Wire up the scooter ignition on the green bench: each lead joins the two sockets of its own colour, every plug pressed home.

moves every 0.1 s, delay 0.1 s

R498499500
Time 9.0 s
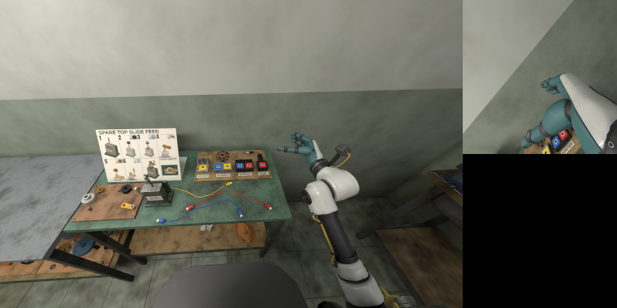C545 R554593359424512563564505577096t515488623i521606624m504606625r487607622l472604602e581628240

Rm500498500
Ri498500500m500481499r500489501l500498501
R499498500i496500500m500456485r500458494l502476507
Ri495500500m502444462r502436467l506446496
Rm502458456r503448447l507438468
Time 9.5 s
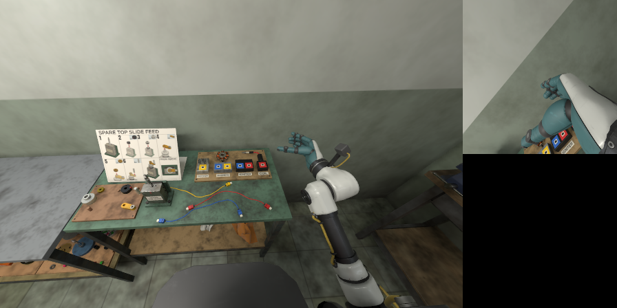C545 R554593359424511563564505577087t515488623i518605624m504573618r487578620l473590608e581628240

Ri498500500m502481468r502475456l504461454
Rl502488462
Rm500499494l500500484
Rm500500495r500501495l501500495
R499502500
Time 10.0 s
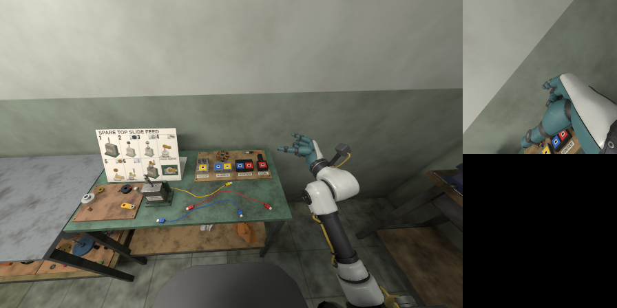C545 R554593359424512563564505577072t515488623i516605624m506543577r490539570l478538562e581628240

R499508500e503507499
R498517500l500501499e503516500
R498526500e503525500
R499530501e503527499
R499527501e504525499
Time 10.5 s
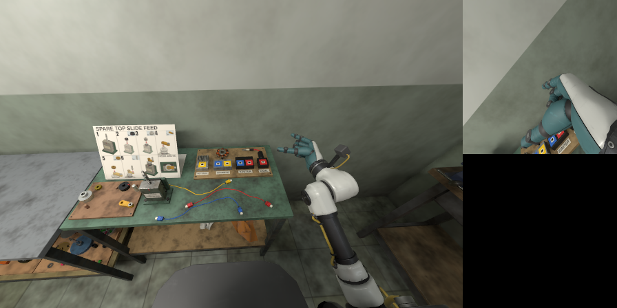C545 R554595358424512563564505577072t515488623i516605624m506544574r490540566l479539560e581627238

R499525500e505523499
R498522500e505522500
R498521500e506521500
R498519500e507521501
R499514500e510520503
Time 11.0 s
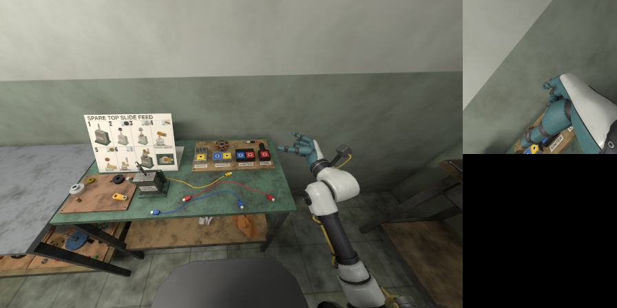C546 R554595356423512563564505577072t515488623i516605624m506544574r490540566l479539560e582626236

Re509512503
hold
R498497499
R498499499
hold
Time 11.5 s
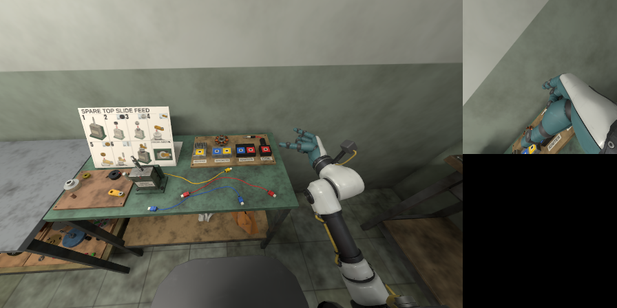C547 R554592354424511563564505577072t515488623i516605624m506544574r490540566l479539560e584626235

hold
B500503502
B502511507
B505524515
B507538524
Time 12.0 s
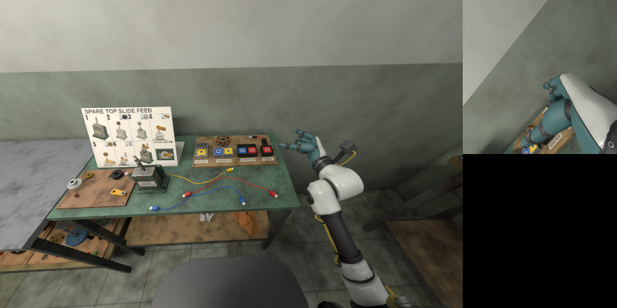C547 R553592354423511563564505577072t515488623i516605624m506544574r490540566l479539560e583626235

B509550531
B510559537
B511563540
B510565541
B510563541
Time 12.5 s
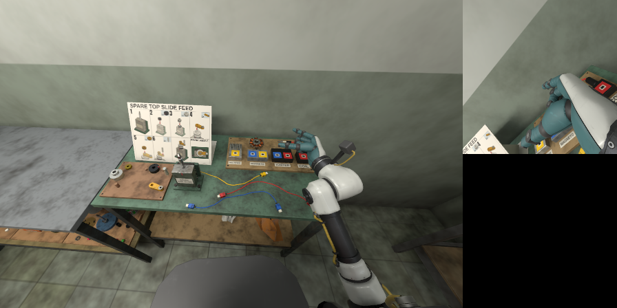C547 R553592354423512563564505577072t515488623i516605624m506544574r490540566l479539560e583627235

B509557537
B508550532
B507539525
B505526517
B502511508
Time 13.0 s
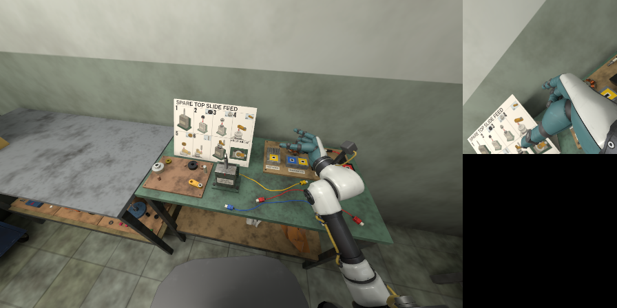C547 R555592354424512563564505576072t515488623i516605624m506544574r490540566l479539560e588626234

hold
hold
hold
hold
hold
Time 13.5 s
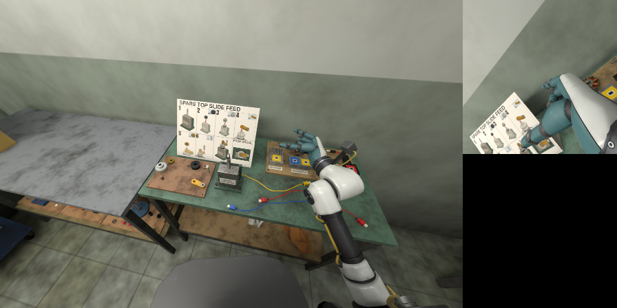C547 R554592354424511563564505576072t515488623i516605624m506544574r490540566l479539560e584626235

hold
hold
hold
R502504499499499492500t500504501i500496501
R503510499497497484500t500512501i500489501
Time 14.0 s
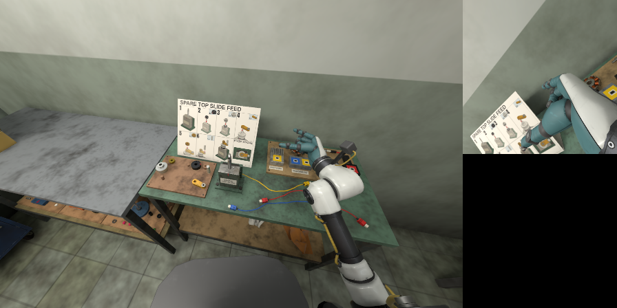C547 R554592354424512563564505577072t515488623i516605624m506544574r490540566l479539560e584626235

R504513499496496479500t500511501i500488501
R505514499496496478500t500513500i500486500
R505513498496496478500t500512500i500487500
R505512498496495478500t500513500i500487500
R505511497496495478500t500514500i500487500
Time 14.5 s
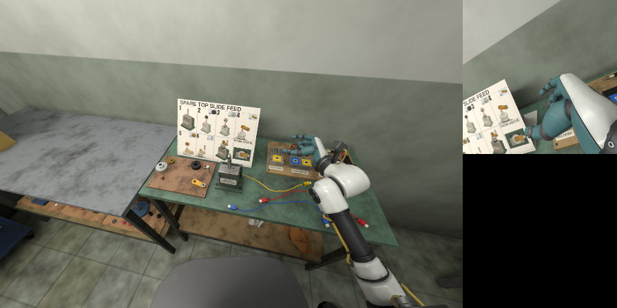C547 R557599354428537558559490580046t515504624i516587625m506544574r490540566l479539560e591622235

R505511497496495478500t500512500i500489500
R506511497495495479500t500509500i500495500
R506510497495495479500t500502500i500497500
R506511497495495479500t500502500i499498500
R506513496496495478500t500502500i500496500
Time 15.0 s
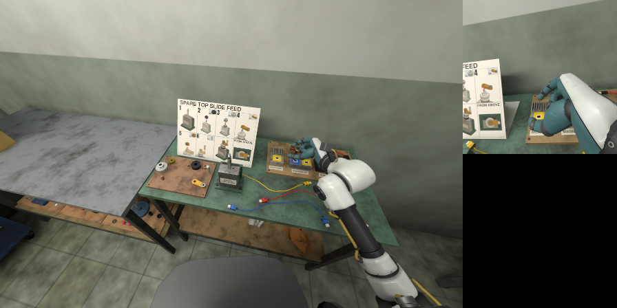C547 R561606352443567548545477586024t515520624i516573625m506543574r490540566l479539560e595618238

R506514496496494478500t501514497i501485497m500500498r500500498l500500498
R507515496496494479500t500505499i500495499m501500500r500500499l501500500
R507515496495494479500t499498500i499503500m500500501
R508515496495494479500i499509502r500500501l500500501
R507514495495493479500
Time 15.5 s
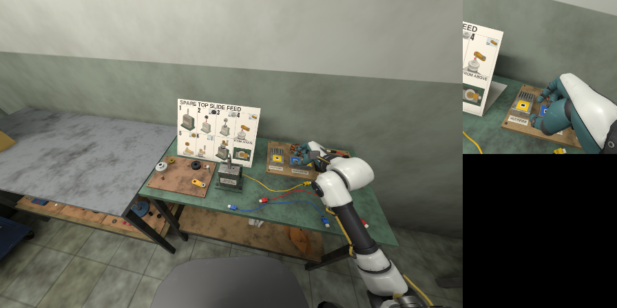C547 R565614350463584539529471591014t515526623i516566624m507543574r490540565l479539559e593620240

R507513495495493479500
R507512494495493479500
R508511494495493479500
R508510494495493479500
R508509493495493479500
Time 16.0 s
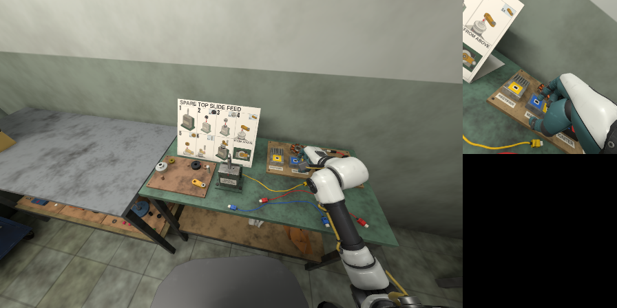C547 R570621347490595529509472596021t515521624i515572626m506543574r490540566l478539560e586624242

R508510493495493480500
R509512493495493480500
R510516495494493479500
R509519496494493479500
R508524496493493479500
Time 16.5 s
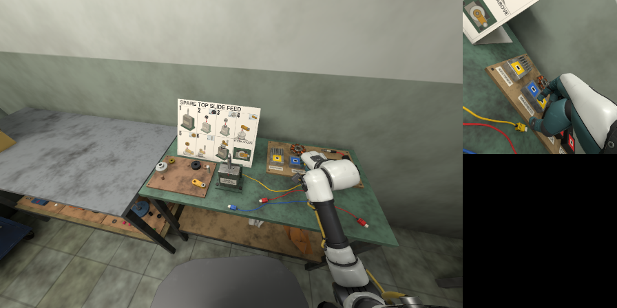C547 R576627344520596522489480597022t515521624i515572626m506543574r490540566l478539560e577628244

R507529496493493480500
R506533496493493481500
R504532496494493483500
R502521497496495488500
hold
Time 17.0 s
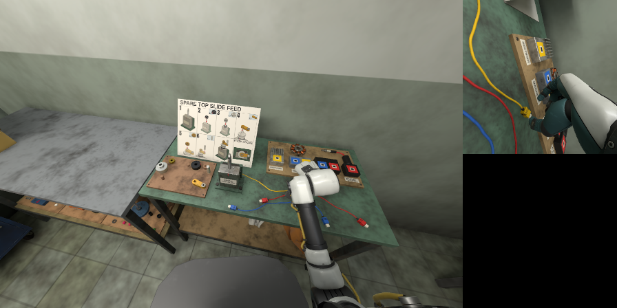C547 R582642342549586515473498596022t515521624i515572626m506543574r490540566l478539560e564633241

hold
R499499500
hold
R502503501500501500500t501505501i500494500
R507511504500502500500
R511517506499502500500
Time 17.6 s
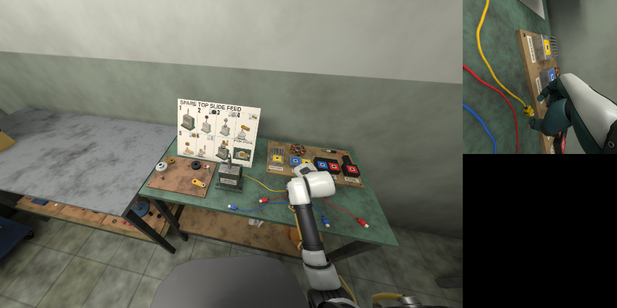C547 R582644342551585515473500596018t515523625i515570626m506543574r490540566l478539560e562633240

R511518506499502500500t500505499i500495499
R508513505t500502500i500499500
R505509503
R502504501t500504500i500496500
R501503500t500506500i500495500
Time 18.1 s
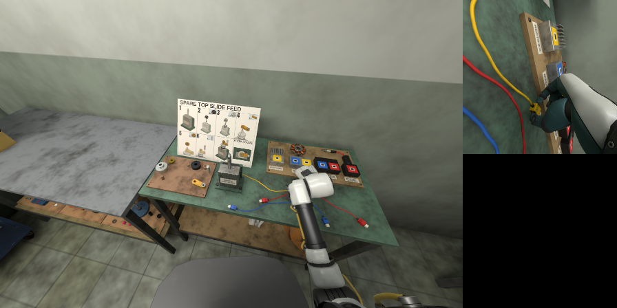C547 R587651344551585513475501597012t515528625i516565626m506543574r490540566l478539560e565633240

R500503500t500506500i500495500
R500503500t500506500i500494500
Ri501494500
Rt502512496i502488496m500500499r500500499l501500499
Rt503524490i504478490m500500497r500500497l501500497
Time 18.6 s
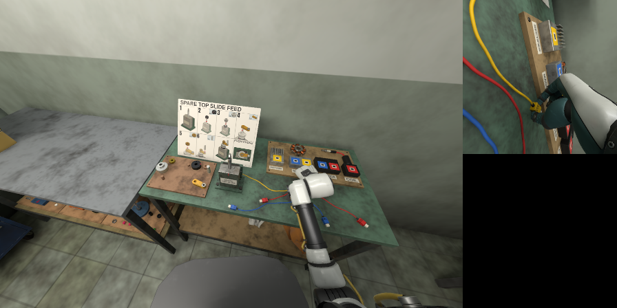C547 R587651345551585514475500597005t514532625i515561627m506543574r490540566l478539560e566633241

Rt504532485i506470484
Rt504530486m500500497r500500497
R500500498500501501500i506469485m500500497r500500497l501500498
R501488496503504502500m500500497l501501498
R503473495507508505500m500500497r500500497l500500498
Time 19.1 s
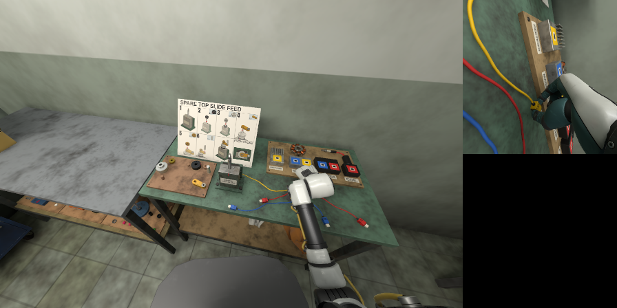C547 R587651345551585514475499597002t515536624i516560626m506544570r490540562l479539556e566632240

R505459493511512506500t503526489i505472487m500500497r500500497l500500498
R507455491513515508500t502518493i503480492m500500497l500500498
R509460488513517508500t501513496i502484495m500500497r500501497l500501498
R512467488512517509500m500500497l500501498
R514476487511517508500t502514496m500500497
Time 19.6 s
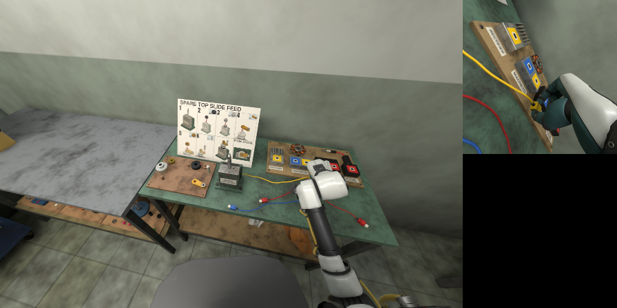C547 R590635341544588519498480598003t515534624i515561626m506544566r490540558l478540553e573631237

R517482488511517508500r500501499l500501499
R518488488511518508500
R519491488511518508500i503486495m500501499r500501499l500501499
R519495488511518508500
R519498487511518508500
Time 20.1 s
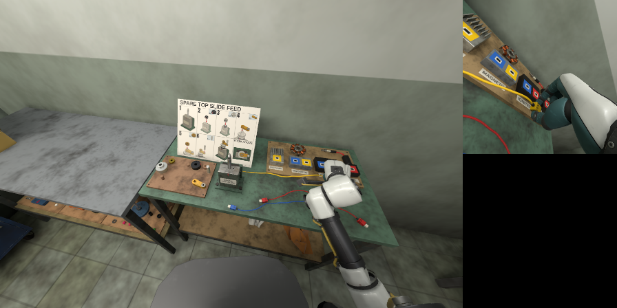C547 R599628336538589524529464589004t515534625i516560626m506545563r490541556l478542551e585625231

R519500488511518508500r499502499
R518500489511518508500
R516501491511518508500
R514501492512517508500
R511502494513517509500
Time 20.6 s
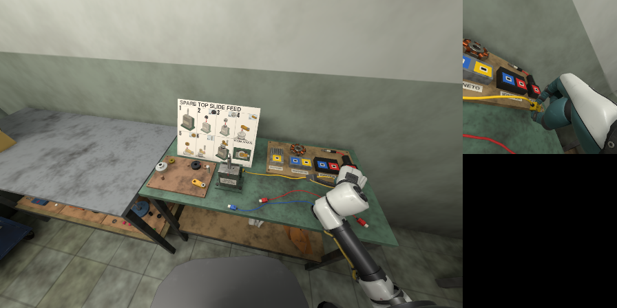C547 R607629331534589529555456571004t515534625i517560626m506545563r490543555l478542551e594619224

R509501497513516509500
R506500501513515510500
R502499505514514510500
R498499509514513510500
R494498514515512511500
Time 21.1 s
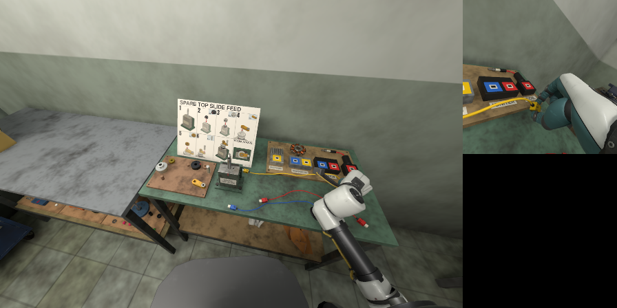C547 R611629331528586542579454542004t515534625i517560626m506545563r490543555l478542551e593620224

R491497519515511512500
R488497523516511512500t503515495
R485497527516510512500
R484497529516509512500
R483497531516509513500
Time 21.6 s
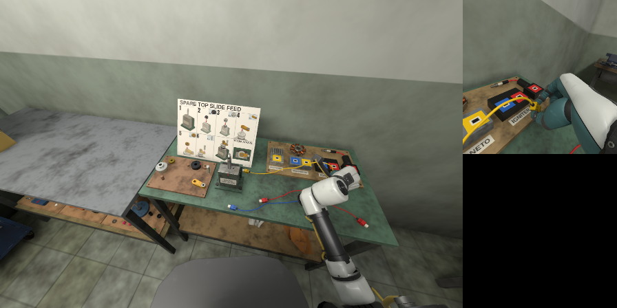C547 R607629340522580556591463518004t515534625i517560626m506545563r490543555l478542551e578629233

R482499532516509513500
R481501533516509513500
R482504532515510513500
R483508530515511513500
R483512527514512513500
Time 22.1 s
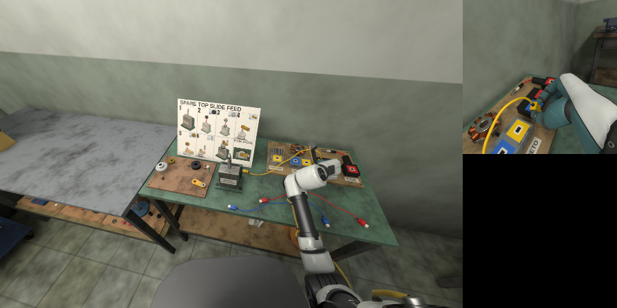C547 R598629357516566574598483494004t515534625i517560626m506545563r490543555l478542551e562632248

R483515525514512512500
R484515522513511511500
R489511514509507507500
hold
hold
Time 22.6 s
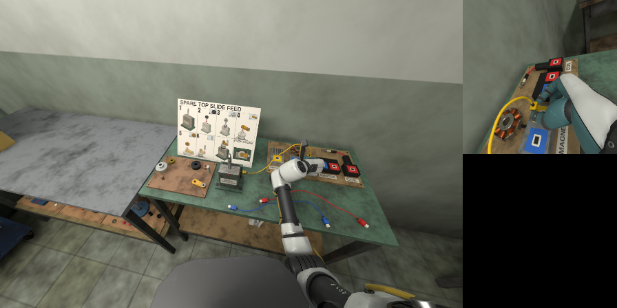C547 R592635368519553582597502476004t515534625i517560626m506545563r490543555l478542551e551631258

hold
hold
hold
hold
R499496499
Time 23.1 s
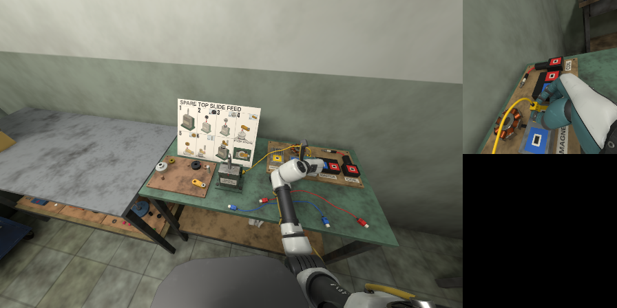C547 R592635368519553583597502476004t515534625i517560626m506545563r490543555l478542551e551631258

hold
Rt504515495i501485494
hold
hold
hold
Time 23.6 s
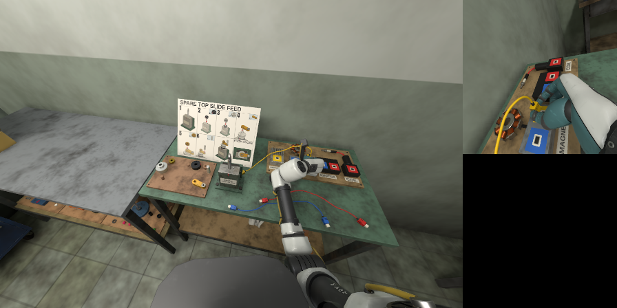C547 R592635368519553583597502476004t517534625i516560625m506545563r490543555l478542551e551631258

R500501497497497495500
R502504495495495491500t500515495i502486495
R502504495496495491500
hold
hold
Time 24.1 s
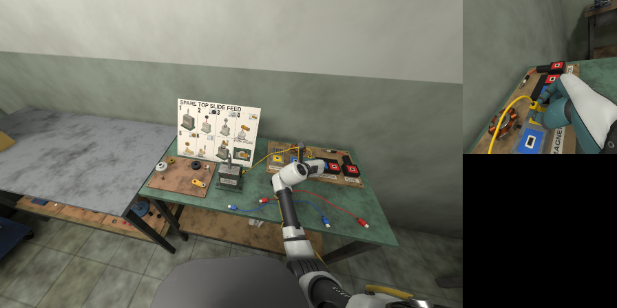C547 R593637367519555581598493481004t517534625i516560625m506545563r490543555l478542551e552632256

hold
R499500500500500501500
R499502500501500502500
R499503500501500502500
R499503499
R499502499500498500500
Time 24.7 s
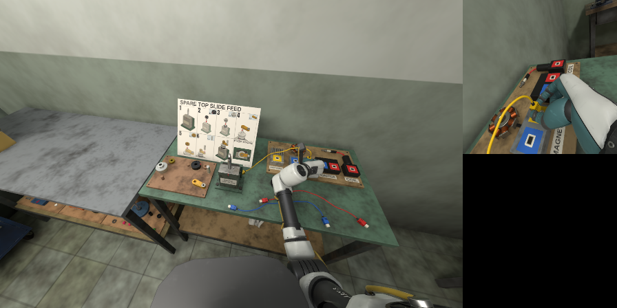C547 R593638367518555582598495482004t517534625i516560625m506545563r490543555l478542551e552632255

R500502500500497500500t499515495
R499503500500500499500
R499504500500504499500
R498504500499503498500t499516494i503484494
R499504501499499499500t500519493i504481492
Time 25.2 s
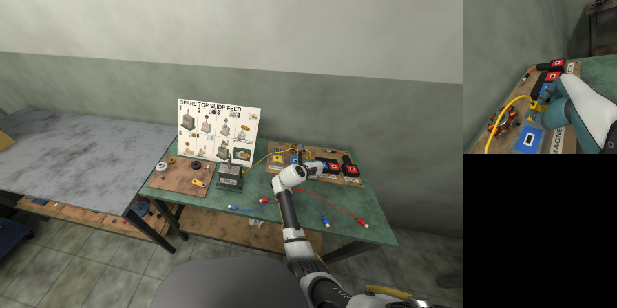C547 R593639367520554582598494481004t517534625i516560625m506545563r490543555l478542551e552632255

Rt500522492i504478491
R500503500t500525490i504475489
Rt500528488i503473487
Rt501531486i506470485
hold
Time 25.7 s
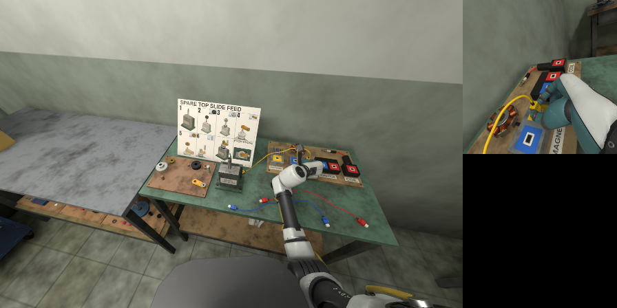C547 R593639368518554582598493483003t517534624i516559625m506545563r490543555l478542551e552632255

R499504500500500500500
R499507500502500500500
R499510500502498500500
R499512500501495499500
R498514501499497499500t500530487
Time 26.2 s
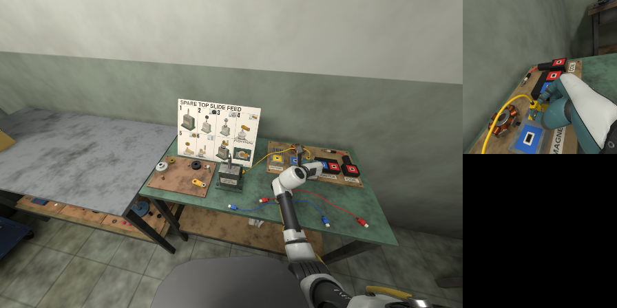C547 R593640368518552584598493484003t517535624i516560625m506545563r490543555l478542551e553632255

R497514502498506500500
R496514503498509500500t501530486i506470486
R497514503498503500500
R498512502498497500500
R499511502498496501500
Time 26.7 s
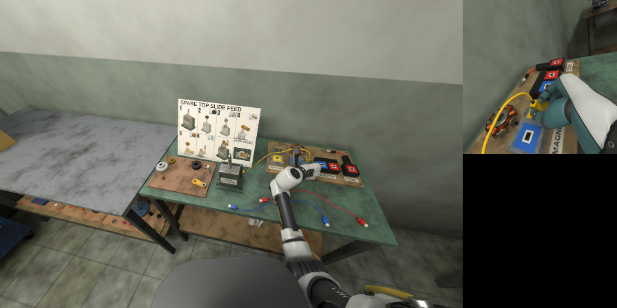C547 R593642368522551583598490480002t519537623i516561626m506545563r490543555l478542551e552632256

hold
hold
R498507502499500501500
R499502501
R499498500
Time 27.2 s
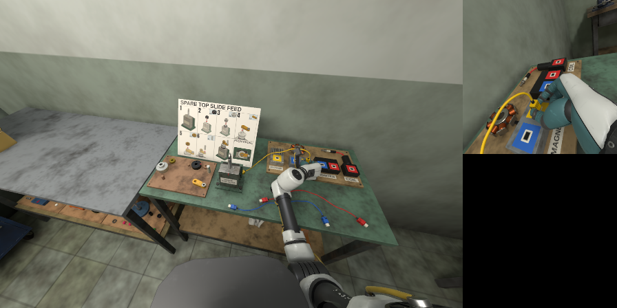C547 R593642368520551584598490483002t519536624i516561626m506545563r490543555l478542551e553632255

R499495500500500500500
hold
R498496500
hold
hold
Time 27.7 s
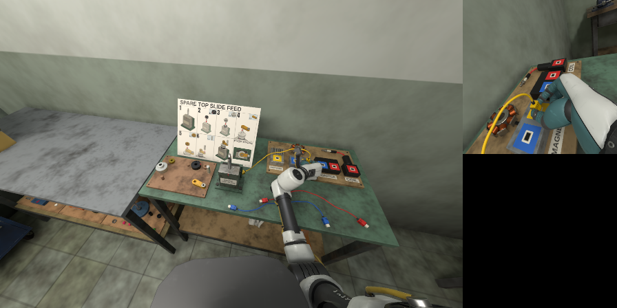C547 R592641367520551583598490482002t517536624i515561626m506545563r490543555l478542551e552632253

R499496500499500500500t501515495i503483494
R499496500498500500500t501500500i500499500
R499496500497500500500t500498500i500502500
R499497500497500501500t501496500i500504500
R499497499497500501500t500490500i500509499m500500502r500499502l500499501
R498497497497500501500t500487500i500511499m500497504r501496503l501497503
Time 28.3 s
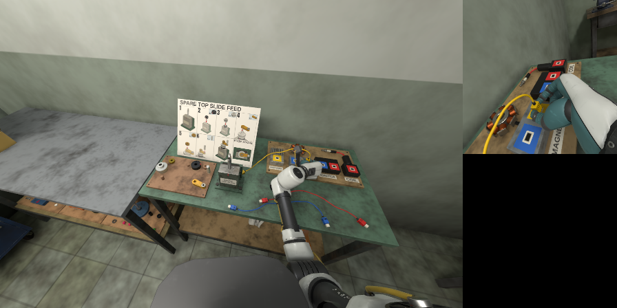C547 R592640367520554582598490482006t516534624i515564626m506545563r490543555l478542551e551632255

R498493493497500500500t499490500i500507499m500500505r500499505l500499504
R497488489497501500500t499495500i500502500m500500506r500499504l501499503
R496482483497501500500t499499500m500500506r500500507l501499506
R495476480496500500500m500500506
R498469480492499498500i500499500m500500504
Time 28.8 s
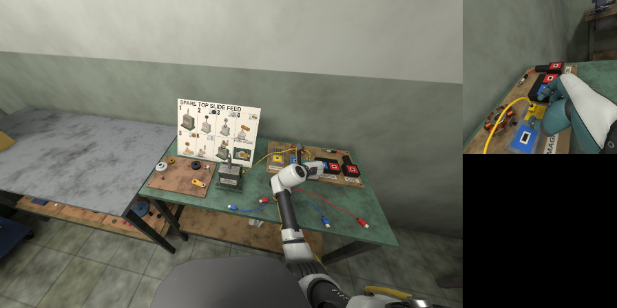C547 R591637364520558579598490482022t516521624i515573625m506544570r490541562l478539556e551632254

R502464482488497496500
R506465481484496494500r500500501
R509470479481495493500
R512478478479494493500
R514485477479493493500
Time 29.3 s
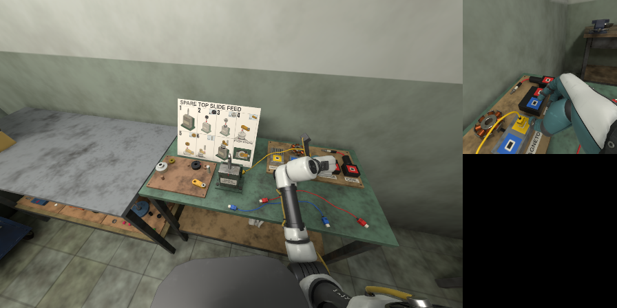C547 R593623354521572567598481490022t515521624i515572625m506544574r490540566l479539559e553632254

R515493477479494493500
R516498477480494493500
R516501478479494493500
R515502479479494493500
R514502480479494494500
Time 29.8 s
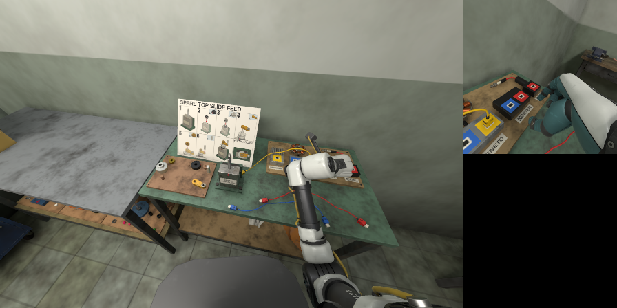C547 R600621344523586545596471507022t515521624i515572625m506544574r490540566l479539559e563631253

R513501481479495494500
R513499480479494494500
R512498480479494494500
R512496478479493493500
R512495478480494493500
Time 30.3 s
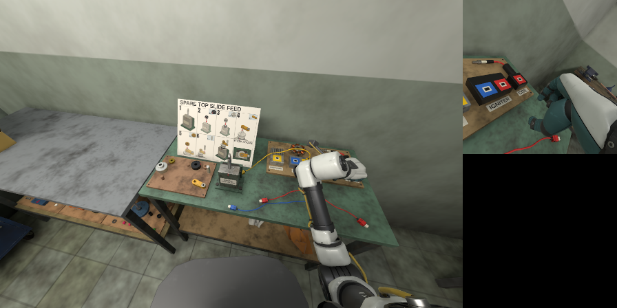C547 R608622332530595513590467529022t515521624i515572625m506544574r490540566l479539559e572628252

R513495477480494493500
R513496477480494494500
R514500477479494494500
R514504478479494495500
R514512479479495497500
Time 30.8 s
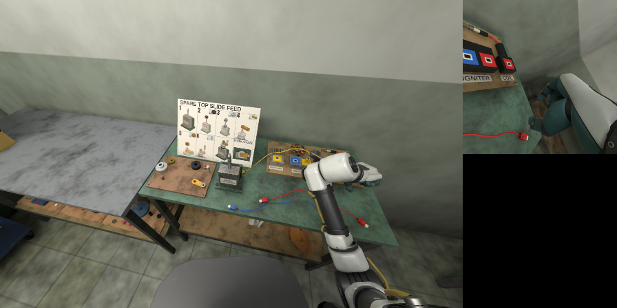C547 R614621321540590485583471548022t515521624i515572625m506544574r490540566l479539559e581626248

R514520480478496498500
R512532482478498500500
R510540483479499502500
R506542485482500504500
R503537487486500504500
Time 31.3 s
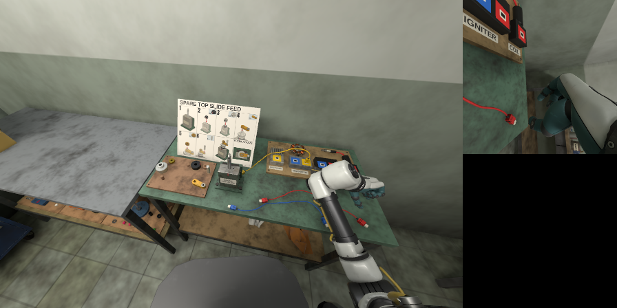C547 R621632311543579457579489560022t515521624i515572625m506544574r490540566l479539559e585625243

R500522492492500502500
R499509496
hold
hold
hold
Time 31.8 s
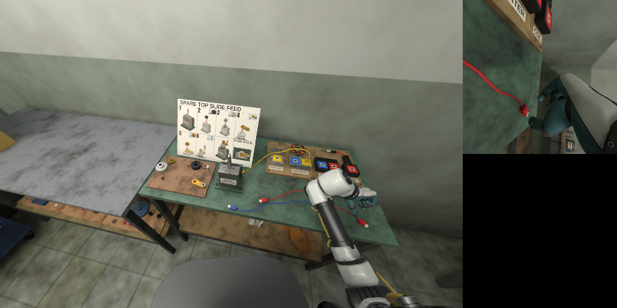C547 R622642307541574447579500561022t515521624i515572625m506544574r490540566l479539559e583626241

hold
hold
R499498501
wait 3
R503507495500502500500
R506516490500503500500t500504500i500495500
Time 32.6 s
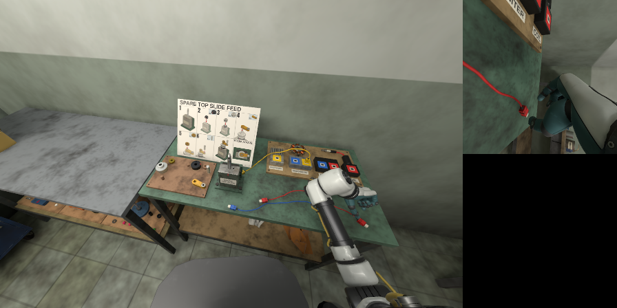C547 R622642307541574447579500561022t515521624i515572625m506544574r490540566l479539559e583626241

R508521488499503500500
R507518490t499500500i500499500
R504513494500501500500t500508498i501492498m500500499r500500499
R501508496t500503500i500495500m500500501r499500500
R500504498i500497500r499500500
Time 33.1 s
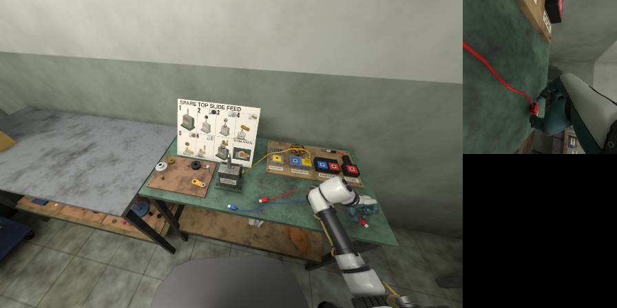C547 R625651303539574445581500558013t515527623i516566625m506544574r490540566l479539559e584625236

R500502498t499501501i499499501m500500501r500500501
R500501499t500502500i500496500
Rt500503500
Rt501504500i501495500
Ri500495500
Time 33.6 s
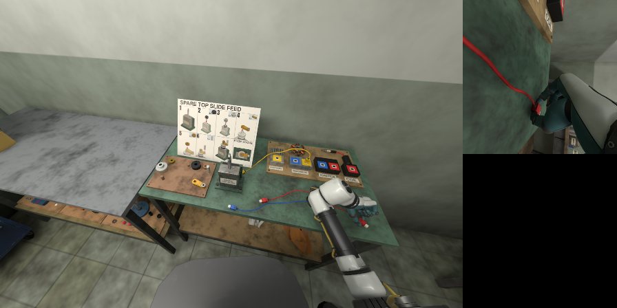C547 R626652303539574446581500558008t515530624i515563626m507544575r490540566l479539559e585625236

Rt500504500i501494500
Rt500504500i501493499
Rt501506498i502490497m500500499r500500499
R500494501502501501500t502518494i504479492m500500497r500500497l500501498
R502481505505502501500t503528488i506470485l501500497
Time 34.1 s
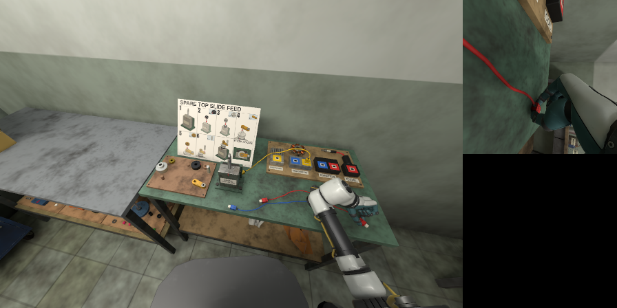C547 R626652303539574446581500558005t515532624i515560626m507544574r490540566l479539559e585625236

R504464511511503500500t503529487i505470484m500500497r500500497l501500497
R505451516515504499500t503523491i504476489m500500497r500500497l501501497
R505450519518505500500t502515495i502485494m500500497r500500497l501500497
R505457521520505501500t502514496i502486495m500500497r500500497l500500498
R505468523520506502500m500500497r500500497l500500498
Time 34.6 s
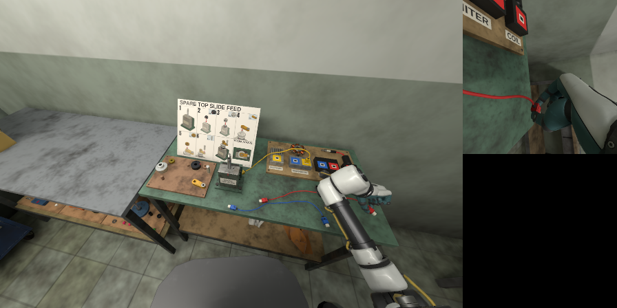C547 R628637308536583458584490553004t515533624i516558625m507544570r490540562l479540555e594619238

R506479523520507502500m500500497l500501498
R507487524520508503500m500500497r500501497
R508493524520508503500
R508497523520508504500t503515495m500500497l500501499
R507500522519508504500
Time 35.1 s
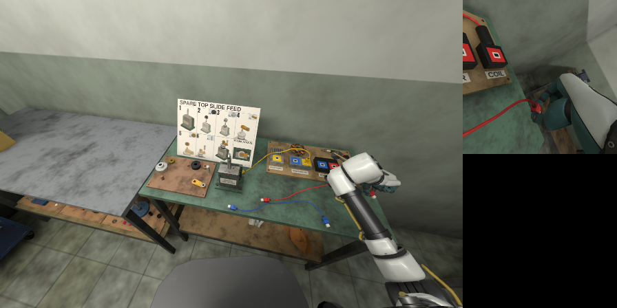C547 R631628321529595486591478536004t515532624i516559626m507544565r490541557l479540552e601613243

R507501521519508505500m500501498r499501499
R507501521519509505500
R507500521520509505500
R506498521520508505500r500501499l500501499
R505496521520508505500
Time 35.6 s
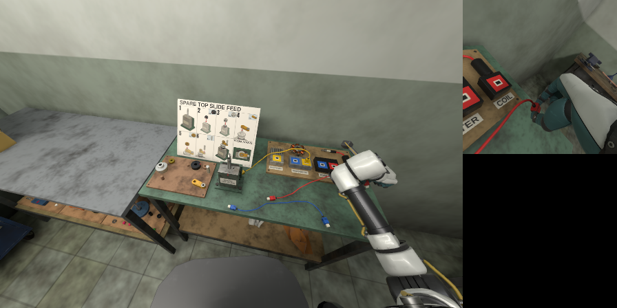C547 R635629333521597513596478515004t515533624i516559626m507545563r490542557l479541551e602612245

R505494520520507505500
R506495520520507505500
R507495519520507505500
R507497520519508505500
R507500520519507505500
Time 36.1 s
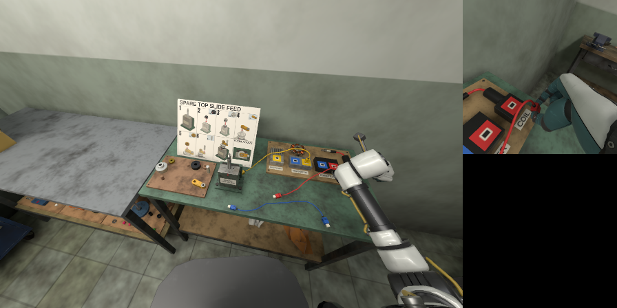C547 R638628343516591539599483499004t515533624i516559626m507545563r490542556l478542551e602611246

R507505520519507506500
R508509519520507506500
R508514518520508506500
R506519517519507506500t503516495i502484495r500501500
R504517513515506505500t503519493i503481493
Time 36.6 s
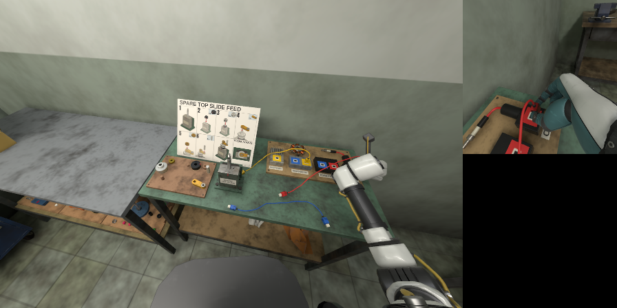C547 R642631354514574565598497482004t515533624i516559626m507545563r490542556l478542551e599613248

R501510507508503503500t504522492i504478491
R499502502503501501500t503521493i504480492
Rt502514496i502485495
hold
hold
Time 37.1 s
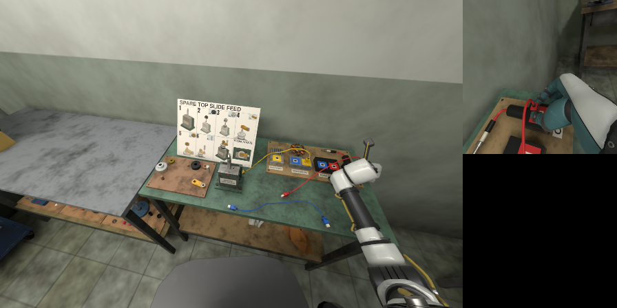C547 R643635357514568572598503478004t516533624i517559626m507545563r490543556l478542551e596616250

hold
hold
hold
R499498498
hold
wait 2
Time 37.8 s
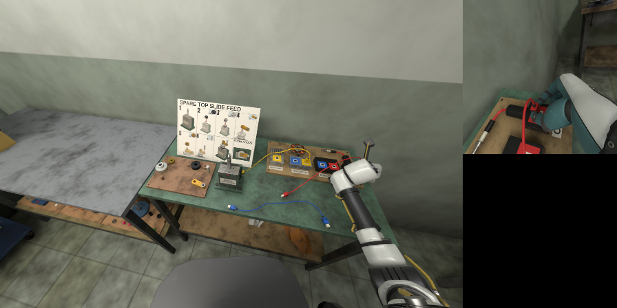C547 R643635357514568572598503478005t516532624i516559626m507545563r490543556l478542551e596616249

R500500500498498496500
R500503500497497493500
R499505500497497494500
R499504499
R499503499500497499500
R500502499500496499500
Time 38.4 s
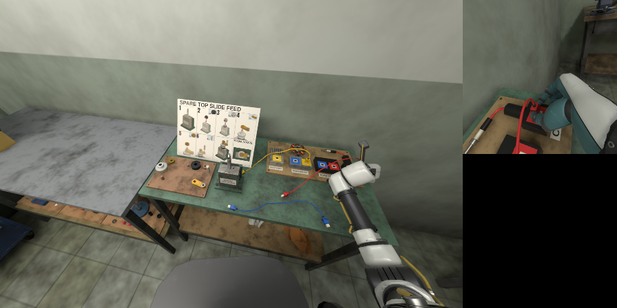C547 R643637357516569570598496481005t516532624i516559626m507545563r490543556l478542551e594617249

R499502499500500499500
R498503500500504499500t502516495i503484494
R498504501500503499500t501520493i503481492
R499505501499499499500t501522492i504478491
Rt502525490i505476489
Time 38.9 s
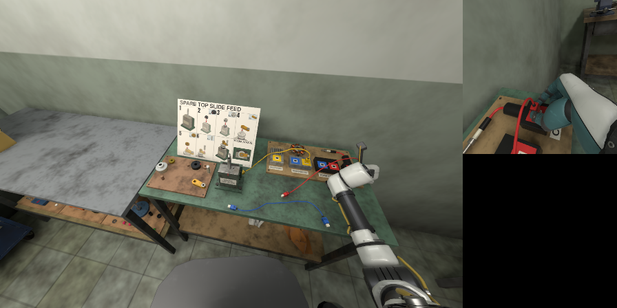C547 R643638357517569571598494481004t517533624i516559626m507545563r490543556l478542551e593618250

Rt502528488i505473487
Rt502531486i506471485
hold
Rt501530487
Ri506470485
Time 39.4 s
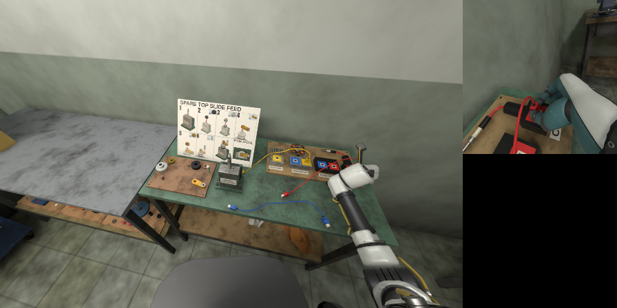C547 R643639357517569571598493483003t518534624i516558626m507545563r490543556l478542551e594617249

hold
R499505500500500499500
R499508500501499498500
R498511500501497498500
R499512500500495498500
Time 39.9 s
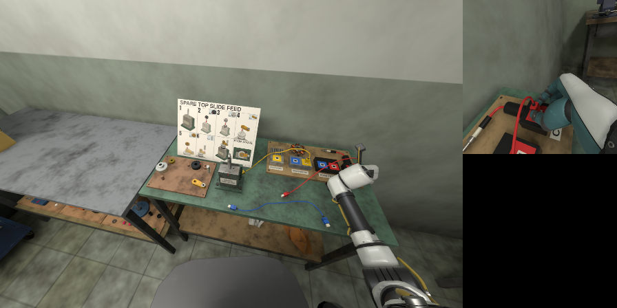C547 R643639357518568571598492484003t518534624i516558626m507545563r490543556l478542551e594618249

R498512500499501499500
R498513500499509500500
R497513502499508501500
R498514502498500501500
hold
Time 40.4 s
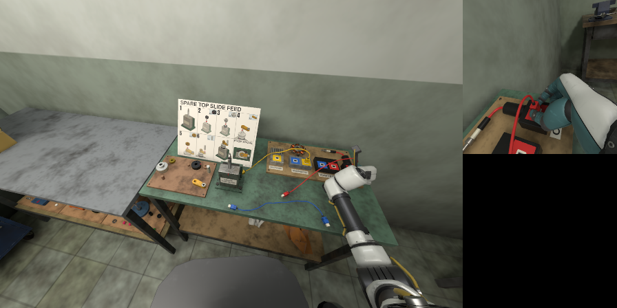C547 R643640358522566572597489480003t519534624i516559626m507545563r490543556l478542551e591620251

hold
hold
hold
R499514501499497501500
R498516501500495501500
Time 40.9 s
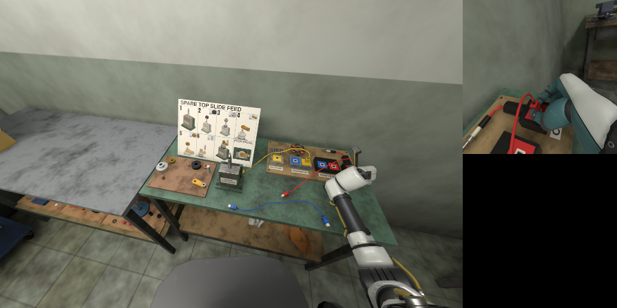C547 R643640358520566572598488483002t519535623i516560626m507545563r490543556l478542551e592619250

R498516500500501501500
R496516501499509501500
R496515502499507501500
R497513503498500501500
R499513502498496502500
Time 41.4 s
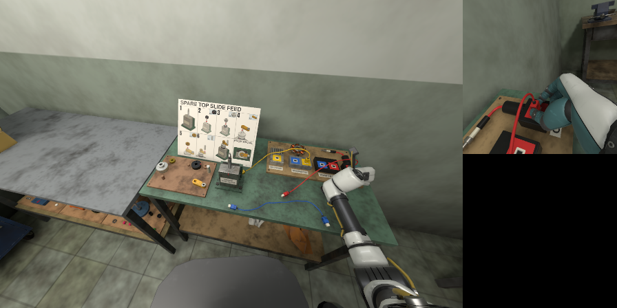C547 R643641358524565572597487480002t519537623i516561626m507545563r490543556l478542551e590620251

hold
hold
hold
R499508501499500502500
R499504501499500501500
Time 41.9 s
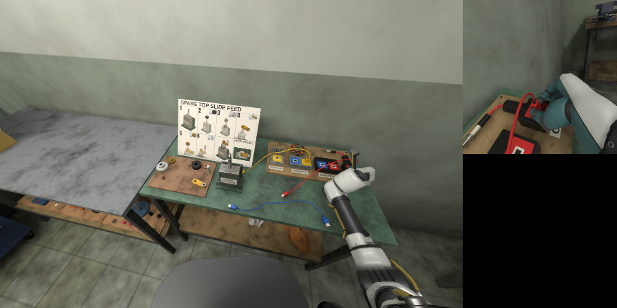C547 R643641358521565573598487483002t519537623i516561626m507545563r490543556l478542551e591620250

R499499500
R499495500500500500500
R499495500
hold
hold
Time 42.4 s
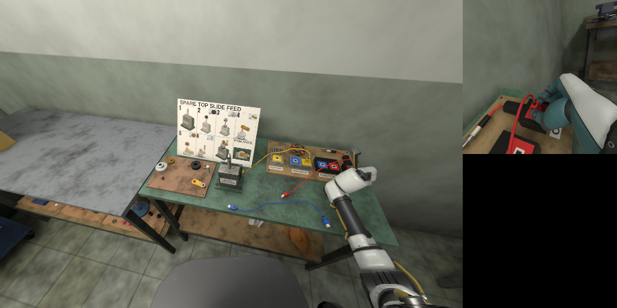C547 R642640357521565573598487483002t518536624i515560626m507545563r490543556l478542551e591619247

R499496500499500500500t501521491i505475489
R499496500498500500500t500507498i501491498
R499496500497500500500t500499500i500501500
R499496500497500500500t500497500i499503500
R499496499497500500500t500496500i499505500
R498496498497501501500t500487500i500512499m500498503r500498503l500498504
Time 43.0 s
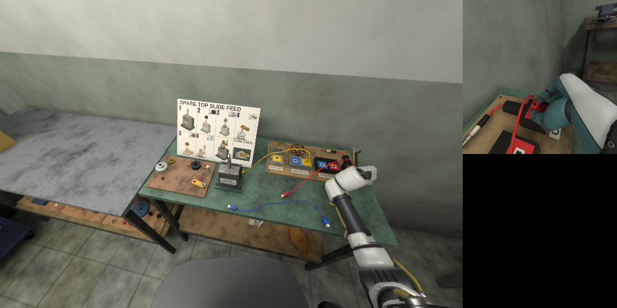C547 R642640357521568571598487484006t517533624i515563626m507545563r490543556l478542551e591619249

R497493495497501501500t499489500i500510499m500497505r500497504l500499503
R497487491497501501500t498492500i500506499m500500506r500499505l501498506
R496479485497500500500i500501500m500500506r500499503l500499503
R494473483497499500500i500499500m499501506l500500503
R492468485496494500500r500500502l500500502
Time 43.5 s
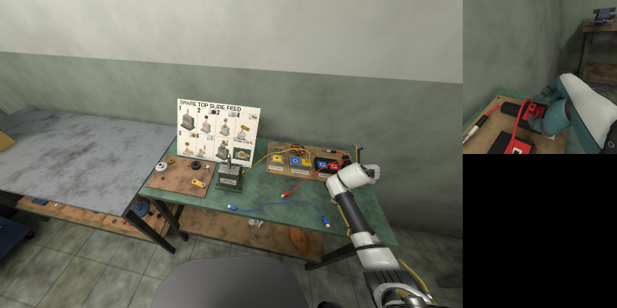C547 R641636354521571567598487483022t516521624i515573625m507544569r490541561l478540556e594617247

R489467490495487499500r500500502
R484470495493482499500m500500502r500500502
R477477498492480500500r500500502l501500501
R473484501491480501500r500500502
R471490503491480502500r500500502l500500501
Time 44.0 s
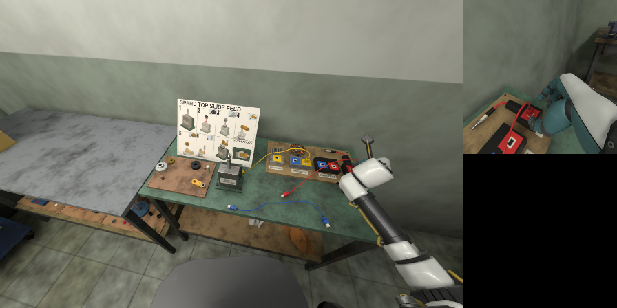C547 R635623350509577563599486504022t515521624i515573625m506543574r490540564l478540558e609605239

R471494504491480502500l500499501
R472496505492480502500
R473499505492479502500
R474500505493479503500
R475500504494479502500
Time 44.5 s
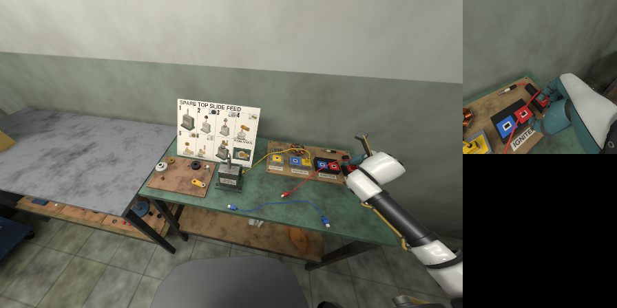C547 R621621351487585551592491538022t515521624i515573625m506543574r490540566l479539560e616594237

R476500504495479502500
R476501503496479502500
R476500503496479502500
R476499501497478501500
R476498500497478501500
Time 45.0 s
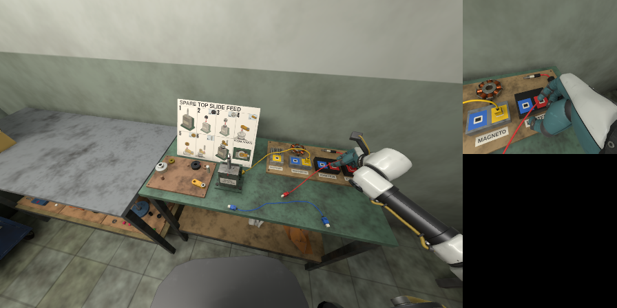C547 R609622352469588536574499567022t515521624i515573625m506543574r490540566l479539560e621586237

R475498497497478501500
R474498496497478502500
R473497494497479502500
R473496492497479502500
R472496491497479503500
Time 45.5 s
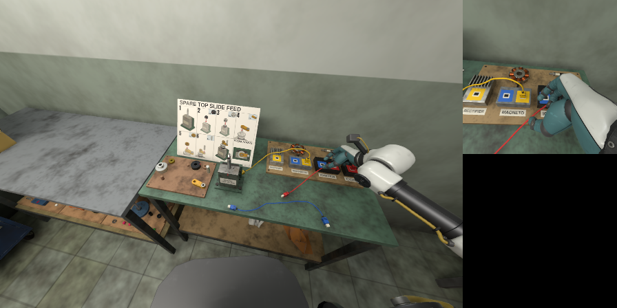C547 R599622350458589520549503587022t515521624i515573625m506543574r490540566l479539560e623578239

R473496490497478503500
R473498490498478504500
R474499490499478504500
R476502490500479504500
R477505490501479505500
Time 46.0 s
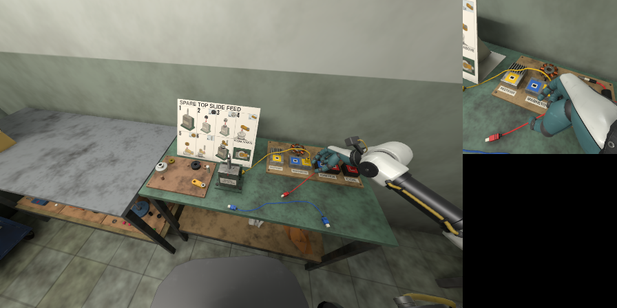C547 R586621345450587500516509598022t515521624i515573625m506543574r490540566l479539560e623579241

R479511489503479505500
R480518489504479505500
R482529488504480505500
R483538488503481505500
R486540487503484504500
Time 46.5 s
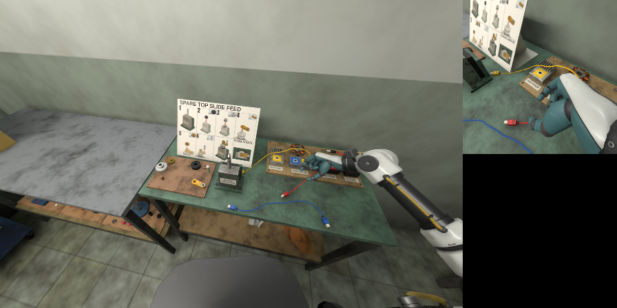C547 R576627340446583486481505598022t515521624i515573625m506543574r490540566l479539560e618591243

R488534488502488503500
R493520492501493501500
hold
hold
hold
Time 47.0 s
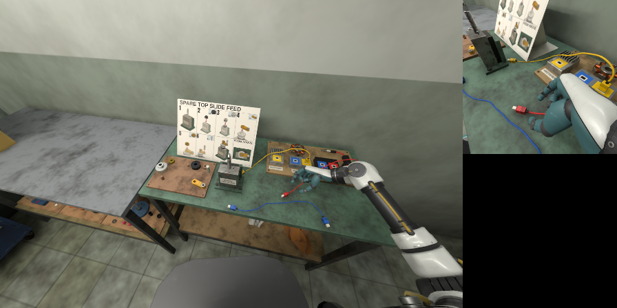C547 R571642334445580477461500592022t515521624i515573625m506543574r490540566l479539560e610602243

hold
R499499500
R500499500
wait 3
R488507496501498500500
R478515493501497500500t500504500i500495500
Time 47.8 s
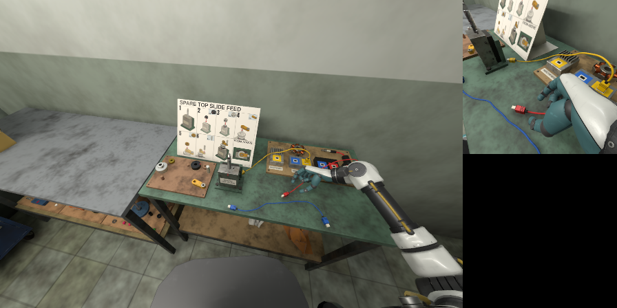C547 R571642335446581477461500592022t515521624i515573625m506543574r490540566l479539560e610602244

R473520491501496500500
R479516493i500495500
R485512494500498500500t500503501i500496500
R491508496i500495500
R495504497t499503500i500495500
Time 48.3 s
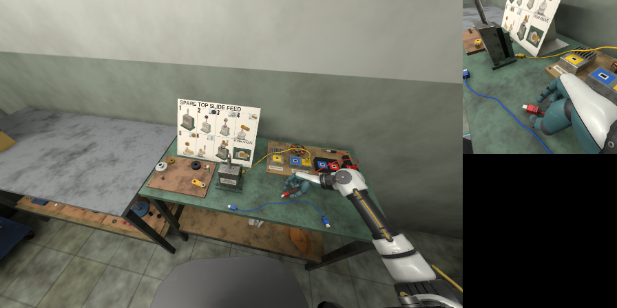C547 R563650332447581475457499590015t515525624i515567626m506543574r490540566l479539560e603611242

R497502498t499505500i500494500
Rt500506500i501494500
Rt500505500i500494500
Rt500505500i501494500
Rt500505500i501494500
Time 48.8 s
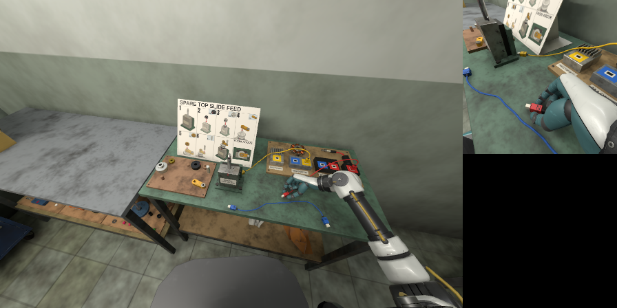C547 R561651331447581475457499590005t515532625i516559626m506543574r490540566l479539560e602612242

R499499500t500505498i501494498
Rt502517494i503483493m500500497r500500498l500501498
Rt503527488i505473486r500500497l501500497
Rt504531486i506471484m500500497l501501497
Ri505471484m500500497r500500497l501501497
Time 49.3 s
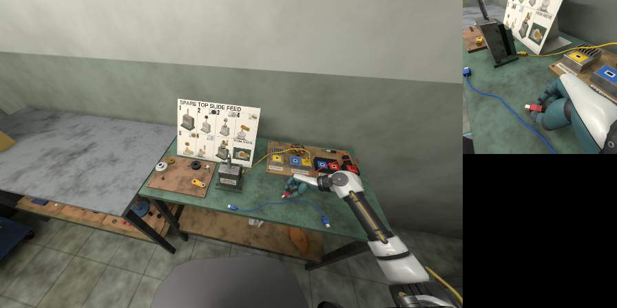C547 R561651331447581475457500590001t515534624i517556626m506543572r490540564l479539558e602612242

Rm500500497r500500497
Rm500500497l500500498
R501491502500500498500m500500497r500500497l500500498
R505478505500501495500
R511463509501502490500m500500497r500501497l500501498
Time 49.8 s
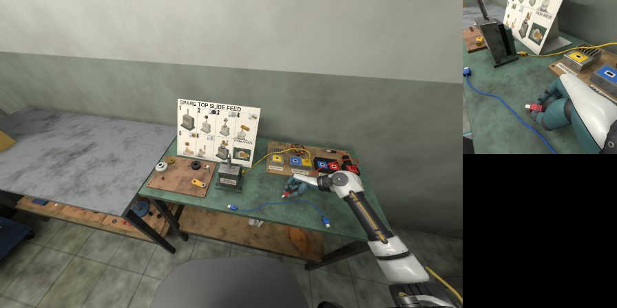C547 R561651331447581475457500590000t515535624i517556625m506544568r490540560l479540554e602612242

R515453511501503486500
R519451513502504483500m500500497l500501498
R520457512503505482500r499501499
R521466511504506481500
R521476510505507480500m500501498r499501499
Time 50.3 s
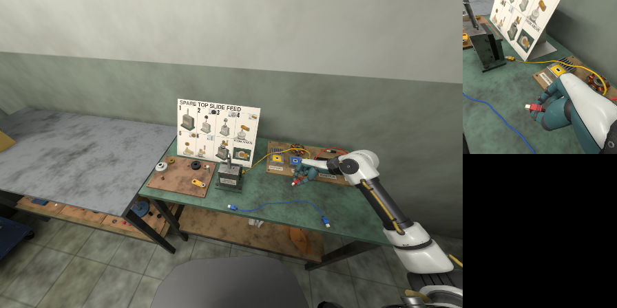C547 R570632336465591479463506593000t515535624i517556625m506544564r490541557l478541552e609603246

R522486510505507480500
R524493510506508480500
R525498509505508480500
R526500508505508480500
R526500508504508481500
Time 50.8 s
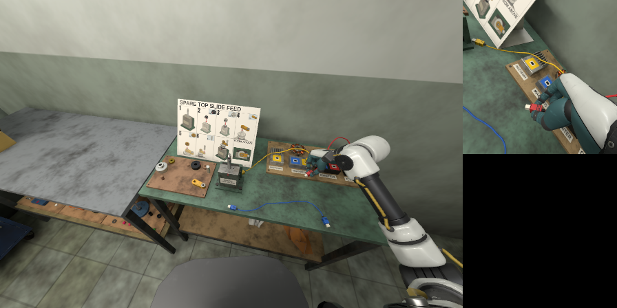C547 R582626342494599490477508597001t515535624i517556625m506545562r490542556l478541551e606606250

R527500508504509481500
R527498509504509480500t504531486i506470484r500501499
R526496511505508479500
R524495513505508480500
R523495515505508480500
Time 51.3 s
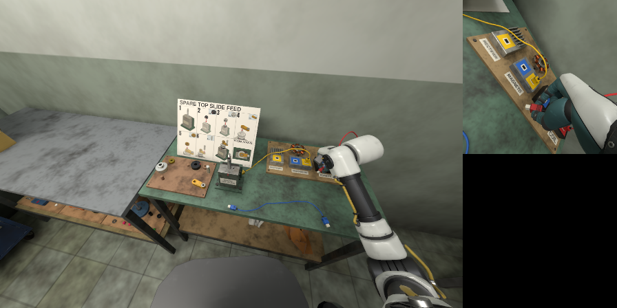C547 R595626346521598495492507599001t515535624i516556625m506545562r490542556l478541551e595615255

R522497516504508480500
R521498516503508479500
R520502516502508479500
R520505516502509479500
R521509516501509479500
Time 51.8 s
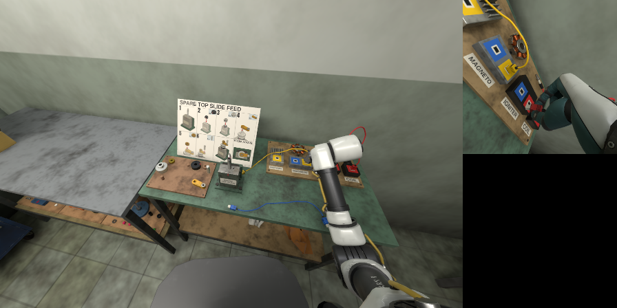C547 R609625353552585496508500600001t515535624i516556625m506545562r490543556l478541551e579621263

R521513516501509479500
R521517517501507480500
R520521516502505481500
R516518513501503485500
R508511506
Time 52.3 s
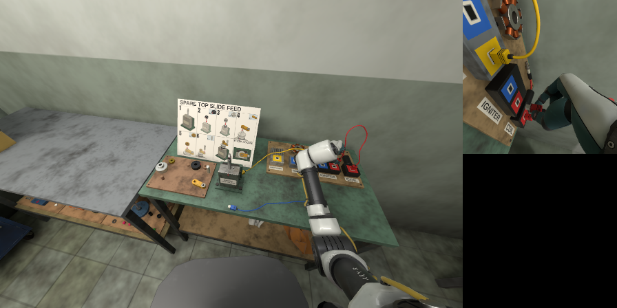C547 R620631361575565489520494598001t515535624i516556625m506545562r490543556l478541551e569623268

R502502502501500497500
hold
hold
hold
hold
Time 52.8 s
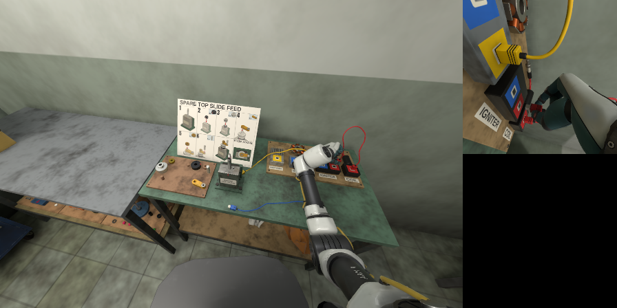C547 R623634363580559488520492598001t515535624i516556625m506545562r490543556l478541551e568623269

R499504499500502500500
R499509499500503499500
R499510499
R499506499
R500503499501503500500
R499502499501504500500
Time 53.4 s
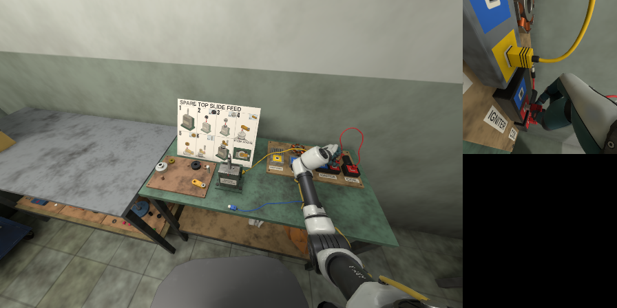C547 R623638363580558486523492597001t515535624i516556625m506545562r490543556l478541551e567623269

R499503499501501500500
R499504498501496500500
R500505497501497500500
R500505497501501500500
R500505498
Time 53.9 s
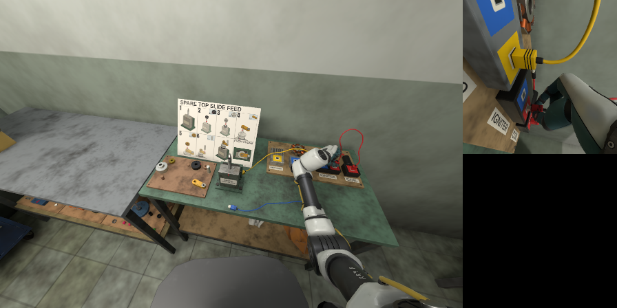C547 R623639363580558488523489597000t513535624i516556625m506545562r490543556l478541551e567624269

hold
hold
hold
hold
hold
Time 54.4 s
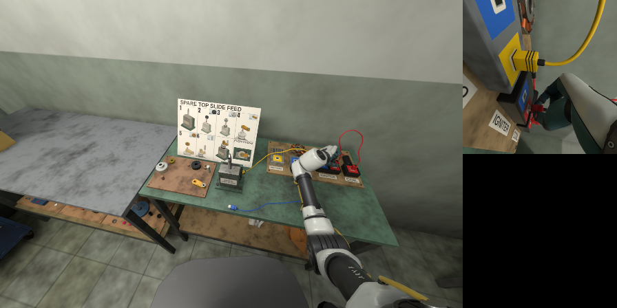C547 R623639364580558487524488596000t512535624i516556625m506545562r490543556l478541551e567623269

R500506496503500501500
R500508494506500502500
R500510493506500501500
R501512493503501501500
R501514494501504500500
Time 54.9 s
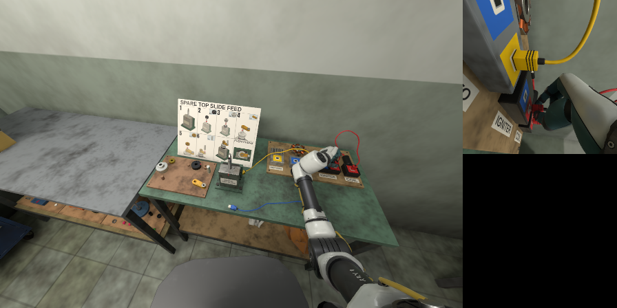C547 R623640363580559491524482595000t511536623i516557626m506545562r490543556l478541551e568624267

R501516494500506501500
R500516493499499501500
R500516492498492501500t508527488i507466483
R501517491498494501500
R501514493499501501500
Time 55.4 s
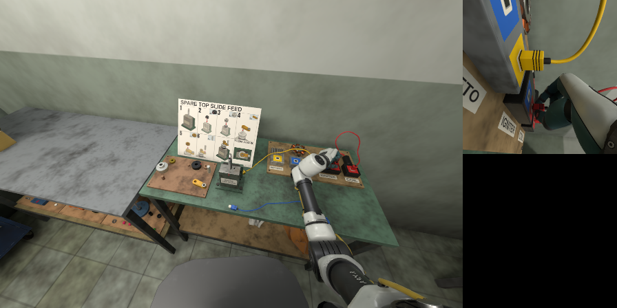C547 R623642363581559493523479595000t510539622i515559626m506545562r490543556l478541551e569625265

R501514494498505502500
hold
hold
hold
R501509495498500501500
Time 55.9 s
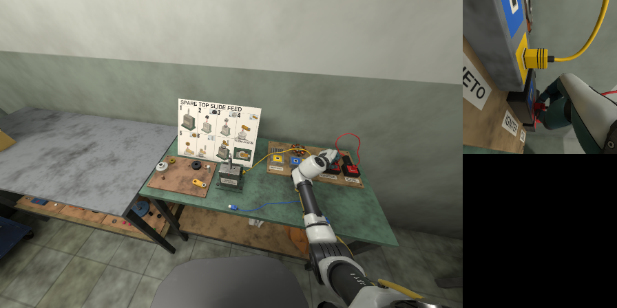C547 R623642362581559493524478595000t509540622i515560627m506545562r490543556l478541551e568625265

R500504496
R500499497499500500500
R499496498
R499496498500501500500
hold
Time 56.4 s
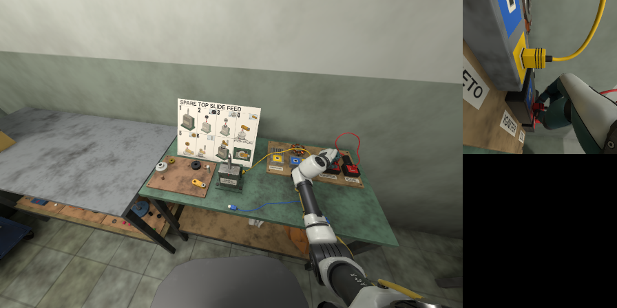C547 R622641362581559493523478595000t511539623i516559627m506545562r490543556l478541551e568626264

hold
R499497497500500501500t505521491i505474489
R499497497500499502500t501507497i501491497
R499497497500499502500t500499500i500501500
R499497498501499502500t500497500i500503500
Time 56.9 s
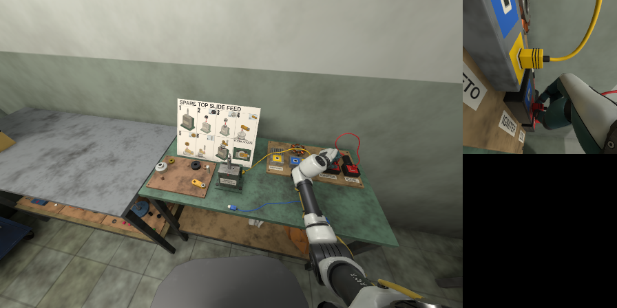C547 R622641362580560494524478595000t511538623i515560627m506545562r490543556l478541551e567625264

R499496498501500503500t500495500i500504499
R498495499501500503500t502483500i500513498m500499505r500500503l500500503
R494492499501500503500t503486501i500514498m500499504r500499504l500499503
R489488500501499503500i500509499m500499508r500498507l501498506
R484480500501499503500i500501500m500500506r500499504
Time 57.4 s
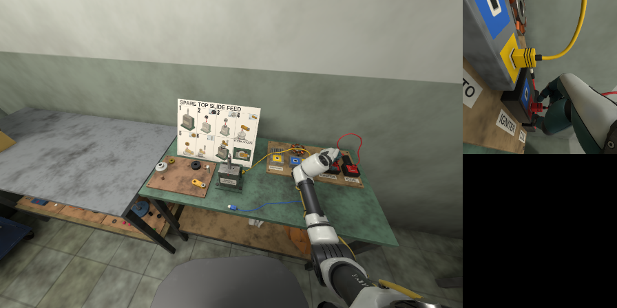C547 R621640362577563495524478595014t512528623i515569625m506544565r490543557l478541552e568625264

R481473501500499504500i500497501m500500506r500501504l500500503
R481466502499500506500t501500500m500500504r500500502l500500502
R481461503498500510500r500500502l500500502
R477458505497500514500
R469457507496499518500r500499501
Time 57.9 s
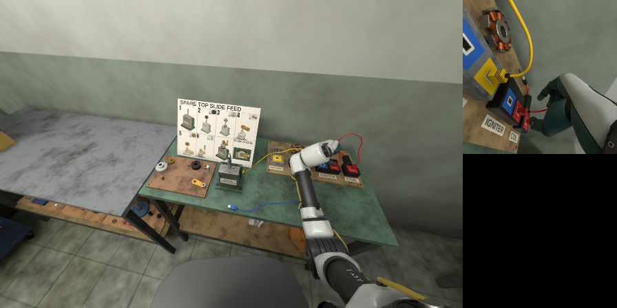C547 R613628363571570495525481595022t515521624i515573626m506543574r490541564l478540558e565624268

R461462509494498521500r500499501
R456468511494497522500
R453475512493497521500
R452481512493497521500r500500501
R452487511492496521500
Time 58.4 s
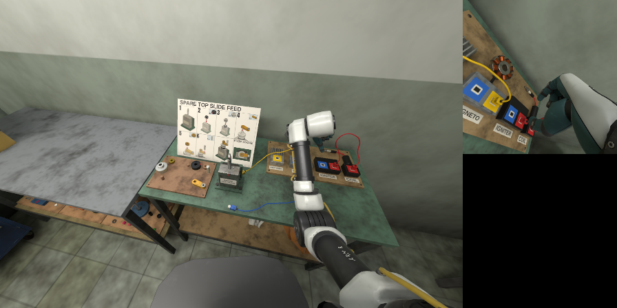C547 R595613367546588490525497597021t515521624i515572626m506543574r490540565l478540559e558615285

R453492511492496521500
R454496510492496521500
R456500509492497520500
R457505509492497520500
R457510509491497520500
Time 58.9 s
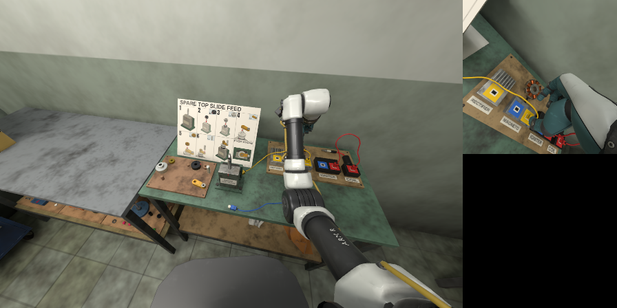C547 R574610372518597481518516597021t515521624i515572626m506543574r490540566l478540559e550605296

R459516508491497520500
R460522508490497520500
R464532507490497520500
R467538506491497520500
R475540503492498517500
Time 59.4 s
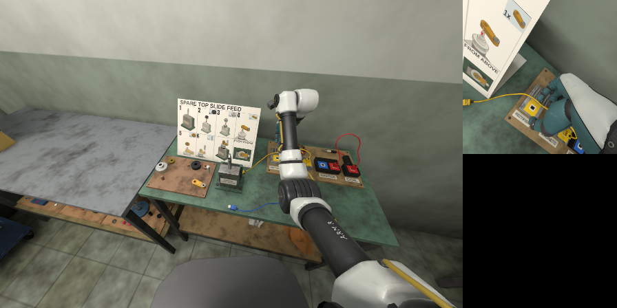C547 R552619376486592464503536593021t515521624i515572626m506543574r490540566l478540559e548599300

R482535502494499513500
R490522500497500508500
hold
hold
hold
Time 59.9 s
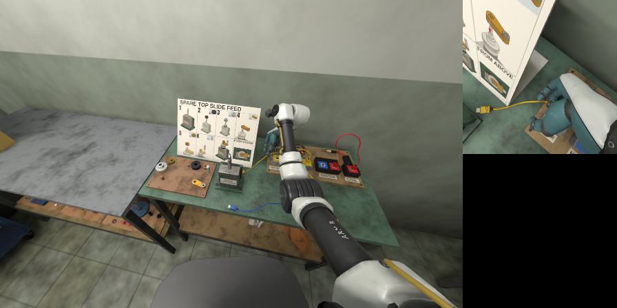C547 R544633377469584456493544589021t515521624i515572626m506543574r490540566l478540559e549599299

hold
hold
hold
R499499498
hold
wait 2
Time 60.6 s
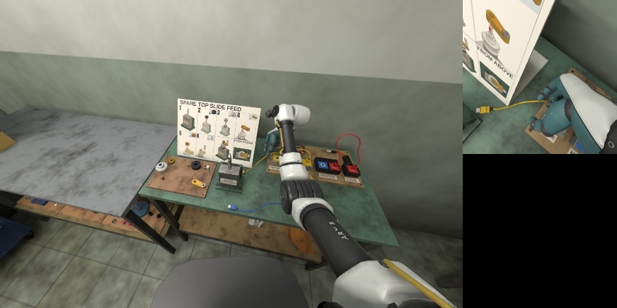C547 R544634377469584456494544590021t515521624i515572626m506543574r490540566l478540559e549600299

R496498493504496502500t500503501i499496500
R494499487509493504500t500507499i500491498r500500499
R490500479514490506500t500503500i500497499r500499500
R487501476516489507500r500499500
R482503475516488508500i500503501r500500501
R479506476516488508500r500501500
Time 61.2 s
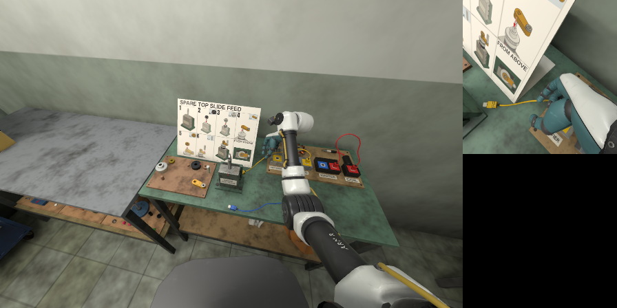C547 R540634371468588466481529594015t515526624i515568625m506543574r490540566l478540559e551611290

R475508479516488508500
R473510482516489508500
R471512486514490507500
R470513489512491506500
R471513493509493505500
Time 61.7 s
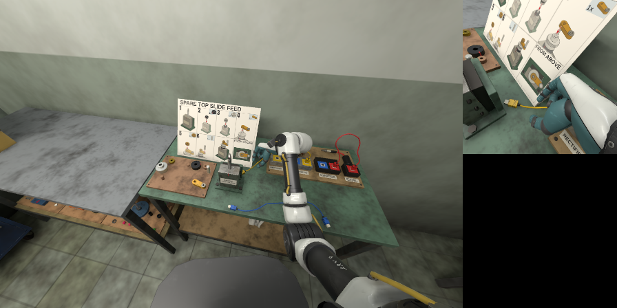C547 R529639363462591483461501592016t515525624i515569626m506543574r490540566l478540559e551623275

R474511496507495504500
R483507498504497502500
hold
hold
hold
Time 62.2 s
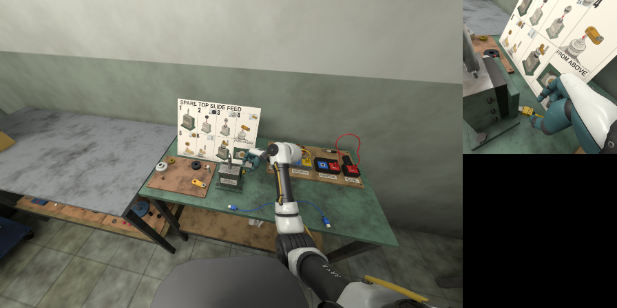C547 R520644362458590489455490588016t515525624i515569626m506543574r490540566l478540559e546626270

R496505497500501500500i499499500
R492512496t501507499i501492498m500500499r500500499
R489516495t500502500i500497500m500500501r500499500
R491513497501501501500t501511498i501489498m500500499r500500499l501500499
R494509498t499498501i499502501m500500501r500500501l501500500
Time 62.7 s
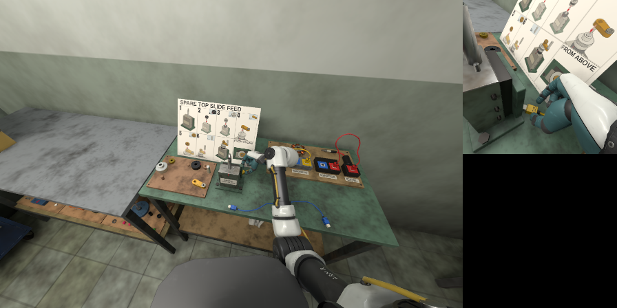C547 R517648361458590489455490589010t515529624i516565625m506543574r490540566l478540559e544627269

R497505498t501508498i501493498m500500498r500500499l500500499
R498502499t501512497i502489497m500500497r500500497l500500498
R498502498t501515496i502486496
Rt501513496i502487496m500500497r500500497l500500498
Rt501515495i502486495m500500497r500500497l500500498
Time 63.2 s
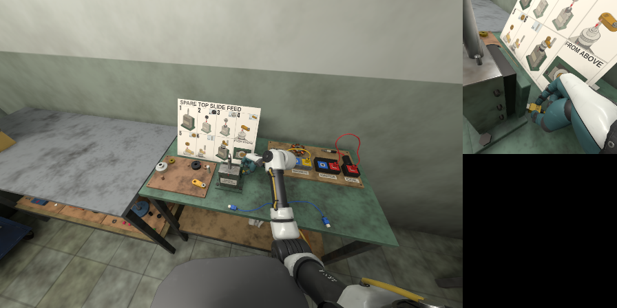C547 R516651361457590490456489589003t516534623i516560624m507543571r490540563l479540557e542627267

Rt501516494i502484494m500500497l500501498
Rt501517494i502483493m500500497r500501498l501501498
Rt502518494i503482493r500501498l501501498
Rt502519493i503481492m500501498
Rt502521492i503480492m500501498r500501498l500500498
R499499499500500500500
Rt503523491i504479491l500500499
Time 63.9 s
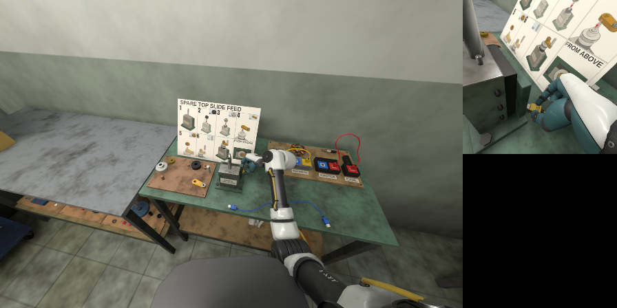C547 R516651361457590490456488589003t515534623i516559624m507544566r490541559l479541553e542628267

Ri504478490m500500499r499501499
Rt503525490i504476490l500501499
hold
R499500499t502521491i500475488m500500499r500501499
Ri501473486
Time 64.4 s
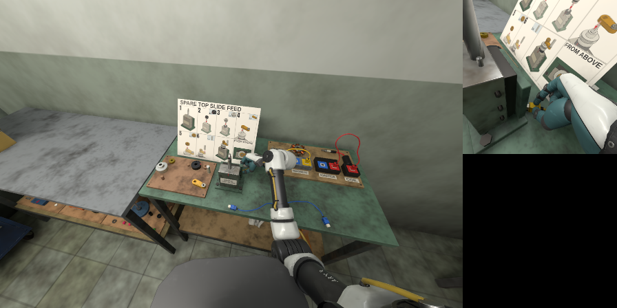C547 R516650361457590491456488589000t517540622i520558625m507544564r490542557l478542552e542628267

Rt502518492i501473486r500501499
R500503499t501508497i502488495r500500499
R500504499499500499500t500499500i503500500m500500501r500499500
Rt500497500i502503500
R499503498t500496500i502505500r500500501
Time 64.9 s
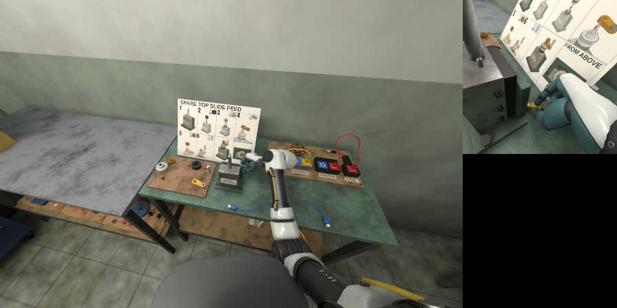C547 R516650361457590491456488589000t517539622i518558625m507544564r490543557l478542551e542628267

Rt499493501i500507501m500499503r500499502l500499501
Rt498490502i498509501m500499506r500497503l500500503
Ri496507501m500500506r500499506l501498505
Ri496504500m500500506r500500504l500499503
Ri497502500r500500503
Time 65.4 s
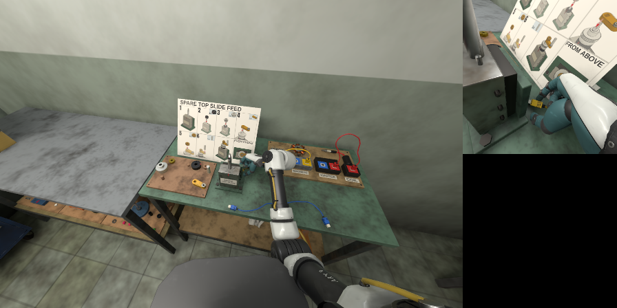C547 R516651360457590490456489589013t515529624i517569626m507544570r490540562l478540555e542628267

Rt500498501i498499500m499500503r500500502l501499503
R499500499i499497500r500500502
Rt499497501i500496500r500500502l501499503
Rr500500502
R498501499t499499501i500496500l500500501
Rt499503501i500494500
Rt499504500i500494500
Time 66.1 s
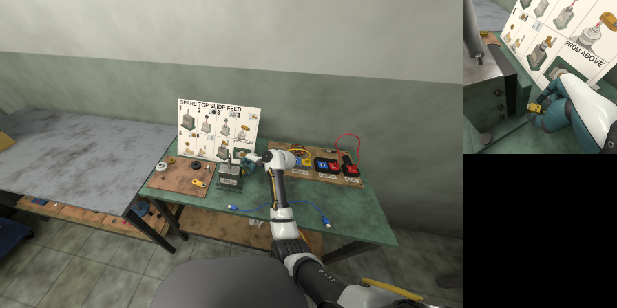C547 R516651360457590490456489589012t516528624i515567626m506543574r490540566l479539559e542627267

Rt499505500i501493500
Rt499506500i501493500
Rt499503500i500497500
Rt500509497i502490497m500500499r500500499
Rt501521492i504479491m500500497r500500497l500500498
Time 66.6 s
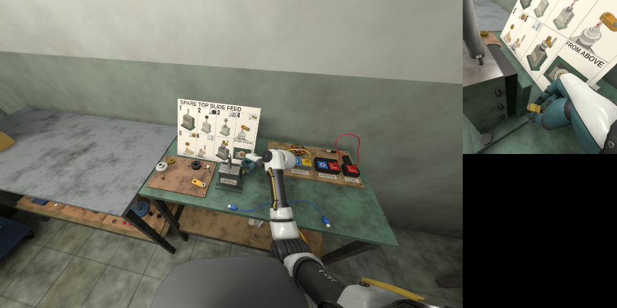C547 R516651361457590490456489589006t516531625i515560627m506544574r490540566l479539559e542627267

Rt503531486i506470485l501500497
Ri505471485m501500497r500500497
Rt503532486i505470485m501500497r500500497l501501497
Rm500500497r500500497
Rm500500497r500500497l500500498
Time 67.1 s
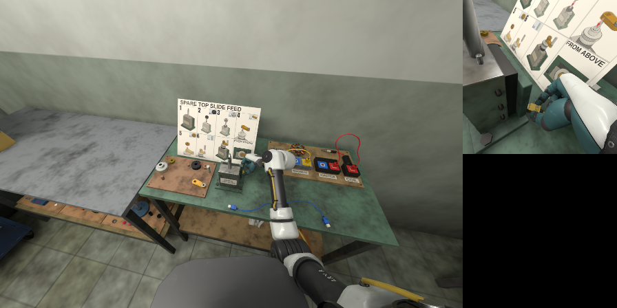C547 R516651360457590490456489589003t516533624i516558626m507544570r490540562l479539556e542627267

Rm500500497r500500497l500500498
R499499499
R501494499m500500497r500501497l500501498
R506487501
R517477503t502527489i505474488m500500497l500501498
R523470503502499499500t501519494i503482493m500500497r500501498
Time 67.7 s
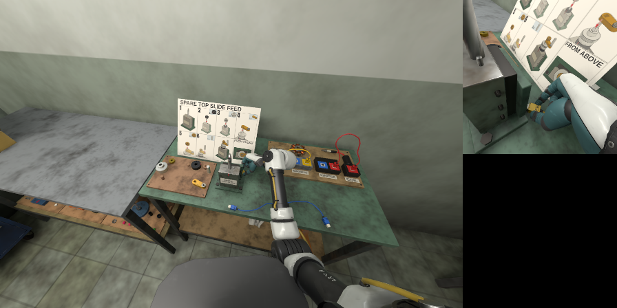C547 R517650360457590490456489589003t516533624i516558626m507544565r490541557l479540552e543627267

R519465498506498497500t500515495i502486495m500501498l500501499
R510464494511496495500r499501499
R506465492515495493500r499502500
R508468495517493492500
R511475499517492491500
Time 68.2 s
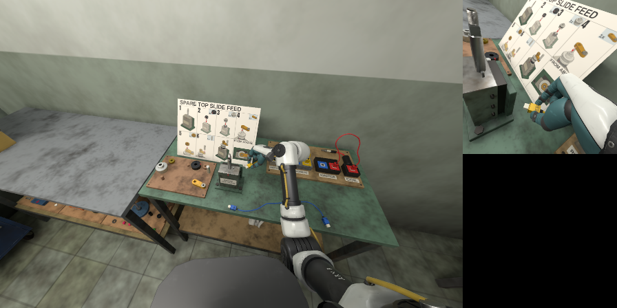C547 R524635360463593499452481586005t516532624i516559626m507545563r490542556l478541551e549627268

R513482503516492490500
R513489506516492490500
R513493507516492489500
R513497507516492489500
R513499506516492489500
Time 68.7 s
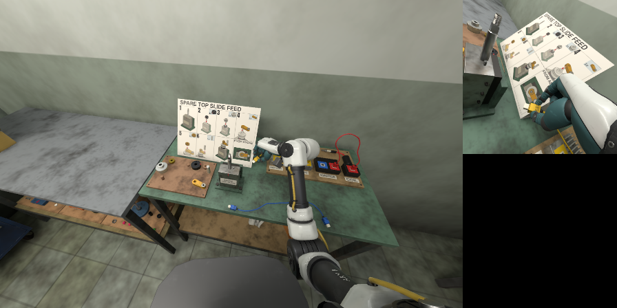C547 R531628362477595521437469571005t516532624i516559626m507545563r490543556l478542551e554627267

R514502505516492488500
R514502504516492488500
R514503503516492488500
R514502502516492489500
R514501501516492489500
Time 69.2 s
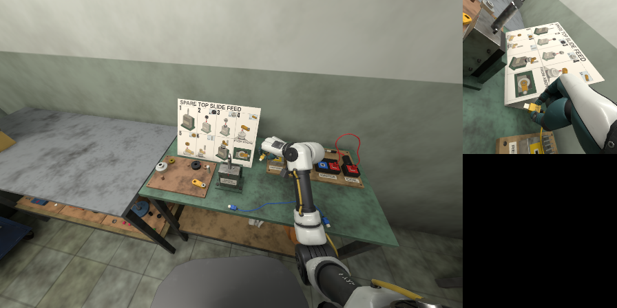C547 R538628366490590543423466554005t516532624i516559626m507545563r490543556l478542551e559628264

R514498501516492489500
R514497501516492488500
R514496503516493488500
R515496504516493488500
R514497505516493489500
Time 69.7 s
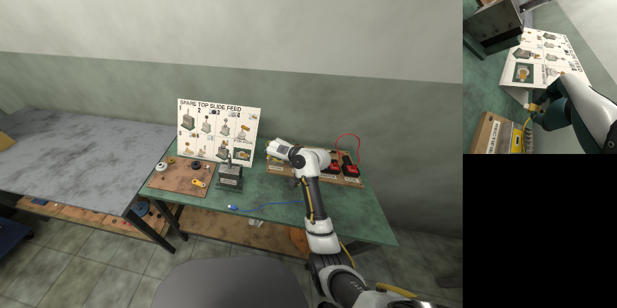C547 R546628368499577564411470534005t516532624i516559626m507545563r490543556l478542551e567628259

R514500505516492488500
R514503505516492488500
R514507505515493488500t502516495
R514511505515494487500
R514516503515494487500
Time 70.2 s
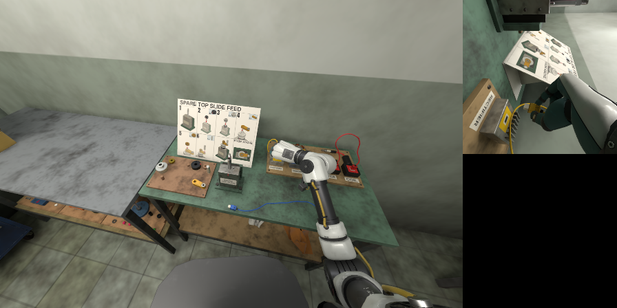C547 R552628371503559580404480518005t516532624i516559626m507545563r490543556l478542551e576626255

R512517502514495488500
R508511500509497492500
hold
hold
hold
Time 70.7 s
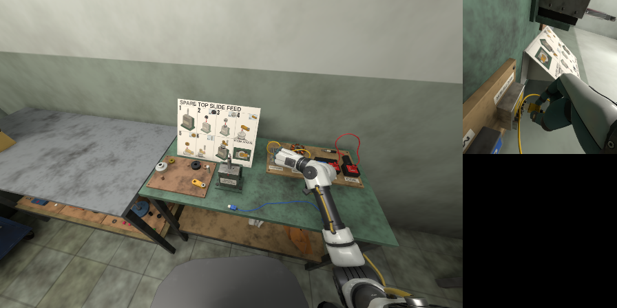C547 R558634373505542591400495508005t516532624i516559626m507545563r490543556l478542551e579626251

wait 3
R498498500
hold
R498498500
hold
hold
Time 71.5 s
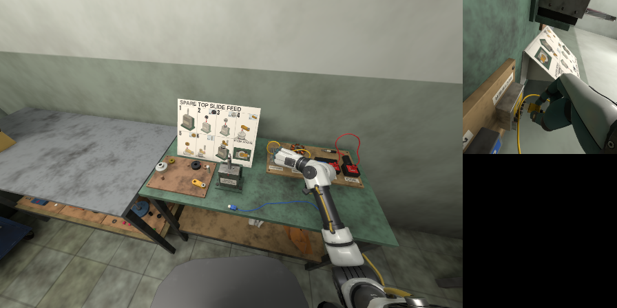C547 R558634373505542591400495508005t516532624i516559626m507545563r490543556l478542551e578626251

R499503499500500501500
R500508499500500502500
R500510498
R500507499
R499504499500502501500
R498502500500503501500
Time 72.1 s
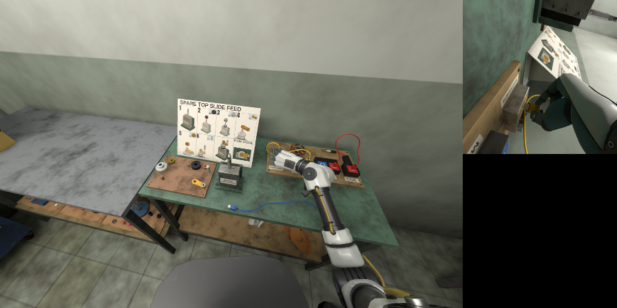C547 R558637373505542591401493508005t516532624i516559626m507545563r490543556l478542551e578626250

R499503500500500501500
R501504500500496501500t502519494i503482493
R502504500500497502500t504522492i504479491
R501505500500501501500t505524491i505476490
Rt505526489i505472487
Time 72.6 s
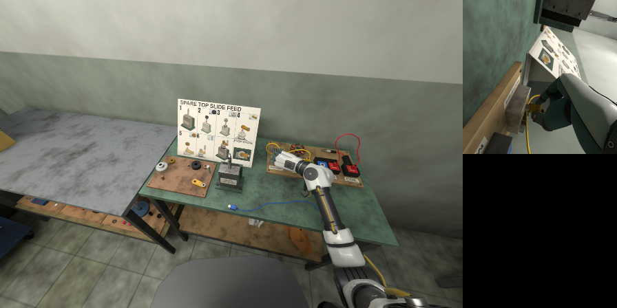C547 R558638374503541591401491507004t514533624i516559626m507545563r490543556l478542551e580626251

R499504500499501500500t506529488i506470485
Rt507530487i507468484
hold
hold
R502506501499500501500
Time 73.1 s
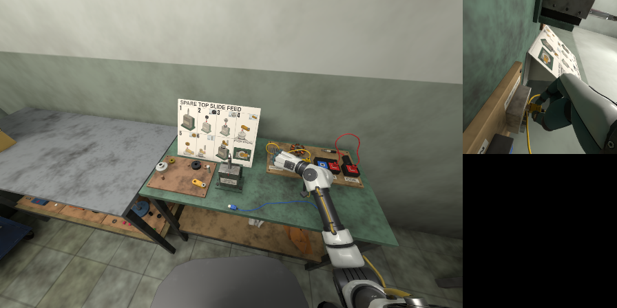C547 R558638374504541591401490509003t514534624i516559626m507545563r490543556l478542551e579626250

R503508501499500503500
R504510501
R504512501499501502500
R504513502498504501500
R504514502498505501500
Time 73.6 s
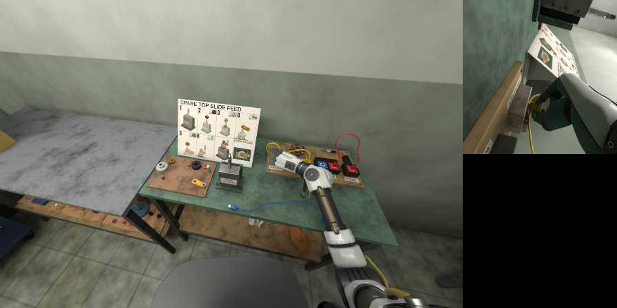C547 R559639375502540591401486509003t514535624i515560626m507545563r490543556l478542551e580626251

R505515501498499500500t505528487
R506516501498491500500
R507515502498494500500
R506514502498501500500
hold
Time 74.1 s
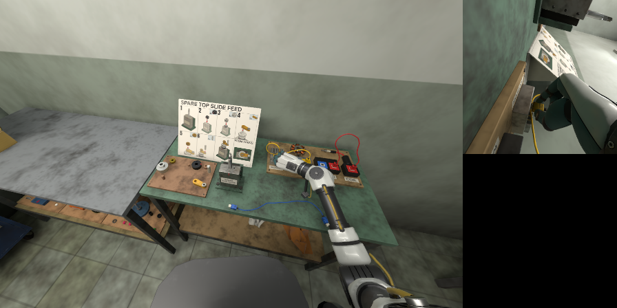C547 R560641375498540592401484505000t511539622i515563627m507545563r490543556l478542551e583624252

R504512501497503498500
hold
hold
hold
R504514501501504499500
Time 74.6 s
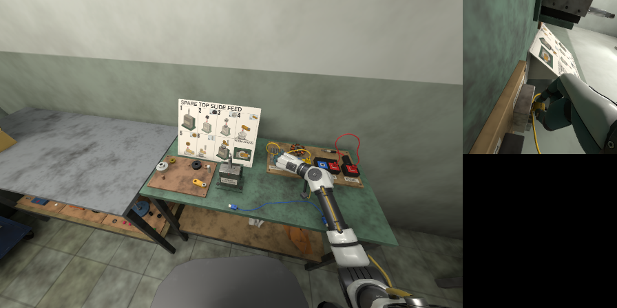C547 R560641375501540591402484508000t510540622i515564627m507545563r490543556l478542551e582625251

R505516500503506500500
R506517500503500500500
R508516501500492499500t508523490
R508512503499494498500
R507511502498501499500
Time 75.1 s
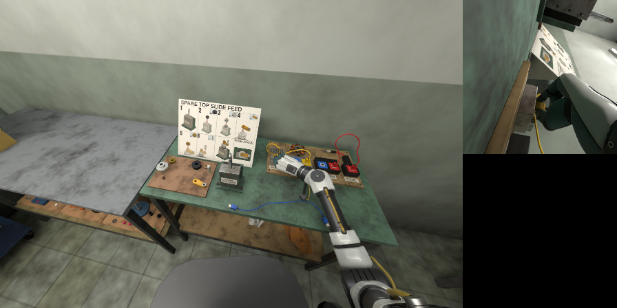C547 R561642375498535594402482504000t509541621i515565627m507545563r490543556l478542551e584624251

R505511502498505499500
hold
R505511502
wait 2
R504507501
R502503501499500499500
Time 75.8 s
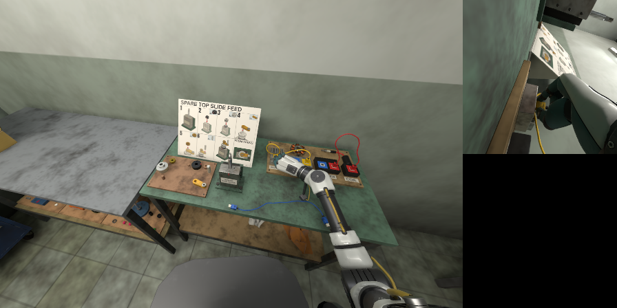C547 R561642375500535594402481507000t509543621i514567627m507545563r490543556l478542551e584624250

R500499500
R500496499500500500500
hold
R500497500
hold
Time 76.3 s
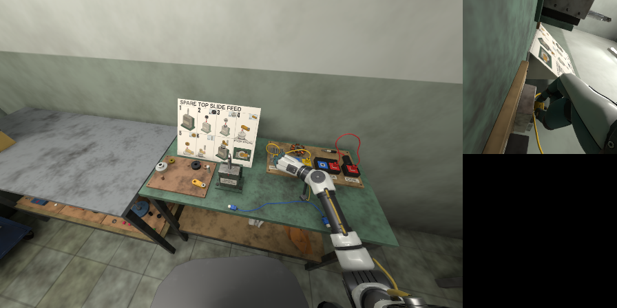C547 R560641373499536593402481506000t511541622i515565627m507545563r490543556l478542551e584624248

hold
Rt507524488i507464483
R499498499500500500500
hold
hold
hold
R499498499
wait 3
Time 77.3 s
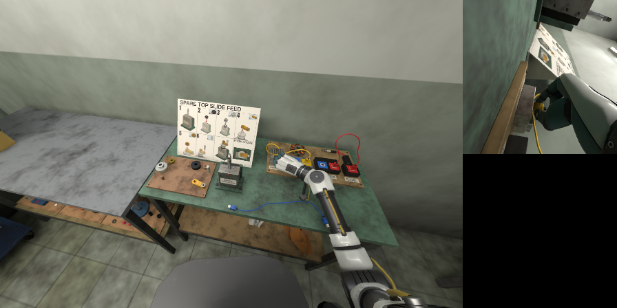C547 R559641373499536593402481507000t511539622i516563627m507545562r490543556l478542551e583625248

hold
R501498499499500500500t503513495i503482494
R502498500t500501500i500500501
R502498500498500499500t500498500i500502500
R501498500497499499500t500495500i499503499
R500497499497499500500t501487501i499507498m500500502r500499502l500499501
R500496498497499500500t502485502i499508498m500499506r500498505l501497503
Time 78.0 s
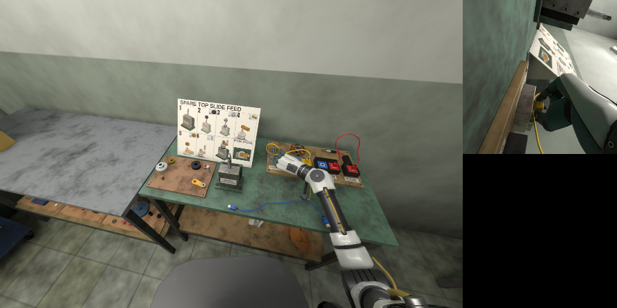C547 R560641374499538592402481507004t511538622i516568627m507545563r490543556l478542551e583624249

R499494493497500500500t503488502i500506498r500499504l501498505
R498490488497500500500i500501499m500500506r500497504l500499503
R498485481497499500500i500498500m500500506r500498504l500500502
R499479478497500501500t501499500l500501503
R501474481495504501500t501499500m499499504
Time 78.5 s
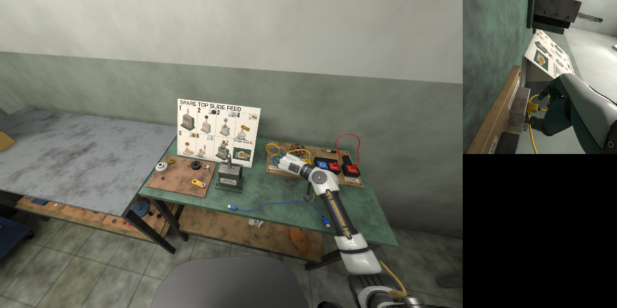C547 R560638369498543590402481507022t514522624i515573625m507544572r490540563l478539556e586623246

R502471486493510502500i500499500r500500502l500501503
R504468490493514503500
R506468491494517504500l501500501
R510472490495519505500r500501501
R513477490495520506500l501499500
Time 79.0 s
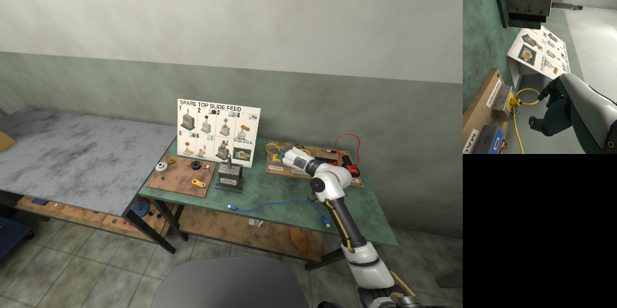C547 R563625362512552584406479527021t515522624i515573625m506543574r490540565l478540559e589622241

R516484490495521506500
R518489491495521505500l500499501
R519495491495522505500
R520499491495522505500
R519502491496521505500
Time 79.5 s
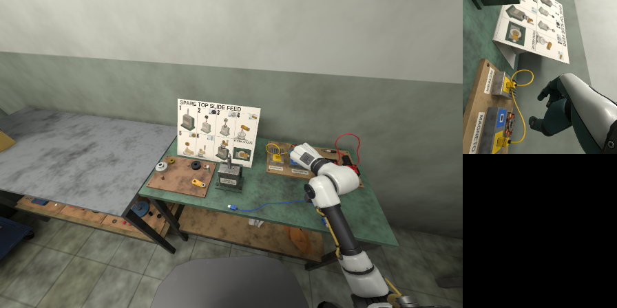C547 R571619358531560573421474555021t515522624i515573625m506543574r490540566l479539560e585625238

R519503491496521504500
R518504491496521504500
R517504492496522504500
R516504492496522505500
R515502492496521505500
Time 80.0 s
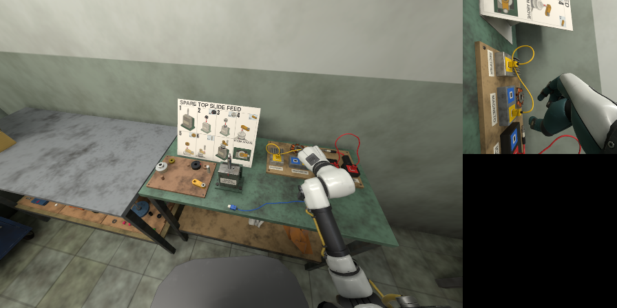C547 R582622353550569553449473582021t515522624i515573625m506543574r490540566l479539560e577629238

R514501491496521505500
R513499492497520504500
R508498495498514502500
hold
hold
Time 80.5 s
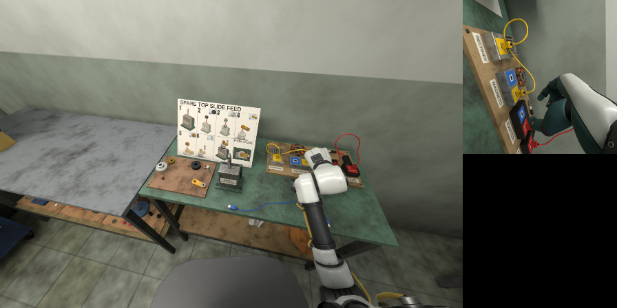C547 R589623349557575534477475594021t515522624i515573625m506543574r490540566l479539560e569631242

R499499499500500500500
hold
hold
hold
B500503497
B502513490
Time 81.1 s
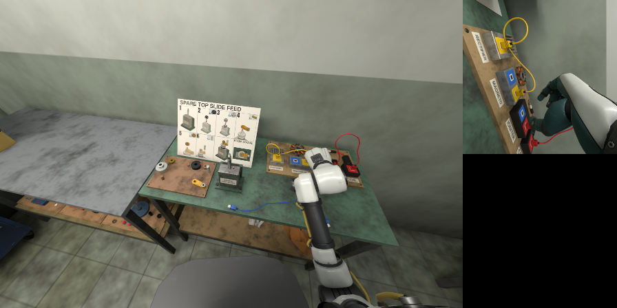C547 R589623349557575534477475594021t515522624i515573625m506543574r490540566l479539560e569631242

B504528479
B506543468
B507554459
B509561455
B509563453
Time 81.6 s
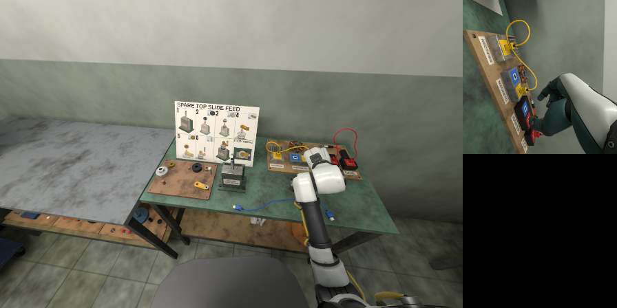C547 R587623349557575534477475594021t515522624i515573625m506543574r490540566l479539560e565632243

B509561454
B508553458
B507544466
B504531476
B502516488
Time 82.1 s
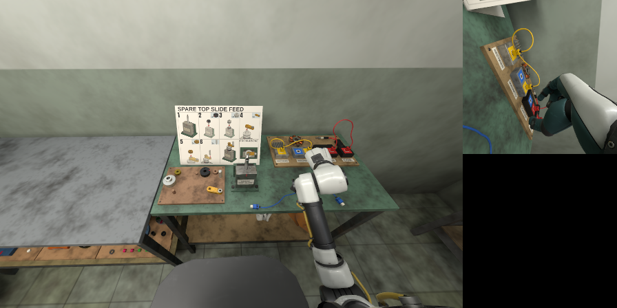C547 R590623349558575534477475594021t515522624i515573625m506543574r490540566l479539560e571631242

hold
hold
hold
hold
hold
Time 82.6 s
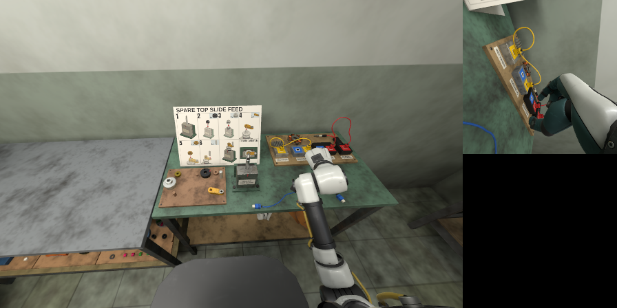C547 R589623349557575534477475594021t515522624i515573625m506543574r490540566l479539560e569631242

hold
hold
hold
R505497497499508502500
R509495494498515503500
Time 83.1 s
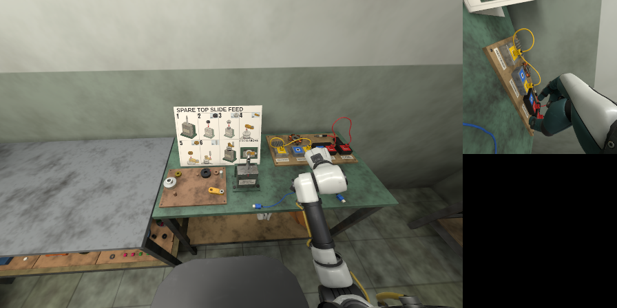C547 R589623349557575534477475594021t515522624i515573625m506543574r490540566l479539560e569631242

R512494493497520504500
R513494493497521504500
R515493493497522504500
R516494492497521504500
R516495492496521504500
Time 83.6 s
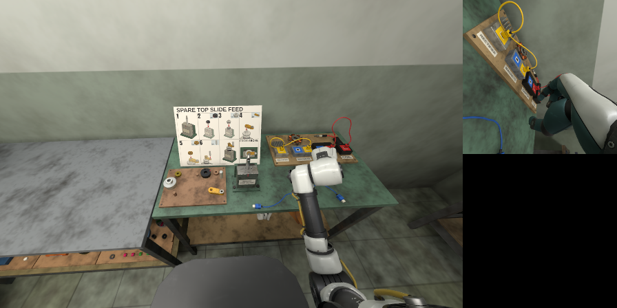C547 R594622345559579516503478597021t515522624i515573625m506543574r490540566l479539560e565631250

R517496492496521504500
R517497492496522503500
R516499492497521503500
R516502492497521503500
R516504492497521503500
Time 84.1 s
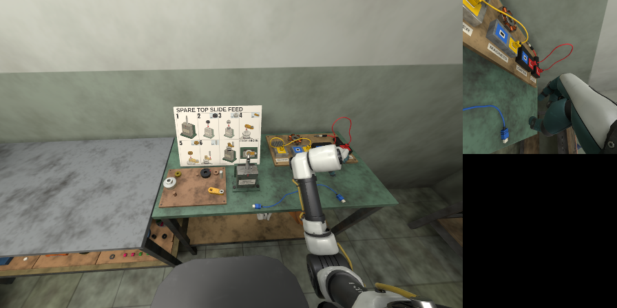C547 R603621340554583489541485590021t515522624i515573625m506543574r490540566l479539560e565628259

R516507493497521503500
R515510494497521503500
R514515495497521503500
R513520495497521503500
R511527495497521503500
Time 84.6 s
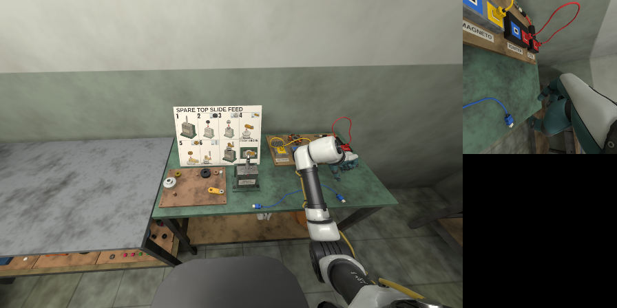C547 R610626337542585468570493571021t515522624i515573625m506543574r490540566l479539560e568624266

R510531495497521504500
R508534495497519503500
R506531495498516503500
R502521497499510501500
hold
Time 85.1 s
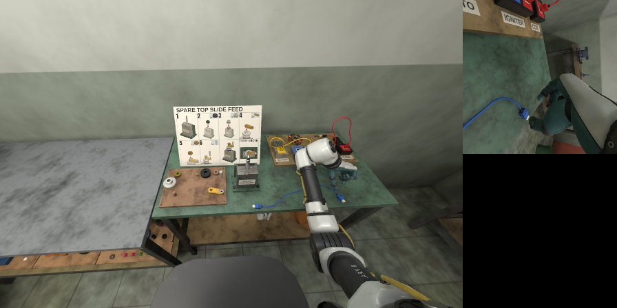C547 R614641334524585453589500546021t515522624i515573625m506543574r490540566l479539560e568622270

hold
hold
R502506493500501500500
R506513487t500504500i500495500
R508517484500502500500
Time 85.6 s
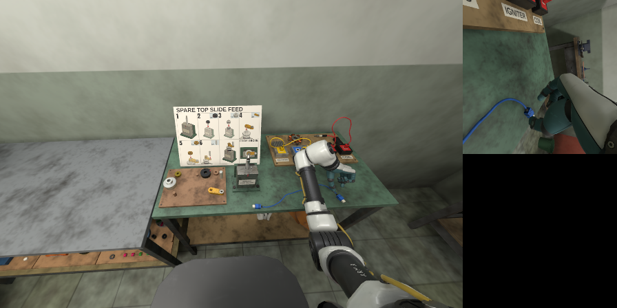C547 R614643334522585452591500542021t515522624i515573625m506543574r490540566l479539560e568622270

R506514487501501500500t500501500i500499500
R503510491t501508498i501492498m500500499r500500499l500500499
R501506494t500504500i500495500m500501500r500499500
R500502497i500497500r500500501
R500501497t499501501i499499501m500500501r500500501
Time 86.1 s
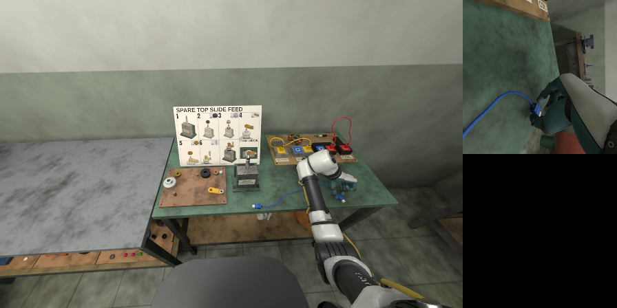C547 R617651328521585452592500540010t516529623i516565624m506543574r490540566l478539559e571624264

R500500498t500503500i500496500l501500500
Rt500504500
Rt500504500i500495500
Rt500504500i500495500
Rt500499500i500499500
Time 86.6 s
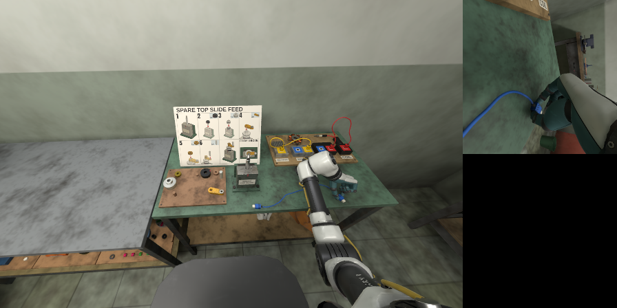C547 R618651328521585452592500540006t515532624i515562626m506543575r490540566l479539559e571624264

Rt501511497i502488496m500500498r500500498l500500499
Rt502522491i504478490m500500497r500500497l500500498
R501492500502501500500t504530487i506471486l500500497
R506478503506502500500t503526489i505475489m500500497r500500497
R512461506512504500500t502517494i503483494m500500497r500500497l501501497
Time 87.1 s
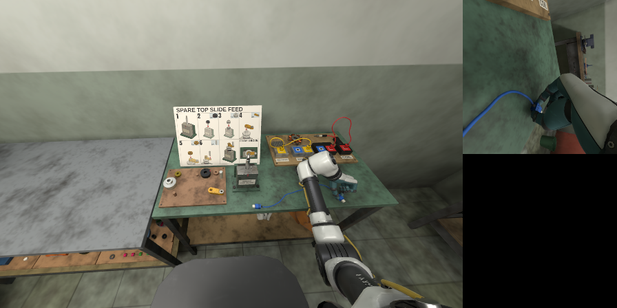C547 R618651328521585452592500540003t515534624i516559625m506543572r490540564l479539557e571624264

R516449507517505501500t501512496i502488496m500500497r500500497
R518449508520505501500m500500497r500500497l501501498
R519457508521504501500m500500497r500500497l500500498
R521470508521505501500m500500497l500500498
R523482508522505501500m500500497r500501497l500500498
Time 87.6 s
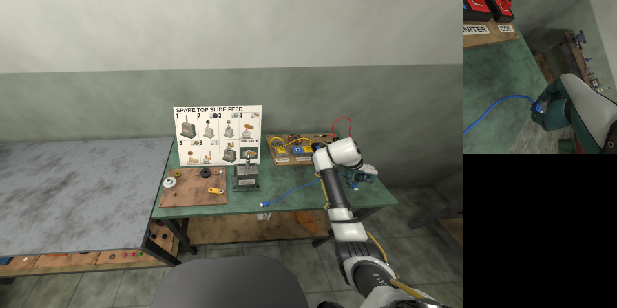C547 R624634332518594471594493533003t515534624i516560625m506544569r490540560l479540554e584619263

R525491509522506501500
R526497510522506502500m500500497l500501499
R524499513522506502500
R520500516522506503500m500501498r499501499
R511500520522505503500l500501499
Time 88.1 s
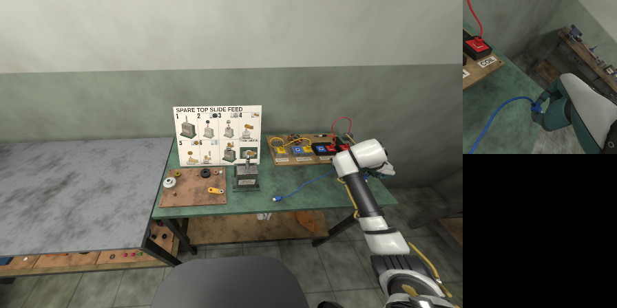C547 R636628339514599508597485519003t515534624i516560625m506544564r490541557l479541551e599611254

R501499525522503504500r500501499
R491499530522501504500r500502499
R482498534522500505500
R477498537522500505500
R474497539522501505500
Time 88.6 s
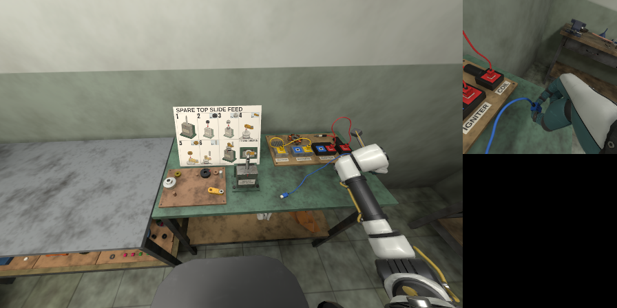C547 R636629353508591541599487510004t515534624i516560625m506545563r490543556l478542551e598612253

R475498542523501506500t502514496i502486495
R476500544523501506500t502512496i502487495
R480504546522501506500
R482509547521501506500t502516494i503485494
R484513544519501507500t502519493i503482493
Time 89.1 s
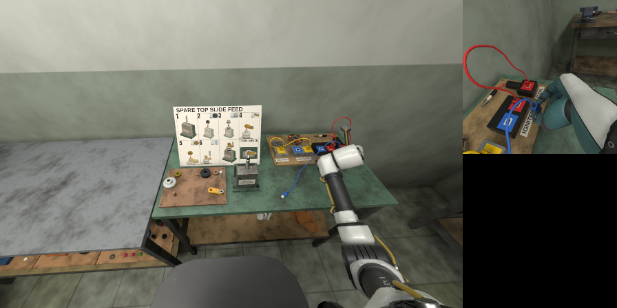C547 R627628372502573568600493505004t515533624i516560625m506545563r490543556l478542551e584619263

R486516538516499506500t503522492i504480492
R490513526512499505500t503524491i504477490
R495507512t503527489i504474488
Rt504528488i503472487
Rt504521492i503479491m500500499
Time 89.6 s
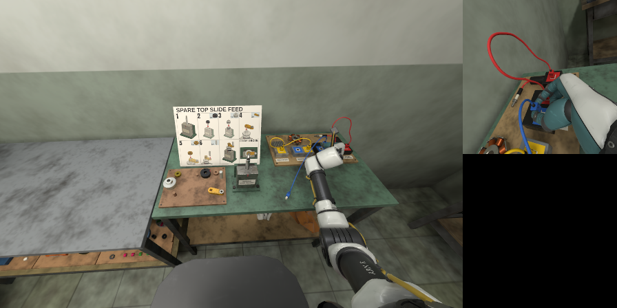C547 R620634391495553585600502504003t514534624i517560625m506545563r490543556l478542551e574618272

Rt504512496i501487496
Ri500488496
hold
Rt503512496
R500498498
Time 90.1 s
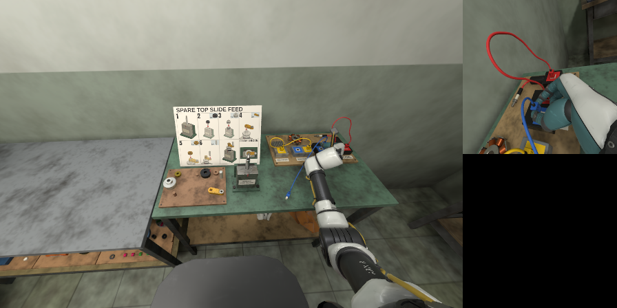C547 R620634391495553585600502504004t516534624i516560625m506545562r490543556l478542551e574619272

hold
hold
hold
R499502499498498495500
R498506498497497491500
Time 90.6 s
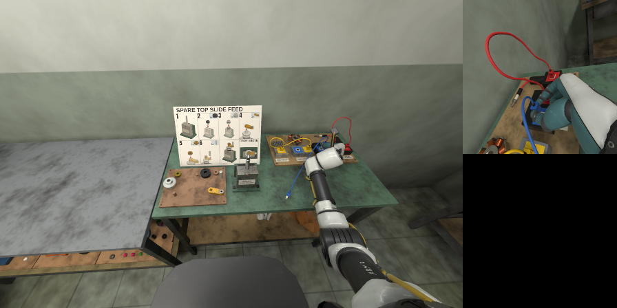C547 R620634390496553585600502504004t516534624i516560625m506545562r490543556l478542551e575619272

R498508498
R498505499499498496500
R500502499500497499500t500512496m500500501
R500502499500496499500
R500502499500500499500
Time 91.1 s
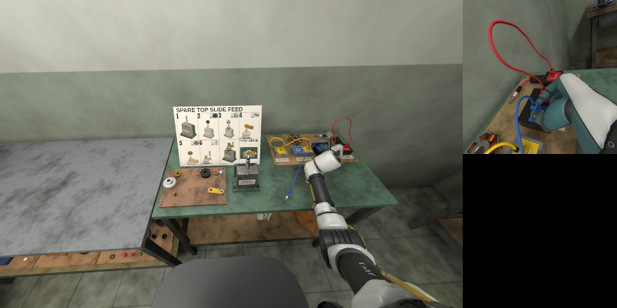C547 R620638390496555583599493509004t516534624i516560625m506545562r490543556l478542551e574619271

R498503500500505499500
R498504500500504499500t500514495i503484494
R499504500500499499500t500517494i503481492
R500504499500497499500t501520493i504478491
Rt501523490i505476489
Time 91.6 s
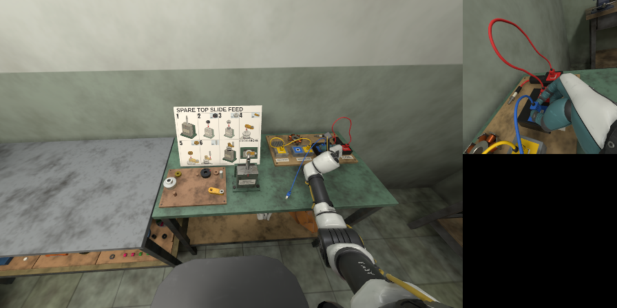C547 R620639391499555584599491507003t517534624i516560625m506545563r490543556l478542551e574619272

Rt501526489i505474488
Rt500528488i505472487
Rt500527488
hold
hold
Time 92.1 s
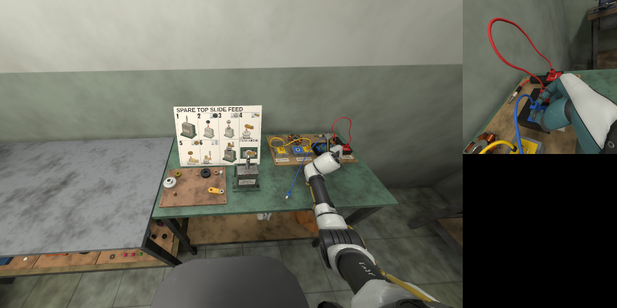C547 R621639391498555584599491509003t518535623i516560625m506545563r490543556l478542551e574619272

R498505500499500499500
R498508500499500497500
R497510500
R497512500499500498500
R498514500499497499500t498526489i505471486
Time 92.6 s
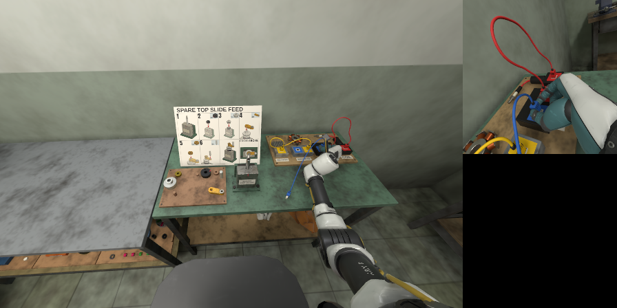C547 R620640391499555584599488509002t518535623i516560625m506545563r490543556l478542551e574619272

R498516500499495499500
R498516499498502500500t500527488
R496517500498509500500
R495516501498507501500
R496514501499500500500
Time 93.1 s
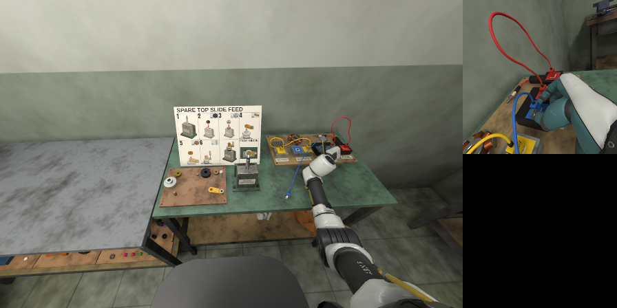C547 R620641392502554584599485508002t519535623i516560625m506545563r490543556l478542551e573619273

R497514501498496501500
hold
hold
R497514501498500501500
hold
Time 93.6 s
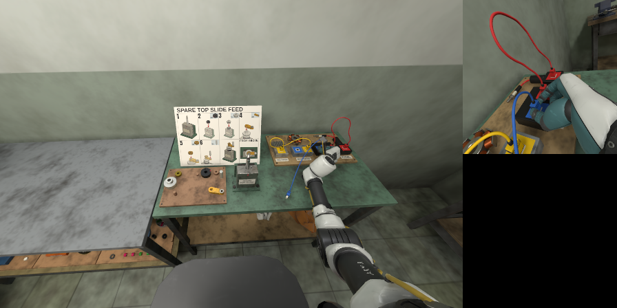C547 R620641392501554584598485509002t520537623i516561625m506545563r490543556l478542551e573619273

hold
hold
R497509501498500501500
R498504500499500501500
R498499500
R499495499500500500500
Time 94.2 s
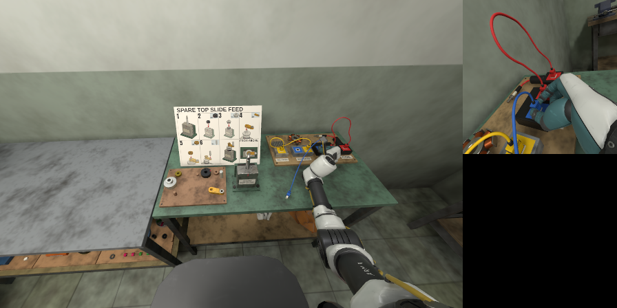C547 R620641391501554584598485509002t519536623i516561625m506545563r490543556l478542551e573620272

R499495499
hold
R498496499t500520492i504478491m500500499
Rt500512496i503486495
hold
Rt500507498i501492498
R498496500499500499500t500501500i499500500m500500501
R498496500498500499500t500499500i499502500
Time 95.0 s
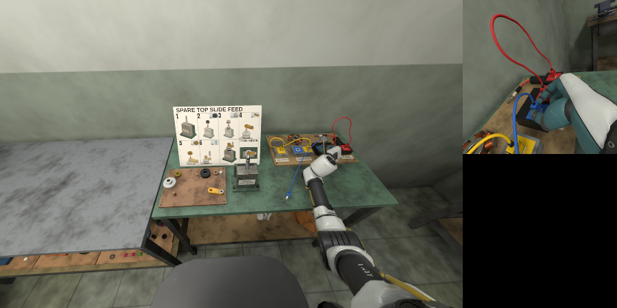C547 R620640390501554584598485508003t518535624i516561625m506545562r490543556l478542551e573620270

R499496500497500500500t500497500i500504500
R499497499497500500500t500489500i500509499m500500502r500499502l500499501
R499497498496500500500t499488500i500510499m500497504r500497503l501498505
R499496495496501499500i500506500m500499506r500499505l500499504
R499491491497501499500t498496500m500500506r500499503l501498504
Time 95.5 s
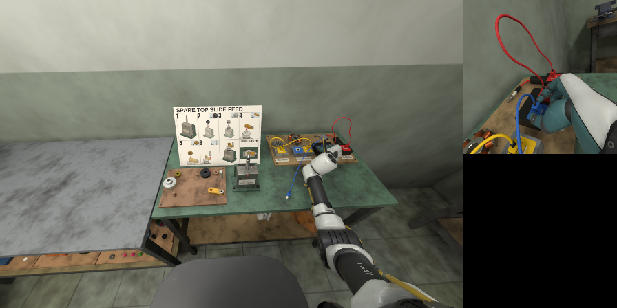C547 R620640390501558582598485509017t517526624i515570625m506544565r490542557l478541552e573620272

R499485486497501500500m500500506r500501505l500499504
R500477481497500500500m500500505r500499505l501499504
R499471480496497499500m500500504r500499505l500500503
R496468483496491498500
R492469488495484498500l500500501
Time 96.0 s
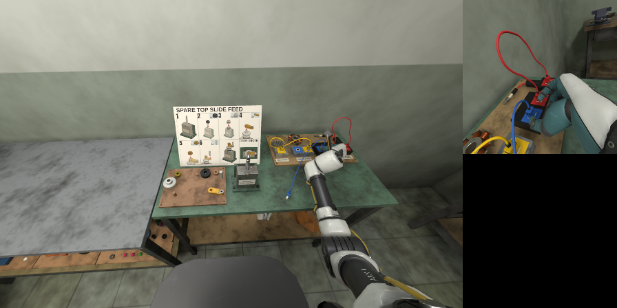C547 R620633384502562579598484510021t515522624i515573625m506543573r490540565l479539559e576621266

R488472490494480498500
R485478492494479499500
R482483492494479499500
R482489493493480499500
R482492493493479499500
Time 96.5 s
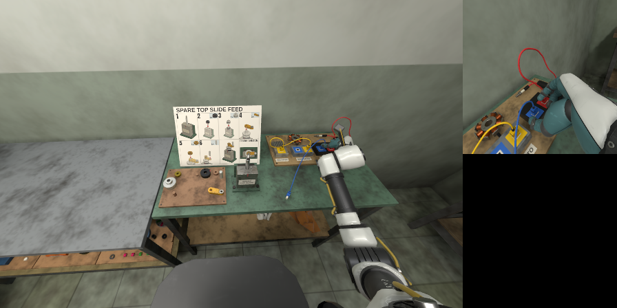C547 R613622379481569570591484539021t515522624i515573625m506543574r490540566l478539559e587618259

R482496493493479500500
R483499492493479500500
R483500491494479500500
R484500491494479500500
R484500490495479500500
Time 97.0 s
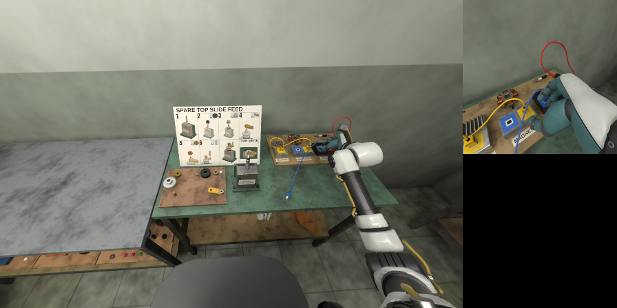C547 R605621375461576552572489569021t515522624i515573625m506543574r490540566l478539559e597612256

R484500489495479500500
R484499488496479500500
R484498487496479499500
R483498487497478499500
R482498486498478499500
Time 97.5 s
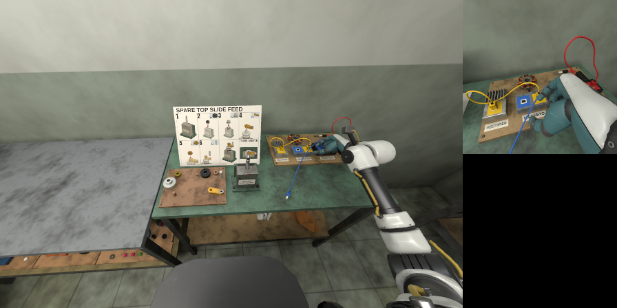C547 R598622371448579533548495588021t515522624i515573625m506543574r490540566l478539559e605605254

R482497486498478499500
R482497486498479499500
R481496486497479499500
R481497486497479499500
R481496486497478500500
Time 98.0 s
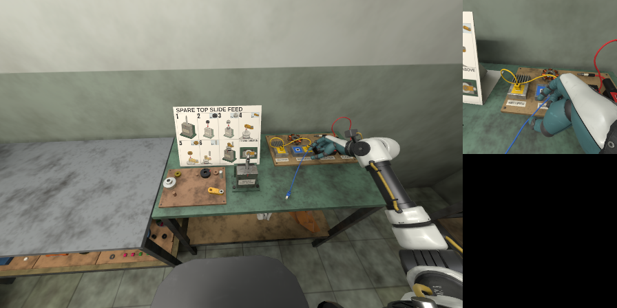C547 R588622363442581508511498599021t515522624i515573625m506543574r490540566l478539559e608601256

R481497486497478501500
R482496485497478502500
R482497485497479502500
R484497485498479502500
R485499486498479502500
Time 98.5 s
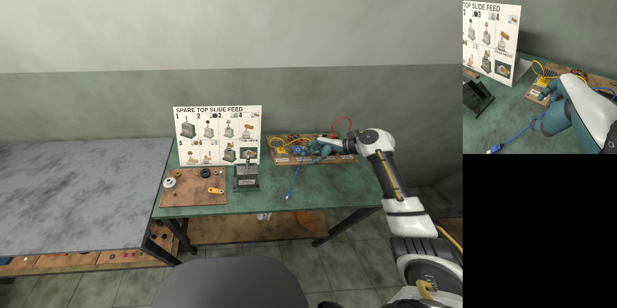C547 R581621356443581486479502598021t515522624i515573625m506543574r490540566l478539559e605601262

R486501486499479503500
R487504486499479503500
R488509486500478503500
R489515486500478502500
R489523485500479502500
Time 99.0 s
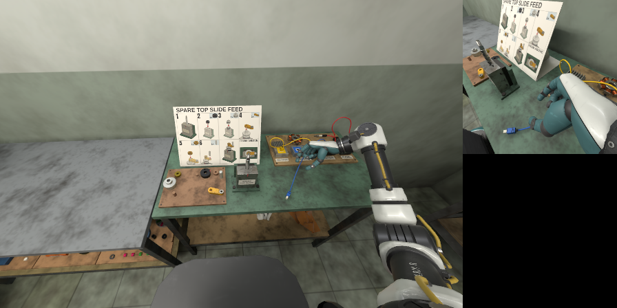C547 R574623348449578463444502583021t515522624i515573625m506543574r490540566l478539559e599602270

R489533484500479502500
R490538483500481501500
R491537484501484501500
R494526488501489500500
R496513493
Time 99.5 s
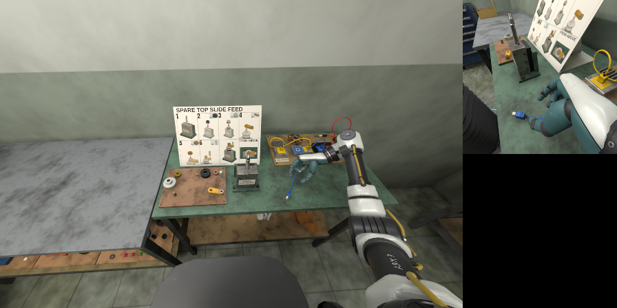C547 R571636341460576449422500562021t515522624i515573625m506543574r490540566l478539559e589607275

hold
hold
hold
R494507491498501501500
R488515484496501502500t500504501i500495500
R485520480495501503500
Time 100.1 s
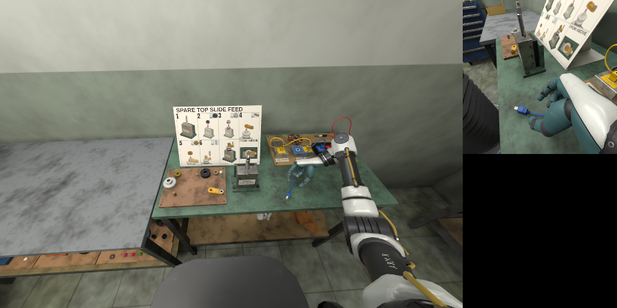C547 R569643338463576447418500557021t515522624i515573625m506543574r490540566l478539559e588608275

R487516484496501502500t500504500i500495500
R491512489t500501500i500498500
R494507492t500508498i500492498m500500499r500500499l501500499
R497504495t500504500i500495500m499500500r500501500l501500500
R498502497t500504500i500496500r500501500
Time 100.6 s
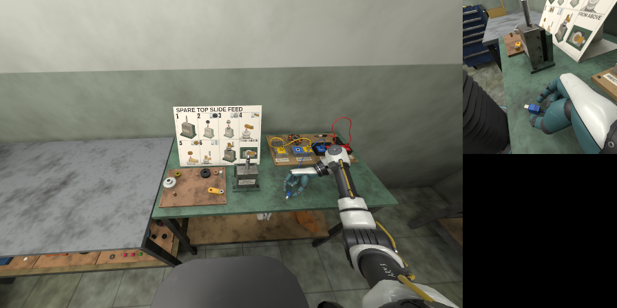C547 R564650332460572443418501558013t515527624i515566625m506543574r490540566l479539559e587613270

Rt500502501i500498501m500500501r500500501
Rt499503500i500496500
R499498499t499504500i500495500
Rt500505500i501495500
Ri500495500
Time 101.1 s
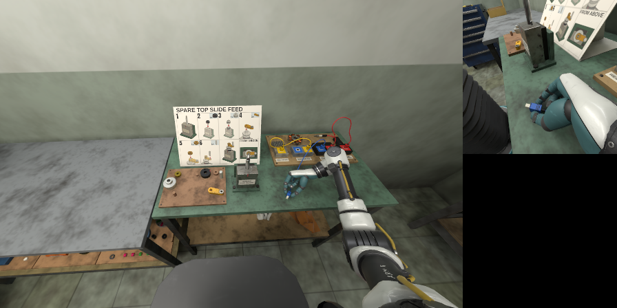C547 R564651331460572443418501558004t515533624i516560626m506543574r490540567l479539559e587614269

Rt501508497i501491497m500500499r500500499
Rt502521492i504479491m500500497r500500497l500500498
R500497499t504532486i506469484l500500497
R502486504501501498500t504532486i505469484m500500497r500500497
R505471510503502494500m500500497r500500497l501501497
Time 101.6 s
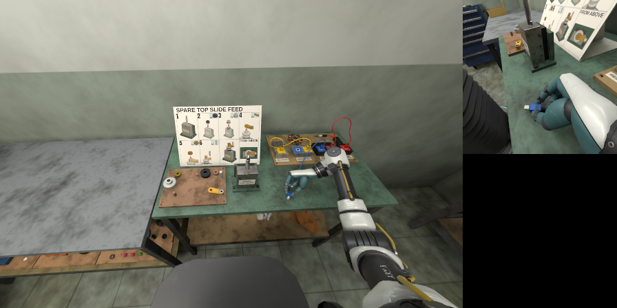C547 R564651331460572443419501558000t515535624i519557626m506543573r490540565l479539558e587614269

R507455517505503489500m500500497r500500497
R508448520507505486500m500500497r500500497l501501498
R507452523508507484500m500500497r500500497l500500498
R507461524510508482500
R506474524510509482500m500500497r500501497l500500498
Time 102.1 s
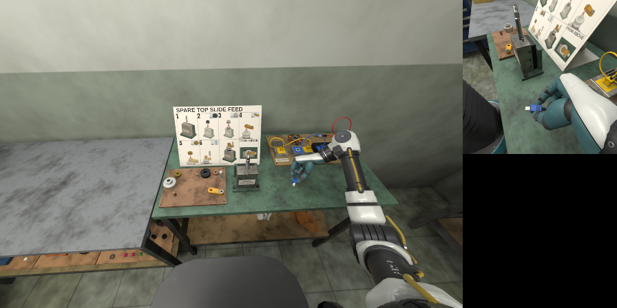C547 R568634340470582452423509564000t512535624i517556625m506543568r490540560l479540554e590609272

R507484524510509482500
R507492524510509483500m500500497l500501498
R509497524510509482500m500501498r499501499
R510499523511510482500
R512500522510510482500
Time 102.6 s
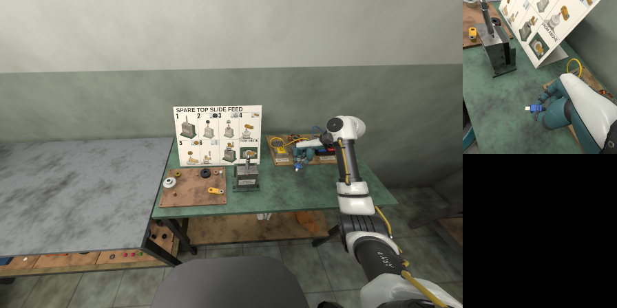C547 R572627351487594467436517575000t512535624i517556625m506544564r491541557l479541552e584609278

R512500521510510482500m500501499r500501499l500501499
R512498522511510482500
R511496522512510482500
R510495522512510482500
R507495523512509482500
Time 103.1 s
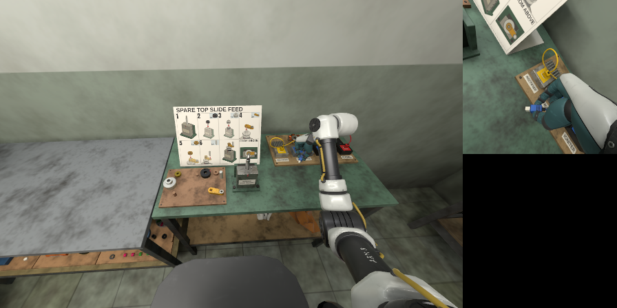C547 R579628362511598484455519587000t512535624i517556625m506545563r490542556l478542551e574612281

R505495523511509482500
R504496524511509482500
R504498523510510482500
R504500522510510481500
R504503521509510481500
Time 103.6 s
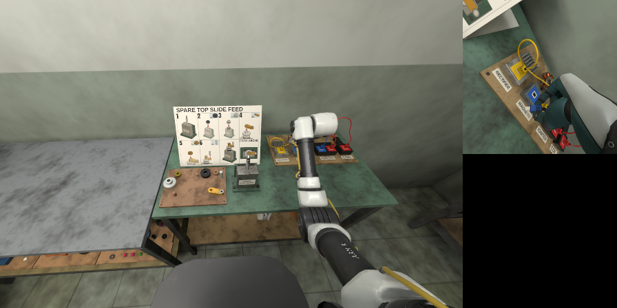C547 R584626375539592498476512596000t512535624i517556625m506545563r490542556l478542551e560614285

R504507521509509480500
R504512522509509481500
R502518522509507481500
R501522522509504483500
R499517515507501488500
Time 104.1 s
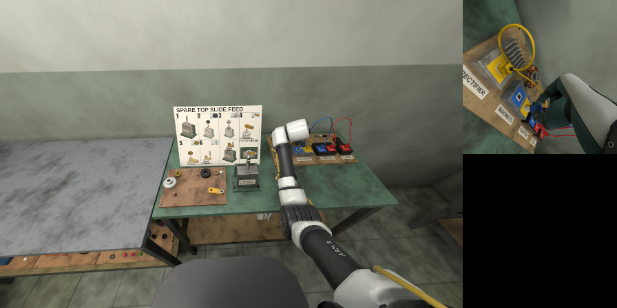C547 R588629386565576502494502600000t512535624i517556625m506545563r490542556l478542551e549614287

R499508506
hold
hold
R500498499
R500499499501501500500
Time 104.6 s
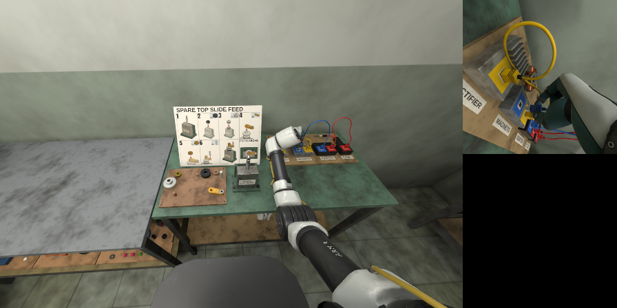C547 R588634390573568506495497600000t512535624i517556625m506545563r490542556l478542551e546614287

R499500500505503501500
R498502499510507502500
R497503499514509503500
R498504499515510502500
R498503499512507502500
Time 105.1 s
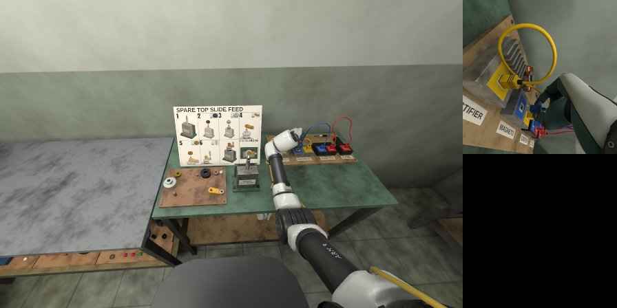C547 R588635390571570508504484599000t512535624i517556625m506545563r490542556l478542551e546616285

hold
hold
hold
hold
R499500499499502499500
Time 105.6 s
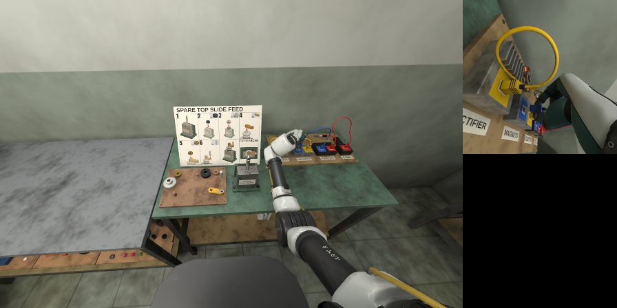C547 R587636391571570511509476597000t512535624i517556625m506545563r490542556l478542551e546617284

R499501499498504498500
R499502500
R499502500499502499500
R499502499500503499500
R499502499501504500500
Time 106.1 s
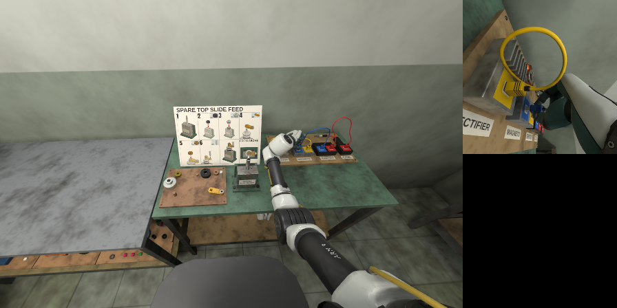C547 R588638391572569506512478597000t512535624i517556625m506545563r490542556l478542551e545616285

R499503498502500500500
R500504497501496500500
R500505497501497500500
R500505498501501501500
hold
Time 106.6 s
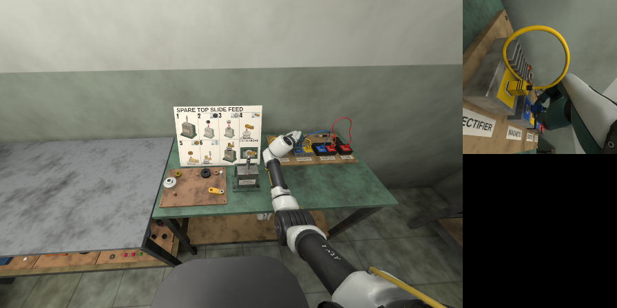C547 R588638391573568508512476596000t510536624i516556626m506545563r490542556l478542551e546616285

R499505498499502500500
R499504498499501500500
hold
hold
R500506497500500500500
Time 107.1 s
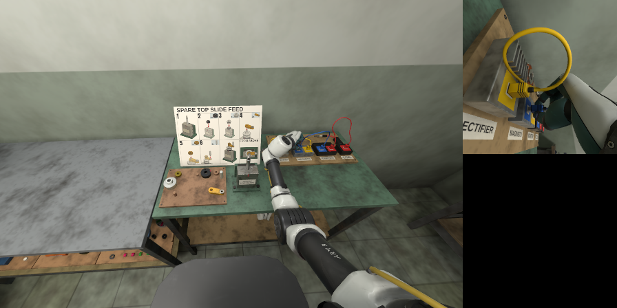C547 R588639391573568507514475596000t510536624i516557626m506545563r490542556l478542551e545616285

R500509496501500500500
R501511495501500500500
R501512495501500500500
R501514494500503500500
R501516494500505501500
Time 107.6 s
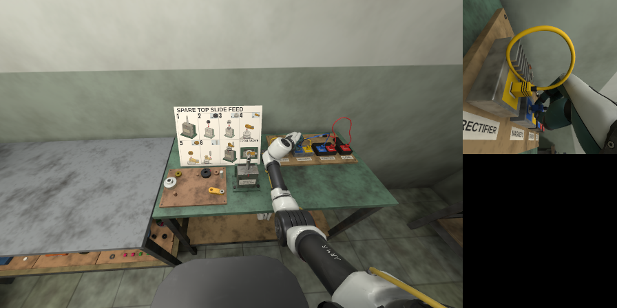C547 R588640391573567509514472595000t509537623i516557626m506545563r490542556l478542551e546617284

R501517493499499501500
R502517492499492501500
R502518492498494501500
R502514493499501501500
R502514494498505501500
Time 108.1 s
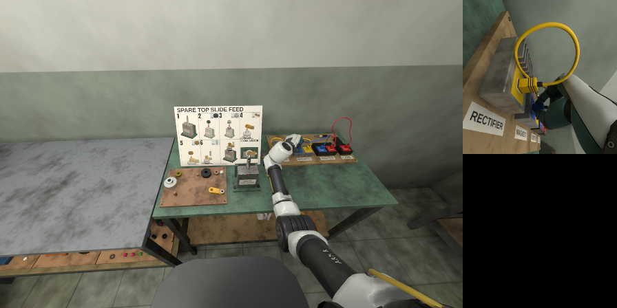C547 R588641390573567514510470595000t509540622i516559626m506545563r490542556l478542551e547619282

hold
hold
hold
R502509496
R501504497498500500500
R500499498499500500500
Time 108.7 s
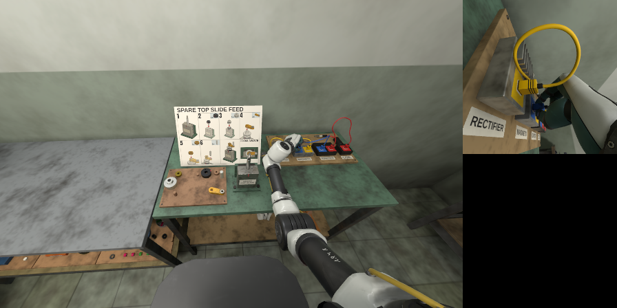C547 R588641390574567511513470594000t509540622i516560626m506545563r490542556l478542551e546618283

R500496498500500499500
R500495498
hold
hold
hold
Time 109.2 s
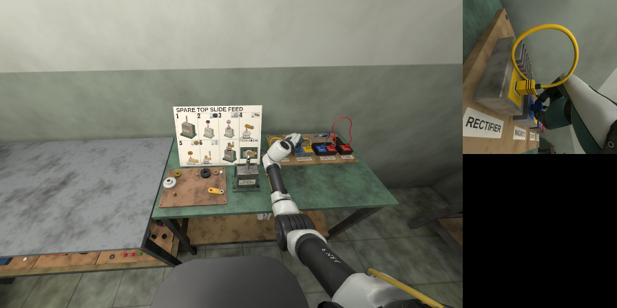C547 R587640389574566512512469594000t511538623i517559626m507545563r490542556l478542551e545618281

R499497498500500501500t507524489i505471486m500500501l500500501
R499497498500500502500t505505497i501490495m500498503r500499504
R500496498501500503500t505483501i499513499m500499506r500498508l501498505
R500496497501499503500t505476501i499522499m500499506l501497508
R498496497501499503500t504474501i499524500m500500505r500499505
R497497498500499503500t502481500i499514500m500500506
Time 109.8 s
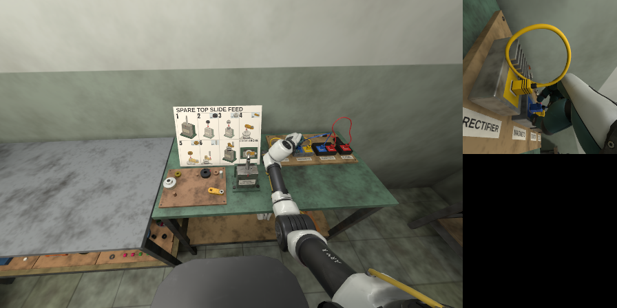C547 R587640390571569513513469594021t514523624i515573625m507544569r490540563l479539557e546619281

R495492499500499503500t501492500i500503500r500500502l500500502
R491486498500499503500t499500500
R486478497501499503500t499503500
R482472495500499504500i500499500
R485467494499499507500
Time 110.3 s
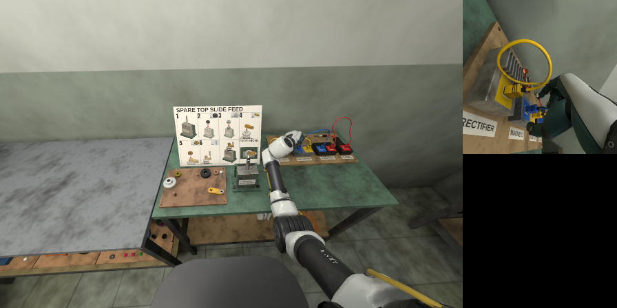C547 R583635389567572514513469594035t515512624i515580625m507544574r490540566l479539560e544619281

R490465491497499510500
R492461485496500510500
R490457479496502509500
R487454475496504508500
R487454474496504507500
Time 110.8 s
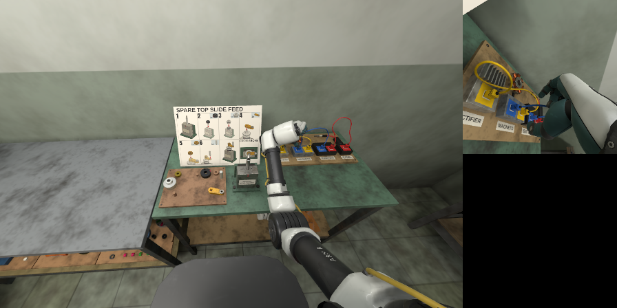C547 R579620384557581511516475595034t515513624i515580625m507544574r490540566l479539560e541617283

R488460476496504506500
R491467481497503505500
R494480488
R497490495499501501500
hold
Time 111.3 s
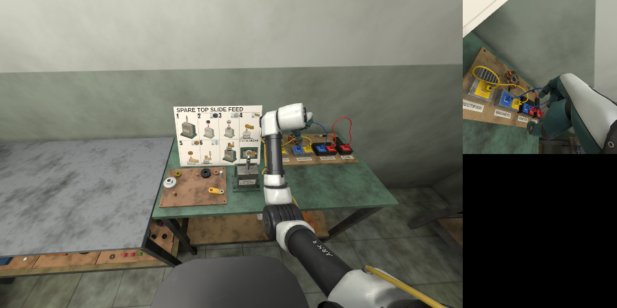C547 R574604374550587505523482596034t515513624i515580625m507544574r490540566l479539560e537613287

hold
hold
hold
hold
hold
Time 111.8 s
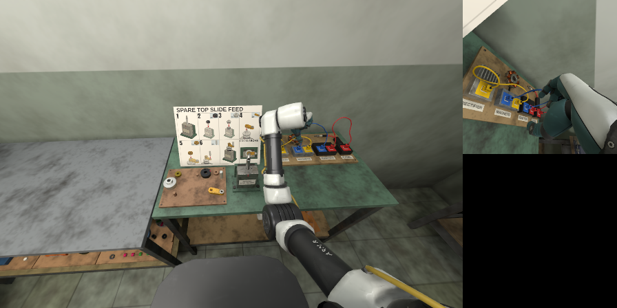C547 R574604374550587504524482596034t515513624i515580625m507544574r490540566l479539560e537613287

hold
hold
hold
hold
hold
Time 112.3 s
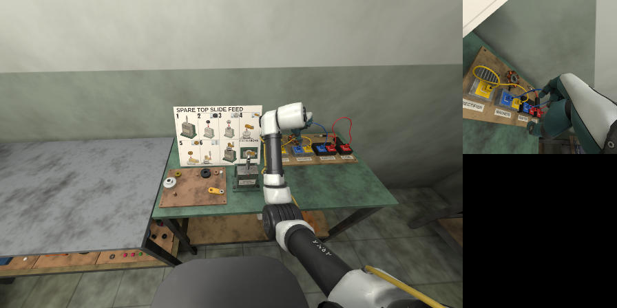C547 R574604374550587504524482596034t515513624i515580625m507544574r490540566l479539560e537613287

done
